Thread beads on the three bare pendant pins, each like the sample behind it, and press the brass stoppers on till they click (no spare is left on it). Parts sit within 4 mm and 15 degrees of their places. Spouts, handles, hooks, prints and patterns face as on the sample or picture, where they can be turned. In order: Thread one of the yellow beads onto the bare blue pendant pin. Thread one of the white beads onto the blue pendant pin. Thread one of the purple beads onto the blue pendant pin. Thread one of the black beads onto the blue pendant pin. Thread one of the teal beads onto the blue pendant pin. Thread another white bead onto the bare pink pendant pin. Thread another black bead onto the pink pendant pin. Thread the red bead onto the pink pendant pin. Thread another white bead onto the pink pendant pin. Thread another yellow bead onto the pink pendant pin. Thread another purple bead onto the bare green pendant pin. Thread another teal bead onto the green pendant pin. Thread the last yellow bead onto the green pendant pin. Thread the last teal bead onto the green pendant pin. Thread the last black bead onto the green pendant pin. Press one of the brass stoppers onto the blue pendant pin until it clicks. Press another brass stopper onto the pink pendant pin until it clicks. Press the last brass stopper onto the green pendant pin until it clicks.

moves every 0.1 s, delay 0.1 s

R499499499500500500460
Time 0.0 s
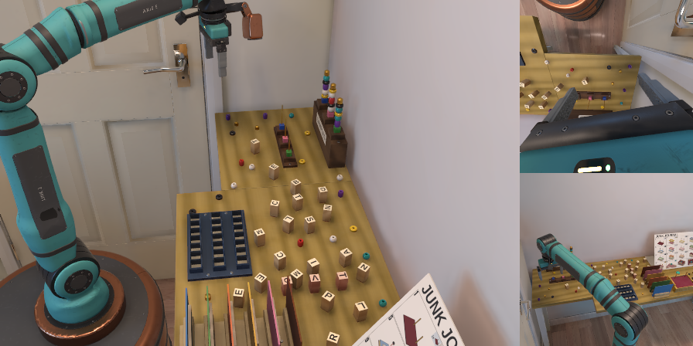C538 R468665579500600500463500593110

R502500499500496500460
R507503500500490500460
R515507500500480501460
R524512501499469502467
R532516501499459502500
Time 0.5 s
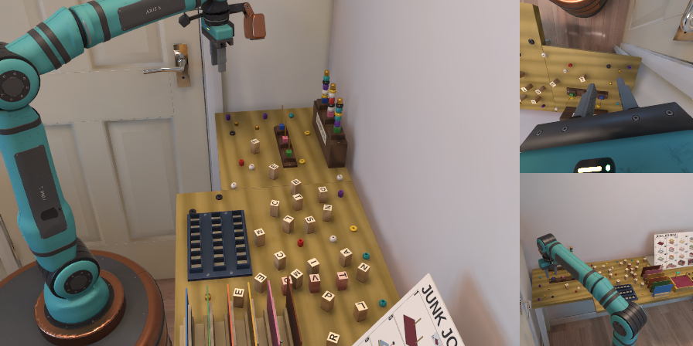C538 R471666579499600500451500587027

R537519501498453502500
R539519501498450501500
R540519501498448501500
R540520501498448501500
R540520501497448501500
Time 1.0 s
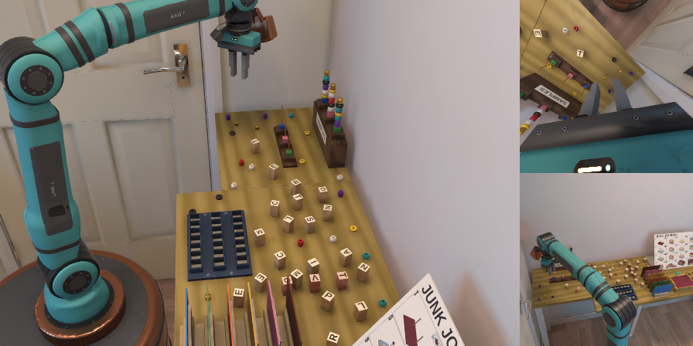C538 R486674580498600496408500540025

R540520501497448500500
R541520501497448500500
R541520500497448499500
R540520501498448499500
R540520501498448499500
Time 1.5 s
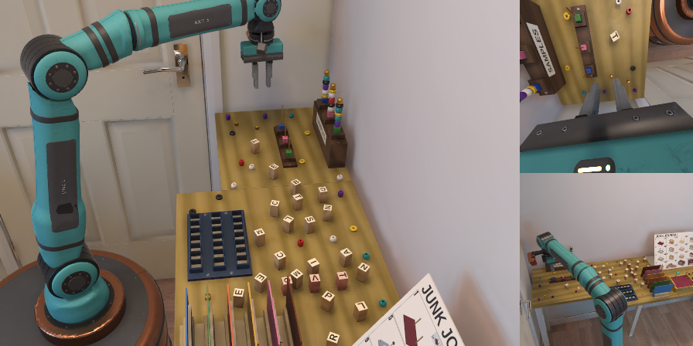C538 R502683581502600492405500470025

R540520501498448498500
R541521501498448498500
R540521501498448497500
R540521501498448497500
R540521501499448497500
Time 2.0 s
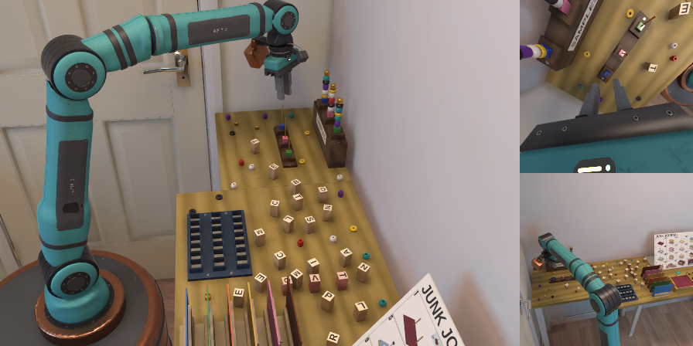C538 R518691582510599494447500415025

R538521501499451497500
R535521501500455497500
R527517501500464498500
R520514500500474498500
R512509500500484499500
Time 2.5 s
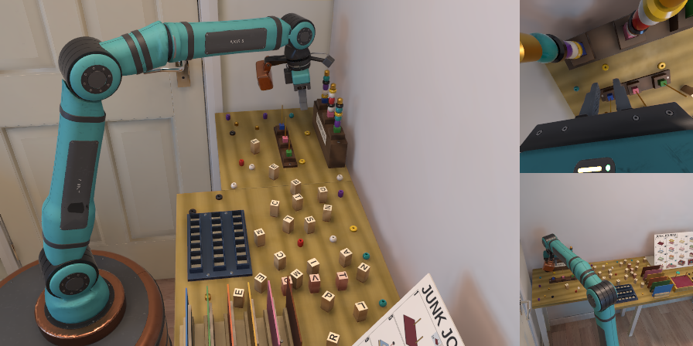C538 R532700583515599501506500400025

hold
hold
R500500499
hold
hold
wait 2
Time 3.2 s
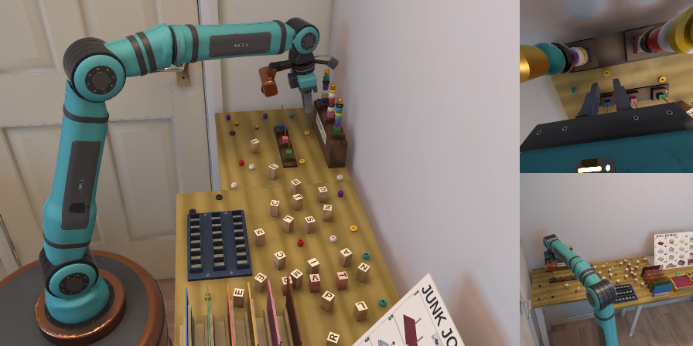C538 R534702583515599503516500401025

hold
R498498499
hold
hold
R499498499
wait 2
R499509499
R499521500
R500534500
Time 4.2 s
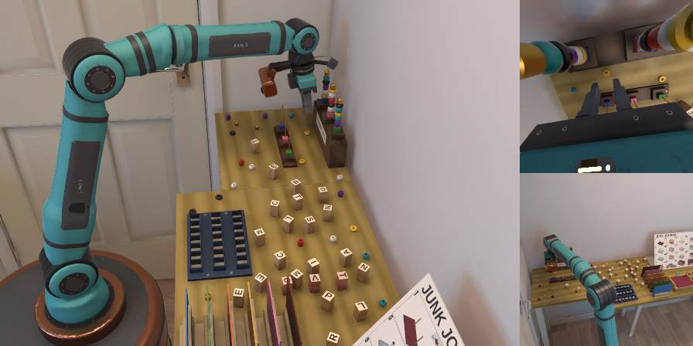C538 R534703583515599503516500401025

R500540501
R500540500
R499537500
R499532499
R499525499
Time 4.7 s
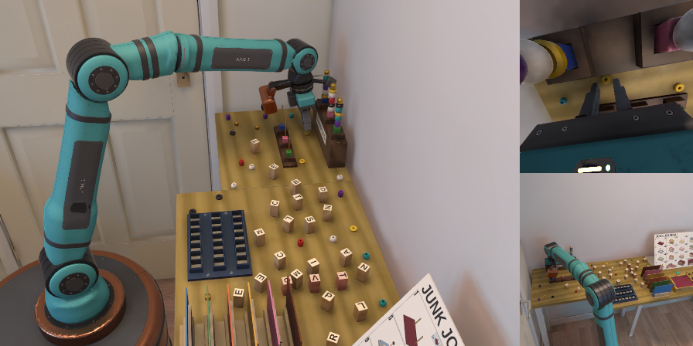C538 R534718583515599502516500401025

R499516499
hold
hold
hold
hold
R499499500500499500475
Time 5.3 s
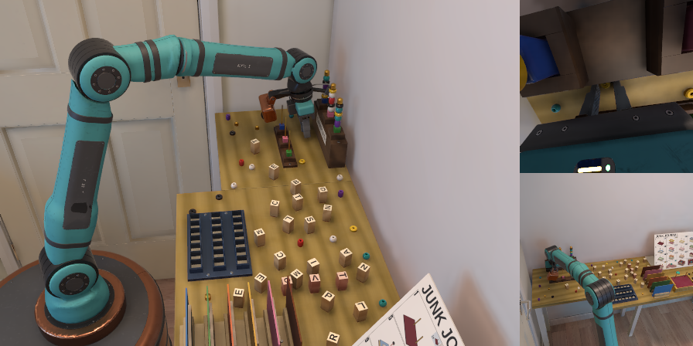C538 R534724583515599503516500401025

hold
hold
hold
R500497499
R500490499
R499480499
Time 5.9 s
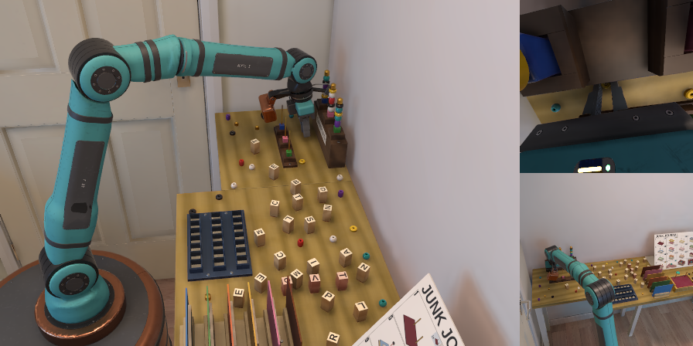C538 R534724583515599503517500401017

R499469499500501500500
R497460500500503499500
R492455500500510500500
R485453501500518500500
R478454502500528500500
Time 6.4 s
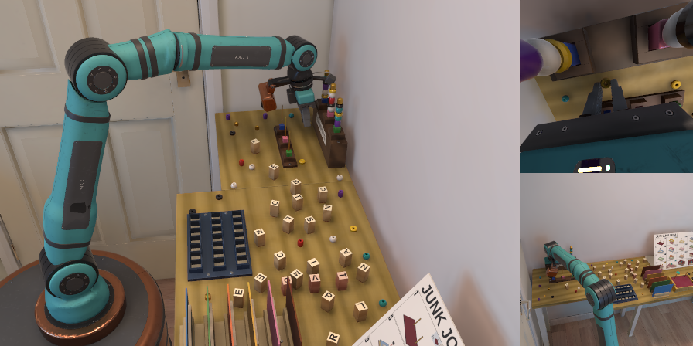C538 R534713583515599502514500401017

R473458502500535500500
R469461502500540500500
R467465502500542500500
R468469502500541500500
R471472501500538500500
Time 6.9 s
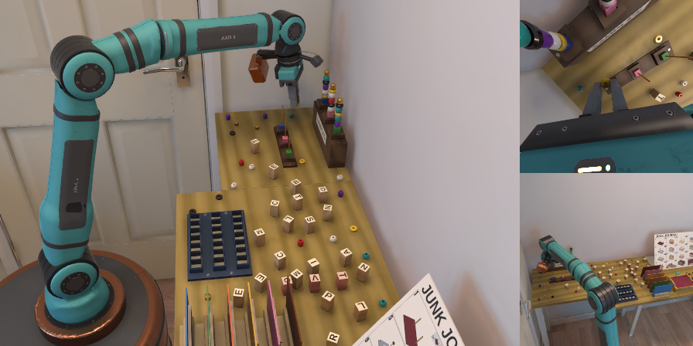C538 R524697584515599495468500405017

R476479501500530500500
R483486501500522500500
R489492500500513500500
hold
R497497499
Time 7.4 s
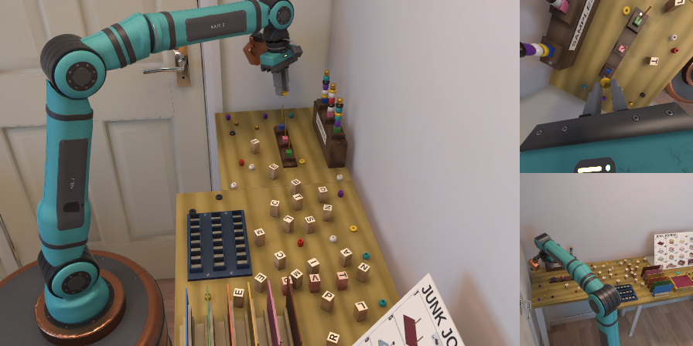C538 R515689585512599490434500425017

hold
hold
R499508499
R499517499
R499524499
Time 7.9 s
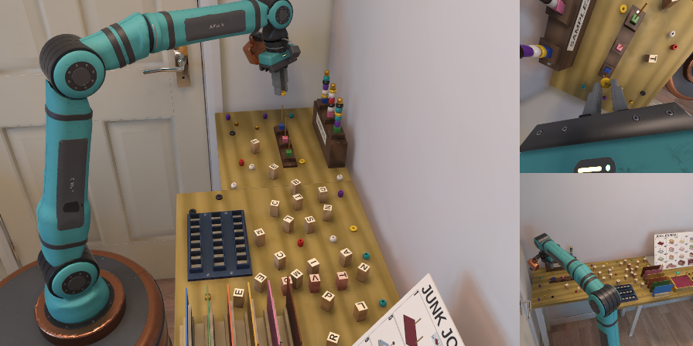C538 R514690585511599489433500426017

R500527499
R499529499
R499533499
R499537499
R499540499
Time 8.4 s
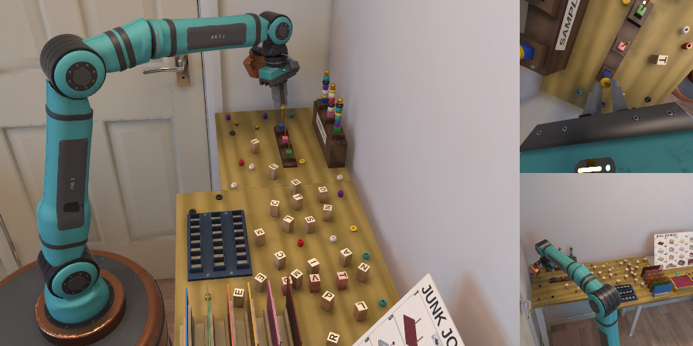C538 R514702585511599489433500426017

R499537499
R499530499
R499519500
hold
hold
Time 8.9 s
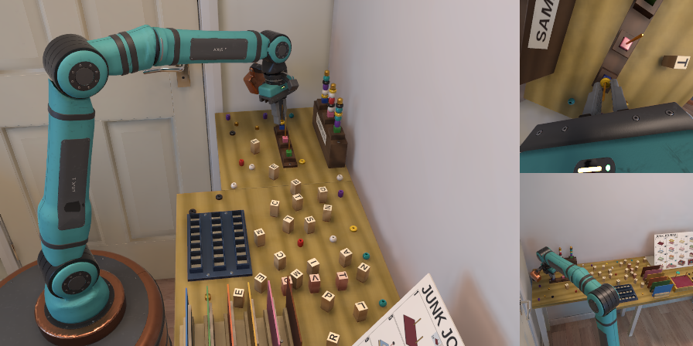C538 R514714585512599489433500426017

hold
hold
R500498499500500500510
R500498499500500500508
hold
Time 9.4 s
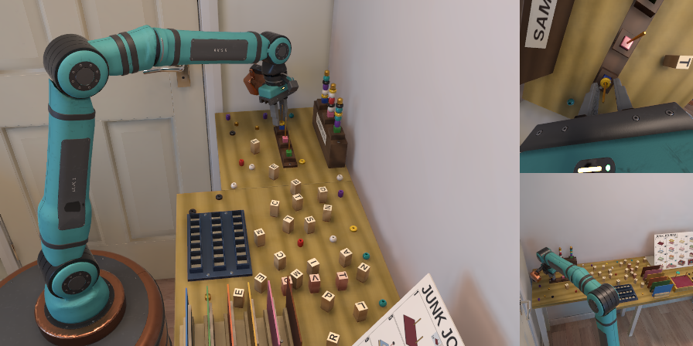C538 R514715585511599489433500426027

hold
R499497499
R499489499
R499478499
R499459499
R499444495
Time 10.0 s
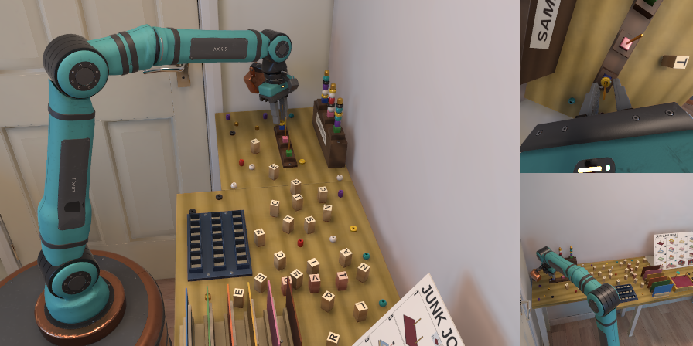C538 R514712585511599489433500426025

R498442479501500501500
R496451458503500503500
R493472438504500504500
R488490427504500505500
R478503425504500505500
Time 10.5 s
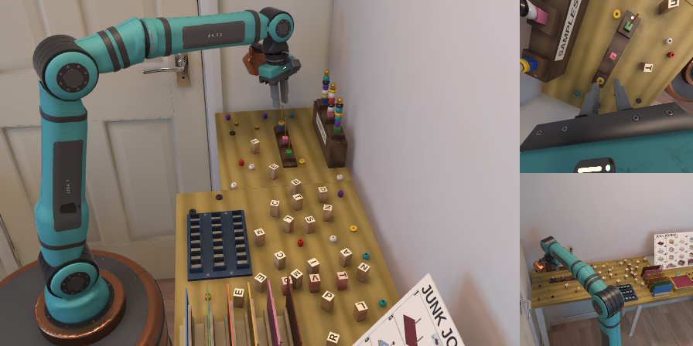C538 R514694575509599492433500426025

R467510427504500505500
R456516434504500505500
R451523442504500504500
R457533456503500504500
R468540469
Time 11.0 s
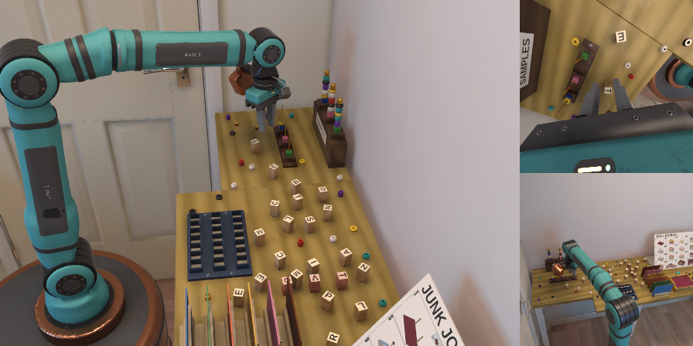C538 R501698547503600498433500426025

R481538482501500502500
R490530491
R495518497
hold
hold
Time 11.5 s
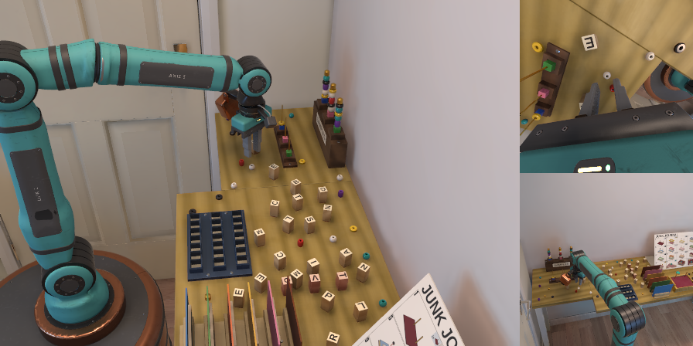C538 R494711539500600500433500426025

hold
hold
R499506499
R499514499
R499523500
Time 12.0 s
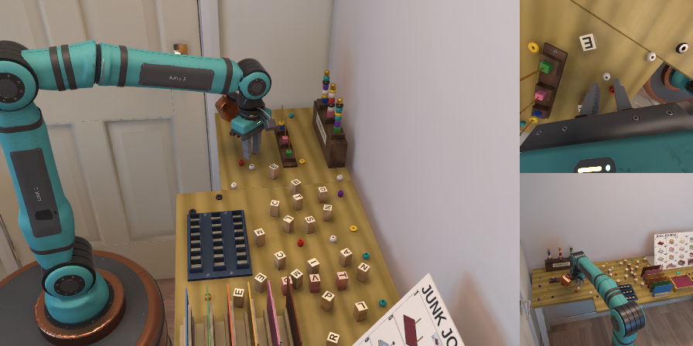C538 R493713539500600500433500426025

R499527500
R498525500
R499520500
R498512499
R499506500
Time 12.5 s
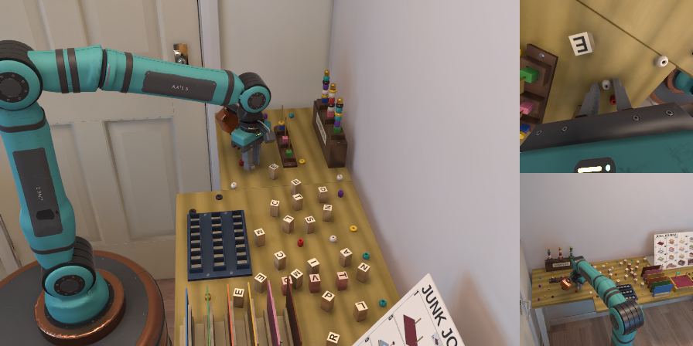C538 R493723539500600500433500426025

hold
hold
hold
R499499499500500500475
hold
hold
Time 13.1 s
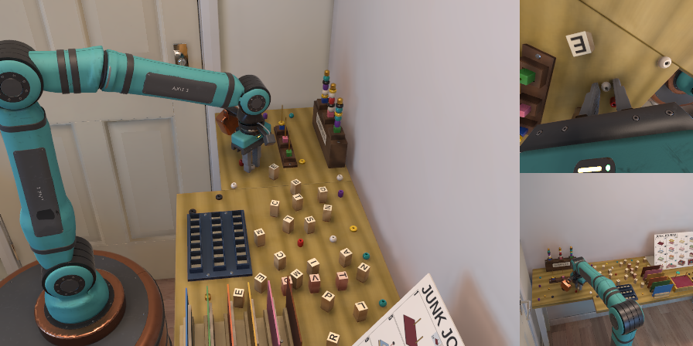C538 R493724539500600500433500426016

hold
R499497500
R499489500
R500477501
R500458504
R501444511
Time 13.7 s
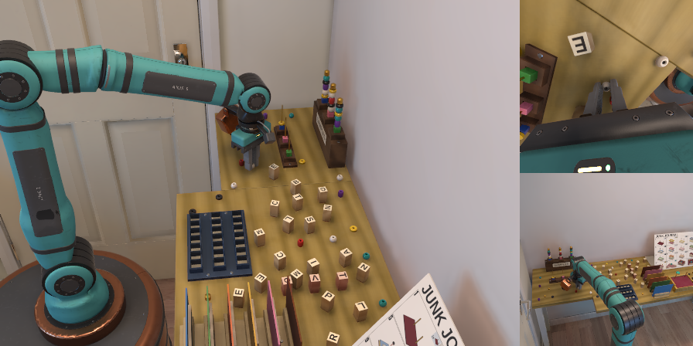C538 R493723539500600500433500426016

R501441529
R504448548
R511460564
R520469572
R530475572
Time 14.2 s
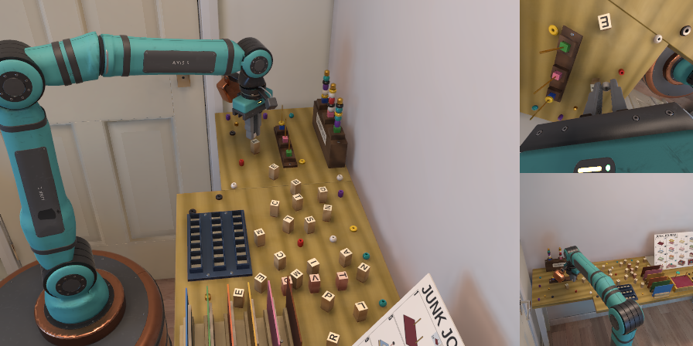C538 R495702551500600499433500426016

R539478568
R542481559
R541484550
R534487537
R525491525
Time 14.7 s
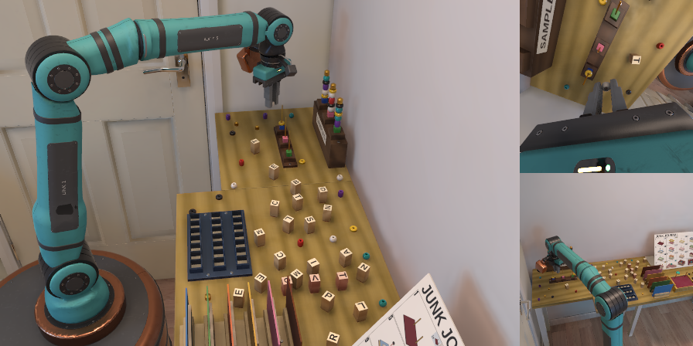C538 R509693577500600499433499426016

R514494514
hold
hold
hold
R500499499
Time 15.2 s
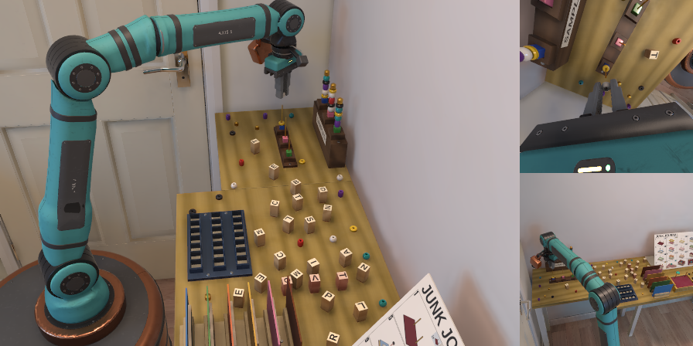C538 R515691584500600500433500426016

R500499499
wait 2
R499506499
R499514499
R499519499
R499521500
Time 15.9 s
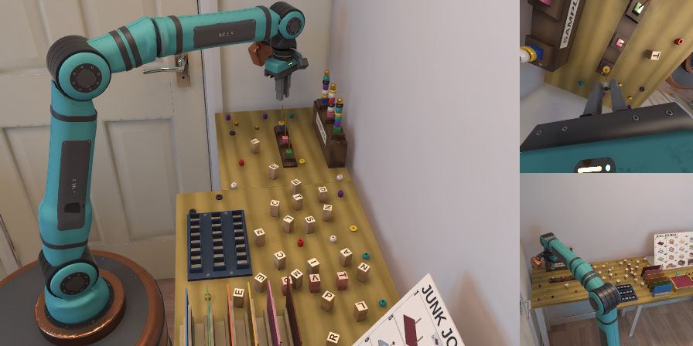C538 R515693584500600500433500426016

R499524499
R499528499
R500533499
R500535499
R499531499
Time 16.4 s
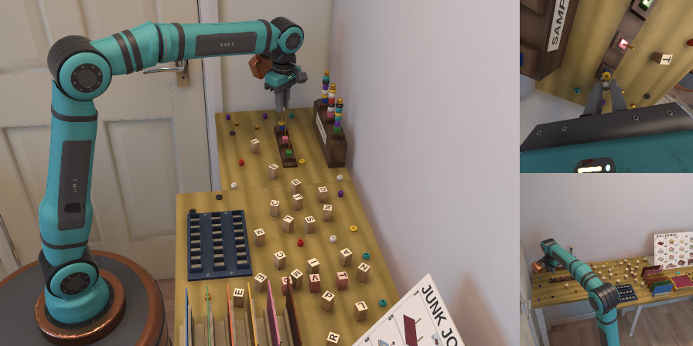C538 R515703584500600500433500426016

R499524499
R499514499
hold
R499502500
hold
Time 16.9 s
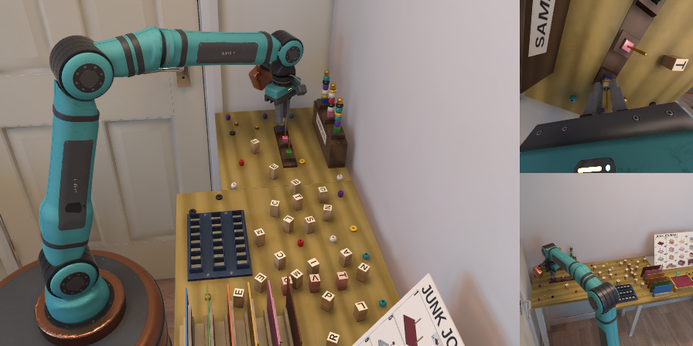C538 R515713584500600500433500426016

hold
hold
R499498499500500500510
R499498499500500500508
hold
hold
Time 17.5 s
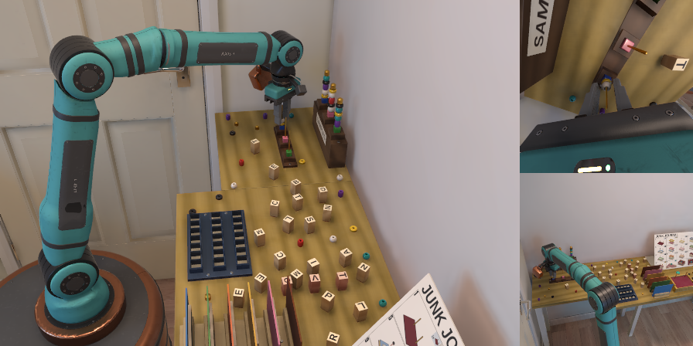C538 R515713584500600500433500426025

R499497499
R499488499
R499475500
R498454503500497500500
R495441508500491500500
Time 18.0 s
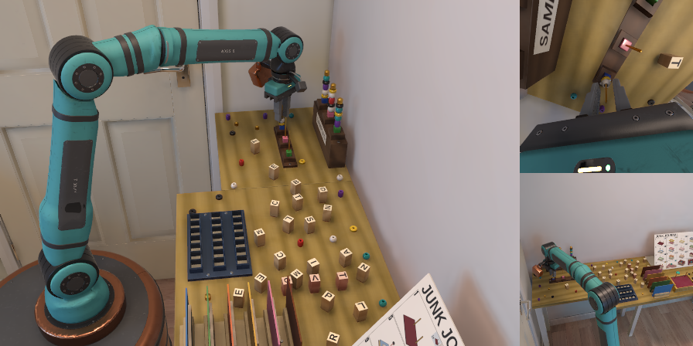C538 R515709584500600500433500426024

R488449521500477500500
R480470535500462500500
R475496546500452500500
R473516550500448500500
R475533544500454500500
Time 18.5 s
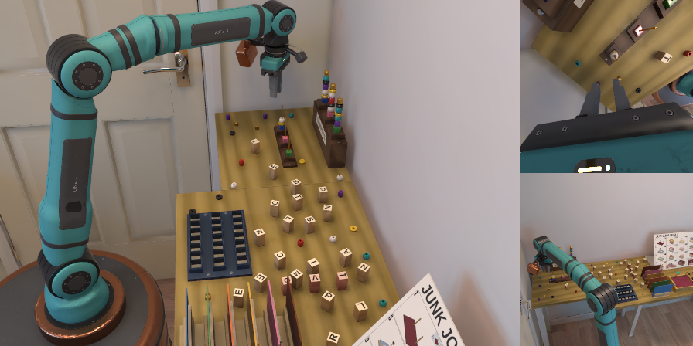C538 R509695595500600500468500405024

R480544535501463500500
R487543522501476500500
R492535512501486500500
R496521504
hold
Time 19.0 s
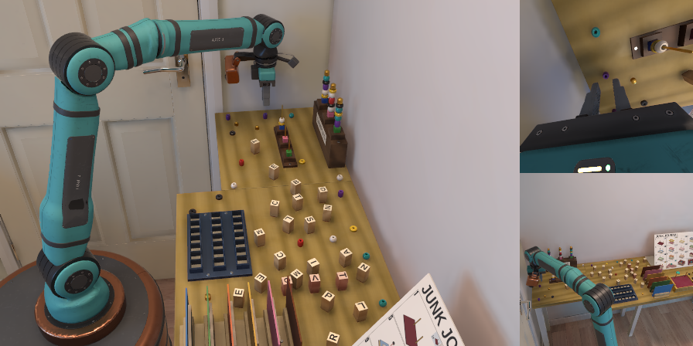C538 R503711607500600500509500400024

hold
hold
hold
R500506499
R500514499
R500522499
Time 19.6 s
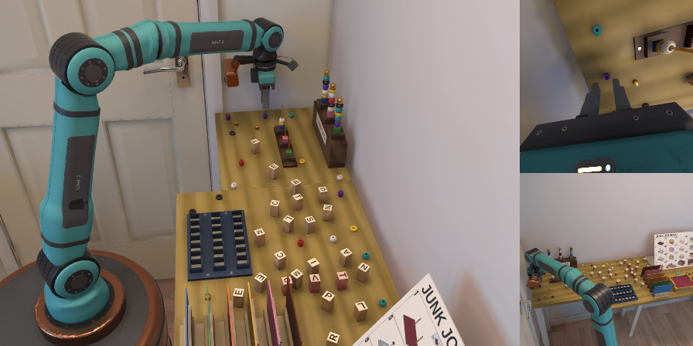C538 R503713607500600500510500401024

R500526499
R499524498
R499519498
R499511498
hold
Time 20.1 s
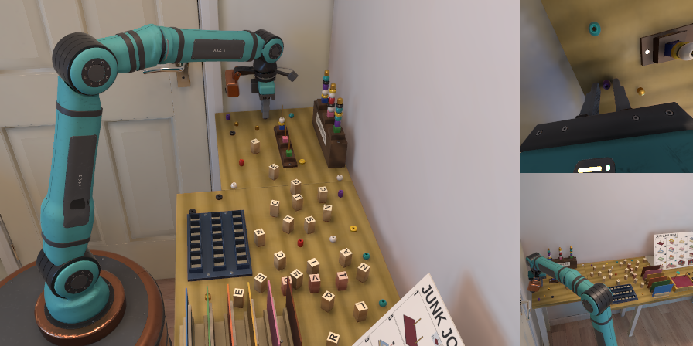C538 R503722607500600500510500401024

R500501499
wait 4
R500498499
hold
hold
R500499499500500500476
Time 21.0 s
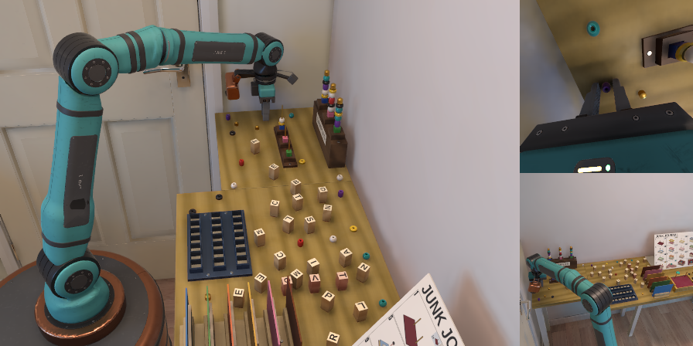C538 R503724607500600500510500401024

hold
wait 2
R499494499
R499485499
R500470497500502500500
R502454494500505500500
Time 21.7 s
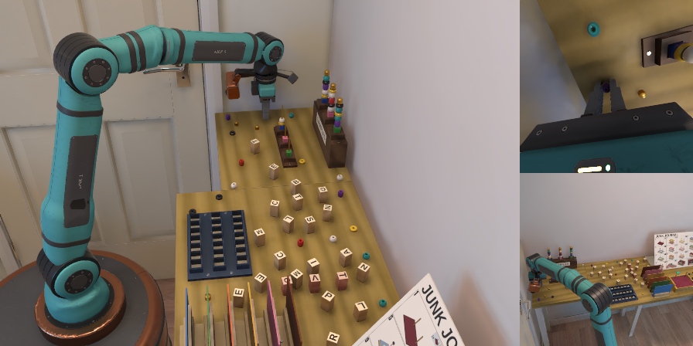C538 R503723607500600500510500401014

R507444485500515500500
R514441473500527500500
R519447462500538500500
R522454456500544500500
R522463455500544500500
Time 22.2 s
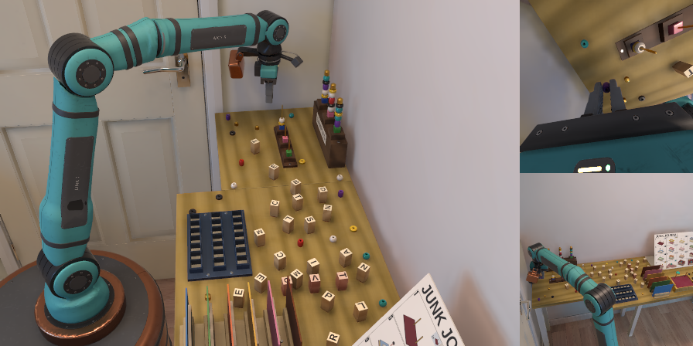C538 R506705602500600500492500400014

R520470459500541500500
R516477467500533500500
R512484475500525500500
R507490484500516500500
R504494491
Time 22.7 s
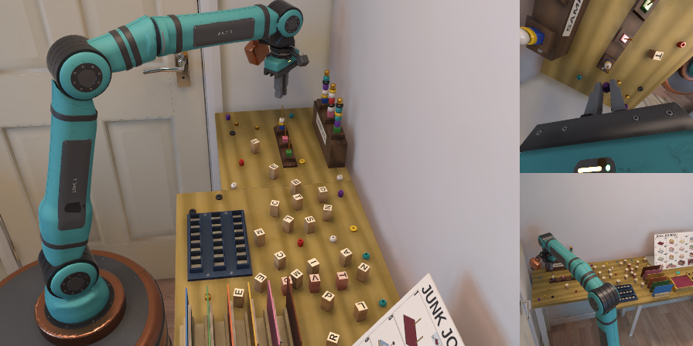C538 R514692586500600500438500421014

hold
hold
hold
R499508499
R499516499
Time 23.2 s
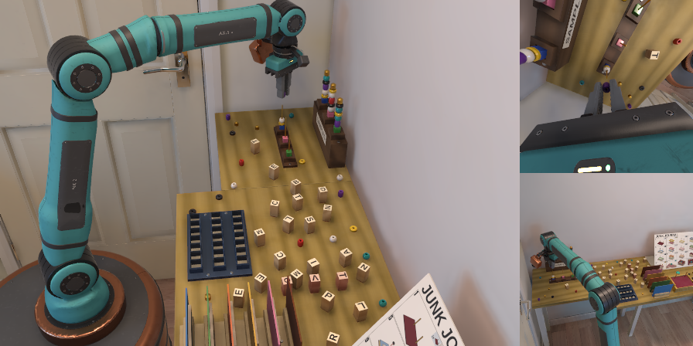C538 R516691584500600500433500426014

R499522499
R499524499
R499528499
R499532500
R499532500
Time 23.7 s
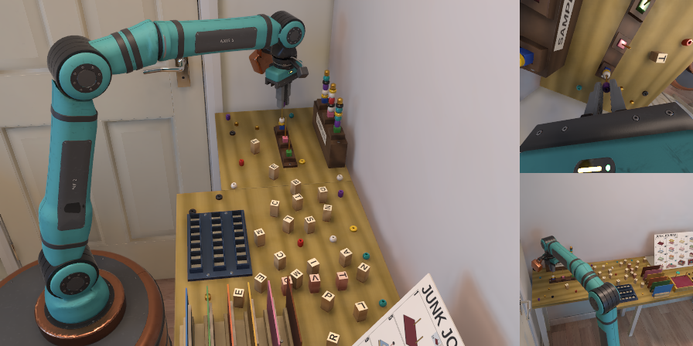C538 R516700584500600500433500426014

R499527500
R499517499
R499508499
hold
hold
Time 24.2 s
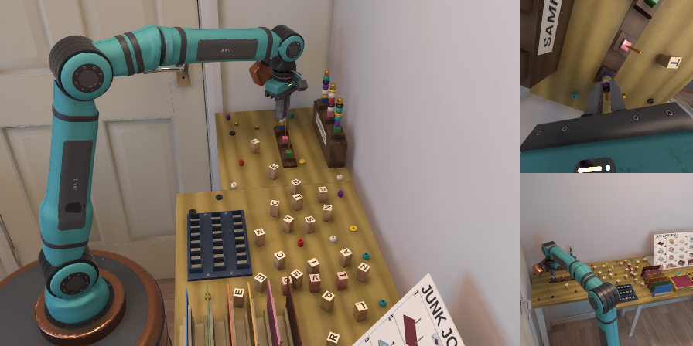C538 R516709584500600500433500426014

hold
R500499499500500500514
hold
hold
hold
R499497499
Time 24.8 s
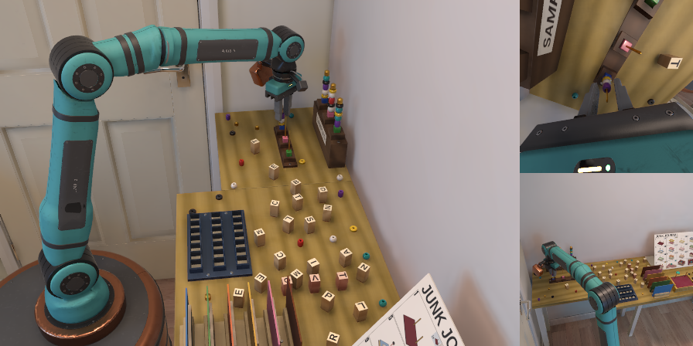C538 R516709584500600500433500426028

R499488499
R497476500
R489460500
R476451499
R454460499
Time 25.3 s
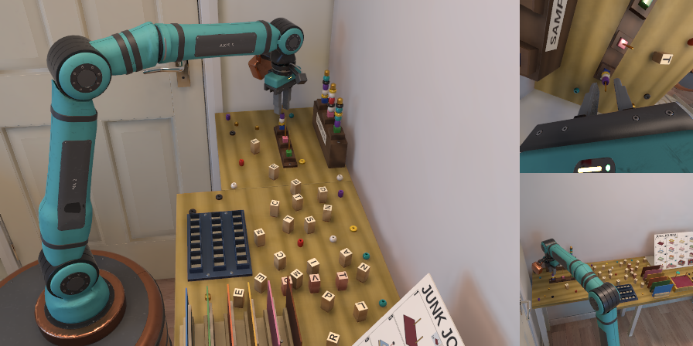C538 R514702584500600500433500426028

R434480499
R422503499
R420520499
R432535499500500500500
R448543499
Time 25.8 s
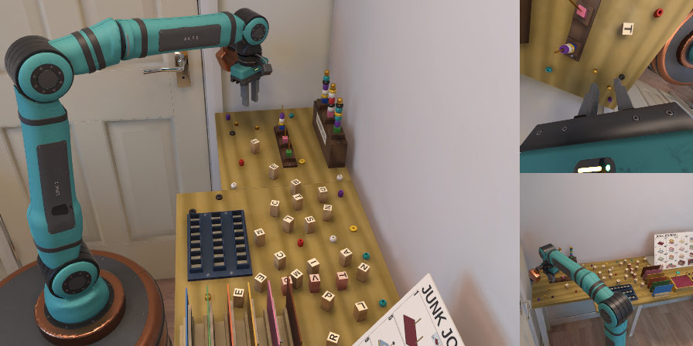C538 R488698584500600500433500426028

R468541499
R482532499
R492519499
R496509499
hold
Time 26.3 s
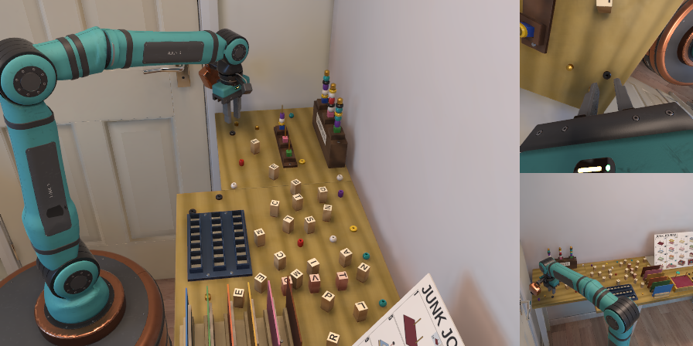C538 R478712584500600500433500426028

R499500499
hold
hold
R499507499
R499515499
R499523500
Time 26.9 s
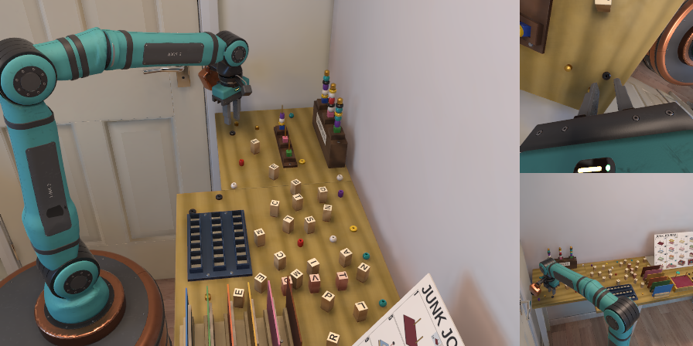C538 R477713583500600500433500426028

R500527500
R500525500
R499521499
R499512499
hold
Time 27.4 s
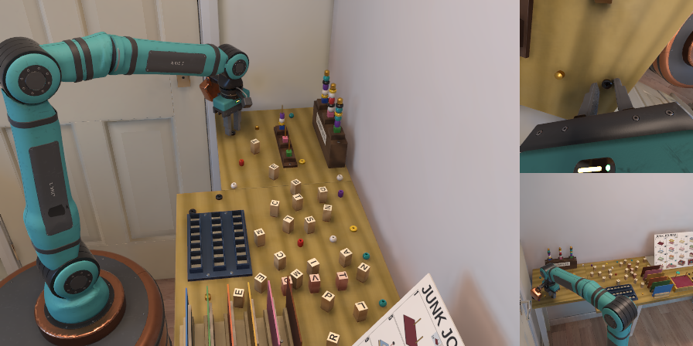C538 R478723584500600500433500426028

R499501499
hold
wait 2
R499499499500500500472
hold
hold
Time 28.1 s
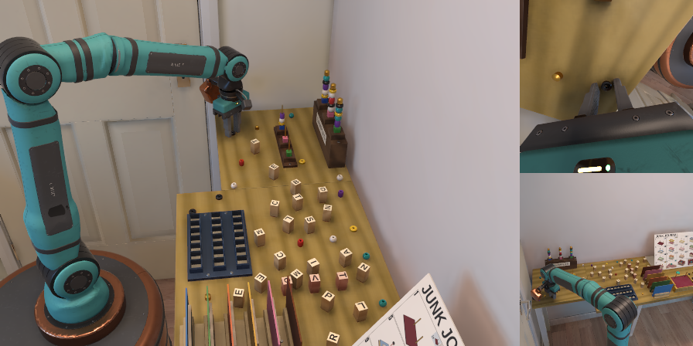C538 R477724584500600500433500426018

hold
R500493499
R500483499
R502466500
R505447502
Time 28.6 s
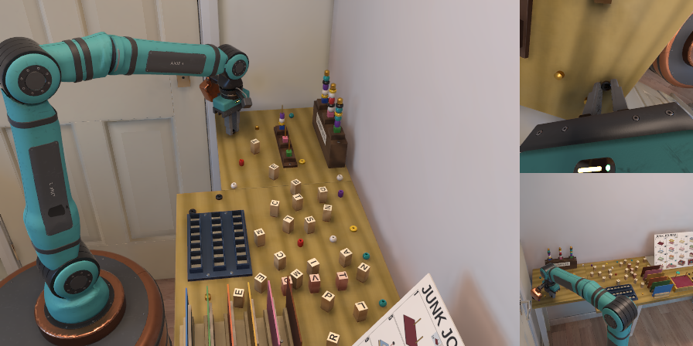C538 R478722583500600500433500426017

R518438509
R536440517
R555451519
R569461512
R573469500
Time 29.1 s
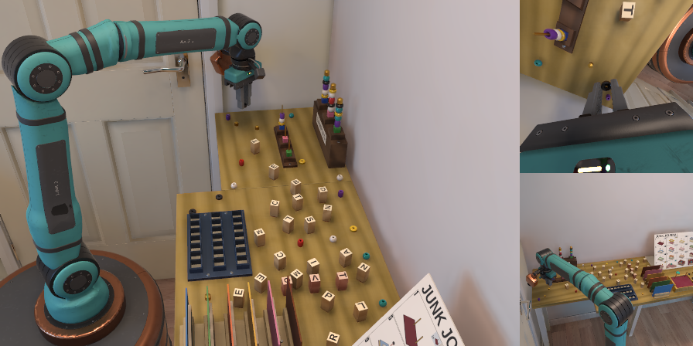C538 R489700588500600500433500426017

R569474488
R557480483
R542485483
R527491487
R514494493
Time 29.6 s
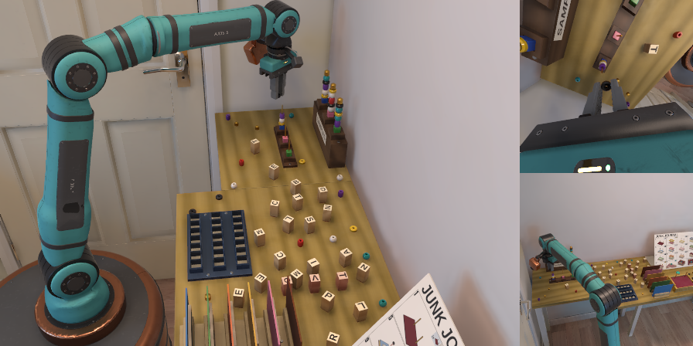C538 R512692586499600500433500426017

hold
hold
R500499499
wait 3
R499506499
R499513500
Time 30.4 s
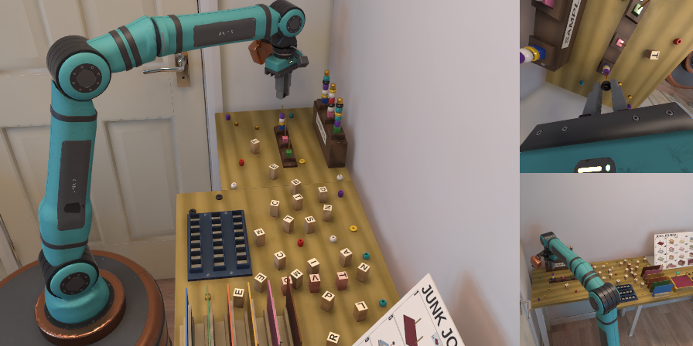C538 R515691584500600500433500426017

R499518500
R499520500
R499522499
R499524499
R500523499
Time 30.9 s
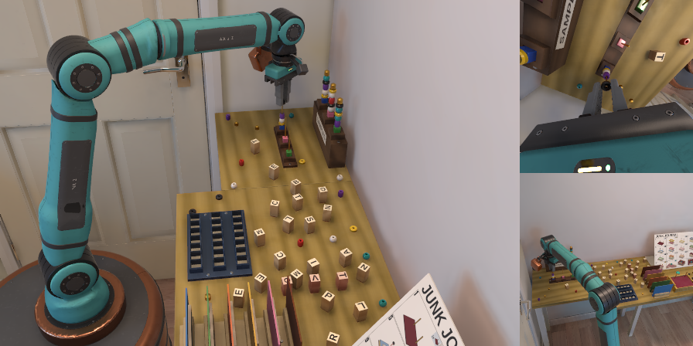C538 R515698584500600500433500426017

R500519499
R499512499
hold
hold
hold
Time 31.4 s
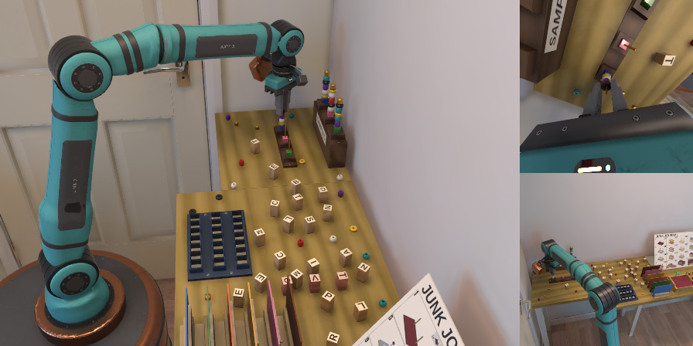C538 R515705584500600500433500426017

hold
R500499499500500500510
R500499499500500500508
hold
hold
R499493500
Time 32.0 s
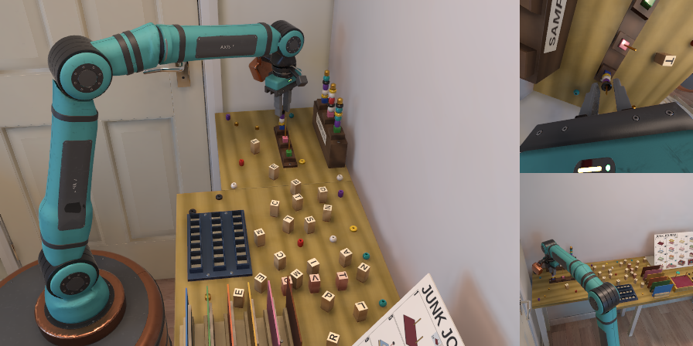C538 R515705584500600500433500426025

R499485500
R501474504500496500500
R504463513500488500500
R509466525500477500500
R513480538500465500500
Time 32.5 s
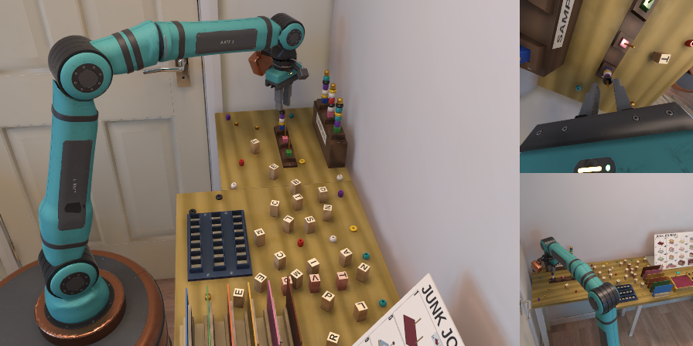C538 R516699585500600500436500423025

R517501546500458500500
R518520550500454500500
R516533546500458500500
R512540535500467500500
R507540523500479500500
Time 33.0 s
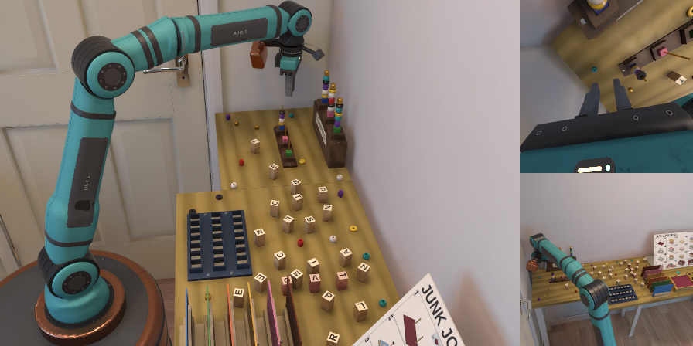C538 R522699602500600500483500401025

R504533511501488500500
R501522504
hold
hold
hold
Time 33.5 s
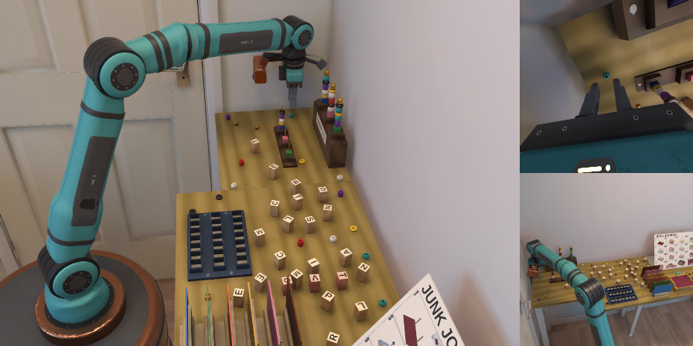C538 R524712608500600500503500400025

R500500499
hold
hold
hold
R499506499
R499514499
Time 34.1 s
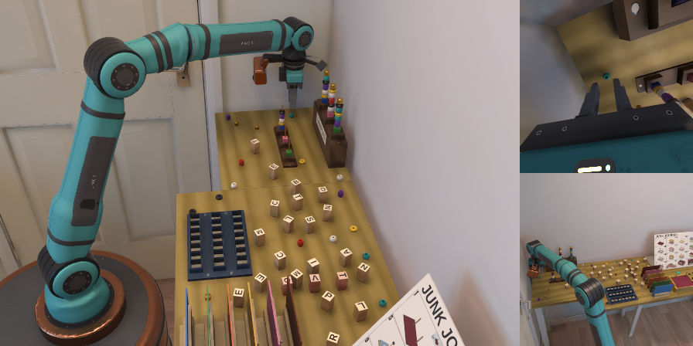C538 R524712608500600500503500400025

R499522499
R499526499
R499524499
R499520499
R500512499
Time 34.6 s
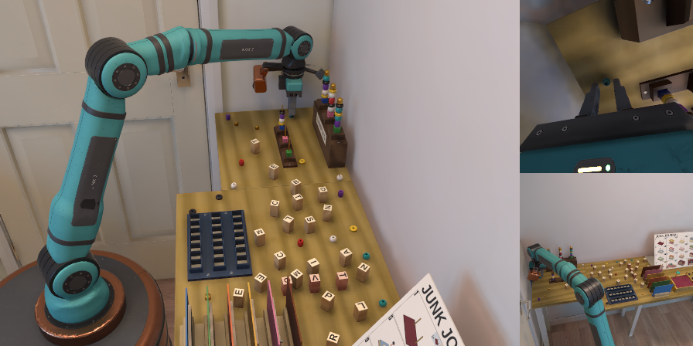C538 R524721608500600500503500400025

hold
hold
hold
R499499499
hold
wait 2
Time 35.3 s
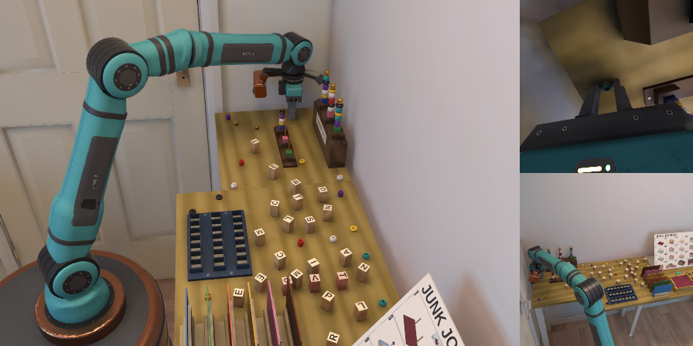C538 R524724608500600500503500400025

R499498499500500500475
hold
hold
hold
R500493499
R500484499
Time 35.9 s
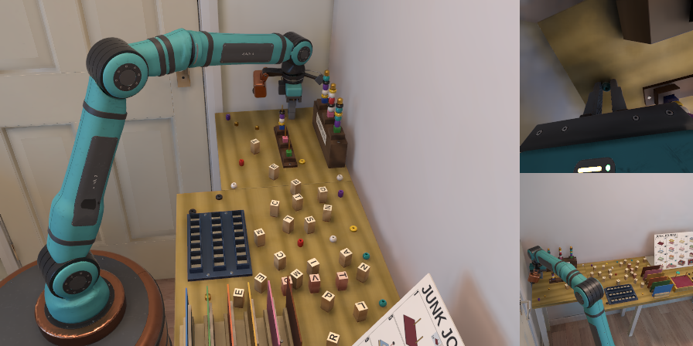C538 R524724608500600500503500400015

R499467498500501500500
R499447496500502499500
R496433489500509499500
R492426478500519500500
R487431465500530500500
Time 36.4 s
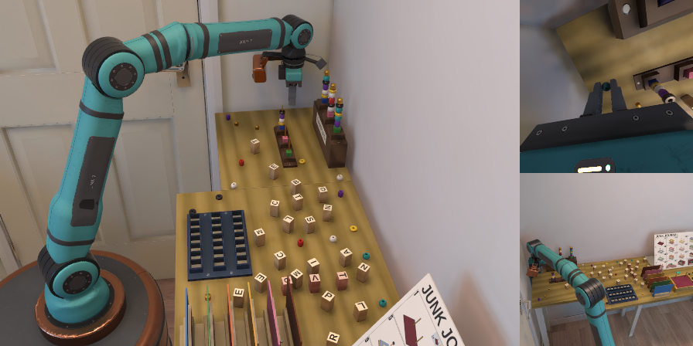C538 R524708607500600500498500400015

R483442454500540500500
R481459449500545500500
R481474450500544500500
R484489459500536500500
R489501471500525500500
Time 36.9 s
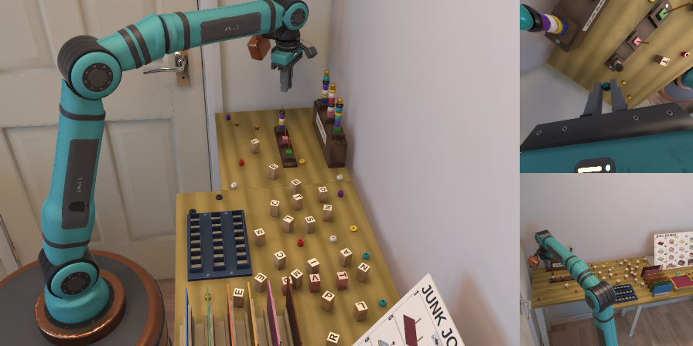C538 R517689590500600500447500415015

R493507483500515500500
hold
R498503496
hold
hold
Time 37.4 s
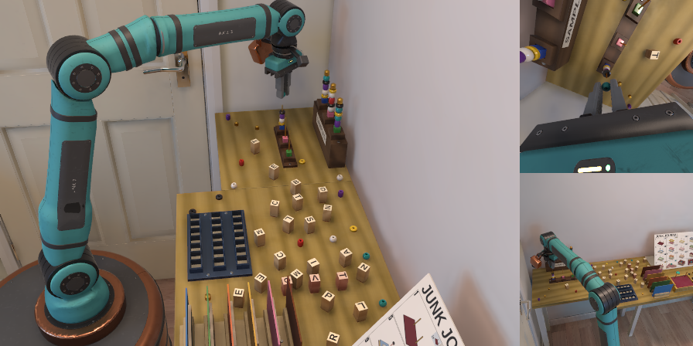C538 R515691584500600500433500426015

hold
R499508499
R499517499
R499523500
R499523500
R499522500
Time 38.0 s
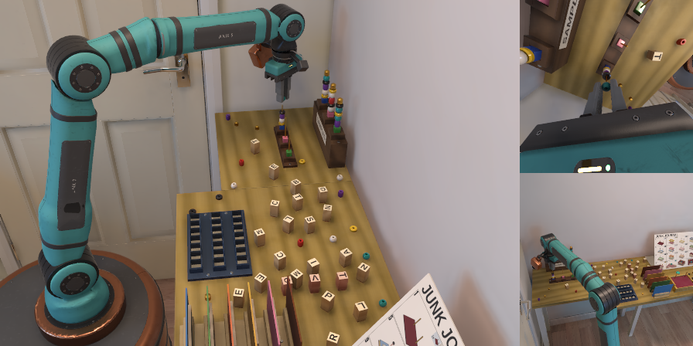C538 R515695584500600500433500426015

R499521499
R499515499
hold
R499502499
hold
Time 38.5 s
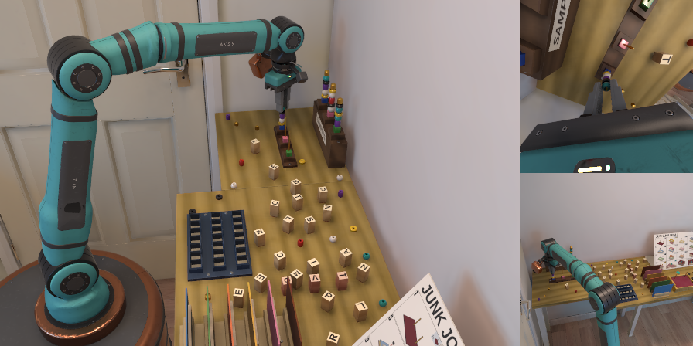C538 R515703584500600500433500426015

hold
R499499499500500500510
hold
hold
hold
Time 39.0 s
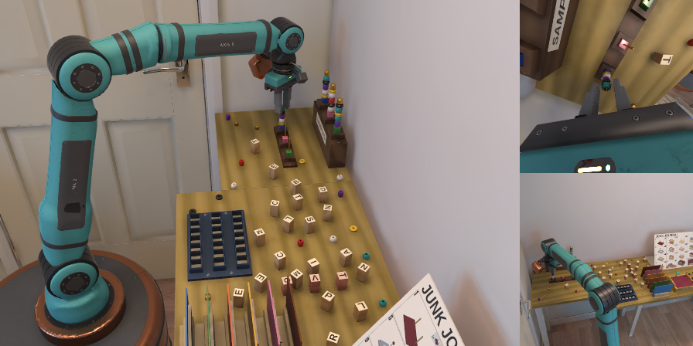C538 R515703584500600500433500426025

R499497499
R499488499
R497478496
R489472479
R479471459
R469478440
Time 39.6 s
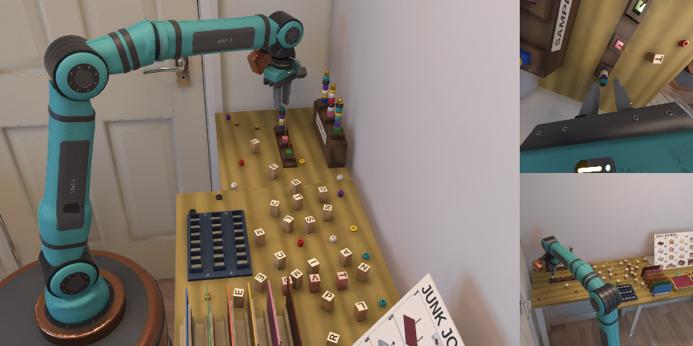C538 R514697581500600500433500426025

R462487430
R460497425
R459504424
R458508423
R458512423
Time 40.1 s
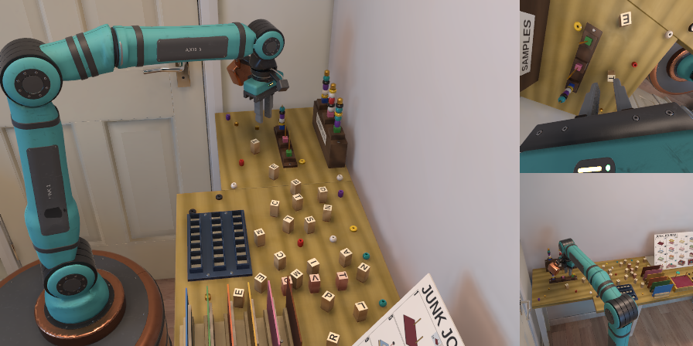C538 R500694553500600501433501426025

R459517424
R461523427
R466531437
R472536449
R481535466
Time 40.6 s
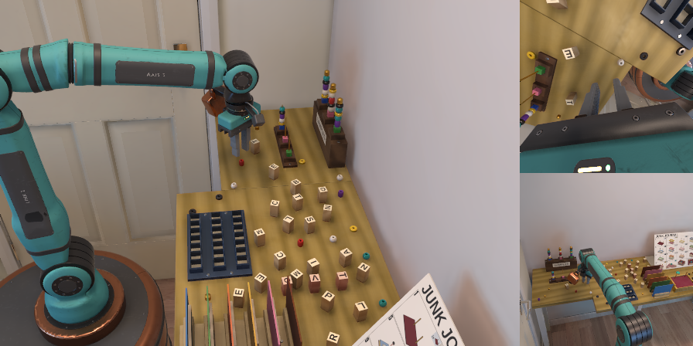C538 R485703525500600501433501426025

R489529481
R495518492
hold
R498502498
hold
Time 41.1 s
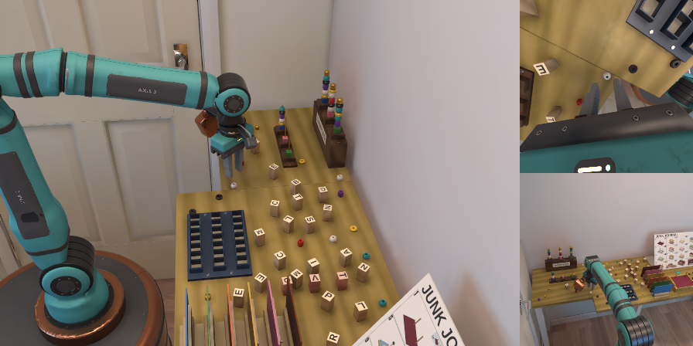C538 R482712519500600500433500426025

hold
R499499500
hold
hold
R499499501
hold
R499500501
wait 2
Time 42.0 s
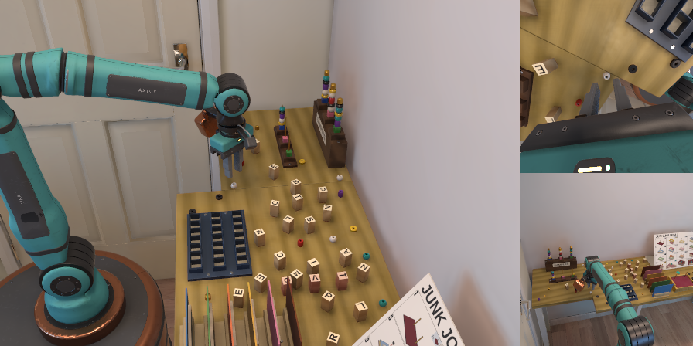C538 R481712519500600500433500426025

R499499500
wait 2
R499506500
R499514500
R499523499
R499526499
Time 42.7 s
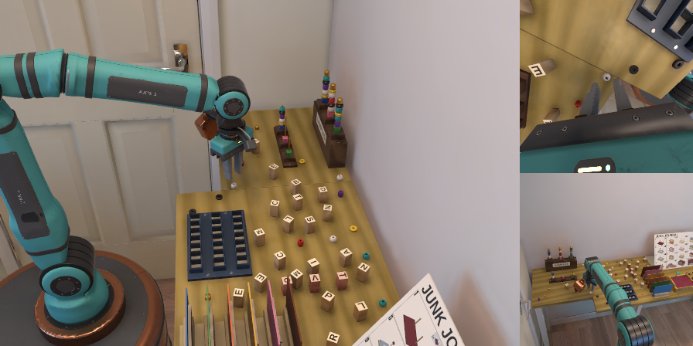C538 R481715519500600500433500426025

R499525499
R499520500
R499513500
R499506500
hold
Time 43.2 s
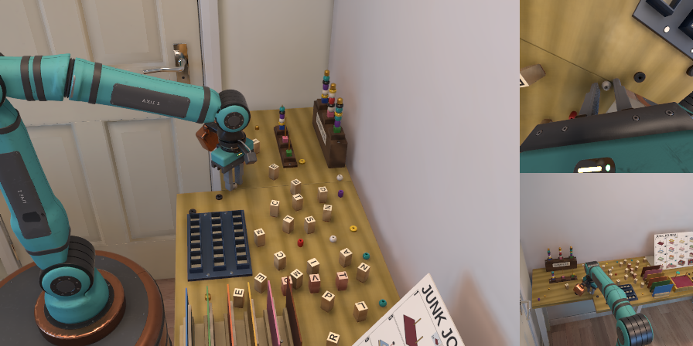C538 R481724519500600500433500426025

hold
hold
R499499500500500500474
hold
hold
hold
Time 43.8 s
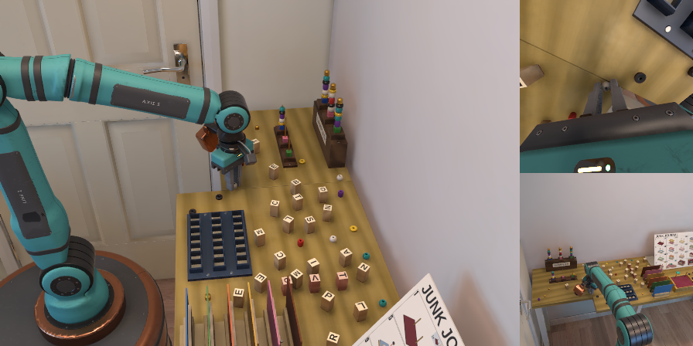C538 R481724519500600500433500426016

R499494500
R499485500
R500470502
R501453505
R505444516
R511445534
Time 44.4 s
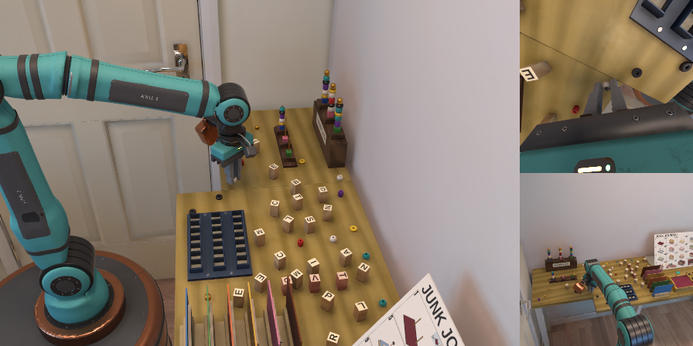C538 R481719519500600500433500426016

R518455551
R525466563
R532475567
R540480566
R547482562
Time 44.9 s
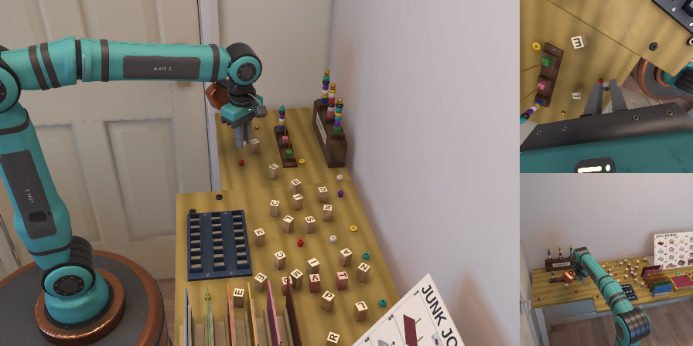C538 R489699537500600500433500426016

R553483558
R553484552
R550486544
R542488534
R532491524
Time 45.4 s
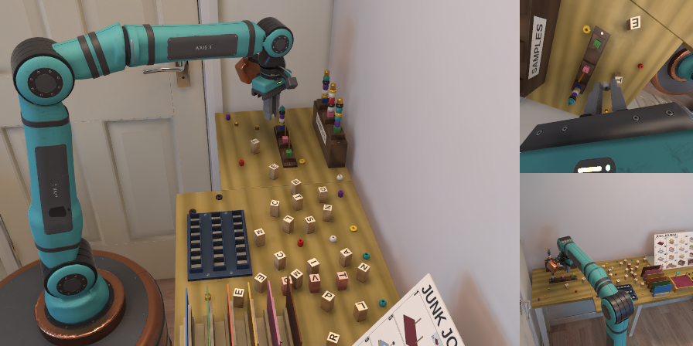C538 R508693560499600500433499426016

R520494515
R510496508
hold
hold
hold
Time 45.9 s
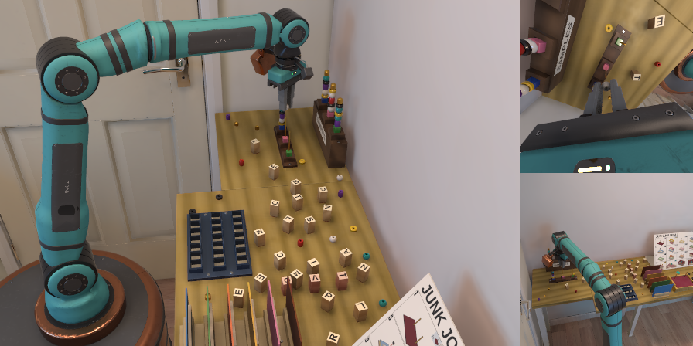C538 R517691567500600500433500426016

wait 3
R499499499
hold
hold
R499507499
R499515499
R499521499
R499522499
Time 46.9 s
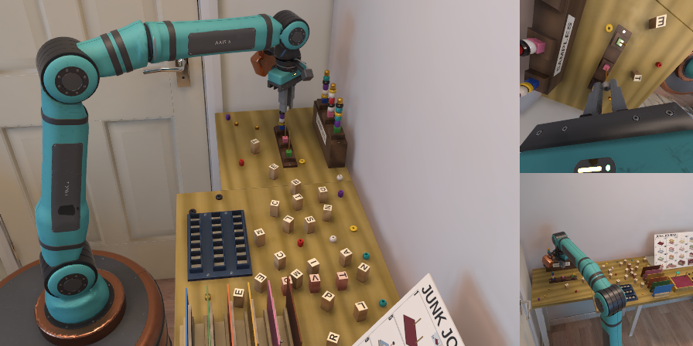C538 R517693567500600500433500426016

R499527500
R499532500
R499537500
R499539499
R499534499
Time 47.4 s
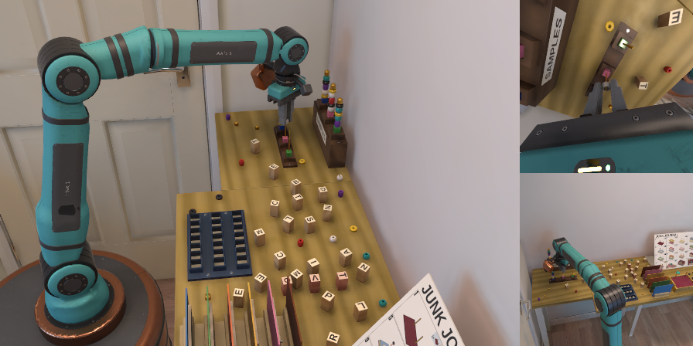C538 R517704567500600500433500426016

R499527499
R499516500
hold
hold
hold
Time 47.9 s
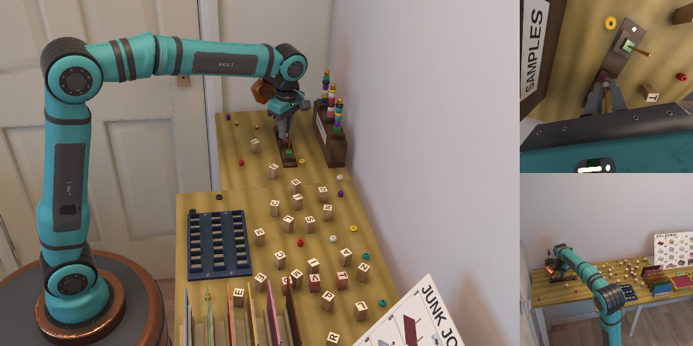C538 R517715567500600500433500426016

hold
R499499499500500500512
hold
hold
hold
R500494500
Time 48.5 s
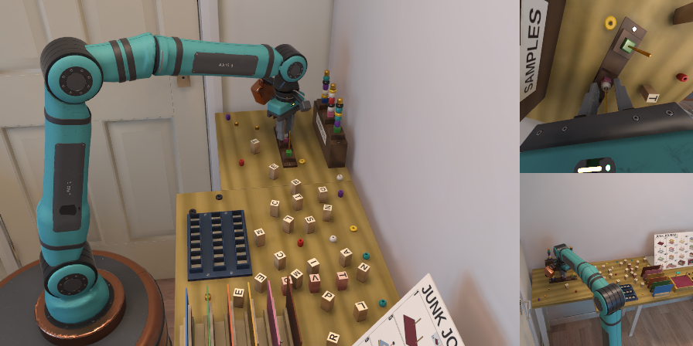C538 R517715567500600500433500426028

R500485500
R500469500
R499450499
R494438492
R484436480
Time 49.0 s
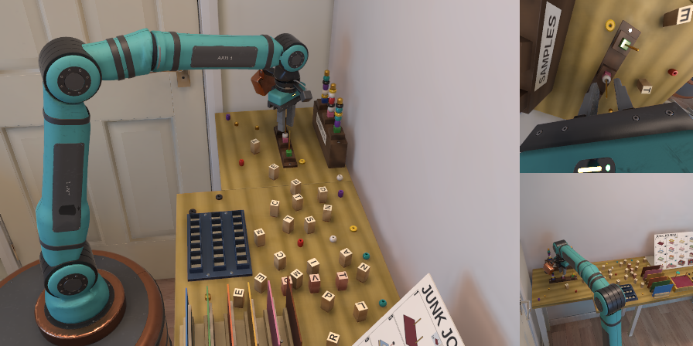C538 R517705567500600500433500426028

R472445465
R461460451
R454478442
R450491437
R449499435
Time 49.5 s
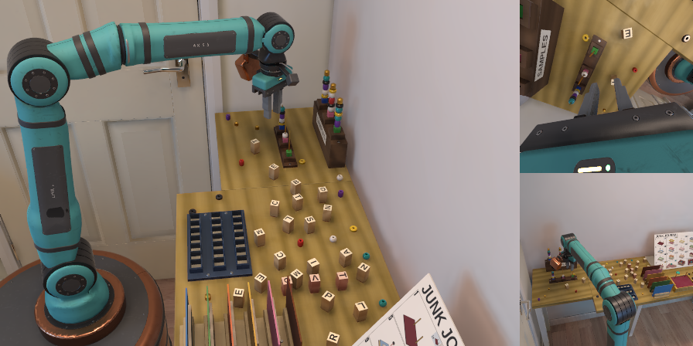C538 R507688553500600501433500426028

R449505435
R449510436
R449516436
R451523438
R454532442
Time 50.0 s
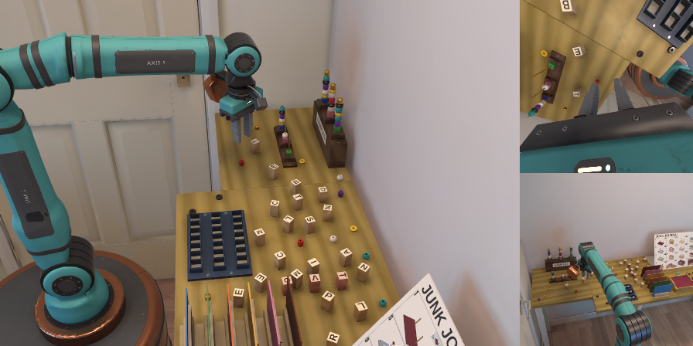C538 R486691525500600501433501426028

R460541451
R469546462
R480544475
R489536486
R494524493
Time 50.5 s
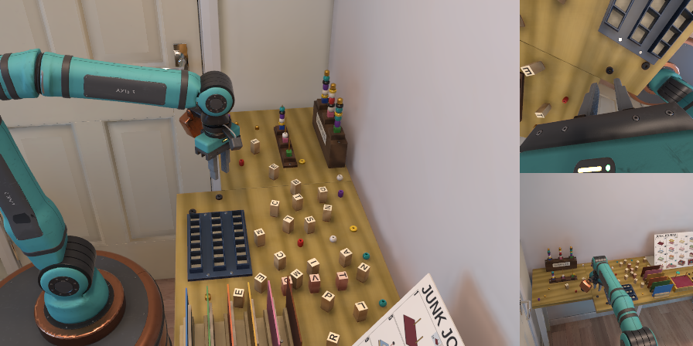C538 R473708509500600501433500426028

R497513497
R498505499
hold
hold
hold
R499507500
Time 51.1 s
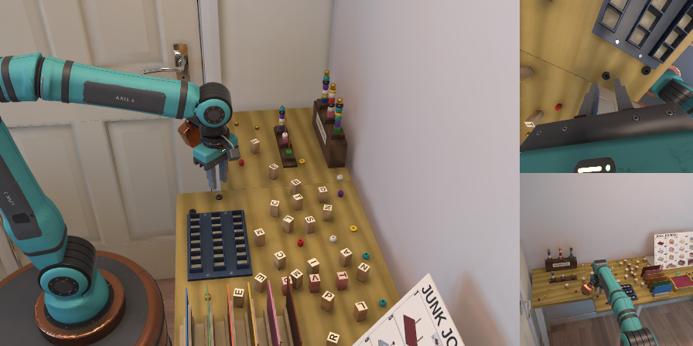C538 R472712507500600500433500426028

R499515500
R499523500
R499526500
R499525500
R499521500
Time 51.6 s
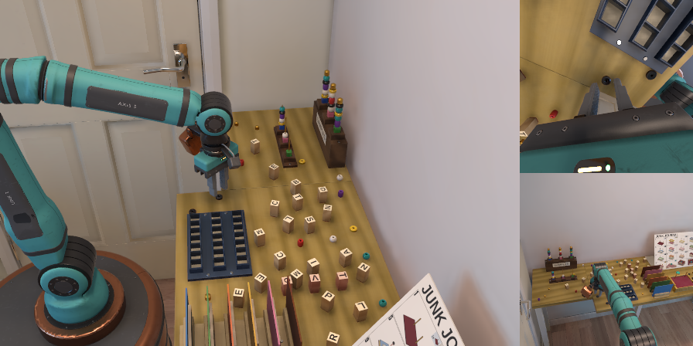C538 R472720507500600500433500426028

R499513500
hold
hold
hold
hold
R500499500500500500472
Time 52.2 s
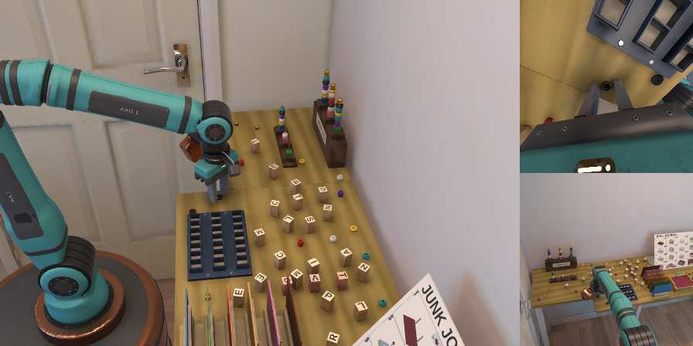C538 R472724507500600500433500426028

hold
hold
R499499500
R499494500
R499485500
R501470501
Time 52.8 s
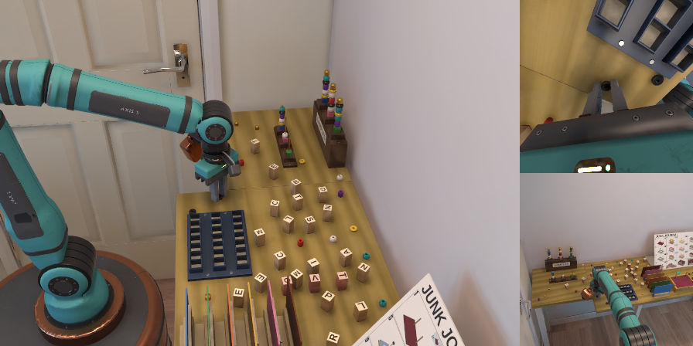C538 R472724508500600500433500426017

R504453503
R514444511
R529446523
R544456534
R554469543
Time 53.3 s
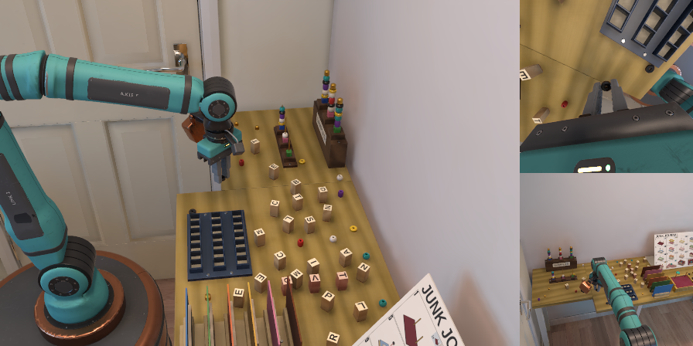C538 R476708510500600500433500426017

R557478550
R556483556
R552485561
R547486565
R543486568
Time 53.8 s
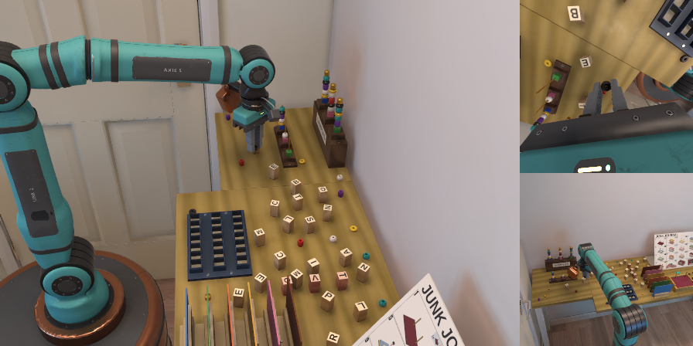C538 R497698530499600500433499426017

R540486570
R535487567
R530489561
R523491550
R516493537
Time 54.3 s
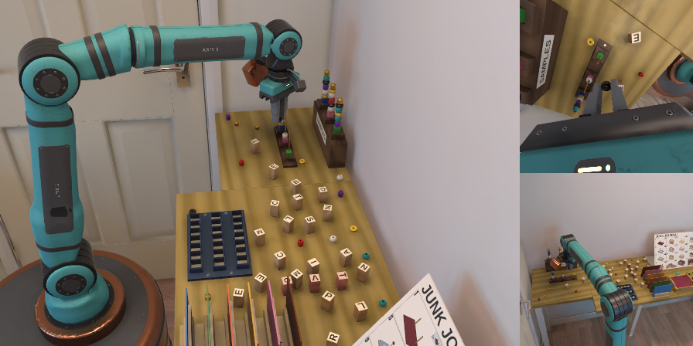C538 R513693556499600500433499426017

R509495524
R505496513
hold
hold
hold
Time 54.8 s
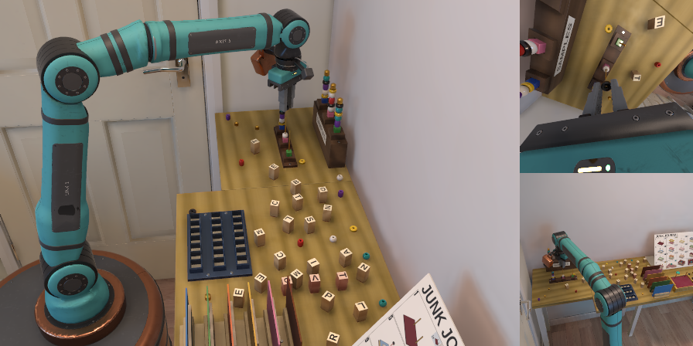C538 R517691567500600500433500426017

hold
R499509499
R499518499
R499525499
R499526499
R499532499
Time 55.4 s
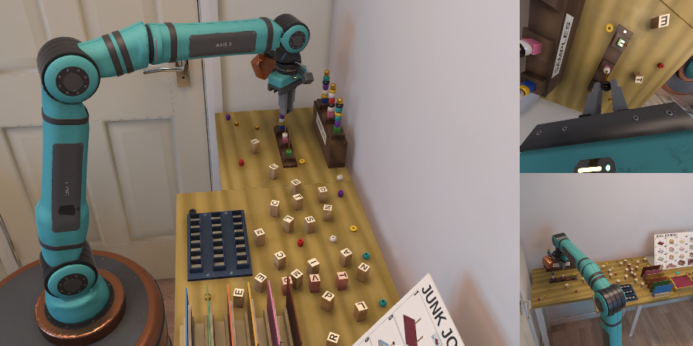C538 R517695567500600500433500426017

R499537499
R499537499
R499531499
R499519500
hold
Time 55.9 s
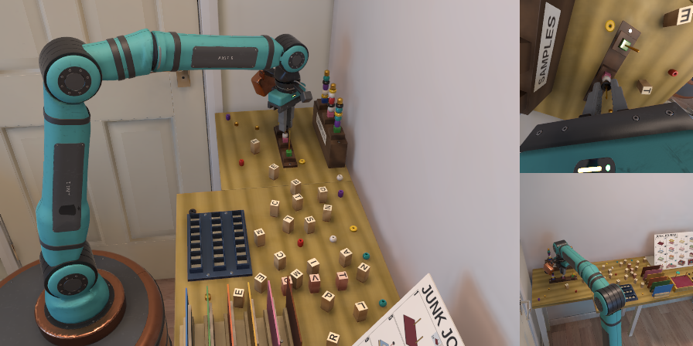C538 R517709566500600500433500426017

R499503500
hold
hold
hold
R499499499500500500510
R499499499500500500507
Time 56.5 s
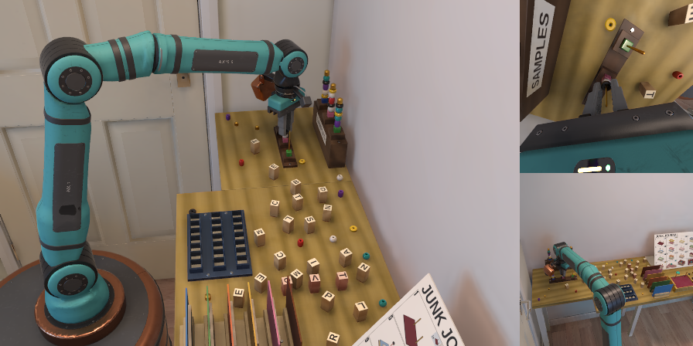C538 R517712567500600500433500426017

hold
hold
R499494500
R499485500
R499470499
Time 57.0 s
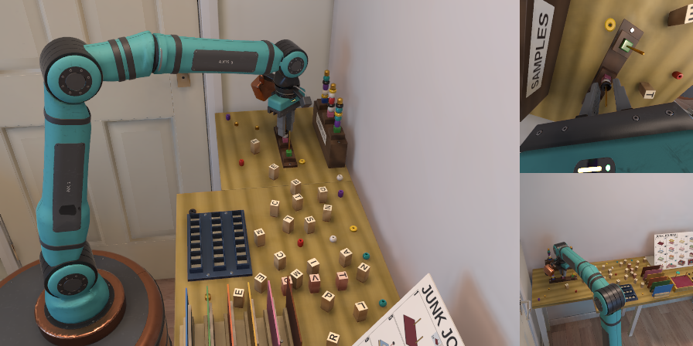C538 R517712566500600500433500426024

R498454498
R487449491
R470457479
R453473468
R442491460
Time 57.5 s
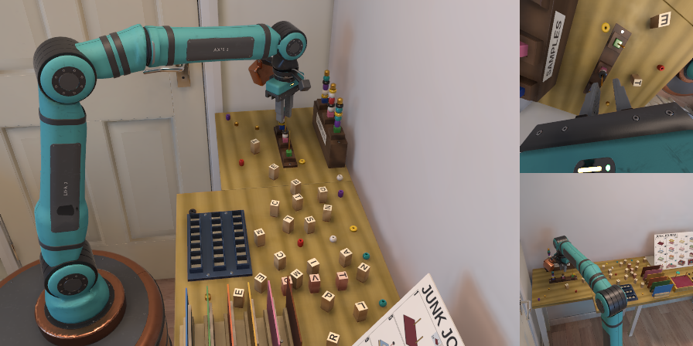C538 R514697564500600500433500426024

R439508458
R441522458
R449533464
R461539473
R474539482
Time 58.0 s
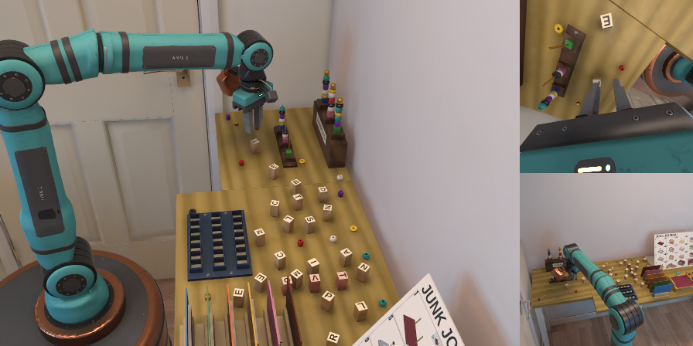C538 R492700549500600500433500426024

R485532490
R492522495
hold
hold
hold
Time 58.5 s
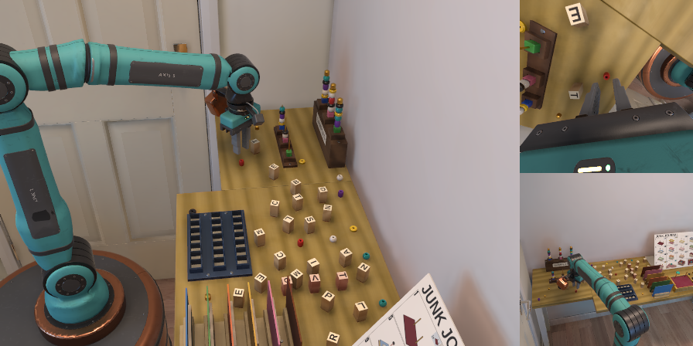C538 R486712544500600500433500426024

hold
R499506500
R499514500
R499523500
R500527499
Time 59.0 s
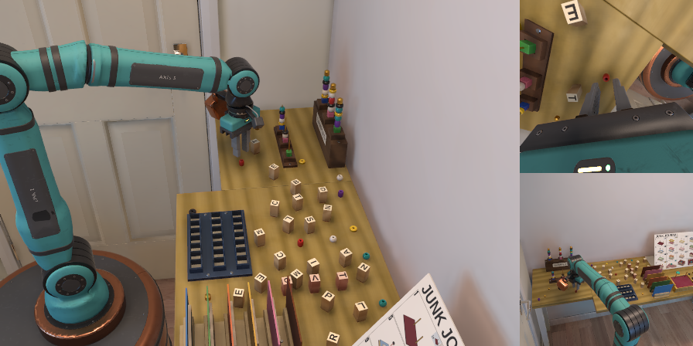C538 R486715544500600500433500426024

R499525499
R499519499
R499512500
hold
hold
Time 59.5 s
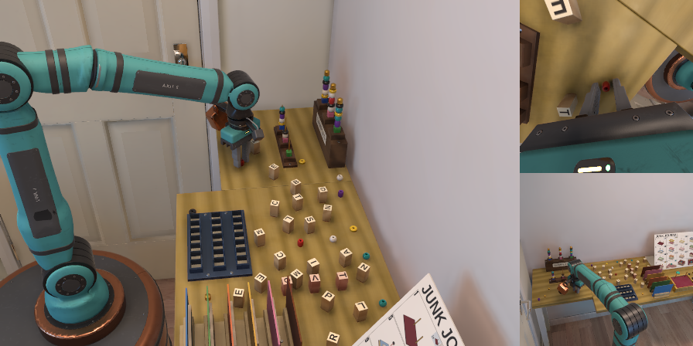C538 R486723544500600500433500426024

hold
hold
R499499499500500500476
hold
hold
hold
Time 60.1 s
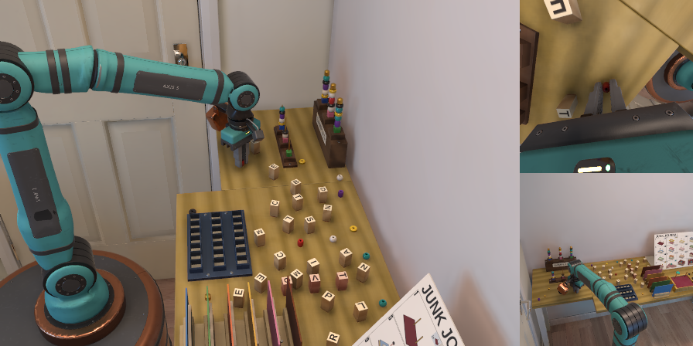C538 R486724544500600500433500426014

R499497500
R499488500
R500476500
R504456501
R512440502
R531438505
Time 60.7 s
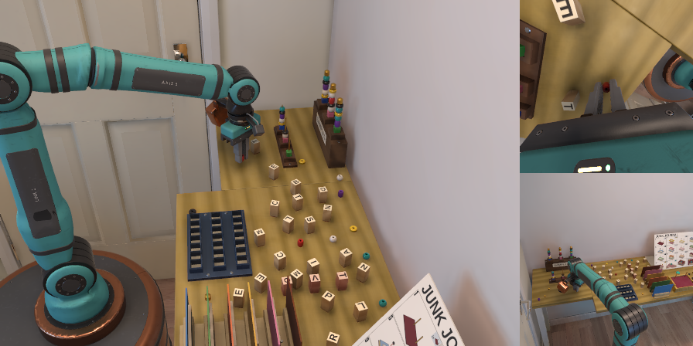C538 R486718544500600500433500426014

R550446510
R562458523
R565466537
R556472546
R545477549500500499500
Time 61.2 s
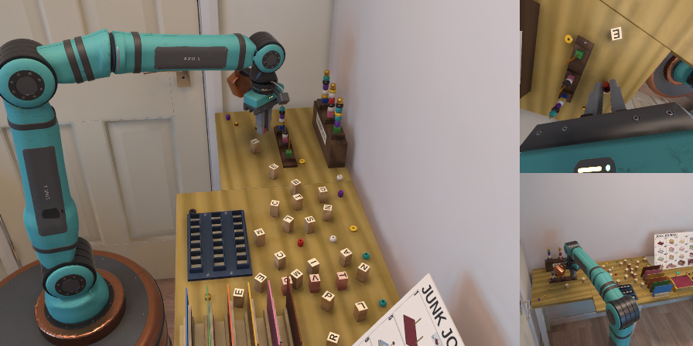C538 R504698550499600500433499426014

R532483542
R521488533
R511493520
hold
hold
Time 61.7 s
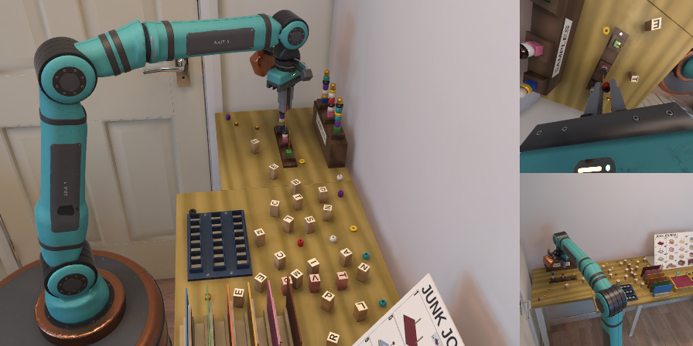C538 R517691566500600500433500426014

hold
hold
R500508499
R499516499
R499522499
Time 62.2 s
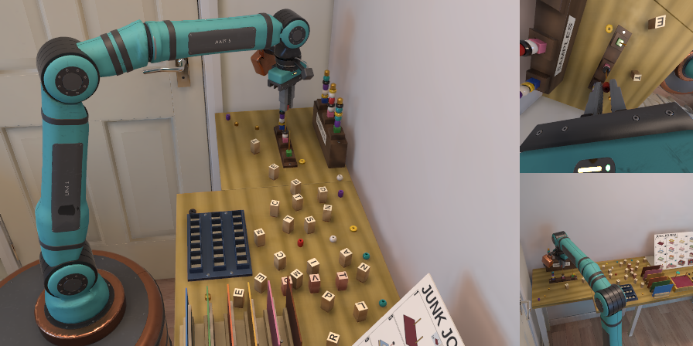C538 R517692566500600500433500426014

R499523500
R499528500
R499533500
R499533499
R499527499
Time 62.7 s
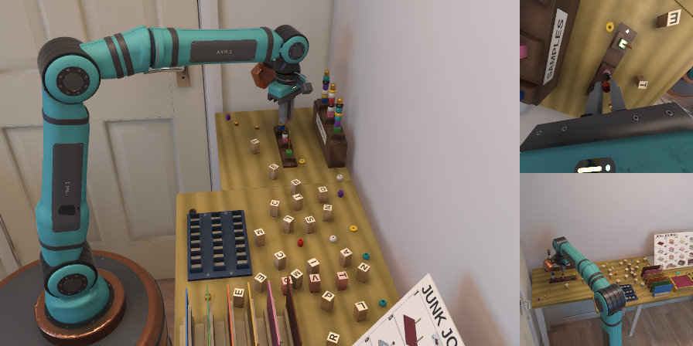C538 R517703567500600500433500426014

R499517499
hold
hold
hold
hold
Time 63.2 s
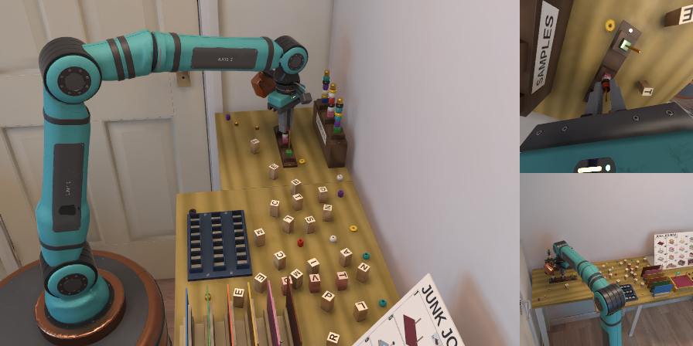C538 R517709566500600500433500426014

R499499500500500500512
hold
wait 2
R500497499
R500489499
R500479498
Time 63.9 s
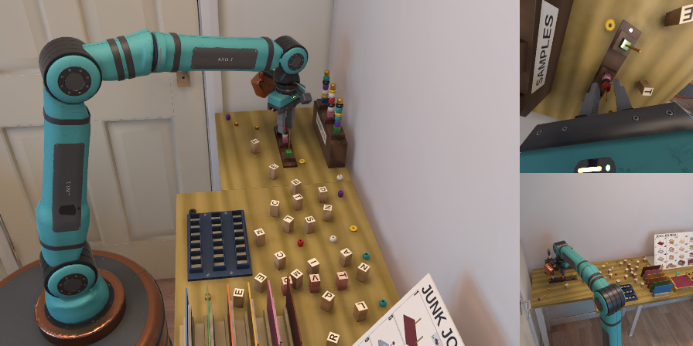C538 R517709567500600500433500426026

R501463492
R503453481
R509457461
R513469442
R517484428
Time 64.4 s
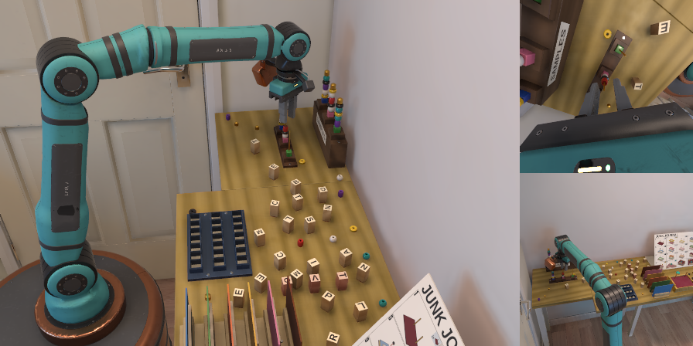C538 R519697562500600500433500426026

R519493422
R519499420
R519503419
R519504419
R519505419
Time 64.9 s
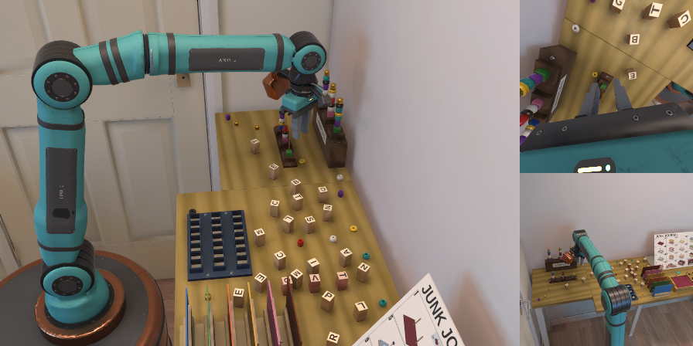C538 R526693533500600501433500426026

R519506419
R519507419
R519509419
R519511420
R518517421
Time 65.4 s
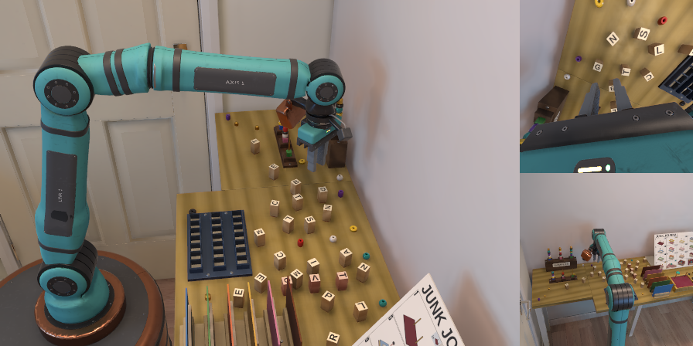C538 R535696501500600501433500426026

R517522425
R515529435
R512533449
R507532467
R503526482
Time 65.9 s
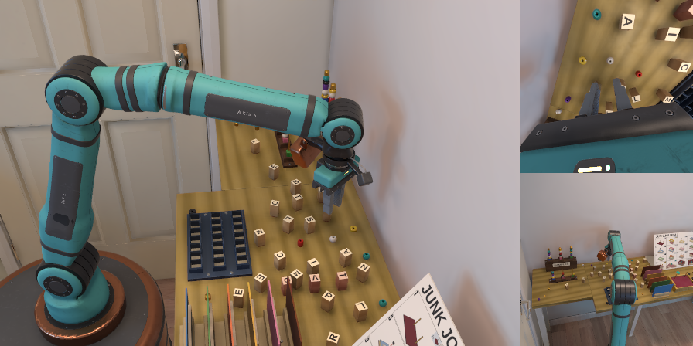C538 R542705473500600501433500426026

R501516493
hold
R499502499
hold
hold
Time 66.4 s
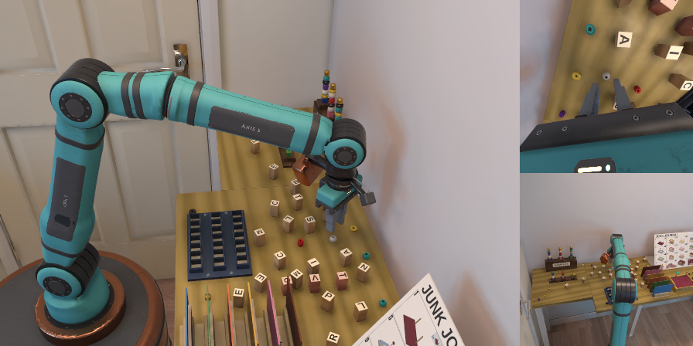C538 R543712468500600500433500426026

hold
hold
hold
R499498501
R499498502
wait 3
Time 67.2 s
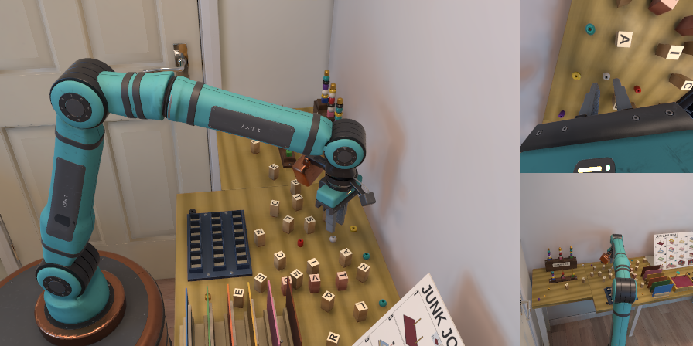C538 R543712469500600500433500426026

hold
R498506501
R498514501
R499522500
R499526500
R499524500
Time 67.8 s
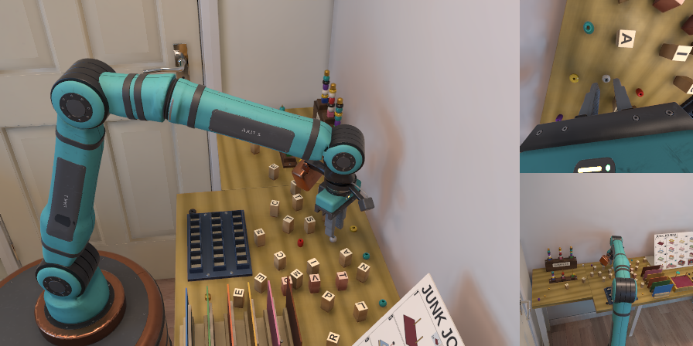C538 R543716469500600500433500426026

R498520501
R498512501
hold
R499501500
hold
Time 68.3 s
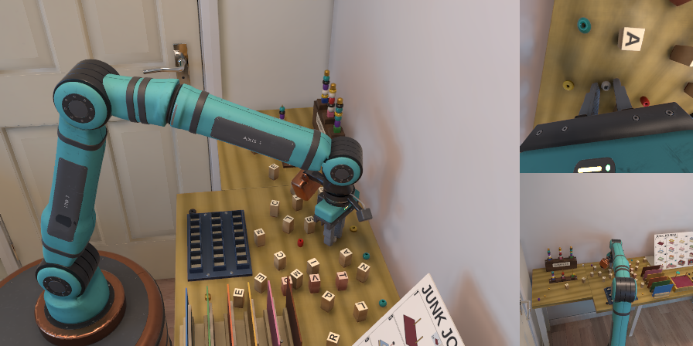C538 R543724469500600500433500426026

hold
hold
R499499501500500500474
hold
hold
hold
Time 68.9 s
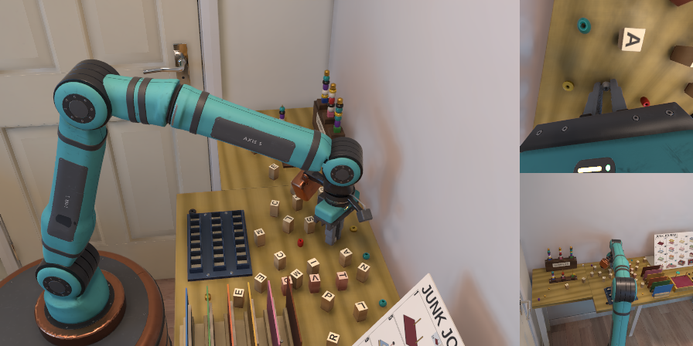C538 R543724469500600500433500426015

R499497500
R499489500
R499477501
R498458504
R496443510
R492438526
R488441543
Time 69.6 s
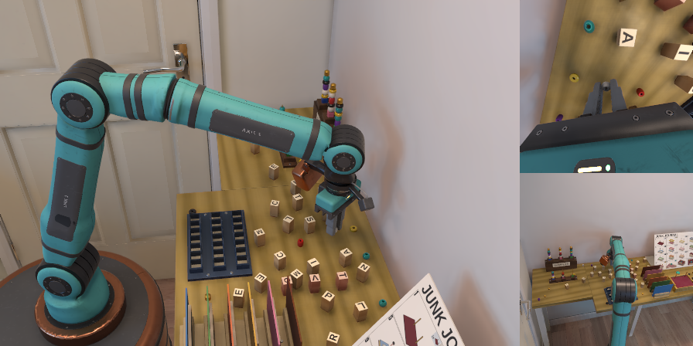C538 R543714470500600500433500426015

R484451560
R482462569
R480471575
R479479578
R478484580
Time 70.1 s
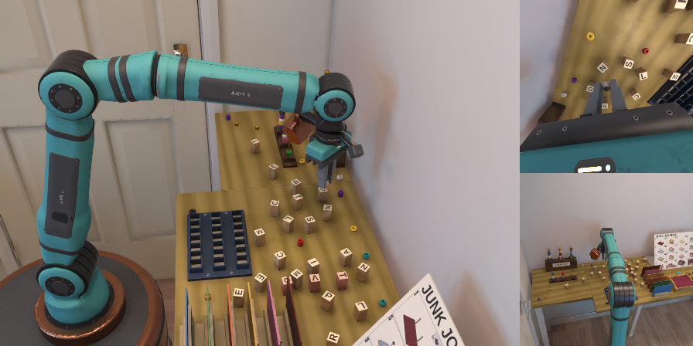C538 R537695491500600500433500426015

R478487581
R478488581
R479489581
R478489581
R478490582
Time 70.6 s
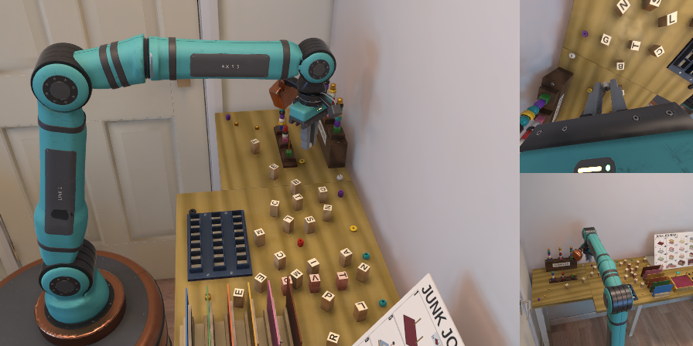C538 R529690523500600499433499426015

R478491581
R479494580
R481498573
R483503564
R487508547
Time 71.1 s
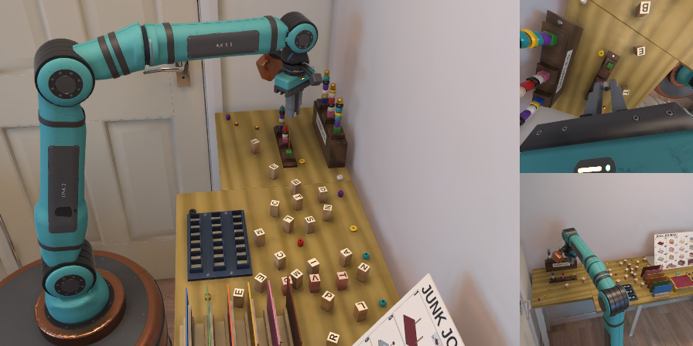C538 R521687554500600499433499426015

R491510531
R495508516
hold
hold
hold
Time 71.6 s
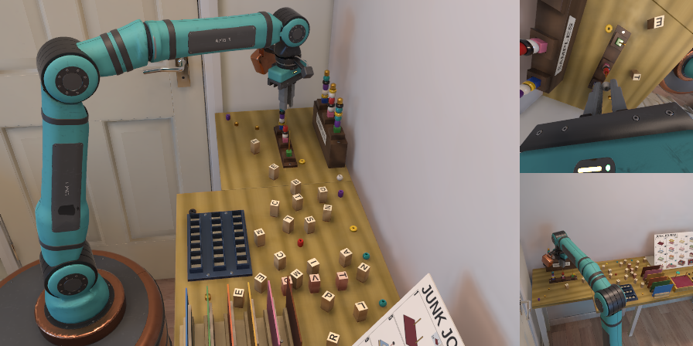C538 R517690567500600500433500426015

hold
hold
hold
R500500499
R500500498
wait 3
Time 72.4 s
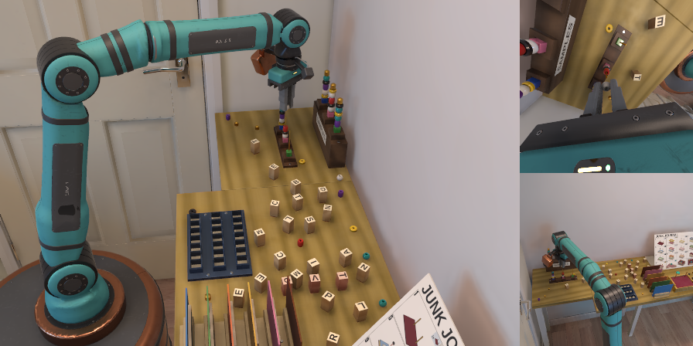C538 R517691567500600500433500426015

hold
R499506499
R499513499
R499518499
R499520500
R499522500
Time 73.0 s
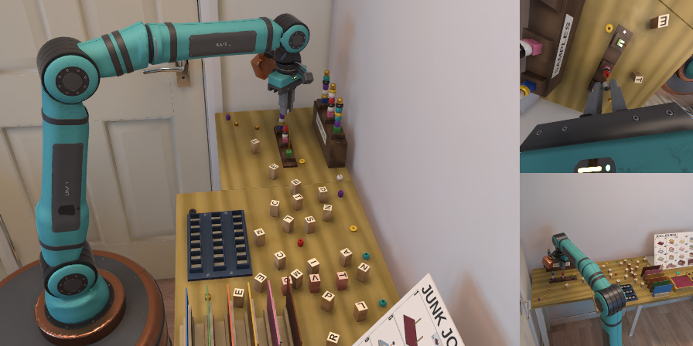C538 R517695566500600500433500426015

R499524500
R499522499
R499519499
R499512499
hold
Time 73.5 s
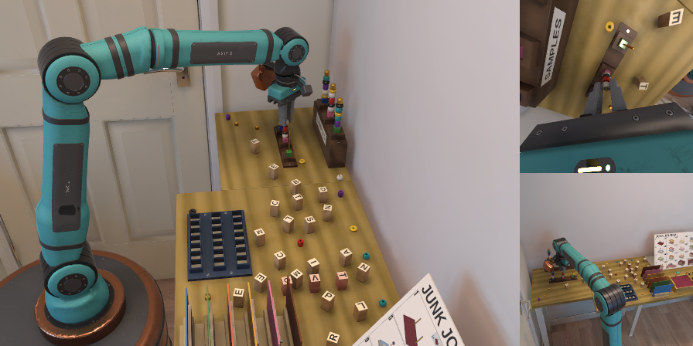C538 R517704566500600500433500426015

hold
hold
hold
R499499500500500500510
R499499500500500500509
hold
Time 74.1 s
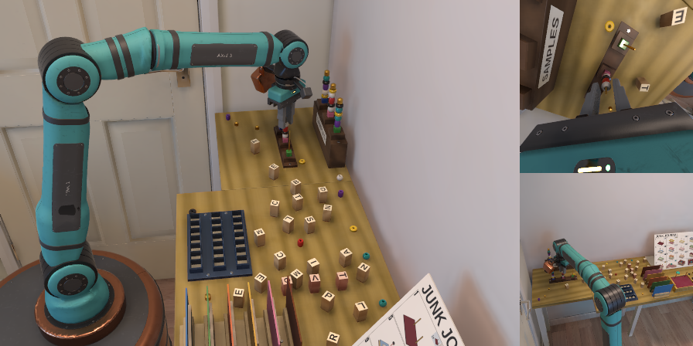C538 R517705566500600500433500426025

hold
R499496499
R499487499
R501476497500498500500
R508468487502489502500
R516467473504476505500
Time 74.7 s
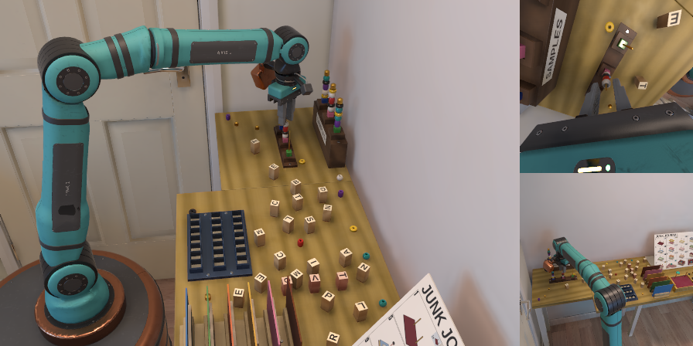C538 R517702566500600500433500426024

R525484458505464508500
R530507449505456510500
R528531453504460509500
R522545462502468507500
R513544476501480505500
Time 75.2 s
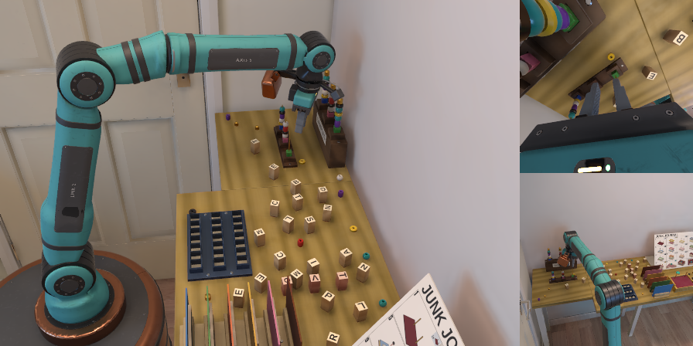C538 R528701551488599503476500403024

R506535487
R502520495500495501500
hold
R499503500
hold
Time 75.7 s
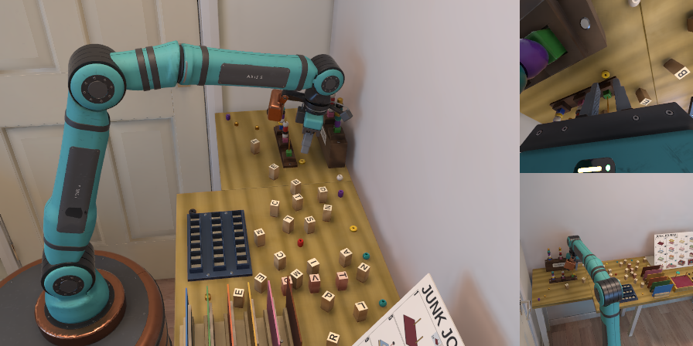C538 R530712546484599502489500401024

hold
hold
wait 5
R498506501
R498514501
R499523501
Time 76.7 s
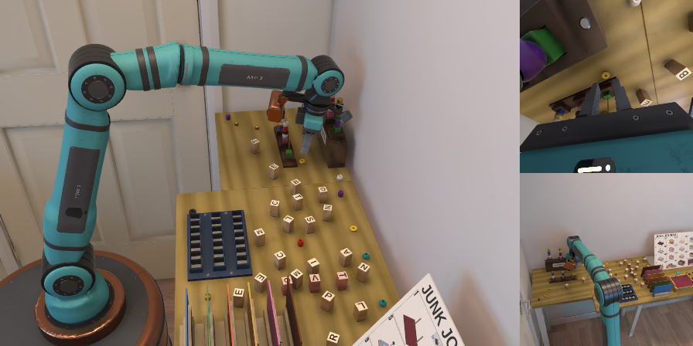C538 R530713546484599502489500401024

R499527500
R499525500
R499520500
R499512500
hold
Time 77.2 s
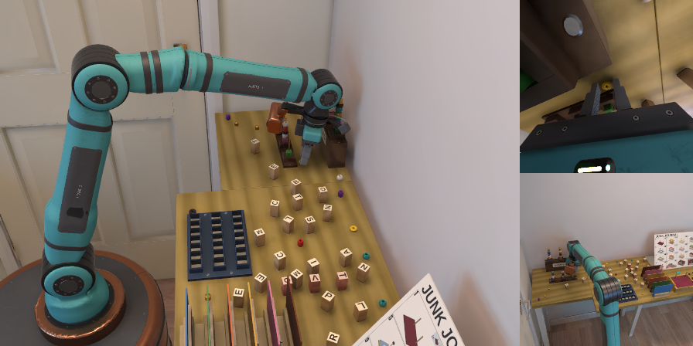C538 R530723546484599502489500401024

hold
hold
hold
R499499500500500500475
hold
hold
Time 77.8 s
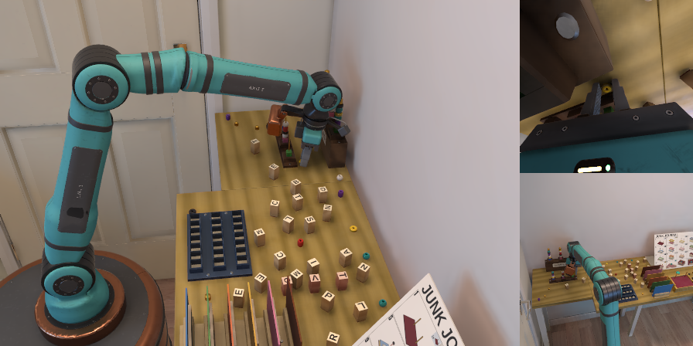C538 R530724546484599502489500401018

hold
R499494500
R499485500
R499473500
R499463500500501500500
R496457504500505500500
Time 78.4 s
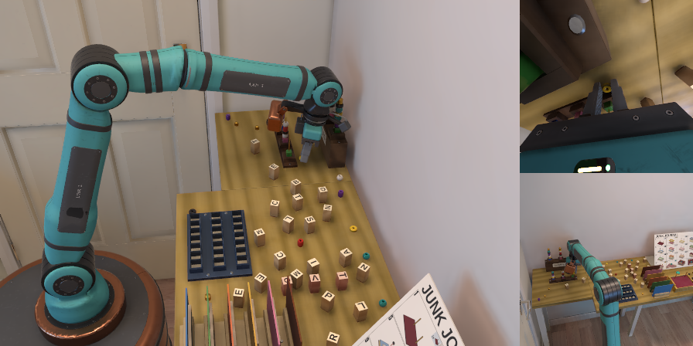C538 R530719547484599502489500401017

R492453511500511500500
R486453521500520500500
R480452531500529500500
R476456538500534500500
R475460540500536500500
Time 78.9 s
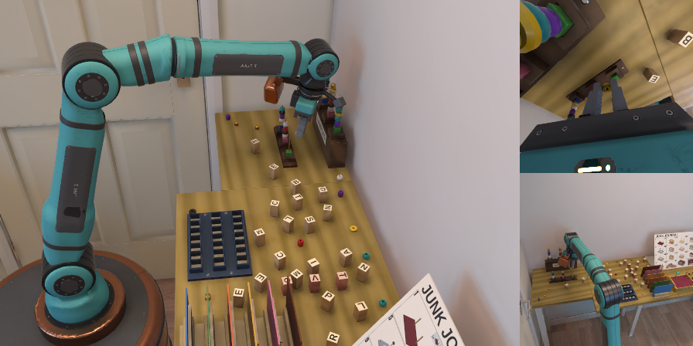C538 R526701553485599505467500406017

R477469536500533500500
R482477528501526500500
R488485518501518500500
R493492510
hold
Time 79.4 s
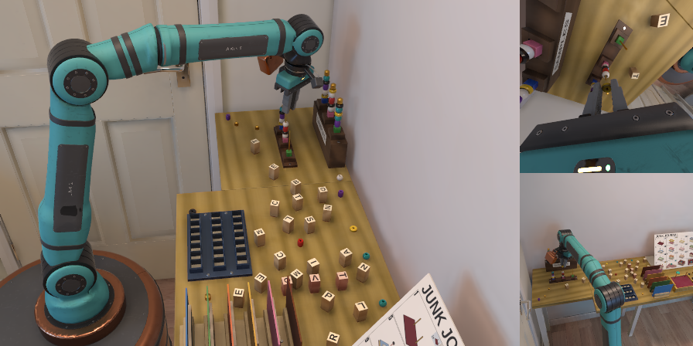C538 R519692565488599510435500424017

hold
hold
hold
R499507499
R499515499
R500521500
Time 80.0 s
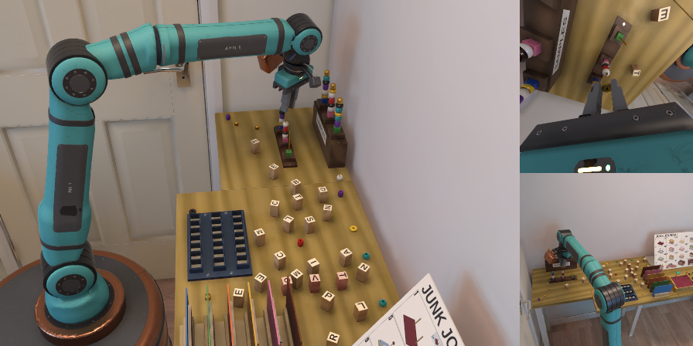C538 R518691566488599511433500426017

R500521500
R499520500
R499518499
R499513499
hold
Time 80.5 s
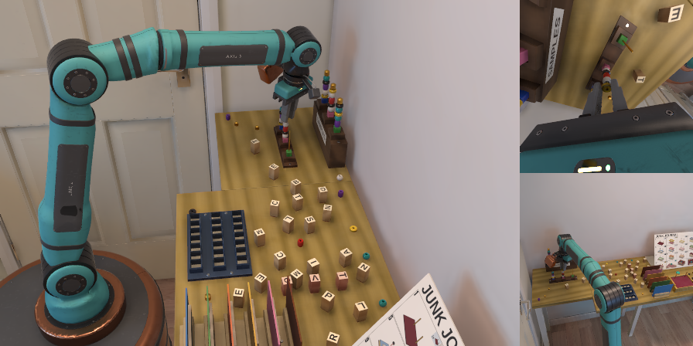C538 R518700566488599511433500426017

hold
hold
hold
R499499500500500500510
R499499500500500500507
hold
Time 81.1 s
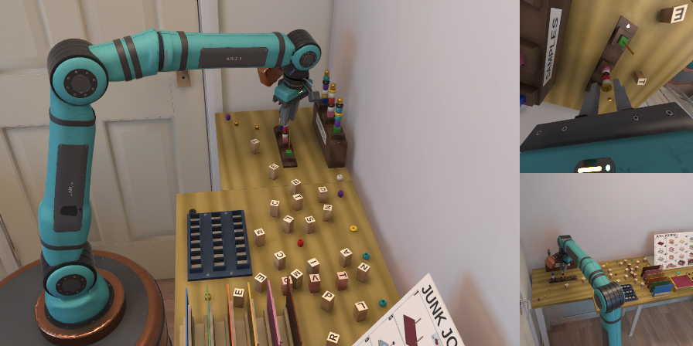C538 R518702566488599511433500426027

hold
R499493499
R499484498
R502475488499500498500
R507471469497499496500
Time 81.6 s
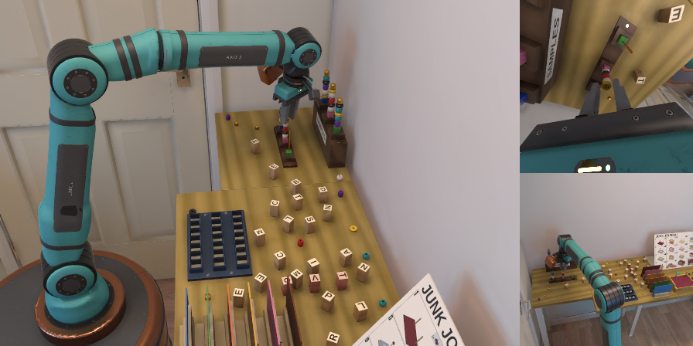C538 R518699566488599511433500426024

R512476449495498495500
R516486434494498493500
R522497426493498492500
R528505424492498492500
R536508426492497492500
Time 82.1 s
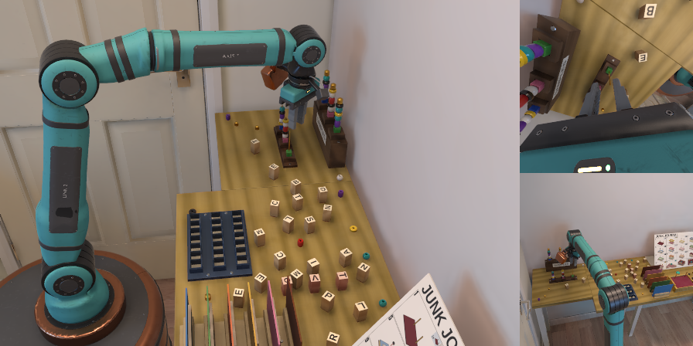C538 R524693544496600504434501425024

R544510430492497491500
R550513435492497491500
R554518441492498491500
R550526450493498492500
R540536461494499494500
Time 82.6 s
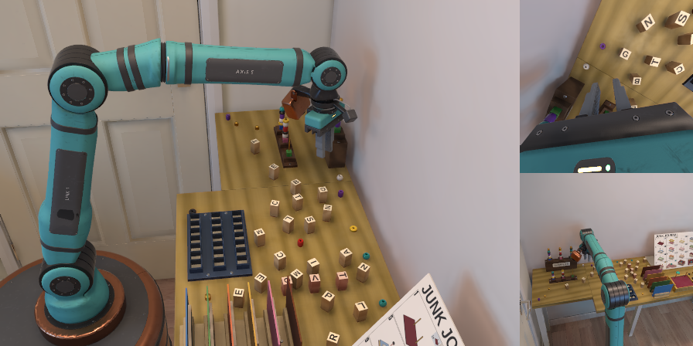C538 R543698518507600494437500422024

R526539475496499496500
R514535486
R506524494
hold
R500505500
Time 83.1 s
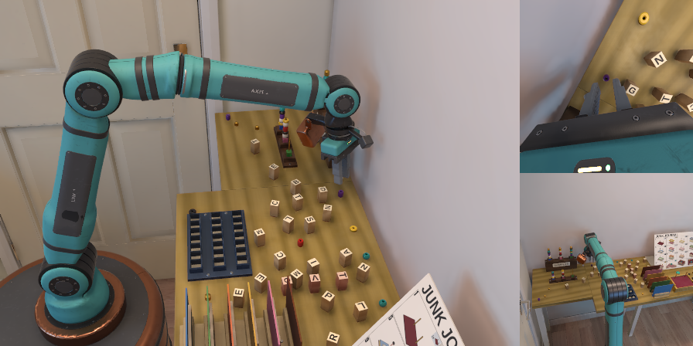C538 R552711510511599490438500422024

hold
hold
hold
hold
R499506500
R499514500
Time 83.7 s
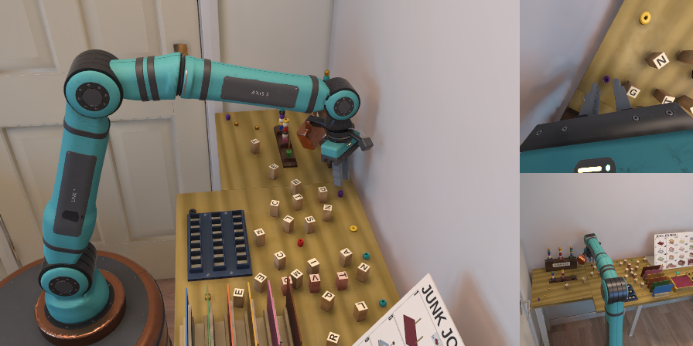C538 R552712510512599490438500422024

R499522500
R499526500500500499500
R498525500
R498520500
R498512501
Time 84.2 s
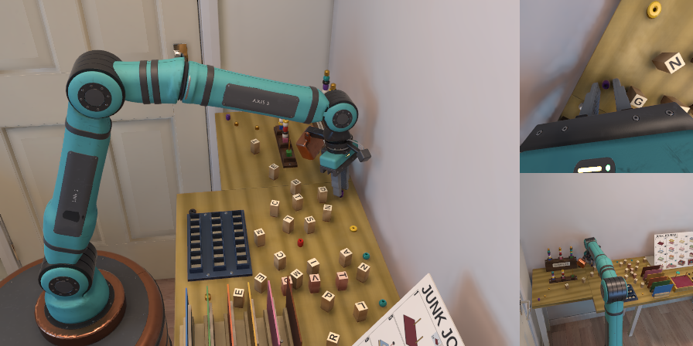C538 R552721510512599490438500422024

hold
hold
hold
hold
R499499500500500500476
hold
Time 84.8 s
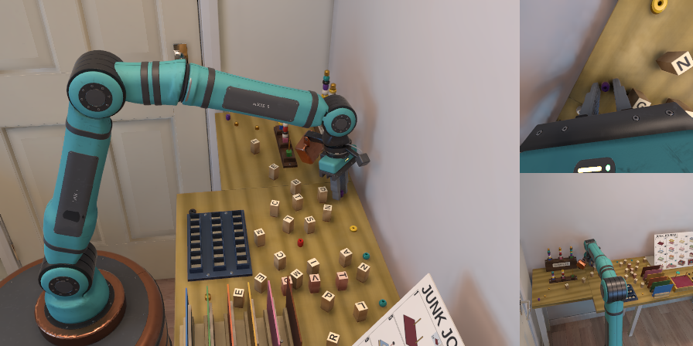C538 R552724510512599490438500422024

hold
hold
R499493500
R499483500
R497466502
R493448504
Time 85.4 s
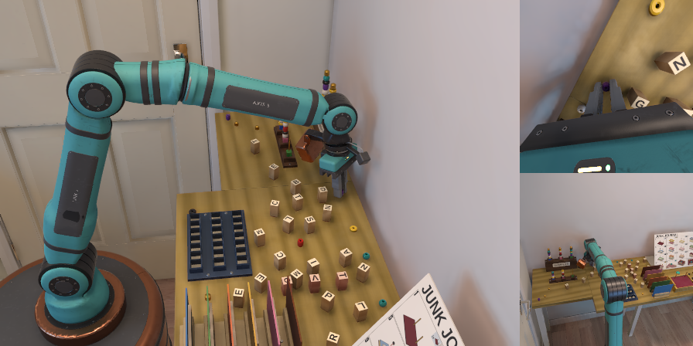C538 R552721510512599490438500422014

R481440511500501500500
R464441520
R449451533500502500500
R441461544500503500500
R443469554500503500500
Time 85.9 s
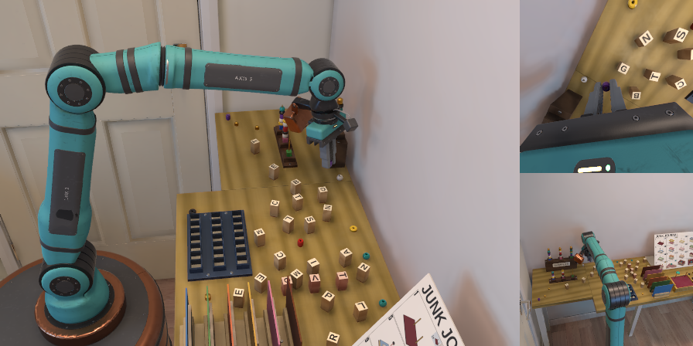C538 R541701517512599490437500422014

R449474562500503501500
R458476565500503501500
R466479564500503501500
R474482554
R482487542501502500500
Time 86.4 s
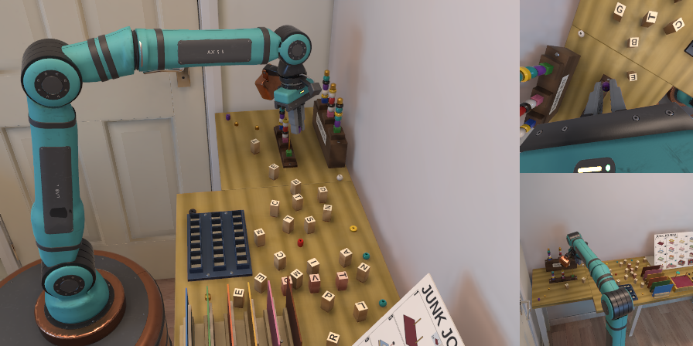C538 R523691540512599489433499425013

R489491527
hold
R497498506
hold
hold
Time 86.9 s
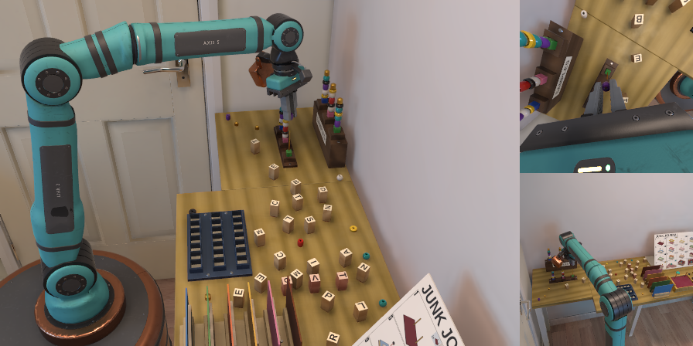C538 R519688549511599490433500426013

hold
R499508499
R499517499
R499525499
R499527500
R499530500
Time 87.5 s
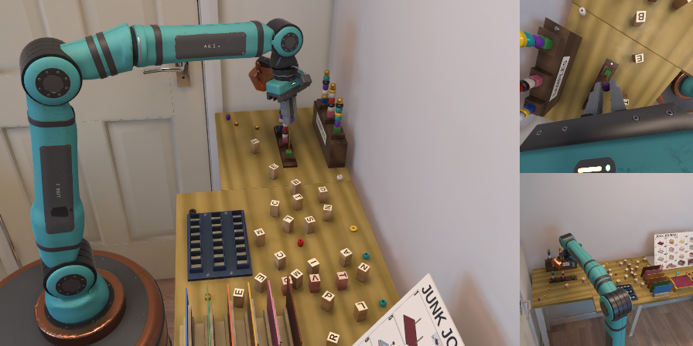C538 R519693549511599490432500426013

R499533500
R499538500
R499540499
R499537499
R499530499
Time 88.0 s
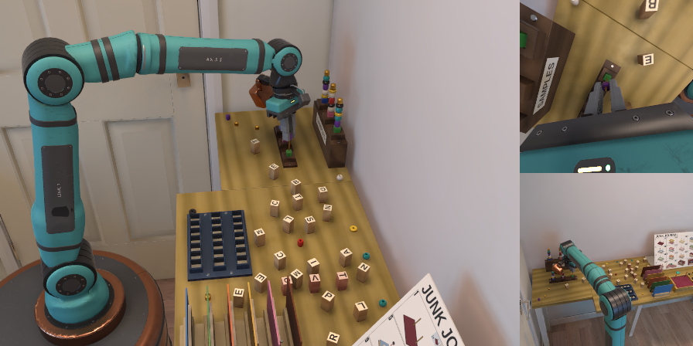C538 R519707549511599489432500426013

R499518500
R499509500
hold
hold
hold
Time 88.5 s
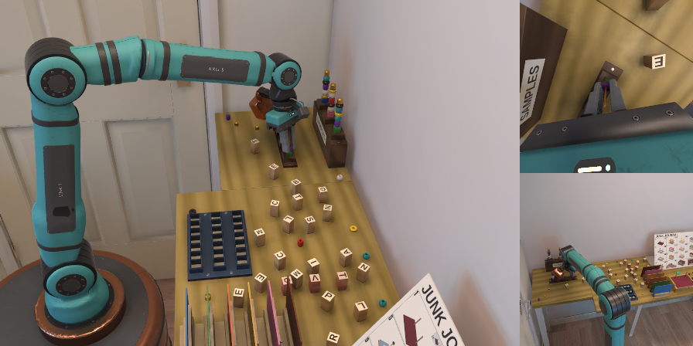C538 R519715549511599490433500426013

R499499499500500500510
R499499499500500500509
hold
R499498500
R499496500
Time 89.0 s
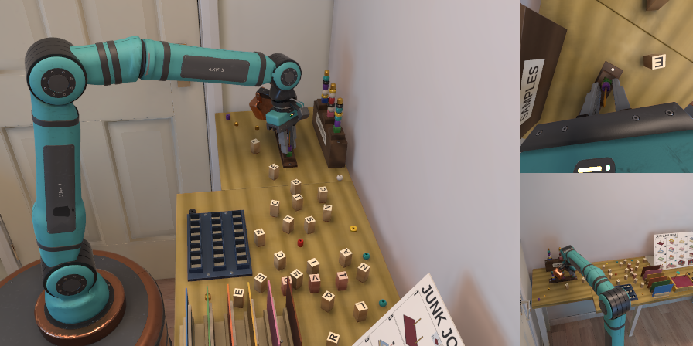C538 R519715549511599490433500426022

R499487500
R500475499
R500454498
R502440492
R511443472500499500500
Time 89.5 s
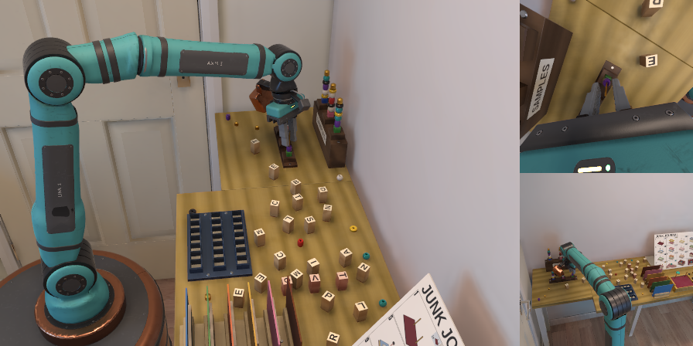C538 R520706549511599490433500426022

R520457449
R528475431500498500500
R532488421
R533497418
R533502417499498500500
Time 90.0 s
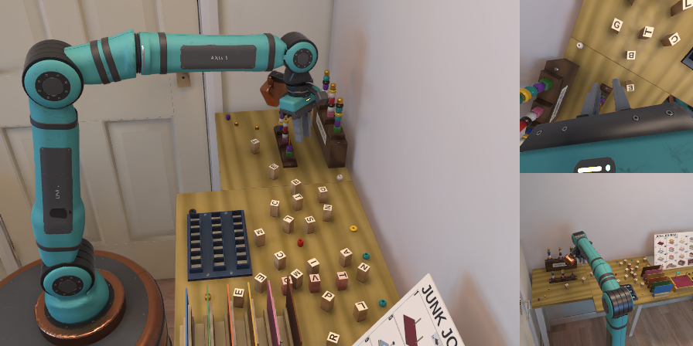C538 R527693531511599490434500425022

R533505416
R533506416499498499500
R534507416
R533507417499498499500
R532509420
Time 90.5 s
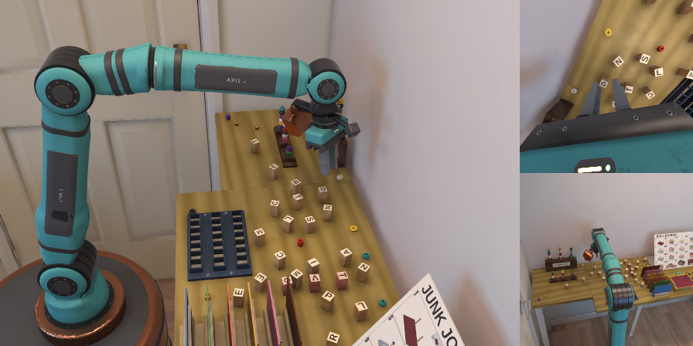C538 R543695495512599491436500423022

R531512423
R529516428499499500500
R527520433
R523527443499499500500
R518532453
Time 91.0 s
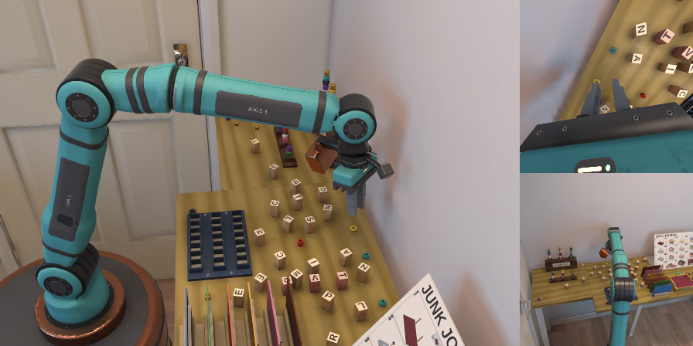C538 R555701466512599491437500422022

R512532468
R506527481500499499500
R502517492
hold
hold
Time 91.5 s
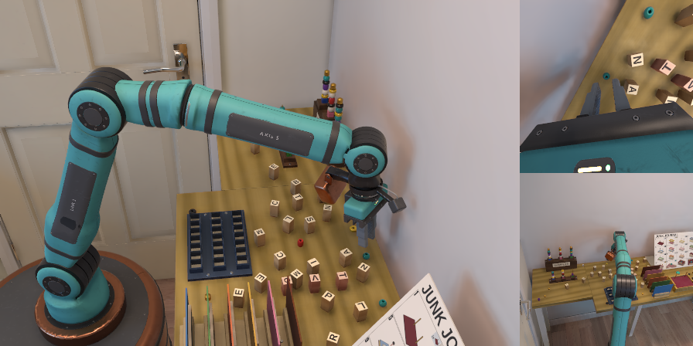C538 R559712456512599491438500422022

hold
hold
hold
R499506500
R499514501
R499522501
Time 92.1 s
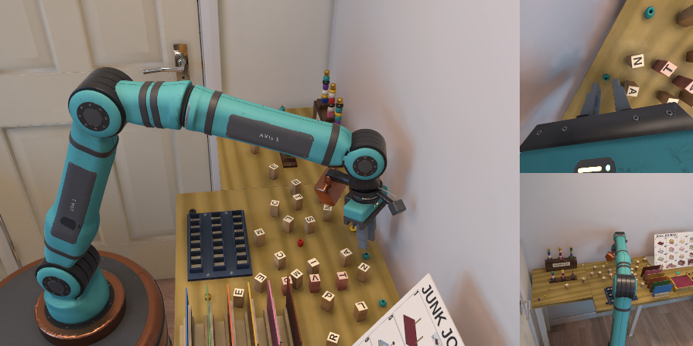C538 R560713455512599491438500421022

R499526501
R499524500
R498520500
R498512500
hold
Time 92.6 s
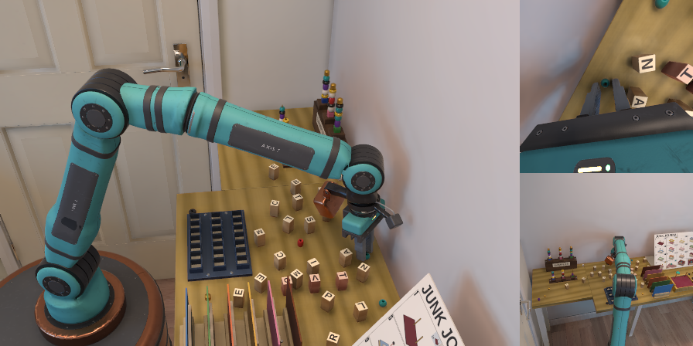C538 R560723455512599491438500421022

R499501501
hold
hold
hold
R499498500500500500477
hold
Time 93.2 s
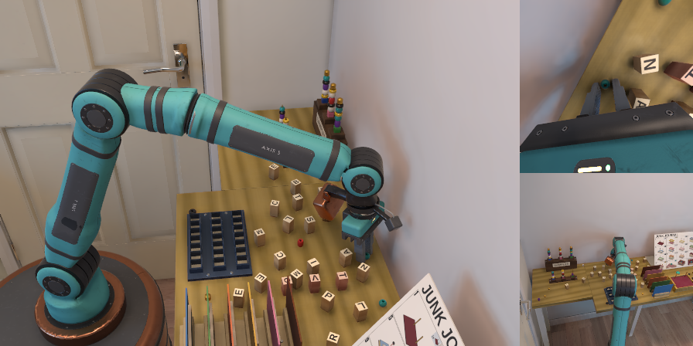C538 R560724455512599491438500421022

hold
hold
R498497501
R498488501
R498478501
R498465502
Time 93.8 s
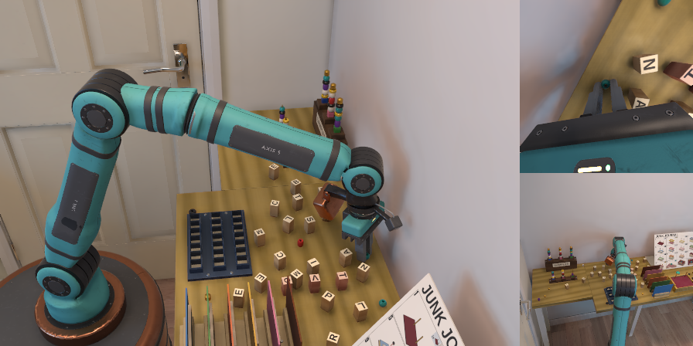C538 R559723455512599491438500421015

R497458506
R492456517
R487458531499501500500
R480464545
R475470556
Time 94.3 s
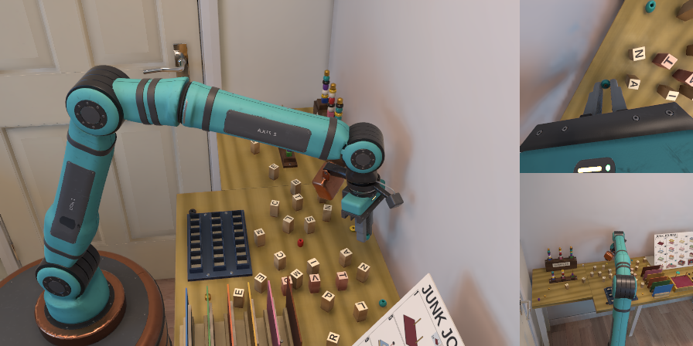C538 R558709459512599491438500422015

R472475564500501500500
R469479570501502500500
R468482576
R466484579501502500500
R465485581
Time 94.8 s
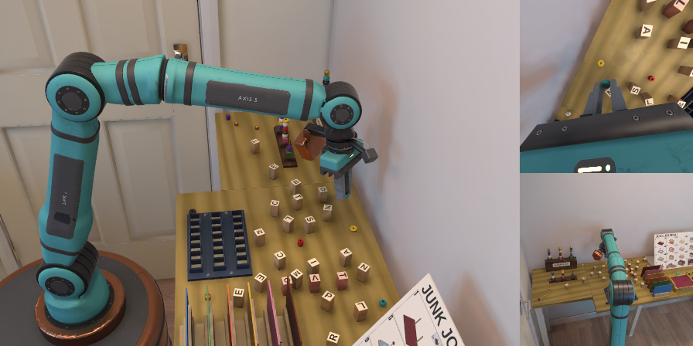C538 R547699484512599490436500423015

R464485582500502500500
R464485582
R464486582501502500500
R464486583
R464487582
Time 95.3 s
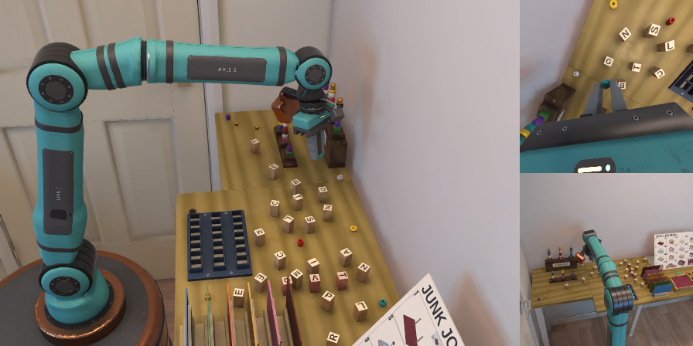C538 R535694513512599489435500424015

R467487576501501500500
R470488568
R477491552
R483493538500501501500
R490495522
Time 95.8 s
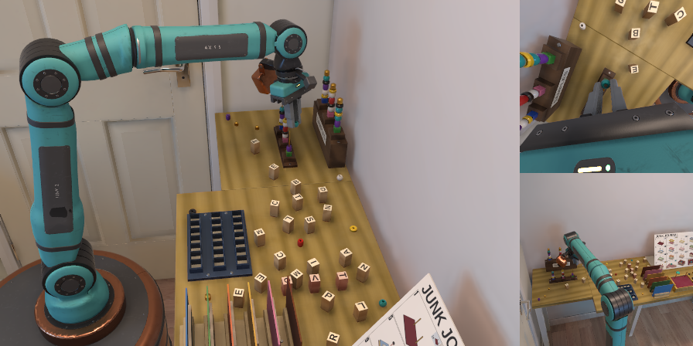C538 R521689544512599489433500426015

hold
hold
hold
hold
R499507499
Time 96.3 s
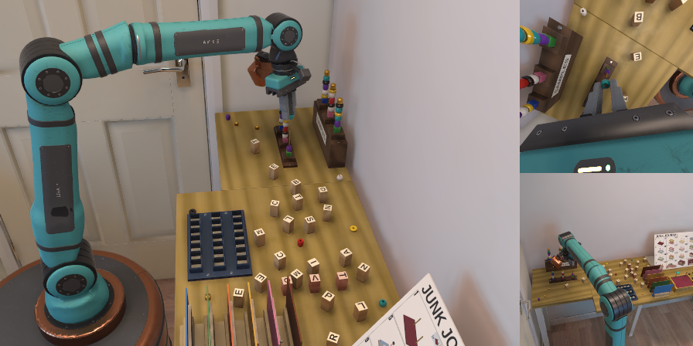C538 R519688550511599489433499426015

R499515499
R499523499
R499526499
R499526499
R499526499
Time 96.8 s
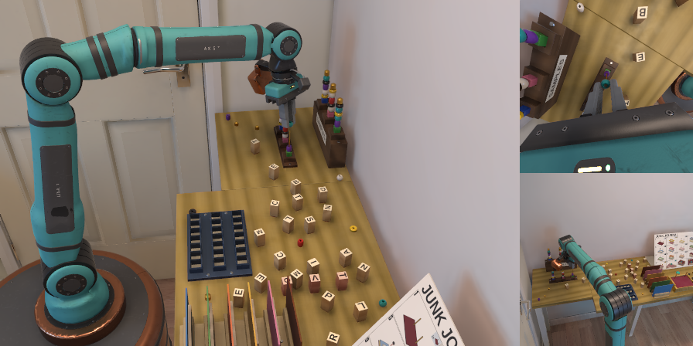C538 R519696550511599489433499426015

R499529500
R499533500
R499531500
R499525499
R499515499
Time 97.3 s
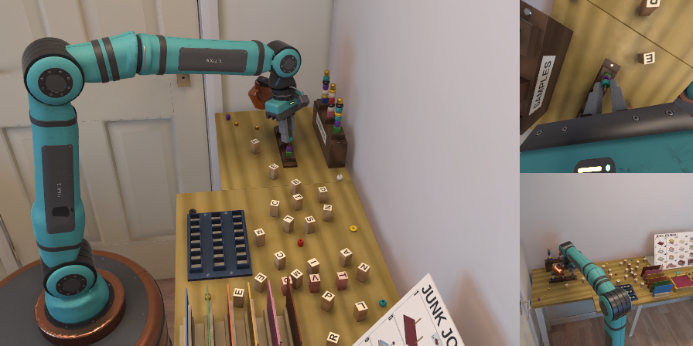C538 R519708550511599489433499426015

hold
hold
hold
hold
R499499500501500499510
R499499500501500499509
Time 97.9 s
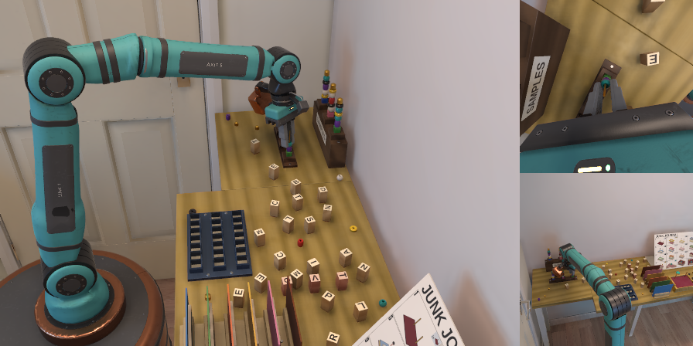C538 R519711550511599489433499426015

R499497500
R499488500500500500500
R500476498
R503459492
R509448482
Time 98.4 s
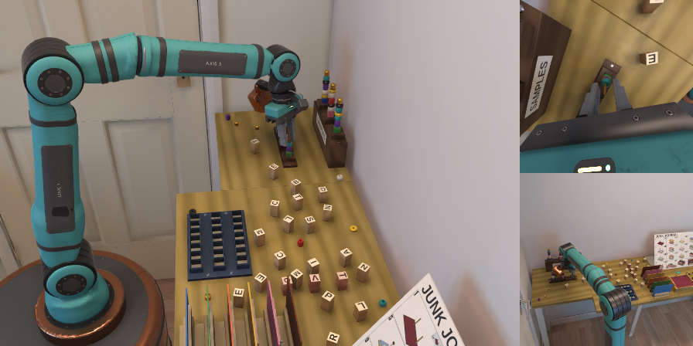C538 R519708550512599490433500426024

R518454462
R528469444
R535485430
R538495423
R538502421
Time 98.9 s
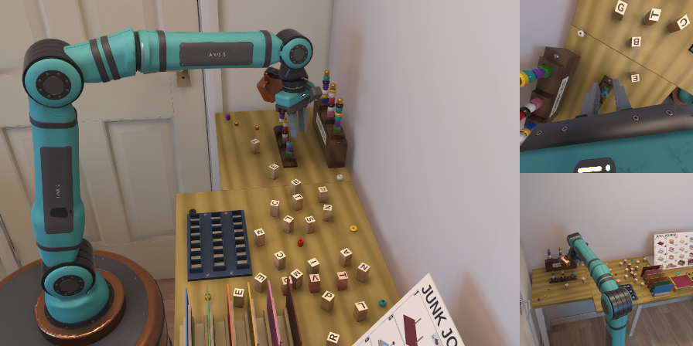C538 R527694535511599490433500426024

R538505420
R539509421
R539512421
R538517422
R537522425
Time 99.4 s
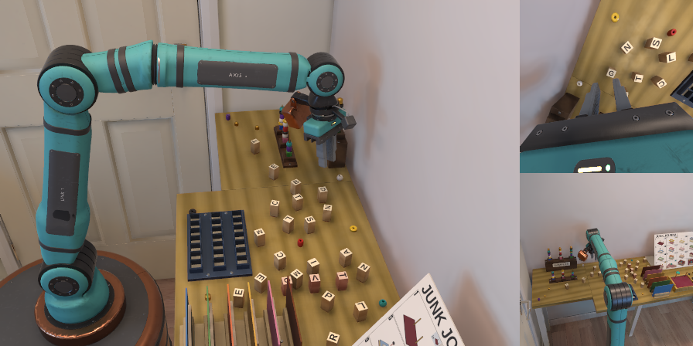C538 R541695507511599490433500426024

R532530435
R526535447
R516534465
R509528480
R503518492
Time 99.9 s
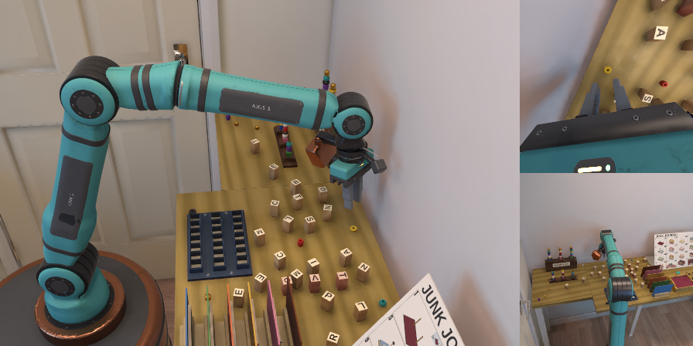C538 R555707480511599490433500426024

hold
hold
hold
hold
R499506501
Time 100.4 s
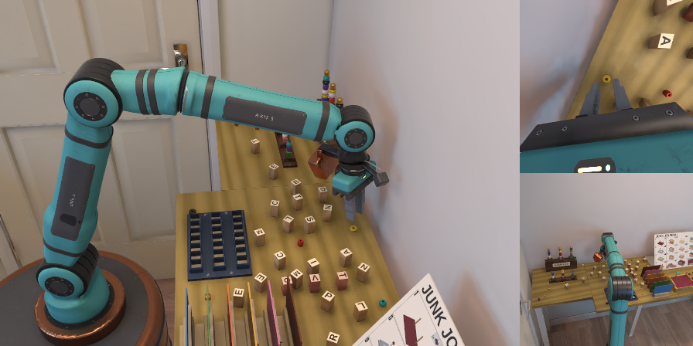C538 R556712478511599490433500426024

R499514501
R499522501
R499526501
R498525500
R499520500
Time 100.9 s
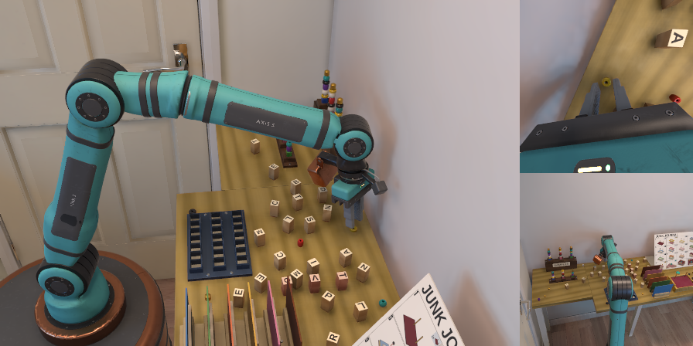C538 R556719478512599490433500426024

R498512500
R499506501
hold
hold
hold
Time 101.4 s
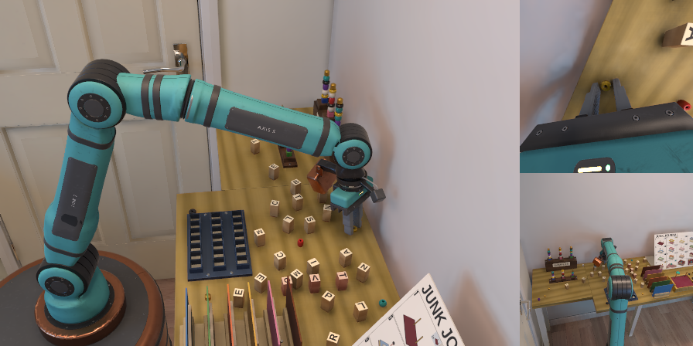C538 R556724478512599490433500426024

hold
R499498500500500500475
hold
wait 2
R499493500
R499483501
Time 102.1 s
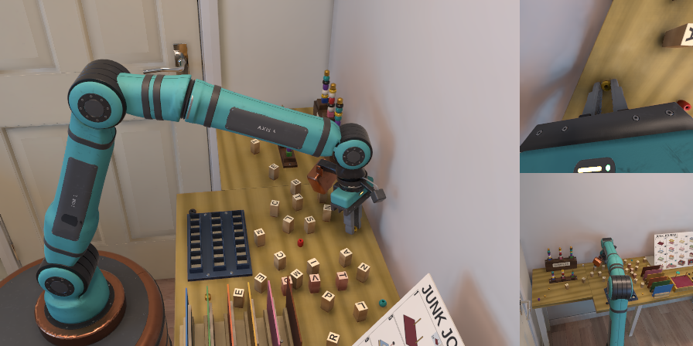C538 R556724478511599490433500426017

R496467503
R493449508
R483442519
R470444534
R458456548
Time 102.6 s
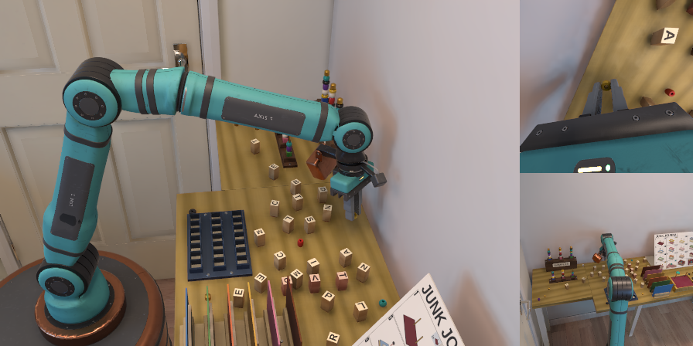C538 R555714479511599490433500426017

R451467558
R450476564
R453481569
R458483573
R463483576
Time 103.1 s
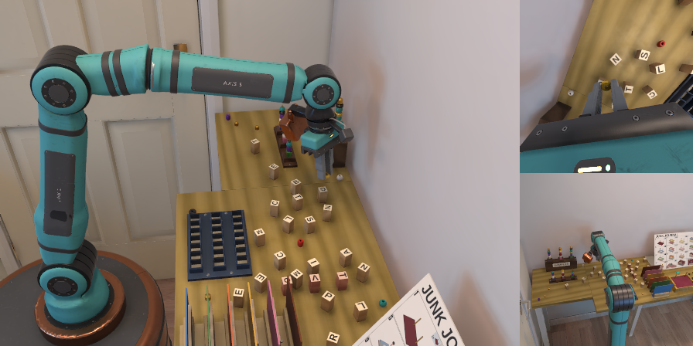C538 R537698501512599489433500426017

R467484579
R470484580
R474485577
R478486571
R483488559
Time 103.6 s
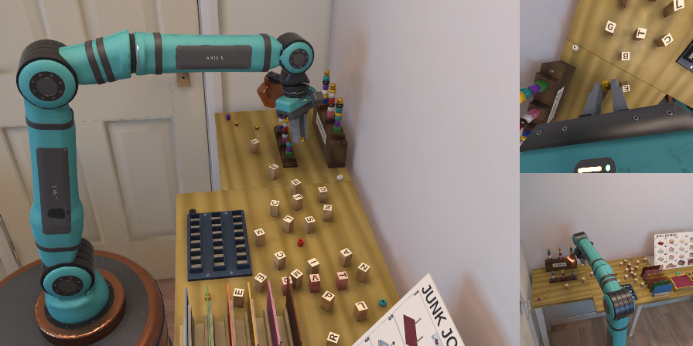C538 R525692529512599489432500426017

R488491544
R493494529
R496496515
hold
hold
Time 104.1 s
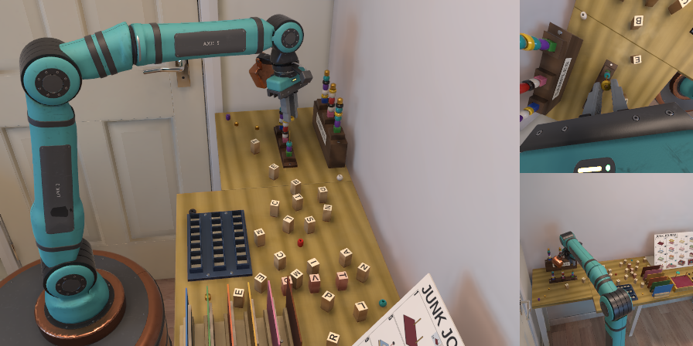C538 R520689549512599489433500426017

hold
hold
R499508499
R499517499
R499525499
R499527499
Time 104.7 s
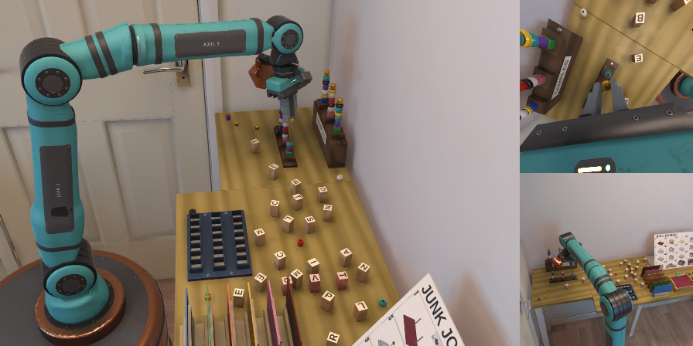C538 R519691549511599490433500426017

R499530499
R499531500
R499530500
R499526500
R499517500
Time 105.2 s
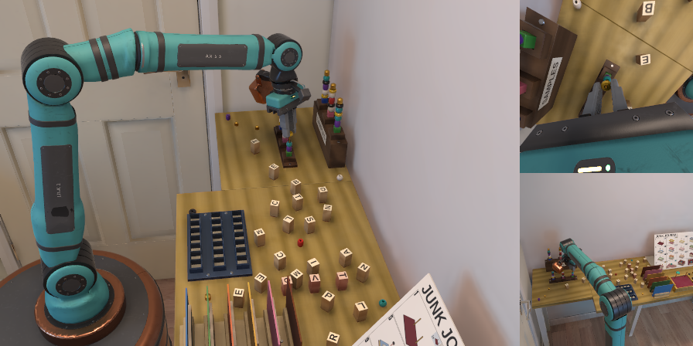C538 R519703549511599490433500426017

hold
hold
R499500499
hold
hold
hold
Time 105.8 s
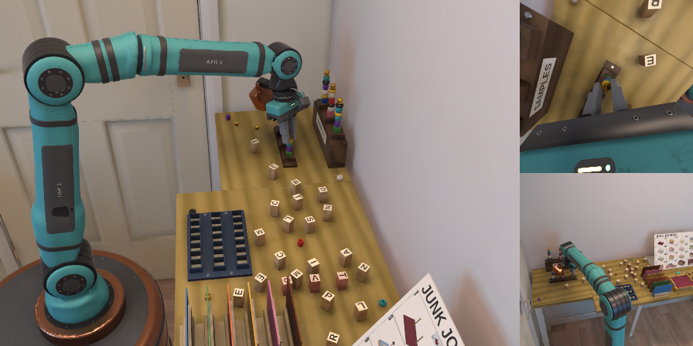C538 R519707549511599490433500426017

R499499500500500500510
R499499500500500500507
hold
hold
R499497500
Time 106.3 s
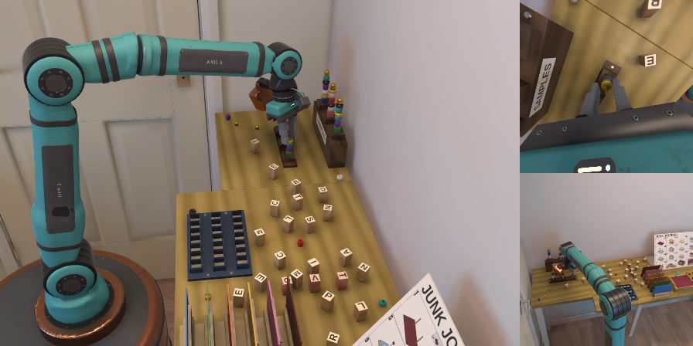C538 R519707549511599490433500426024

R499489499
R500478497
R503464487
R508456474
R515462454
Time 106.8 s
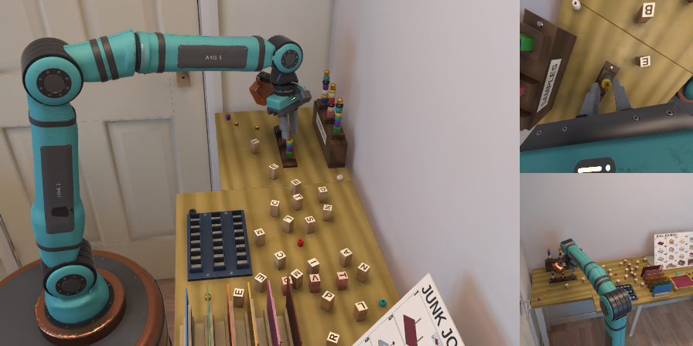C538 R520701547511599490433500426024

R520473438
R524486426
R525494421
R525500419
R526502418
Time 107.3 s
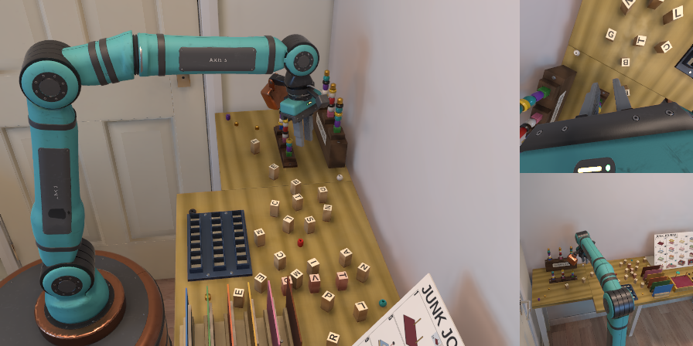C538 R529692522511599490433500426024

R526503418
R526504418
R525505419
R526505419
R526504419
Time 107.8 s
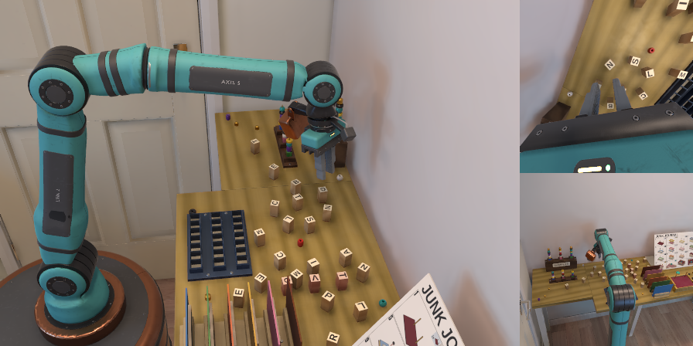C538 R540694490511599490433500426024

R526504419
R526504419
R525505419
R525506419
R525509419
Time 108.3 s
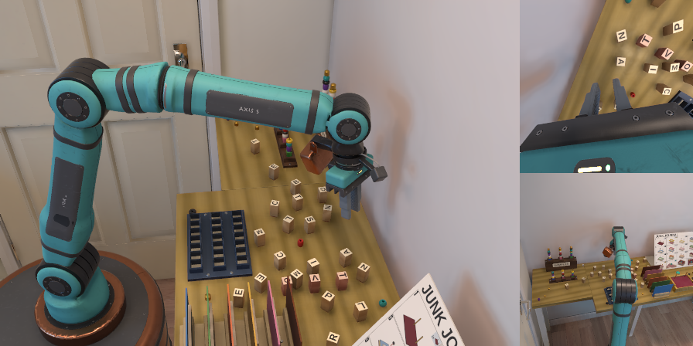C538 R551696458511599490433500426024

R525514421
R524520424
R521527434
R516532447
R510531466
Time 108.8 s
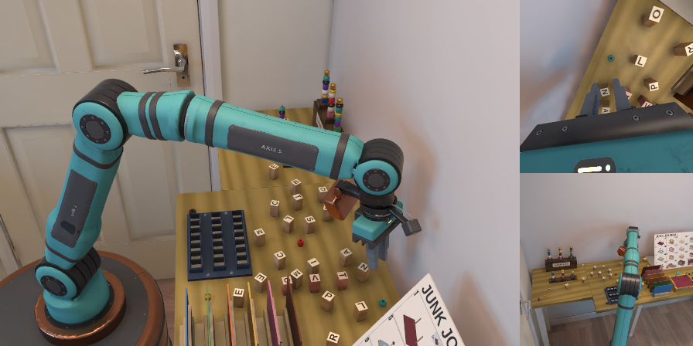C538 R561704429511599490433500426024

R505526481
R502516492
hold
hold
hold
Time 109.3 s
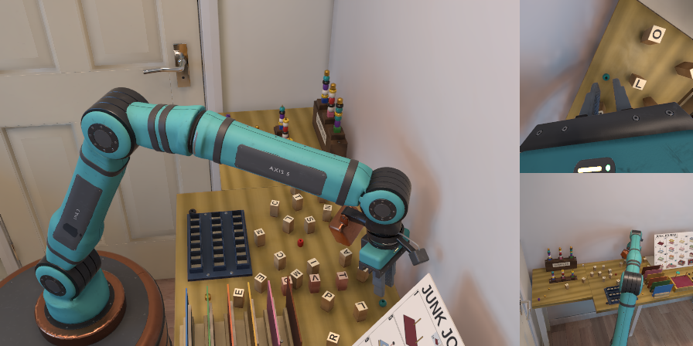C538 R563712422511599490433500426024

hold
R499506501
R498514501
R498523501
R498526501
R499524501
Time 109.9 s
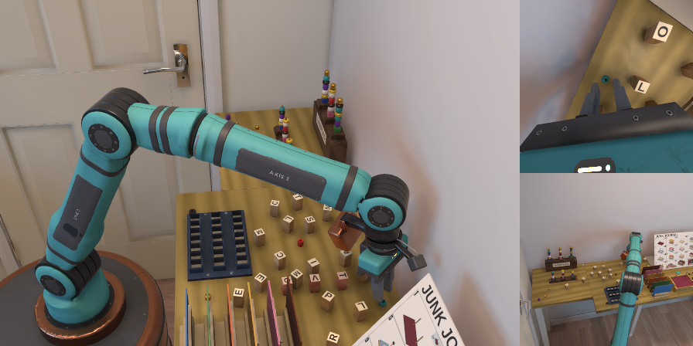C538 R563717422511599490433500426024

R499520501
R499512501
hold
hold
hold
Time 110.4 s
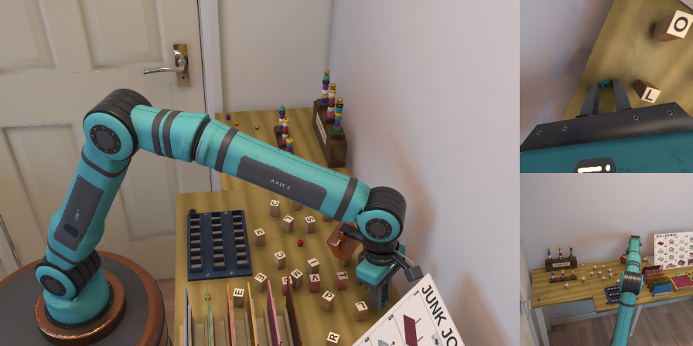C538 R563724422511599490433500426024

hold
R499499500500500500475
hold
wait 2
R499493501
R499483501
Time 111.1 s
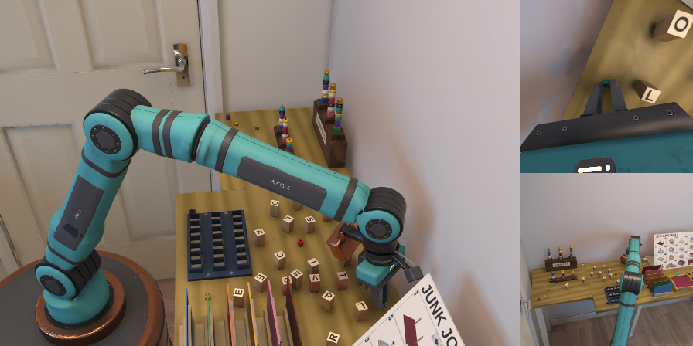C538 R563724422511599490433500426015

R498466503
R496446507
R492436520
R486437538
R480447556
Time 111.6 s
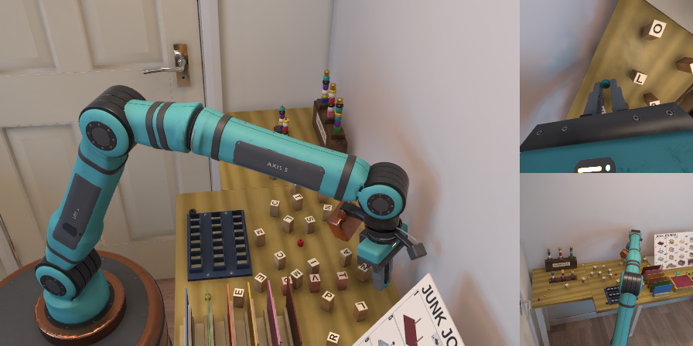C538 R562708425511599490433500426015

R476459569
R473469576
R472478580
R471483581
R471487582
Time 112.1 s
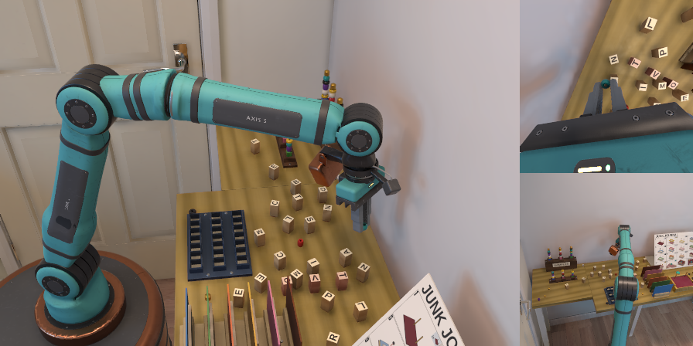C538 R552694453511599489433500426015

R471488582
R471489583
R471489583
R471489583
R471489583
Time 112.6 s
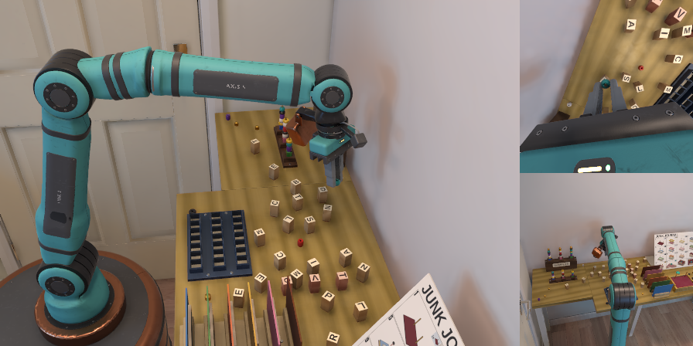C538 R541690485511599489432500426015

R471489583
R471489583
R471490583
R471491583
R470493583
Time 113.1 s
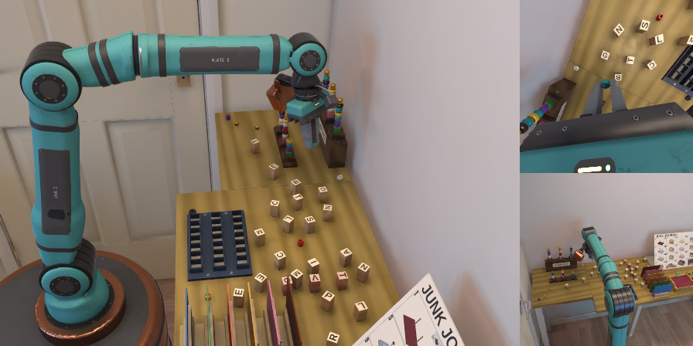C538 R530686517512599489433500426015

R472496579
R475500572
R480505558
R486510541
R491510524
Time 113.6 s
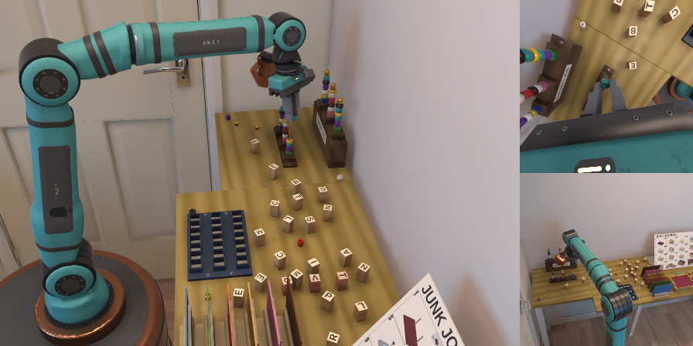C538 R520686546512599489433500426015

R495507512
hold
hold
hold
hold
R500507499
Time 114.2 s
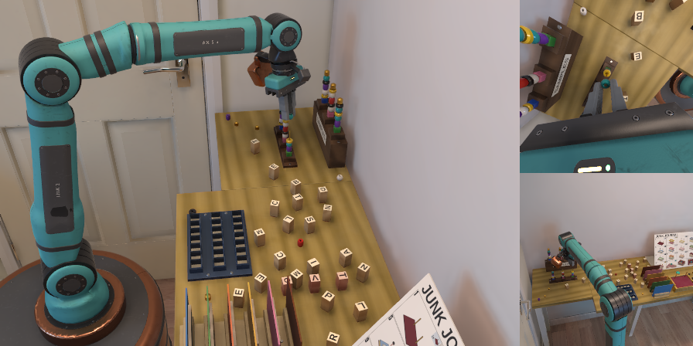C538 R518689550511599490433500426015

R500516499
R500523499
R499526499
R499527499
R499527499
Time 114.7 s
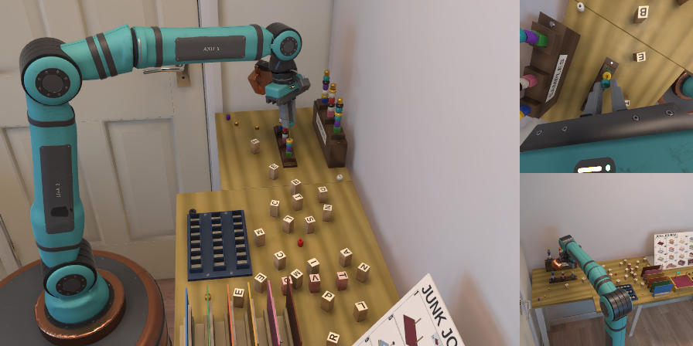C538 R519696550511599490433500426015

R499525500
R499521500
R499514500
hold
hold
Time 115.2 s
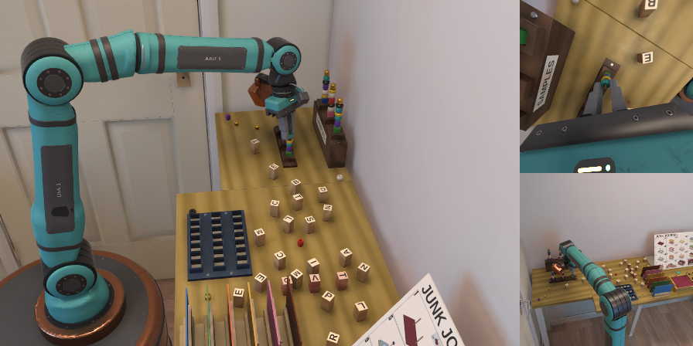C538 R519704550511599490433500426015

hold
hold
R499499499500500500510
R499499499500500500509
hold
R499499500
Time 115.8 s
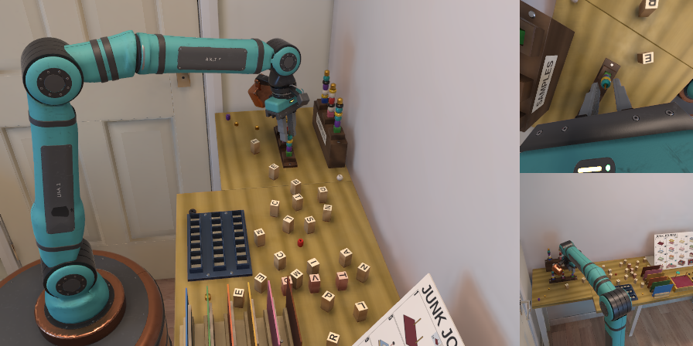C538 R519705550511599490433500426024

R499493500
R499483500
R494471492500502500500
R484461478501506501500
R471463460502511501500
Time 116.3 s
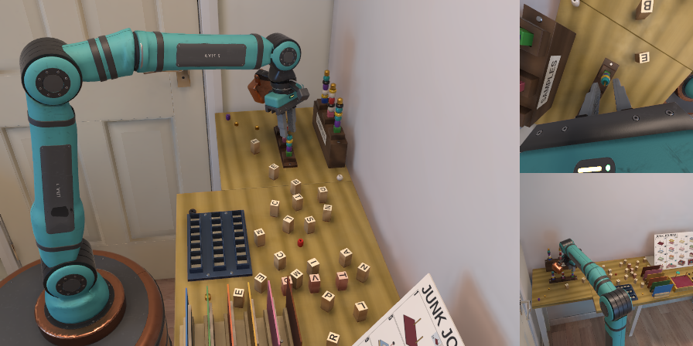C538 R518700549511599490432500427024

R459475444503516502500
R451489436503519503500
R446500433503520503500
R442505434503521503500
R437507437504521502500
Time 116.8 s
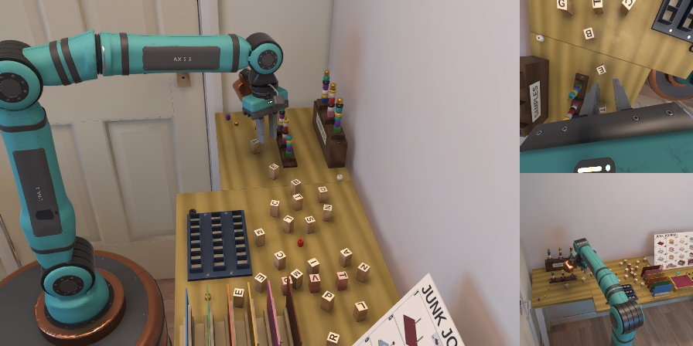C538 R502693527506599492417500444024

R432507442504521502500
R428507447504521502500
R425510453504521502500
R424515457504520502500
R430524463503518502500
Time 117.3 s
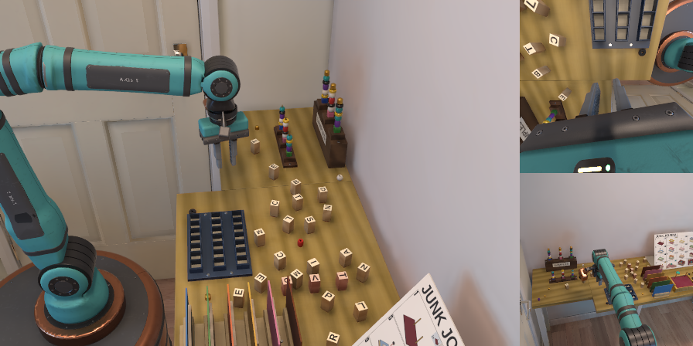C538 R475697504502600497405501469024

R442535470503515501500
R459539479502511501500
R475535488
R487525494
R494514497
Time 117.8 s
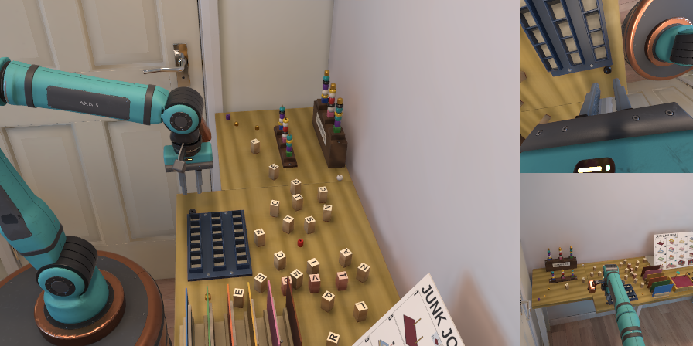C538 R456710495500600500401500486024

hold
hold
hold
hold
R499504500
R499510500
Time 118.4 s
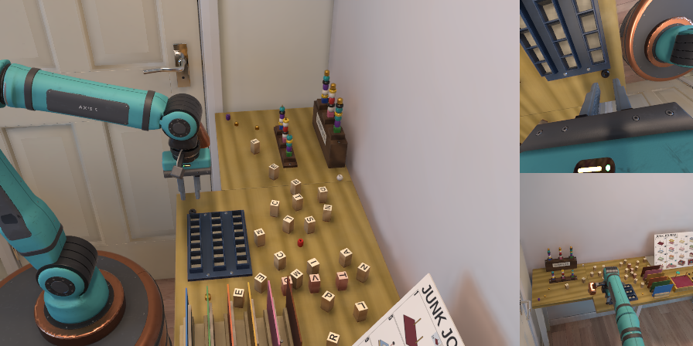C538 R456712494500600500401500486024

R499516500
R499518500
R500519500
R500519500
R499519500
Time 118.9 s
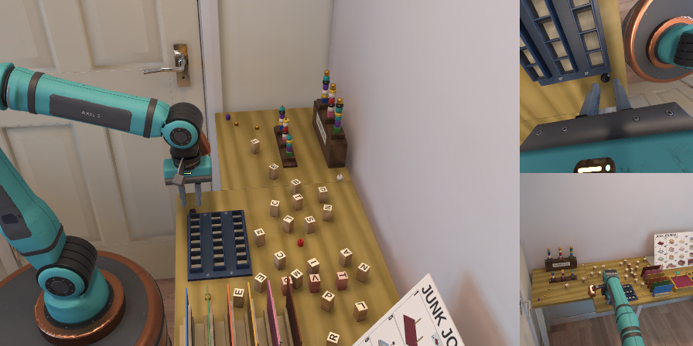C538 R456719494500600500401500486024

R499516500
hold
R499505500
hold
hold
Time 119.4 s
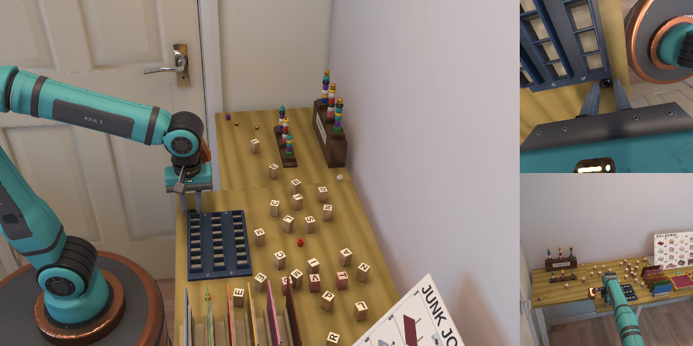C538 R456724494500600500401500486024

hold
R499499500500500500475
hold
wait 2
R499497499
R499489499
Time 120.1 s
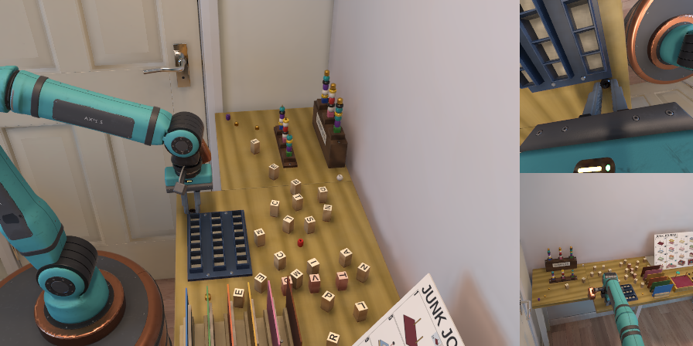C538 R456724494500600500401500486017

R500476500
R503458505500499500500
R508444513500497500500
R520443530500492500500
R532451546500487500500
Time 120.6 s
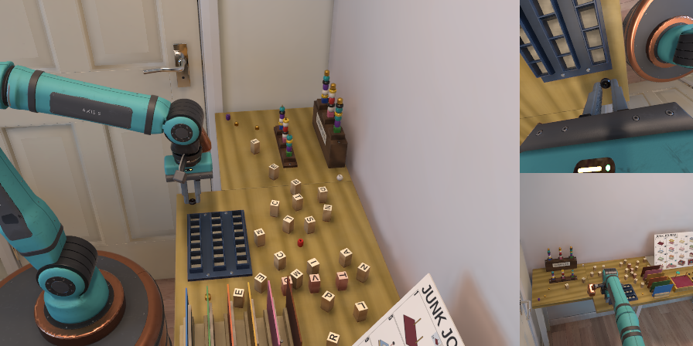C538 R457714496500600500401500485017

R543465559500483500500
R550476565500480500500
R555483565501479500500
R560486563501479500500
R564487559501479500500
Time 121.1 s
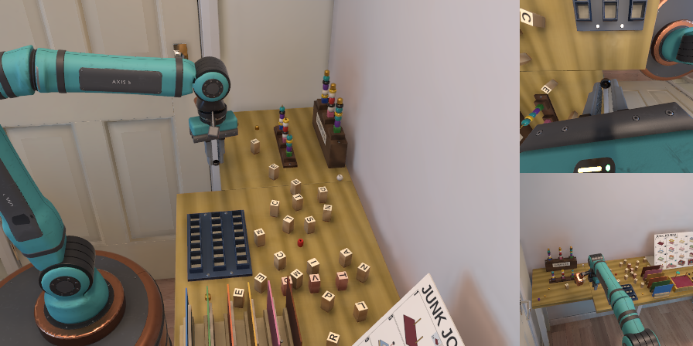C538 R473699517500600499407500464017

R568487556501479500500
R571487552501479500500
R572488548500480500500
R567489542500481499500
R560490537500483499500
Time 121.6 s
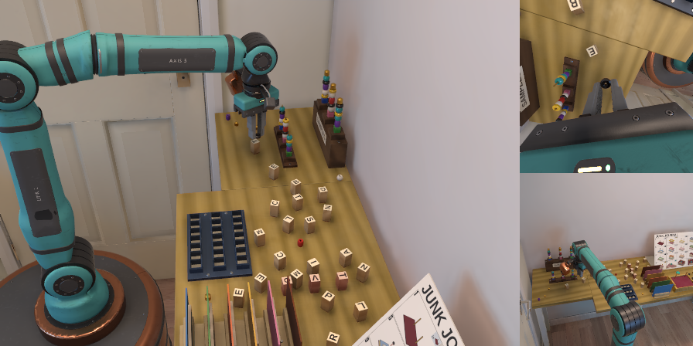C538 R499694538499600500420499439017

R547492528501487499500
R534494519501491499500
R519496511
R509497505500497500500
R502498502500499500500
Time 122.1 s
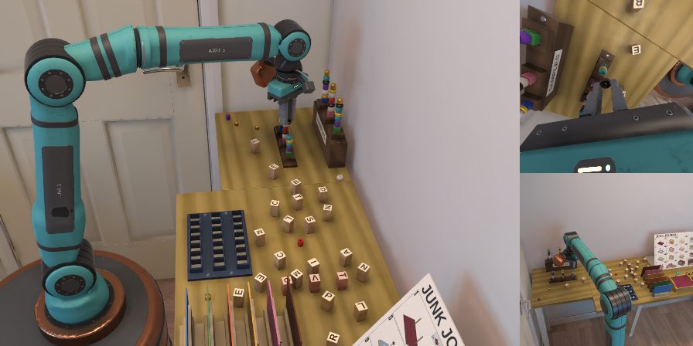C538 R518691550500600500432500427017

hold
hold
R499507499
R499515499
R499521499
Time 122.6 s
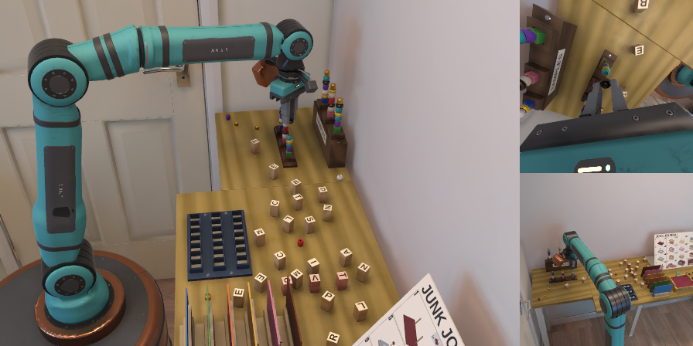C538 R518692550500600500433500426017

R499522500
R499520500
R499518500
R499512500
R499506500
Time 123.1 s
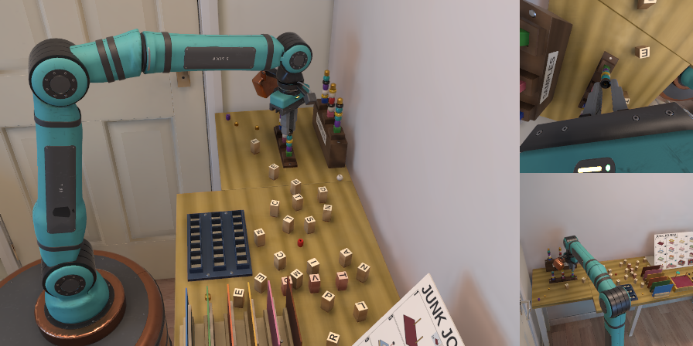C538 R519701550500600500433500426017

hold
hold
hold
R499499499500500500510
R499499499500500500508
hold
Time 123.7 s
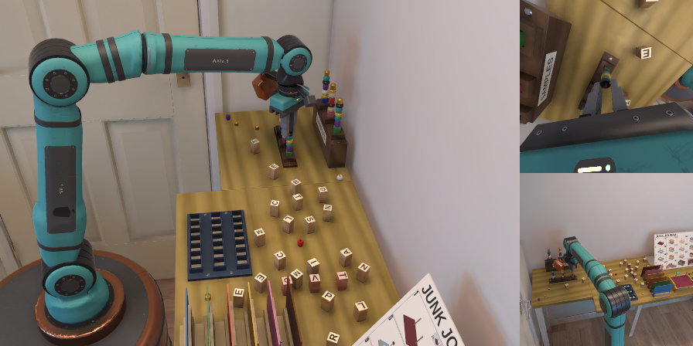C538 R518702550500600500433500426023

hold
R499497500
R499488501
R497479506
R487474523500499500500
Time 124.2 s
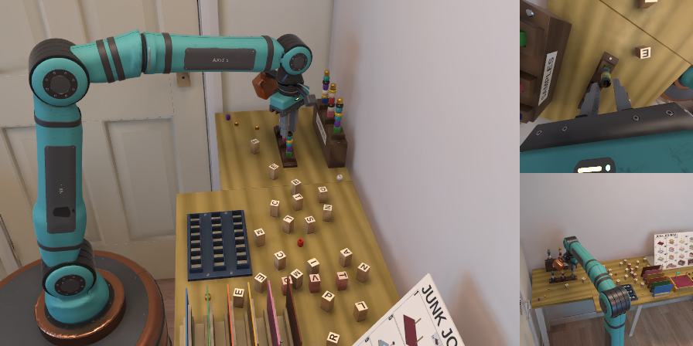C538 R518700550500600500433500426025

R476476543500498500500
R466486561500497500500
R461499571500496500500
R460512574500496500500
R461523572500496500500
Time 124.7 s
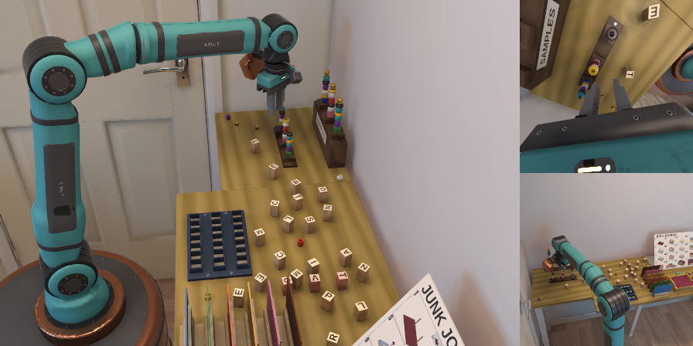C538 R510694566500600500435500424025

R466534562
R473541548501498500500
R482540530
R490533516501499500500
R495520506
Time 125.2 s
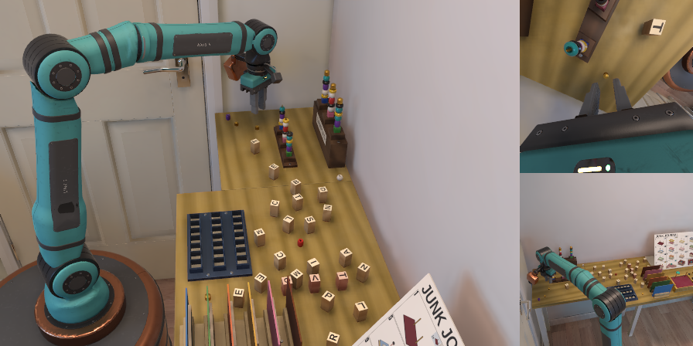C538 R497708590500600499437500422025

hold
R499503500
hold
hold
hold
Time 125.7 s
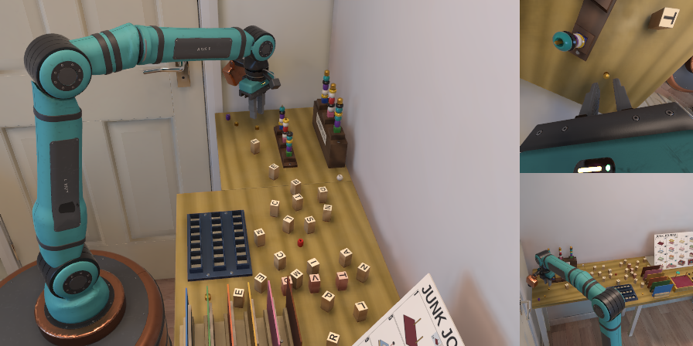C538 R496712591500600500438500422025

hold
hold
hold
R500499498
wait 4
R499506499
R499514499
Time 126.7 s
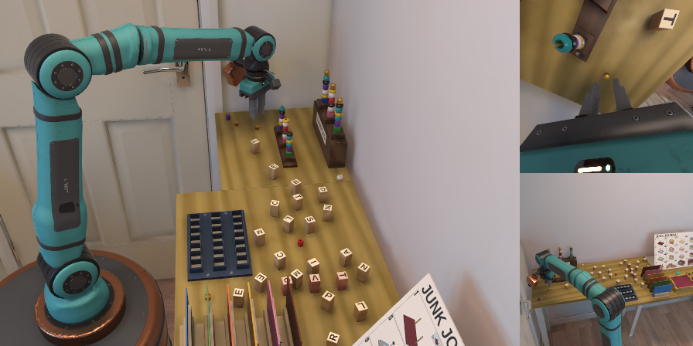C538 R497712591500600500438500422025

R499522499
R499526499
R499524499
R499520499
R499512500
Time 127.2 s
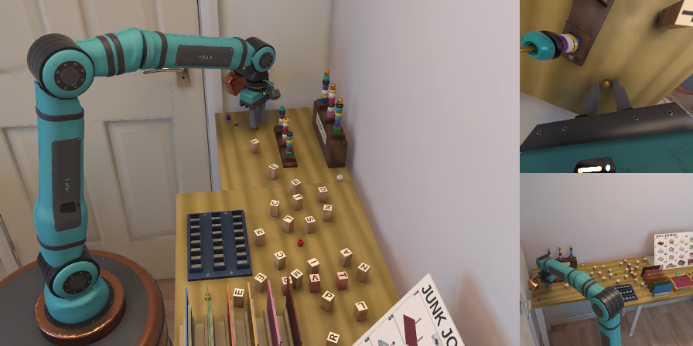C538 R496721591500600500438500422025

hold
hold
hold
hold
R500499499500500500475
hold
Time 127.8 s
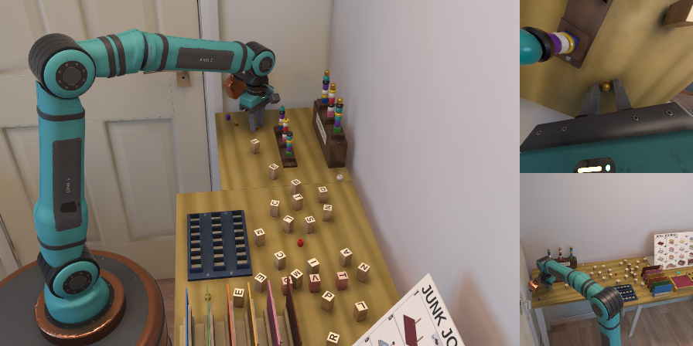C538 R496724591500600500438500422025

hold
hold
R499494499
R499485499
R501469498
R504451497
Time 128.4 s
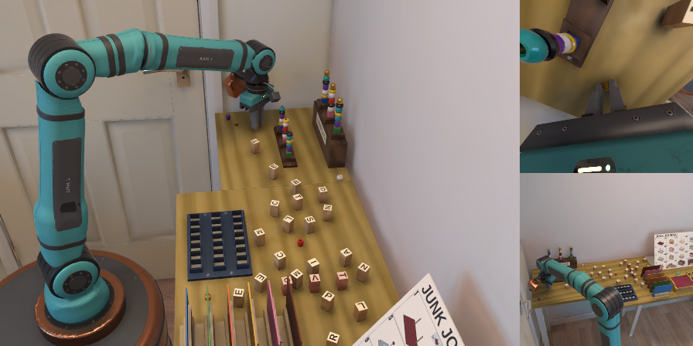C538 R496722591500600500438500422012

R514439494500502500500
R527435489500503500500
R538441485500504500500
R543451482500504500500
R539462483500504500500
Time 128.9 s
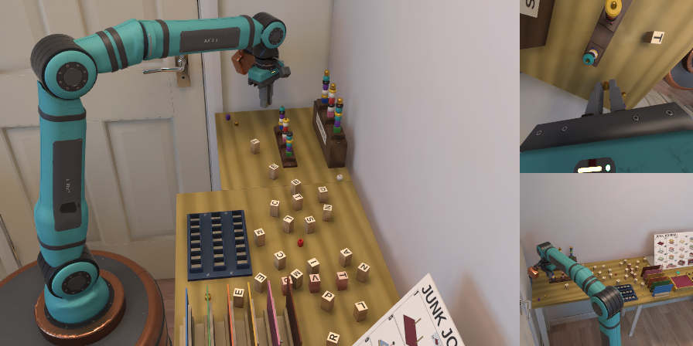C538 R505700588500600500436500424012

R530473486500504500500
R520483491
hold
R505496497
hold
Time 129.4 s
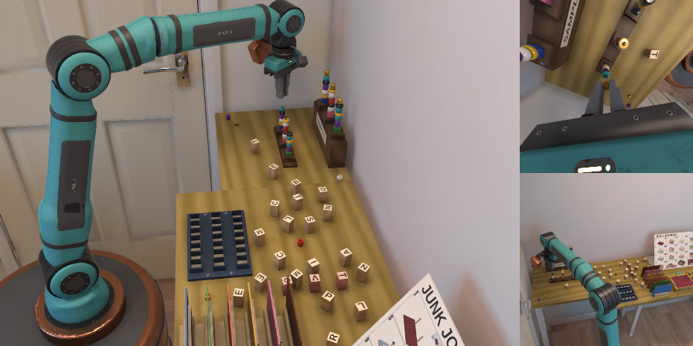C538 R515691584500600500433500426012

R500498499
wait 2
R499507500
R499515500
R499519499
R499519499
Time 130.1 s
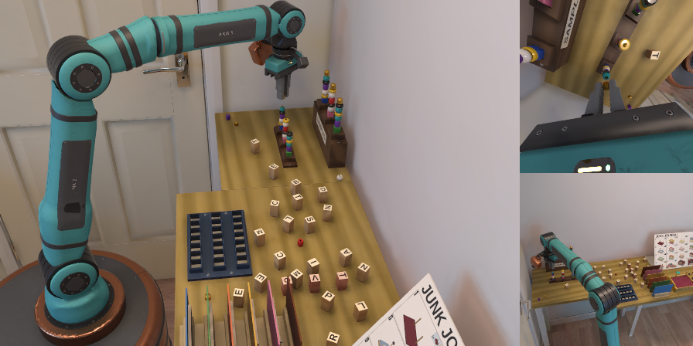C538 R515693584500600500433500426012

R499516499
R499513499
R499511499
R499511499
R500513499
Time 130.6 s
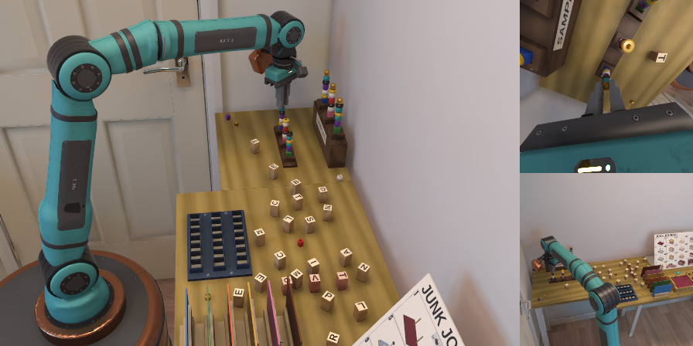C538 R515699584500600500433500426012

R500516500
hold
hold
hold
hold
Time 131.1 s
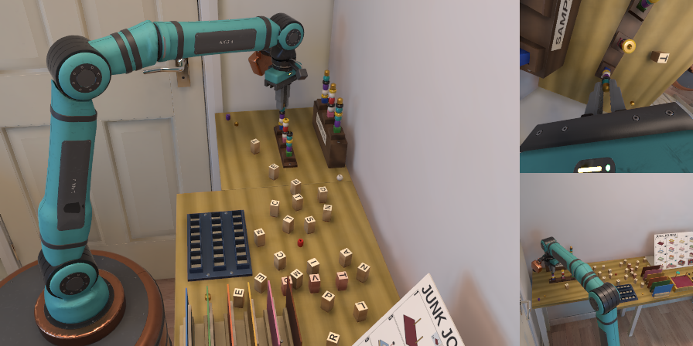C538 R515700584500600500433500426013

hold
R499506499
R499502499
R499498499
R499495499
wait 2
R499496499
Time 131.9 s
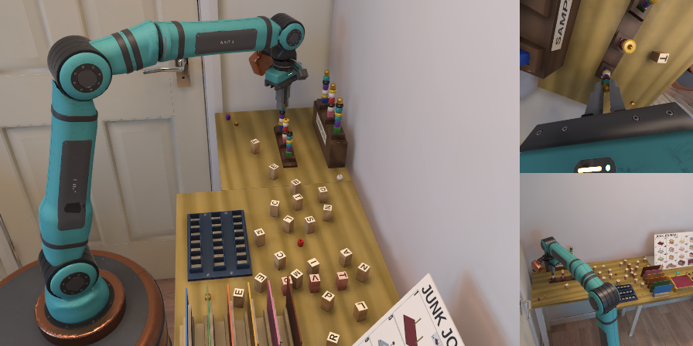C538 R515700584499600500433500426012

hold
hold
hold
R499500499
R499502499
R499503499
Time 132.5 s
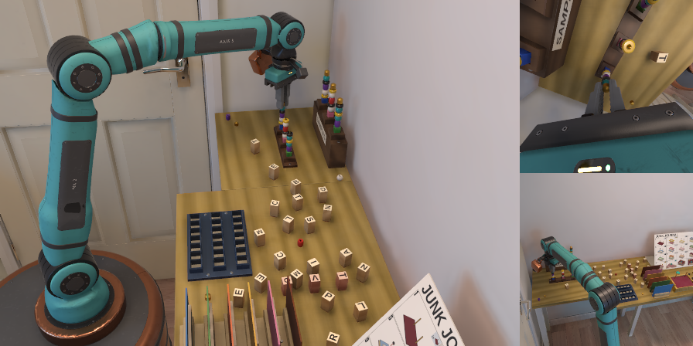C538 R515700584500600500433500426012

hold
hold
hold
R500499499500500500510
hold
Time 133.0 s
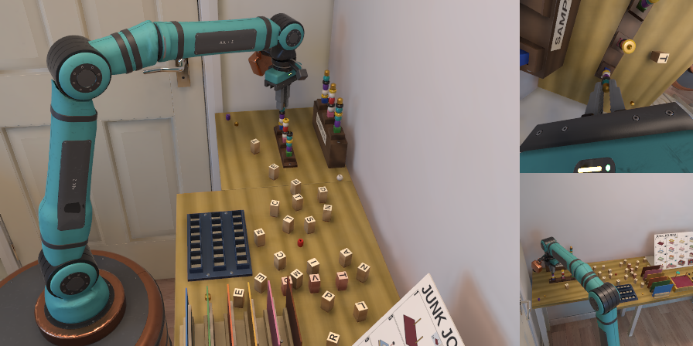C538 R515701584500600500433500426014

hold
R499499500
R499493500
R499484500
R490475502500496500500
R474469508500490500500
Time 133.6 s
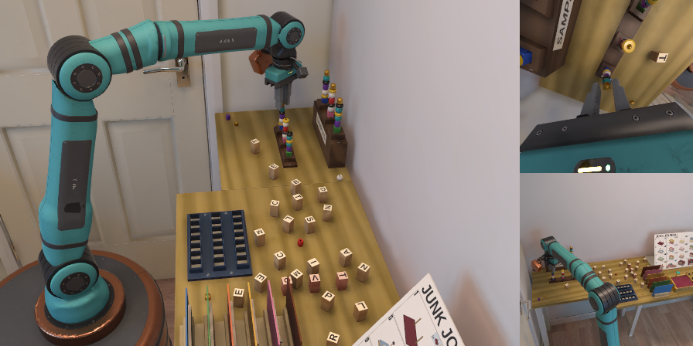C538 R515698584500600500433500426022

R455476515500483500500
R440490521500477500500
R432509524500473500500
R431526524500473500500
R438537521500476500500
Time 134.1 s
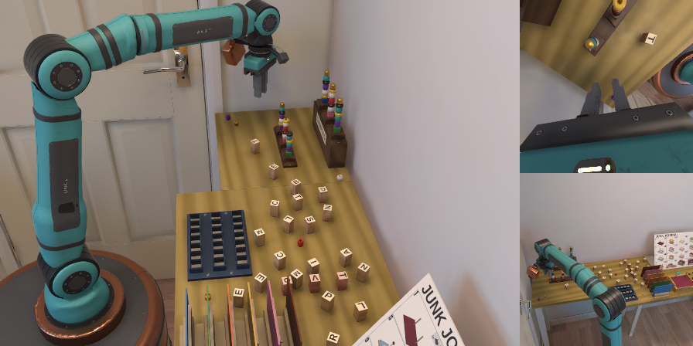C538 R496694591500600500454500411022

R451544516500481500500
R467543510501487500500
R481535505
R491524502501497501500
hold
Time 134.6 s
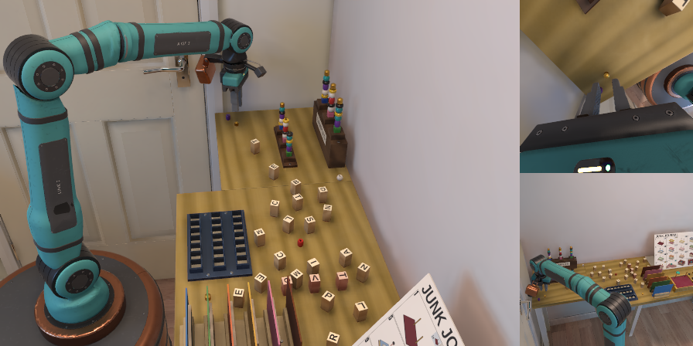C538 R480710596501600500474500403022

hold
R499501499
hold
hold
hold
R500506499
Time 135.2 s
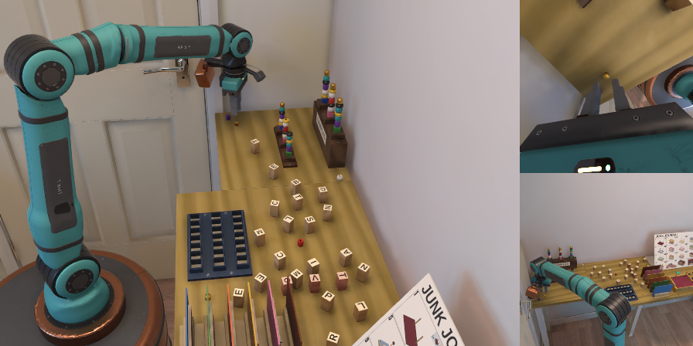C538 R480712596500600500475500403022

R500514499
R500522499
R499526499
R499525499
R499520499
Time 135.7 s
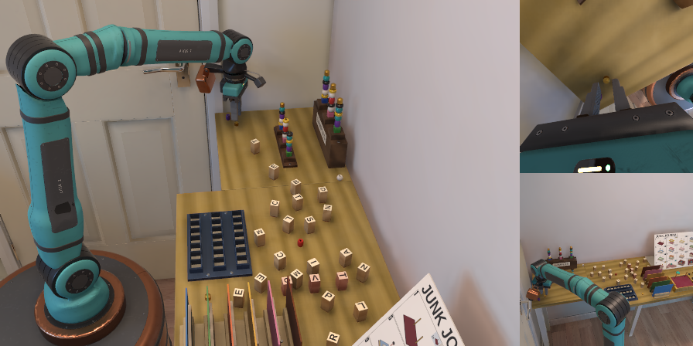C538 R480718596500600500475500403022

R499512499
hold
hold
hold
R500499499
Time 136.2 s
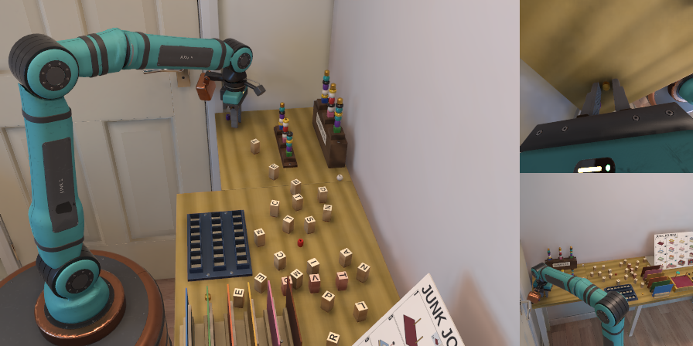C538 R480724596500600500475500403022

hold
R500499499500500500478
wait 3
R499497499
R499489499
R499478499
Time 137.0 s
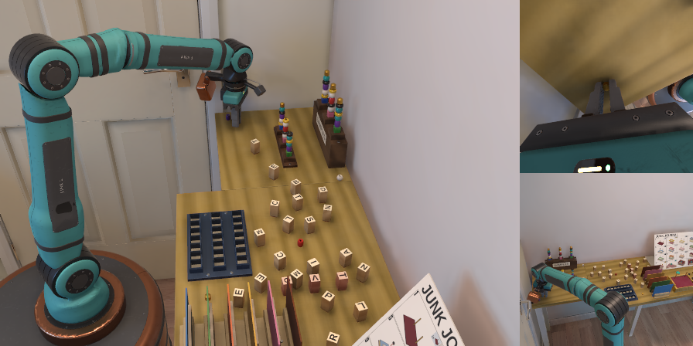C538 R480724596500600500475500403012

R501459496
R504445490500502500500
R513441475500508500500
R522447459500513500500
R535458447500518500500
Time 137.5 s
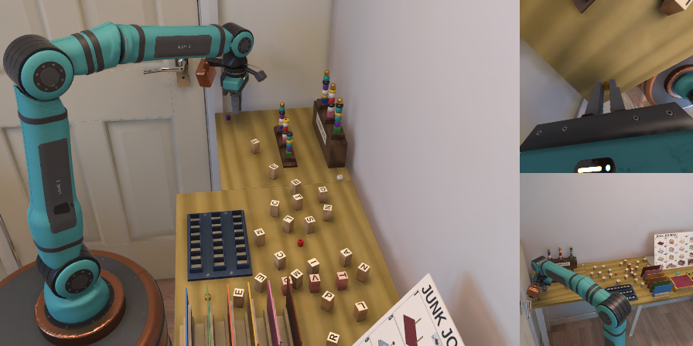C538 R481709594500600500473500404012

R545468443499520499500
R555474447499522499500
R561478454499522499500
R562480464499520500500
R557484472499518500500
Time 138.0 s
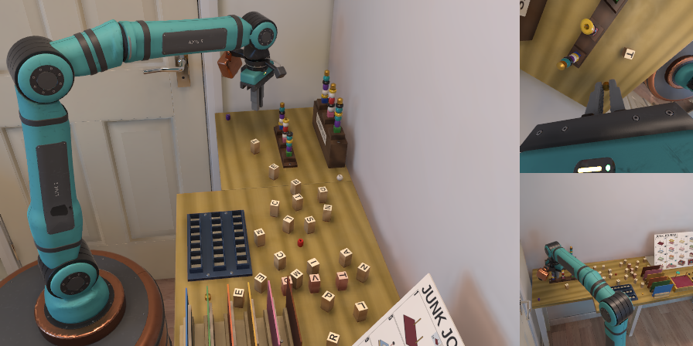C538 R499696574500600500448500414012

R545487481500514499500
R532491487500510499500
R518494493
hold
hold
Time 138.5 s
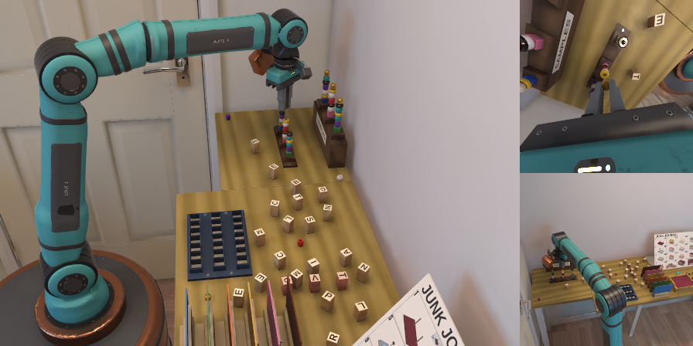C538 R517691567500600500433500425012

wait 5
R499499500
hold
hold
R499507500
R499514499
R499519499
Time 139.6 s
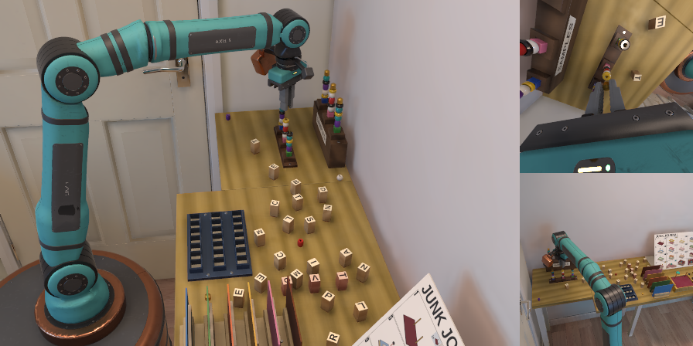C538 R517691567500600500433500426012

R499518499
R499516499
R499513500
R499511500
R499511500
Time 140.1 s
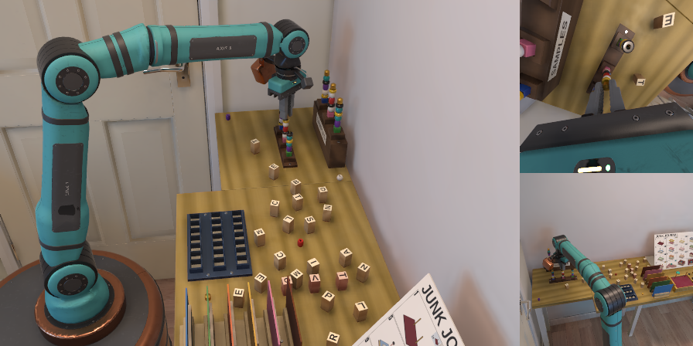C538 R517699567500600500433500426012

R499513500
R500516500
hold
hold
hold
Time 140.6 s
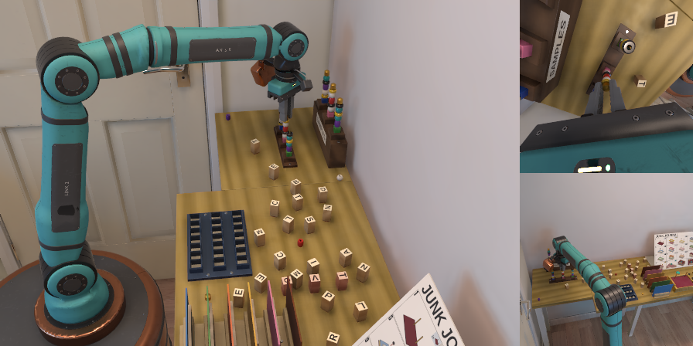C538 R517700566500600500433500426013

hold
R499506500
R499502500
R499499500
R499496500
R499495499
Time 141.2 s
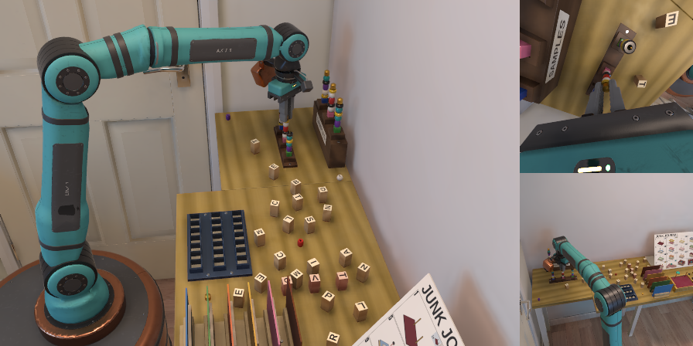C538 R517700567500600500433500426012

hold
hold
hold
hold
R499501500
R499503500
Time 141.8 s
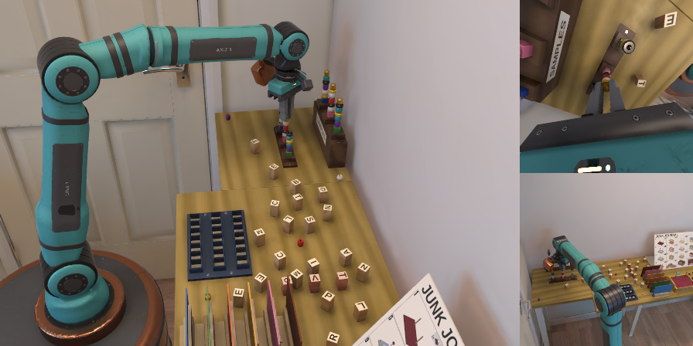C538 R517699566500600500433500426012

hold
hold
hold
R499500500500500500510
hold
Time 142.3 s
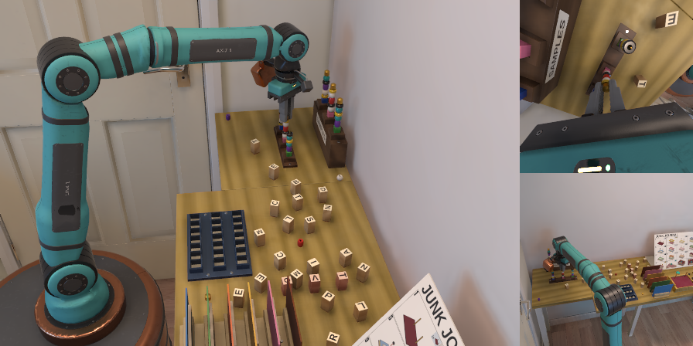C538 R517700567500600500433500426012

hold
hold
R499497499
R499489499
R499479496500501500500
R494470482500502500500
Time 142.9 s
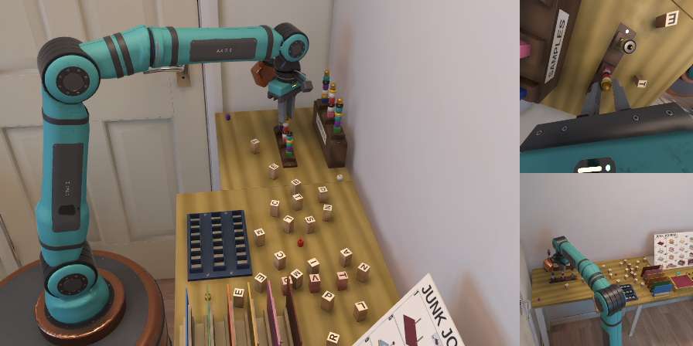C538 R517700567500600500433500426022

R487467463500504500500
R480472444500506500500
R476481430500507500500
R474492424500507500500
R473499421500508500500
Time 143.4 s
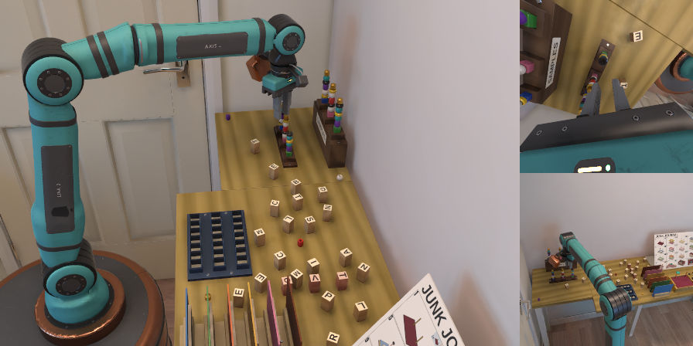C538 R513690552500600500429500430022

R472503421499508500500
R472505420499508500500
R472505420499508500500
R472506420499508500500
R472506420499508500500
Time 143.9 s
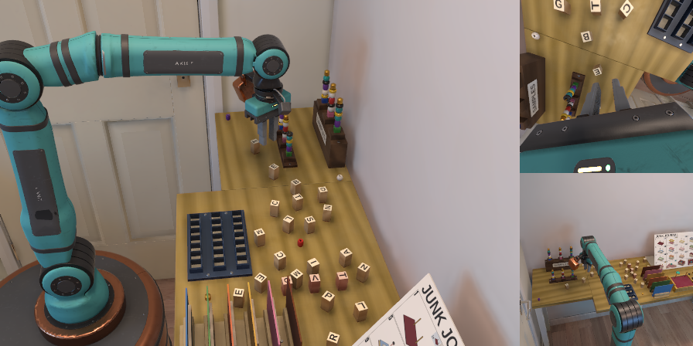C538 R503691521500600501422500437022

R472506420499508500500
R472506420499508500500
R472506420499508500500
R472505420499508500500
R472506420499508500500
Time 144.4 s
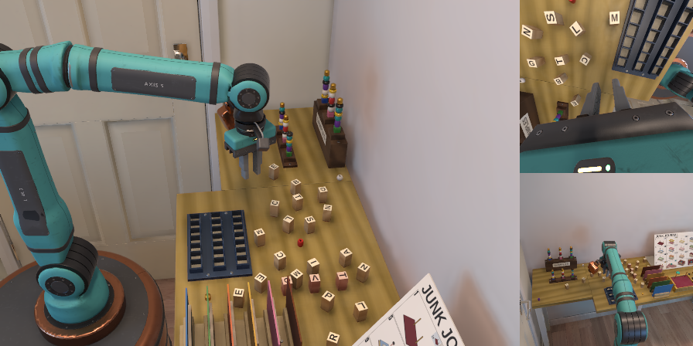C538 R493693489500600501416500446022

R472506420499508500500
R472507420499508500500
R472508420499508500500
R472510420499508500500
R473516421499508501500
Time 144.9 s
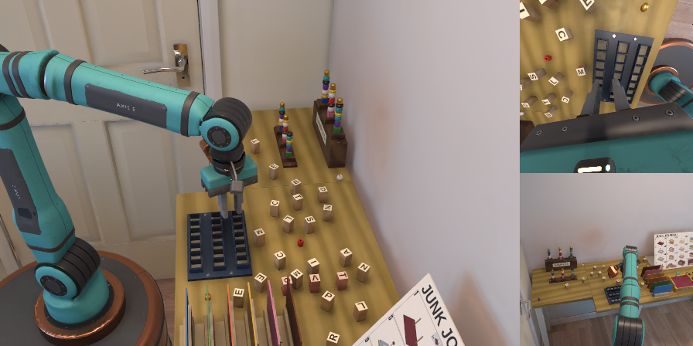C538 R482696458500600501410501456022

R474522424499508501500
R477529435499507501500
R481533448499506500500
R487532466
R492527481
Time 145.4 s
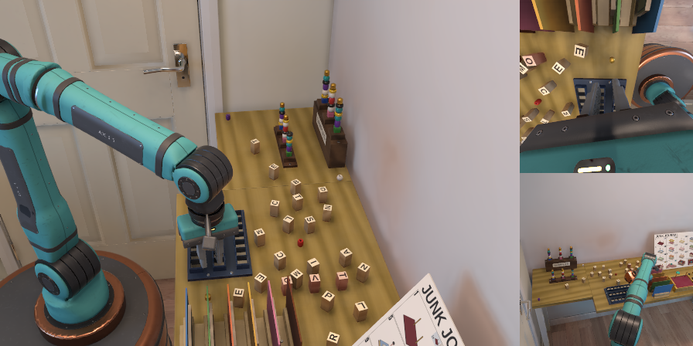C538 R473705430500600501406500465022

R496517491
hold
hold
R499500500
hold
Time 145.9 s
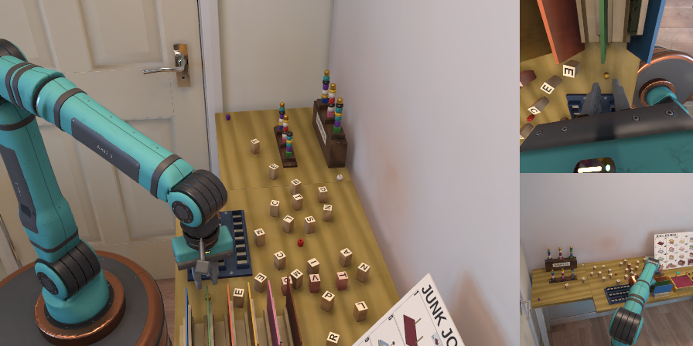C538 R471712425500600500406500466022

hold
R499506501
R499514501
R499523501
R499526501
R499525501
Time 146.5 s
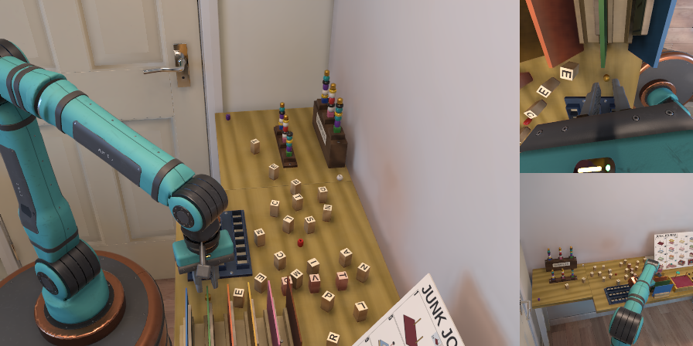C538 R472716425500600500406500466022

R499520501
R499513501
hold
hold
hold
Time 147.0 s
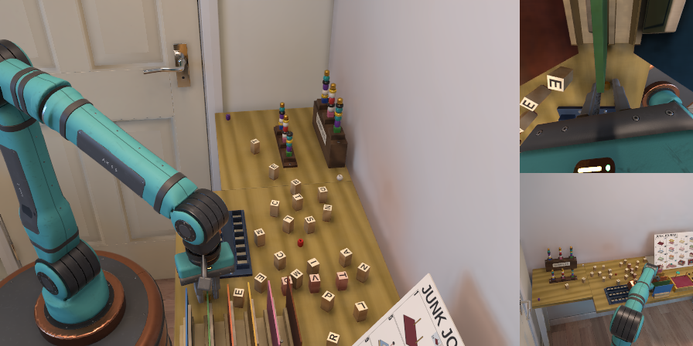C538 R472724425500600500406500466022

hold
R499499500500500500478
hold
hold
hold
R499493501
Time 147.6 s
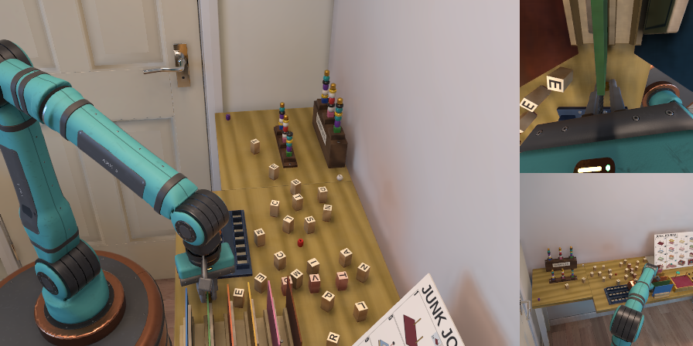C538 R472724425500600500406500466012

R499483501
R499467503
R501449507
R506439519500498500500
R513438536500496500500
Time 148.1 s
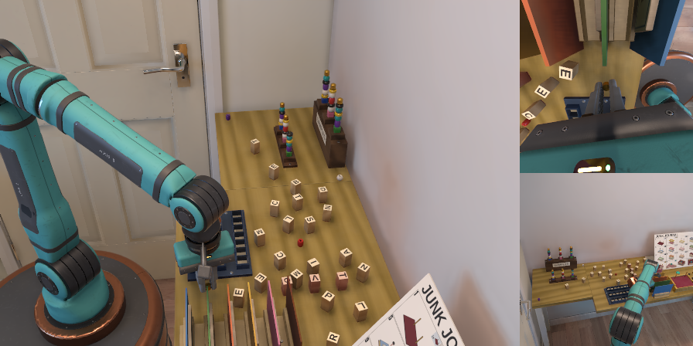C538 R472714426500600500406500466012

R520448553500494500500
R525460566500492500500
R527471573500491500500
R529479577501491500500
R529485579501491499500
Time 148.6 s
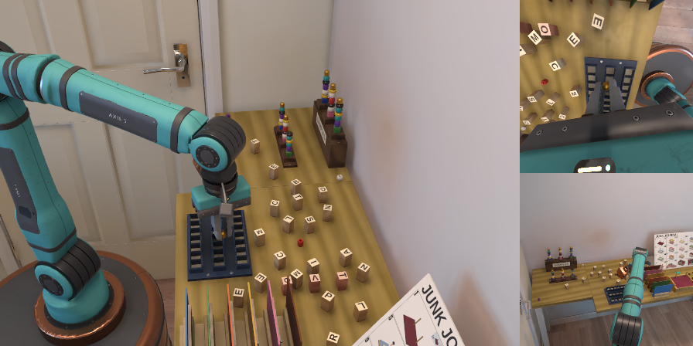C538 R481696448499600499409499458012

R530488581501491499500
R530490581501491499500
R530491581501491500500
R531492581501491500500
R531492581501491500500
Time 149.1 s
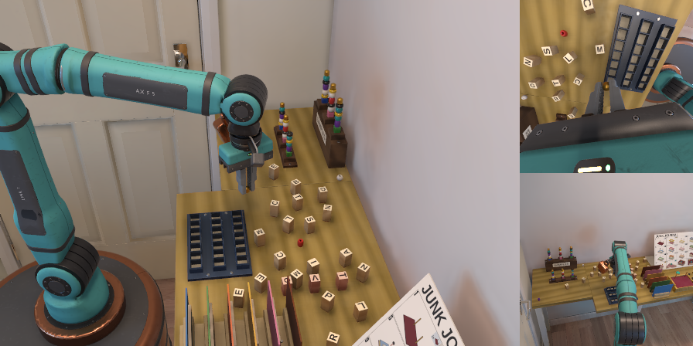C538 R493691480500600499415499447012

R531492581501490500500
R530492581501490500500
R530492581501491500500
R531492581501491499500
R531493582501491499500
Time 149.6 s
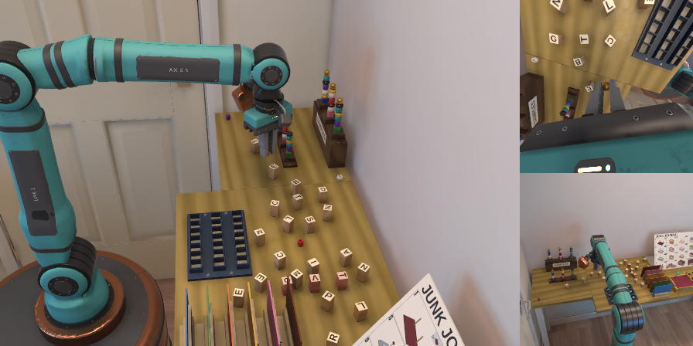C538 R505688511499600499422499437012

R531496582501491500500
R529499578501491500500
R526503570501492500500
R521507556501493500500
R515511539
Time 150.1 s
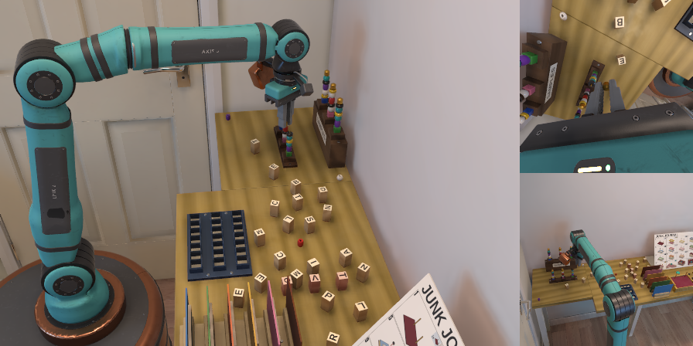C538 R516687541500600500430499428012

R508511523
R504507511
R501503504500499499500
hold
hold
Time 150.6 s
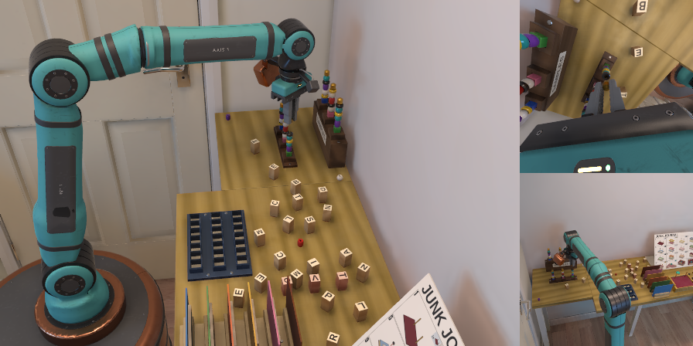C538 R519691549500600500432500426012

hold
R499499500
R499503500
R499511500
R499517499
R499519499
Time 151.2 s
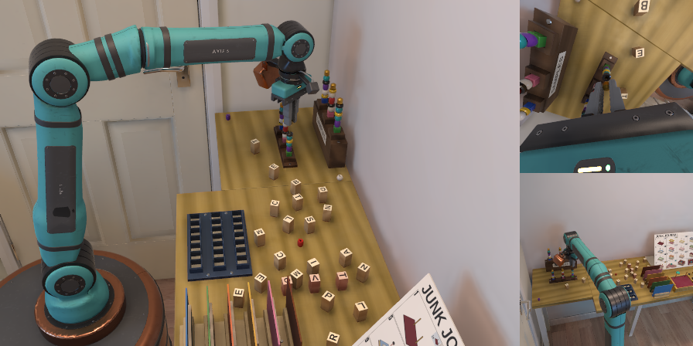C538 R519693549500600500433500426012

R499518499
R499514500
R499512500
R499511500
R499512500
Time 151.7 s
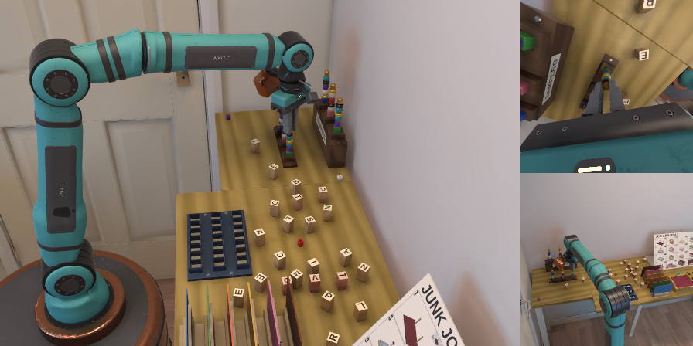C538 R519699549500600500433500426012

R500515500
R500516500
hold
hold
hold
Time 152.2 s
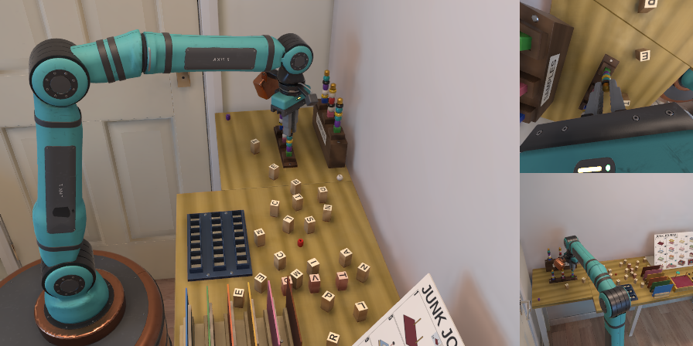C538 R519700549501600500433500426013

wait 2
R499507500
R499503500
R499499500
R499496500
R499495500
hold
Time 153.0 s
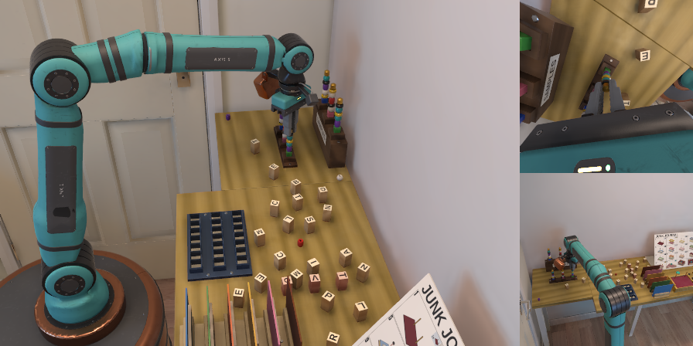C538 R520700549500600500433500426012

hold
hold
hold
hold
R499501499
R499503500
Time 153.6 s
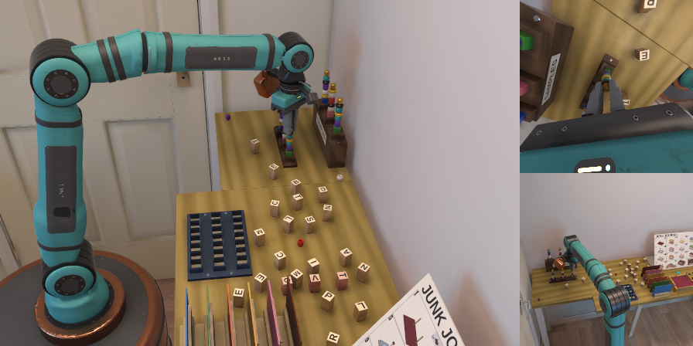C538 R520699549500600500433500426012

hold
R499501500
hold
hold
R499500500500500500528
hold
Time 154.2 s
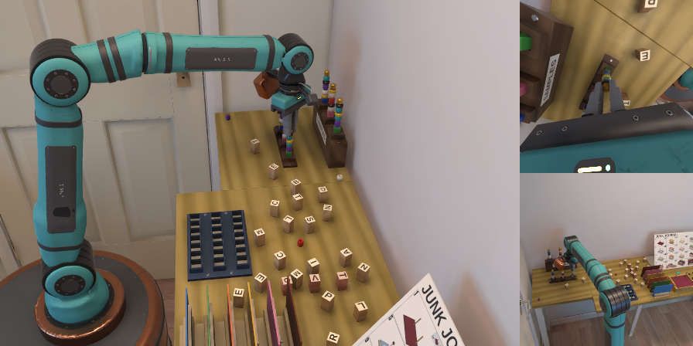C538 R520700549500600500433500426012

hold
hold
R499493499
R499484499
R493471499
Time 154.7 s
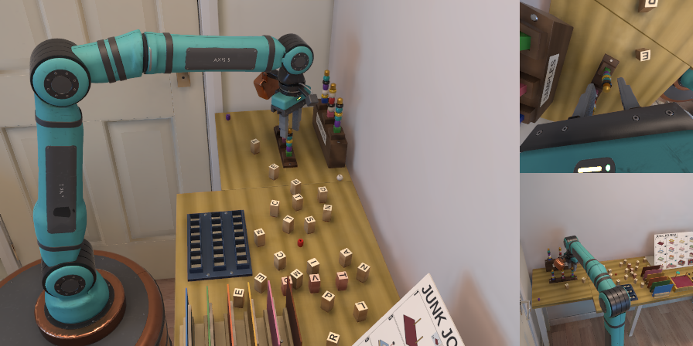C538 R519700549500600500433500426040

R481457498
R466449496
R451447494
R443453493
R443461493
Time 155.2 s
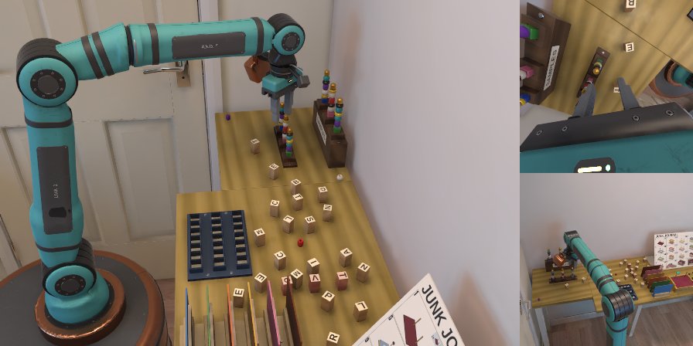C538 R511685548500600500433500426040

R451470494
R463478496
R476487497
R487493499
R494496499
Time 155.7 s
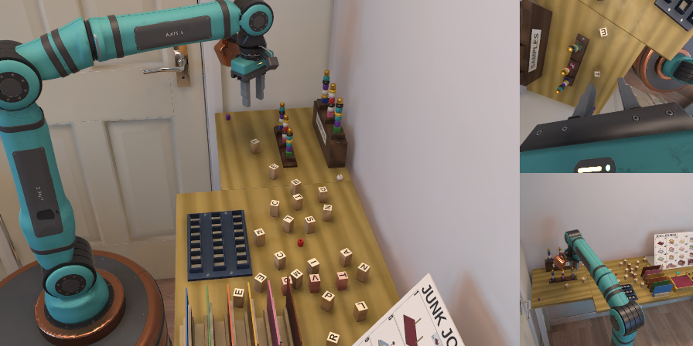C538 R494674546500600500433500426040

hold
hold
hold
hold
hold
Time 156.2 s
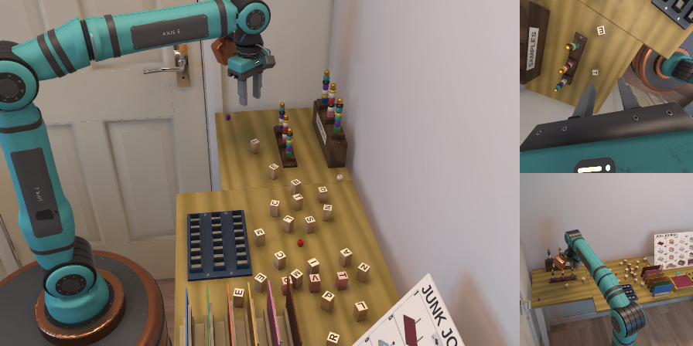C538 R492673546500600500433500426040

hold
hold
hold
hold
hold
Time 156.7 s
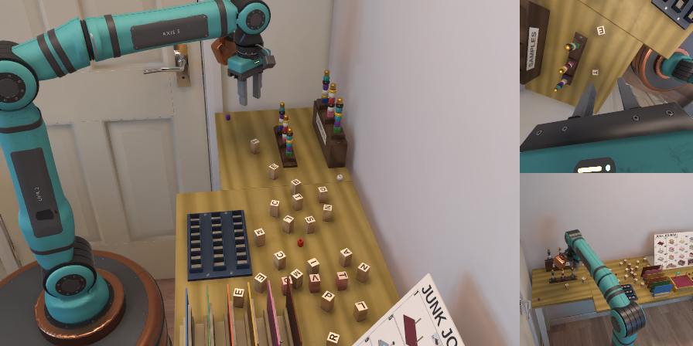C538 R492673546500600500433500426040

done
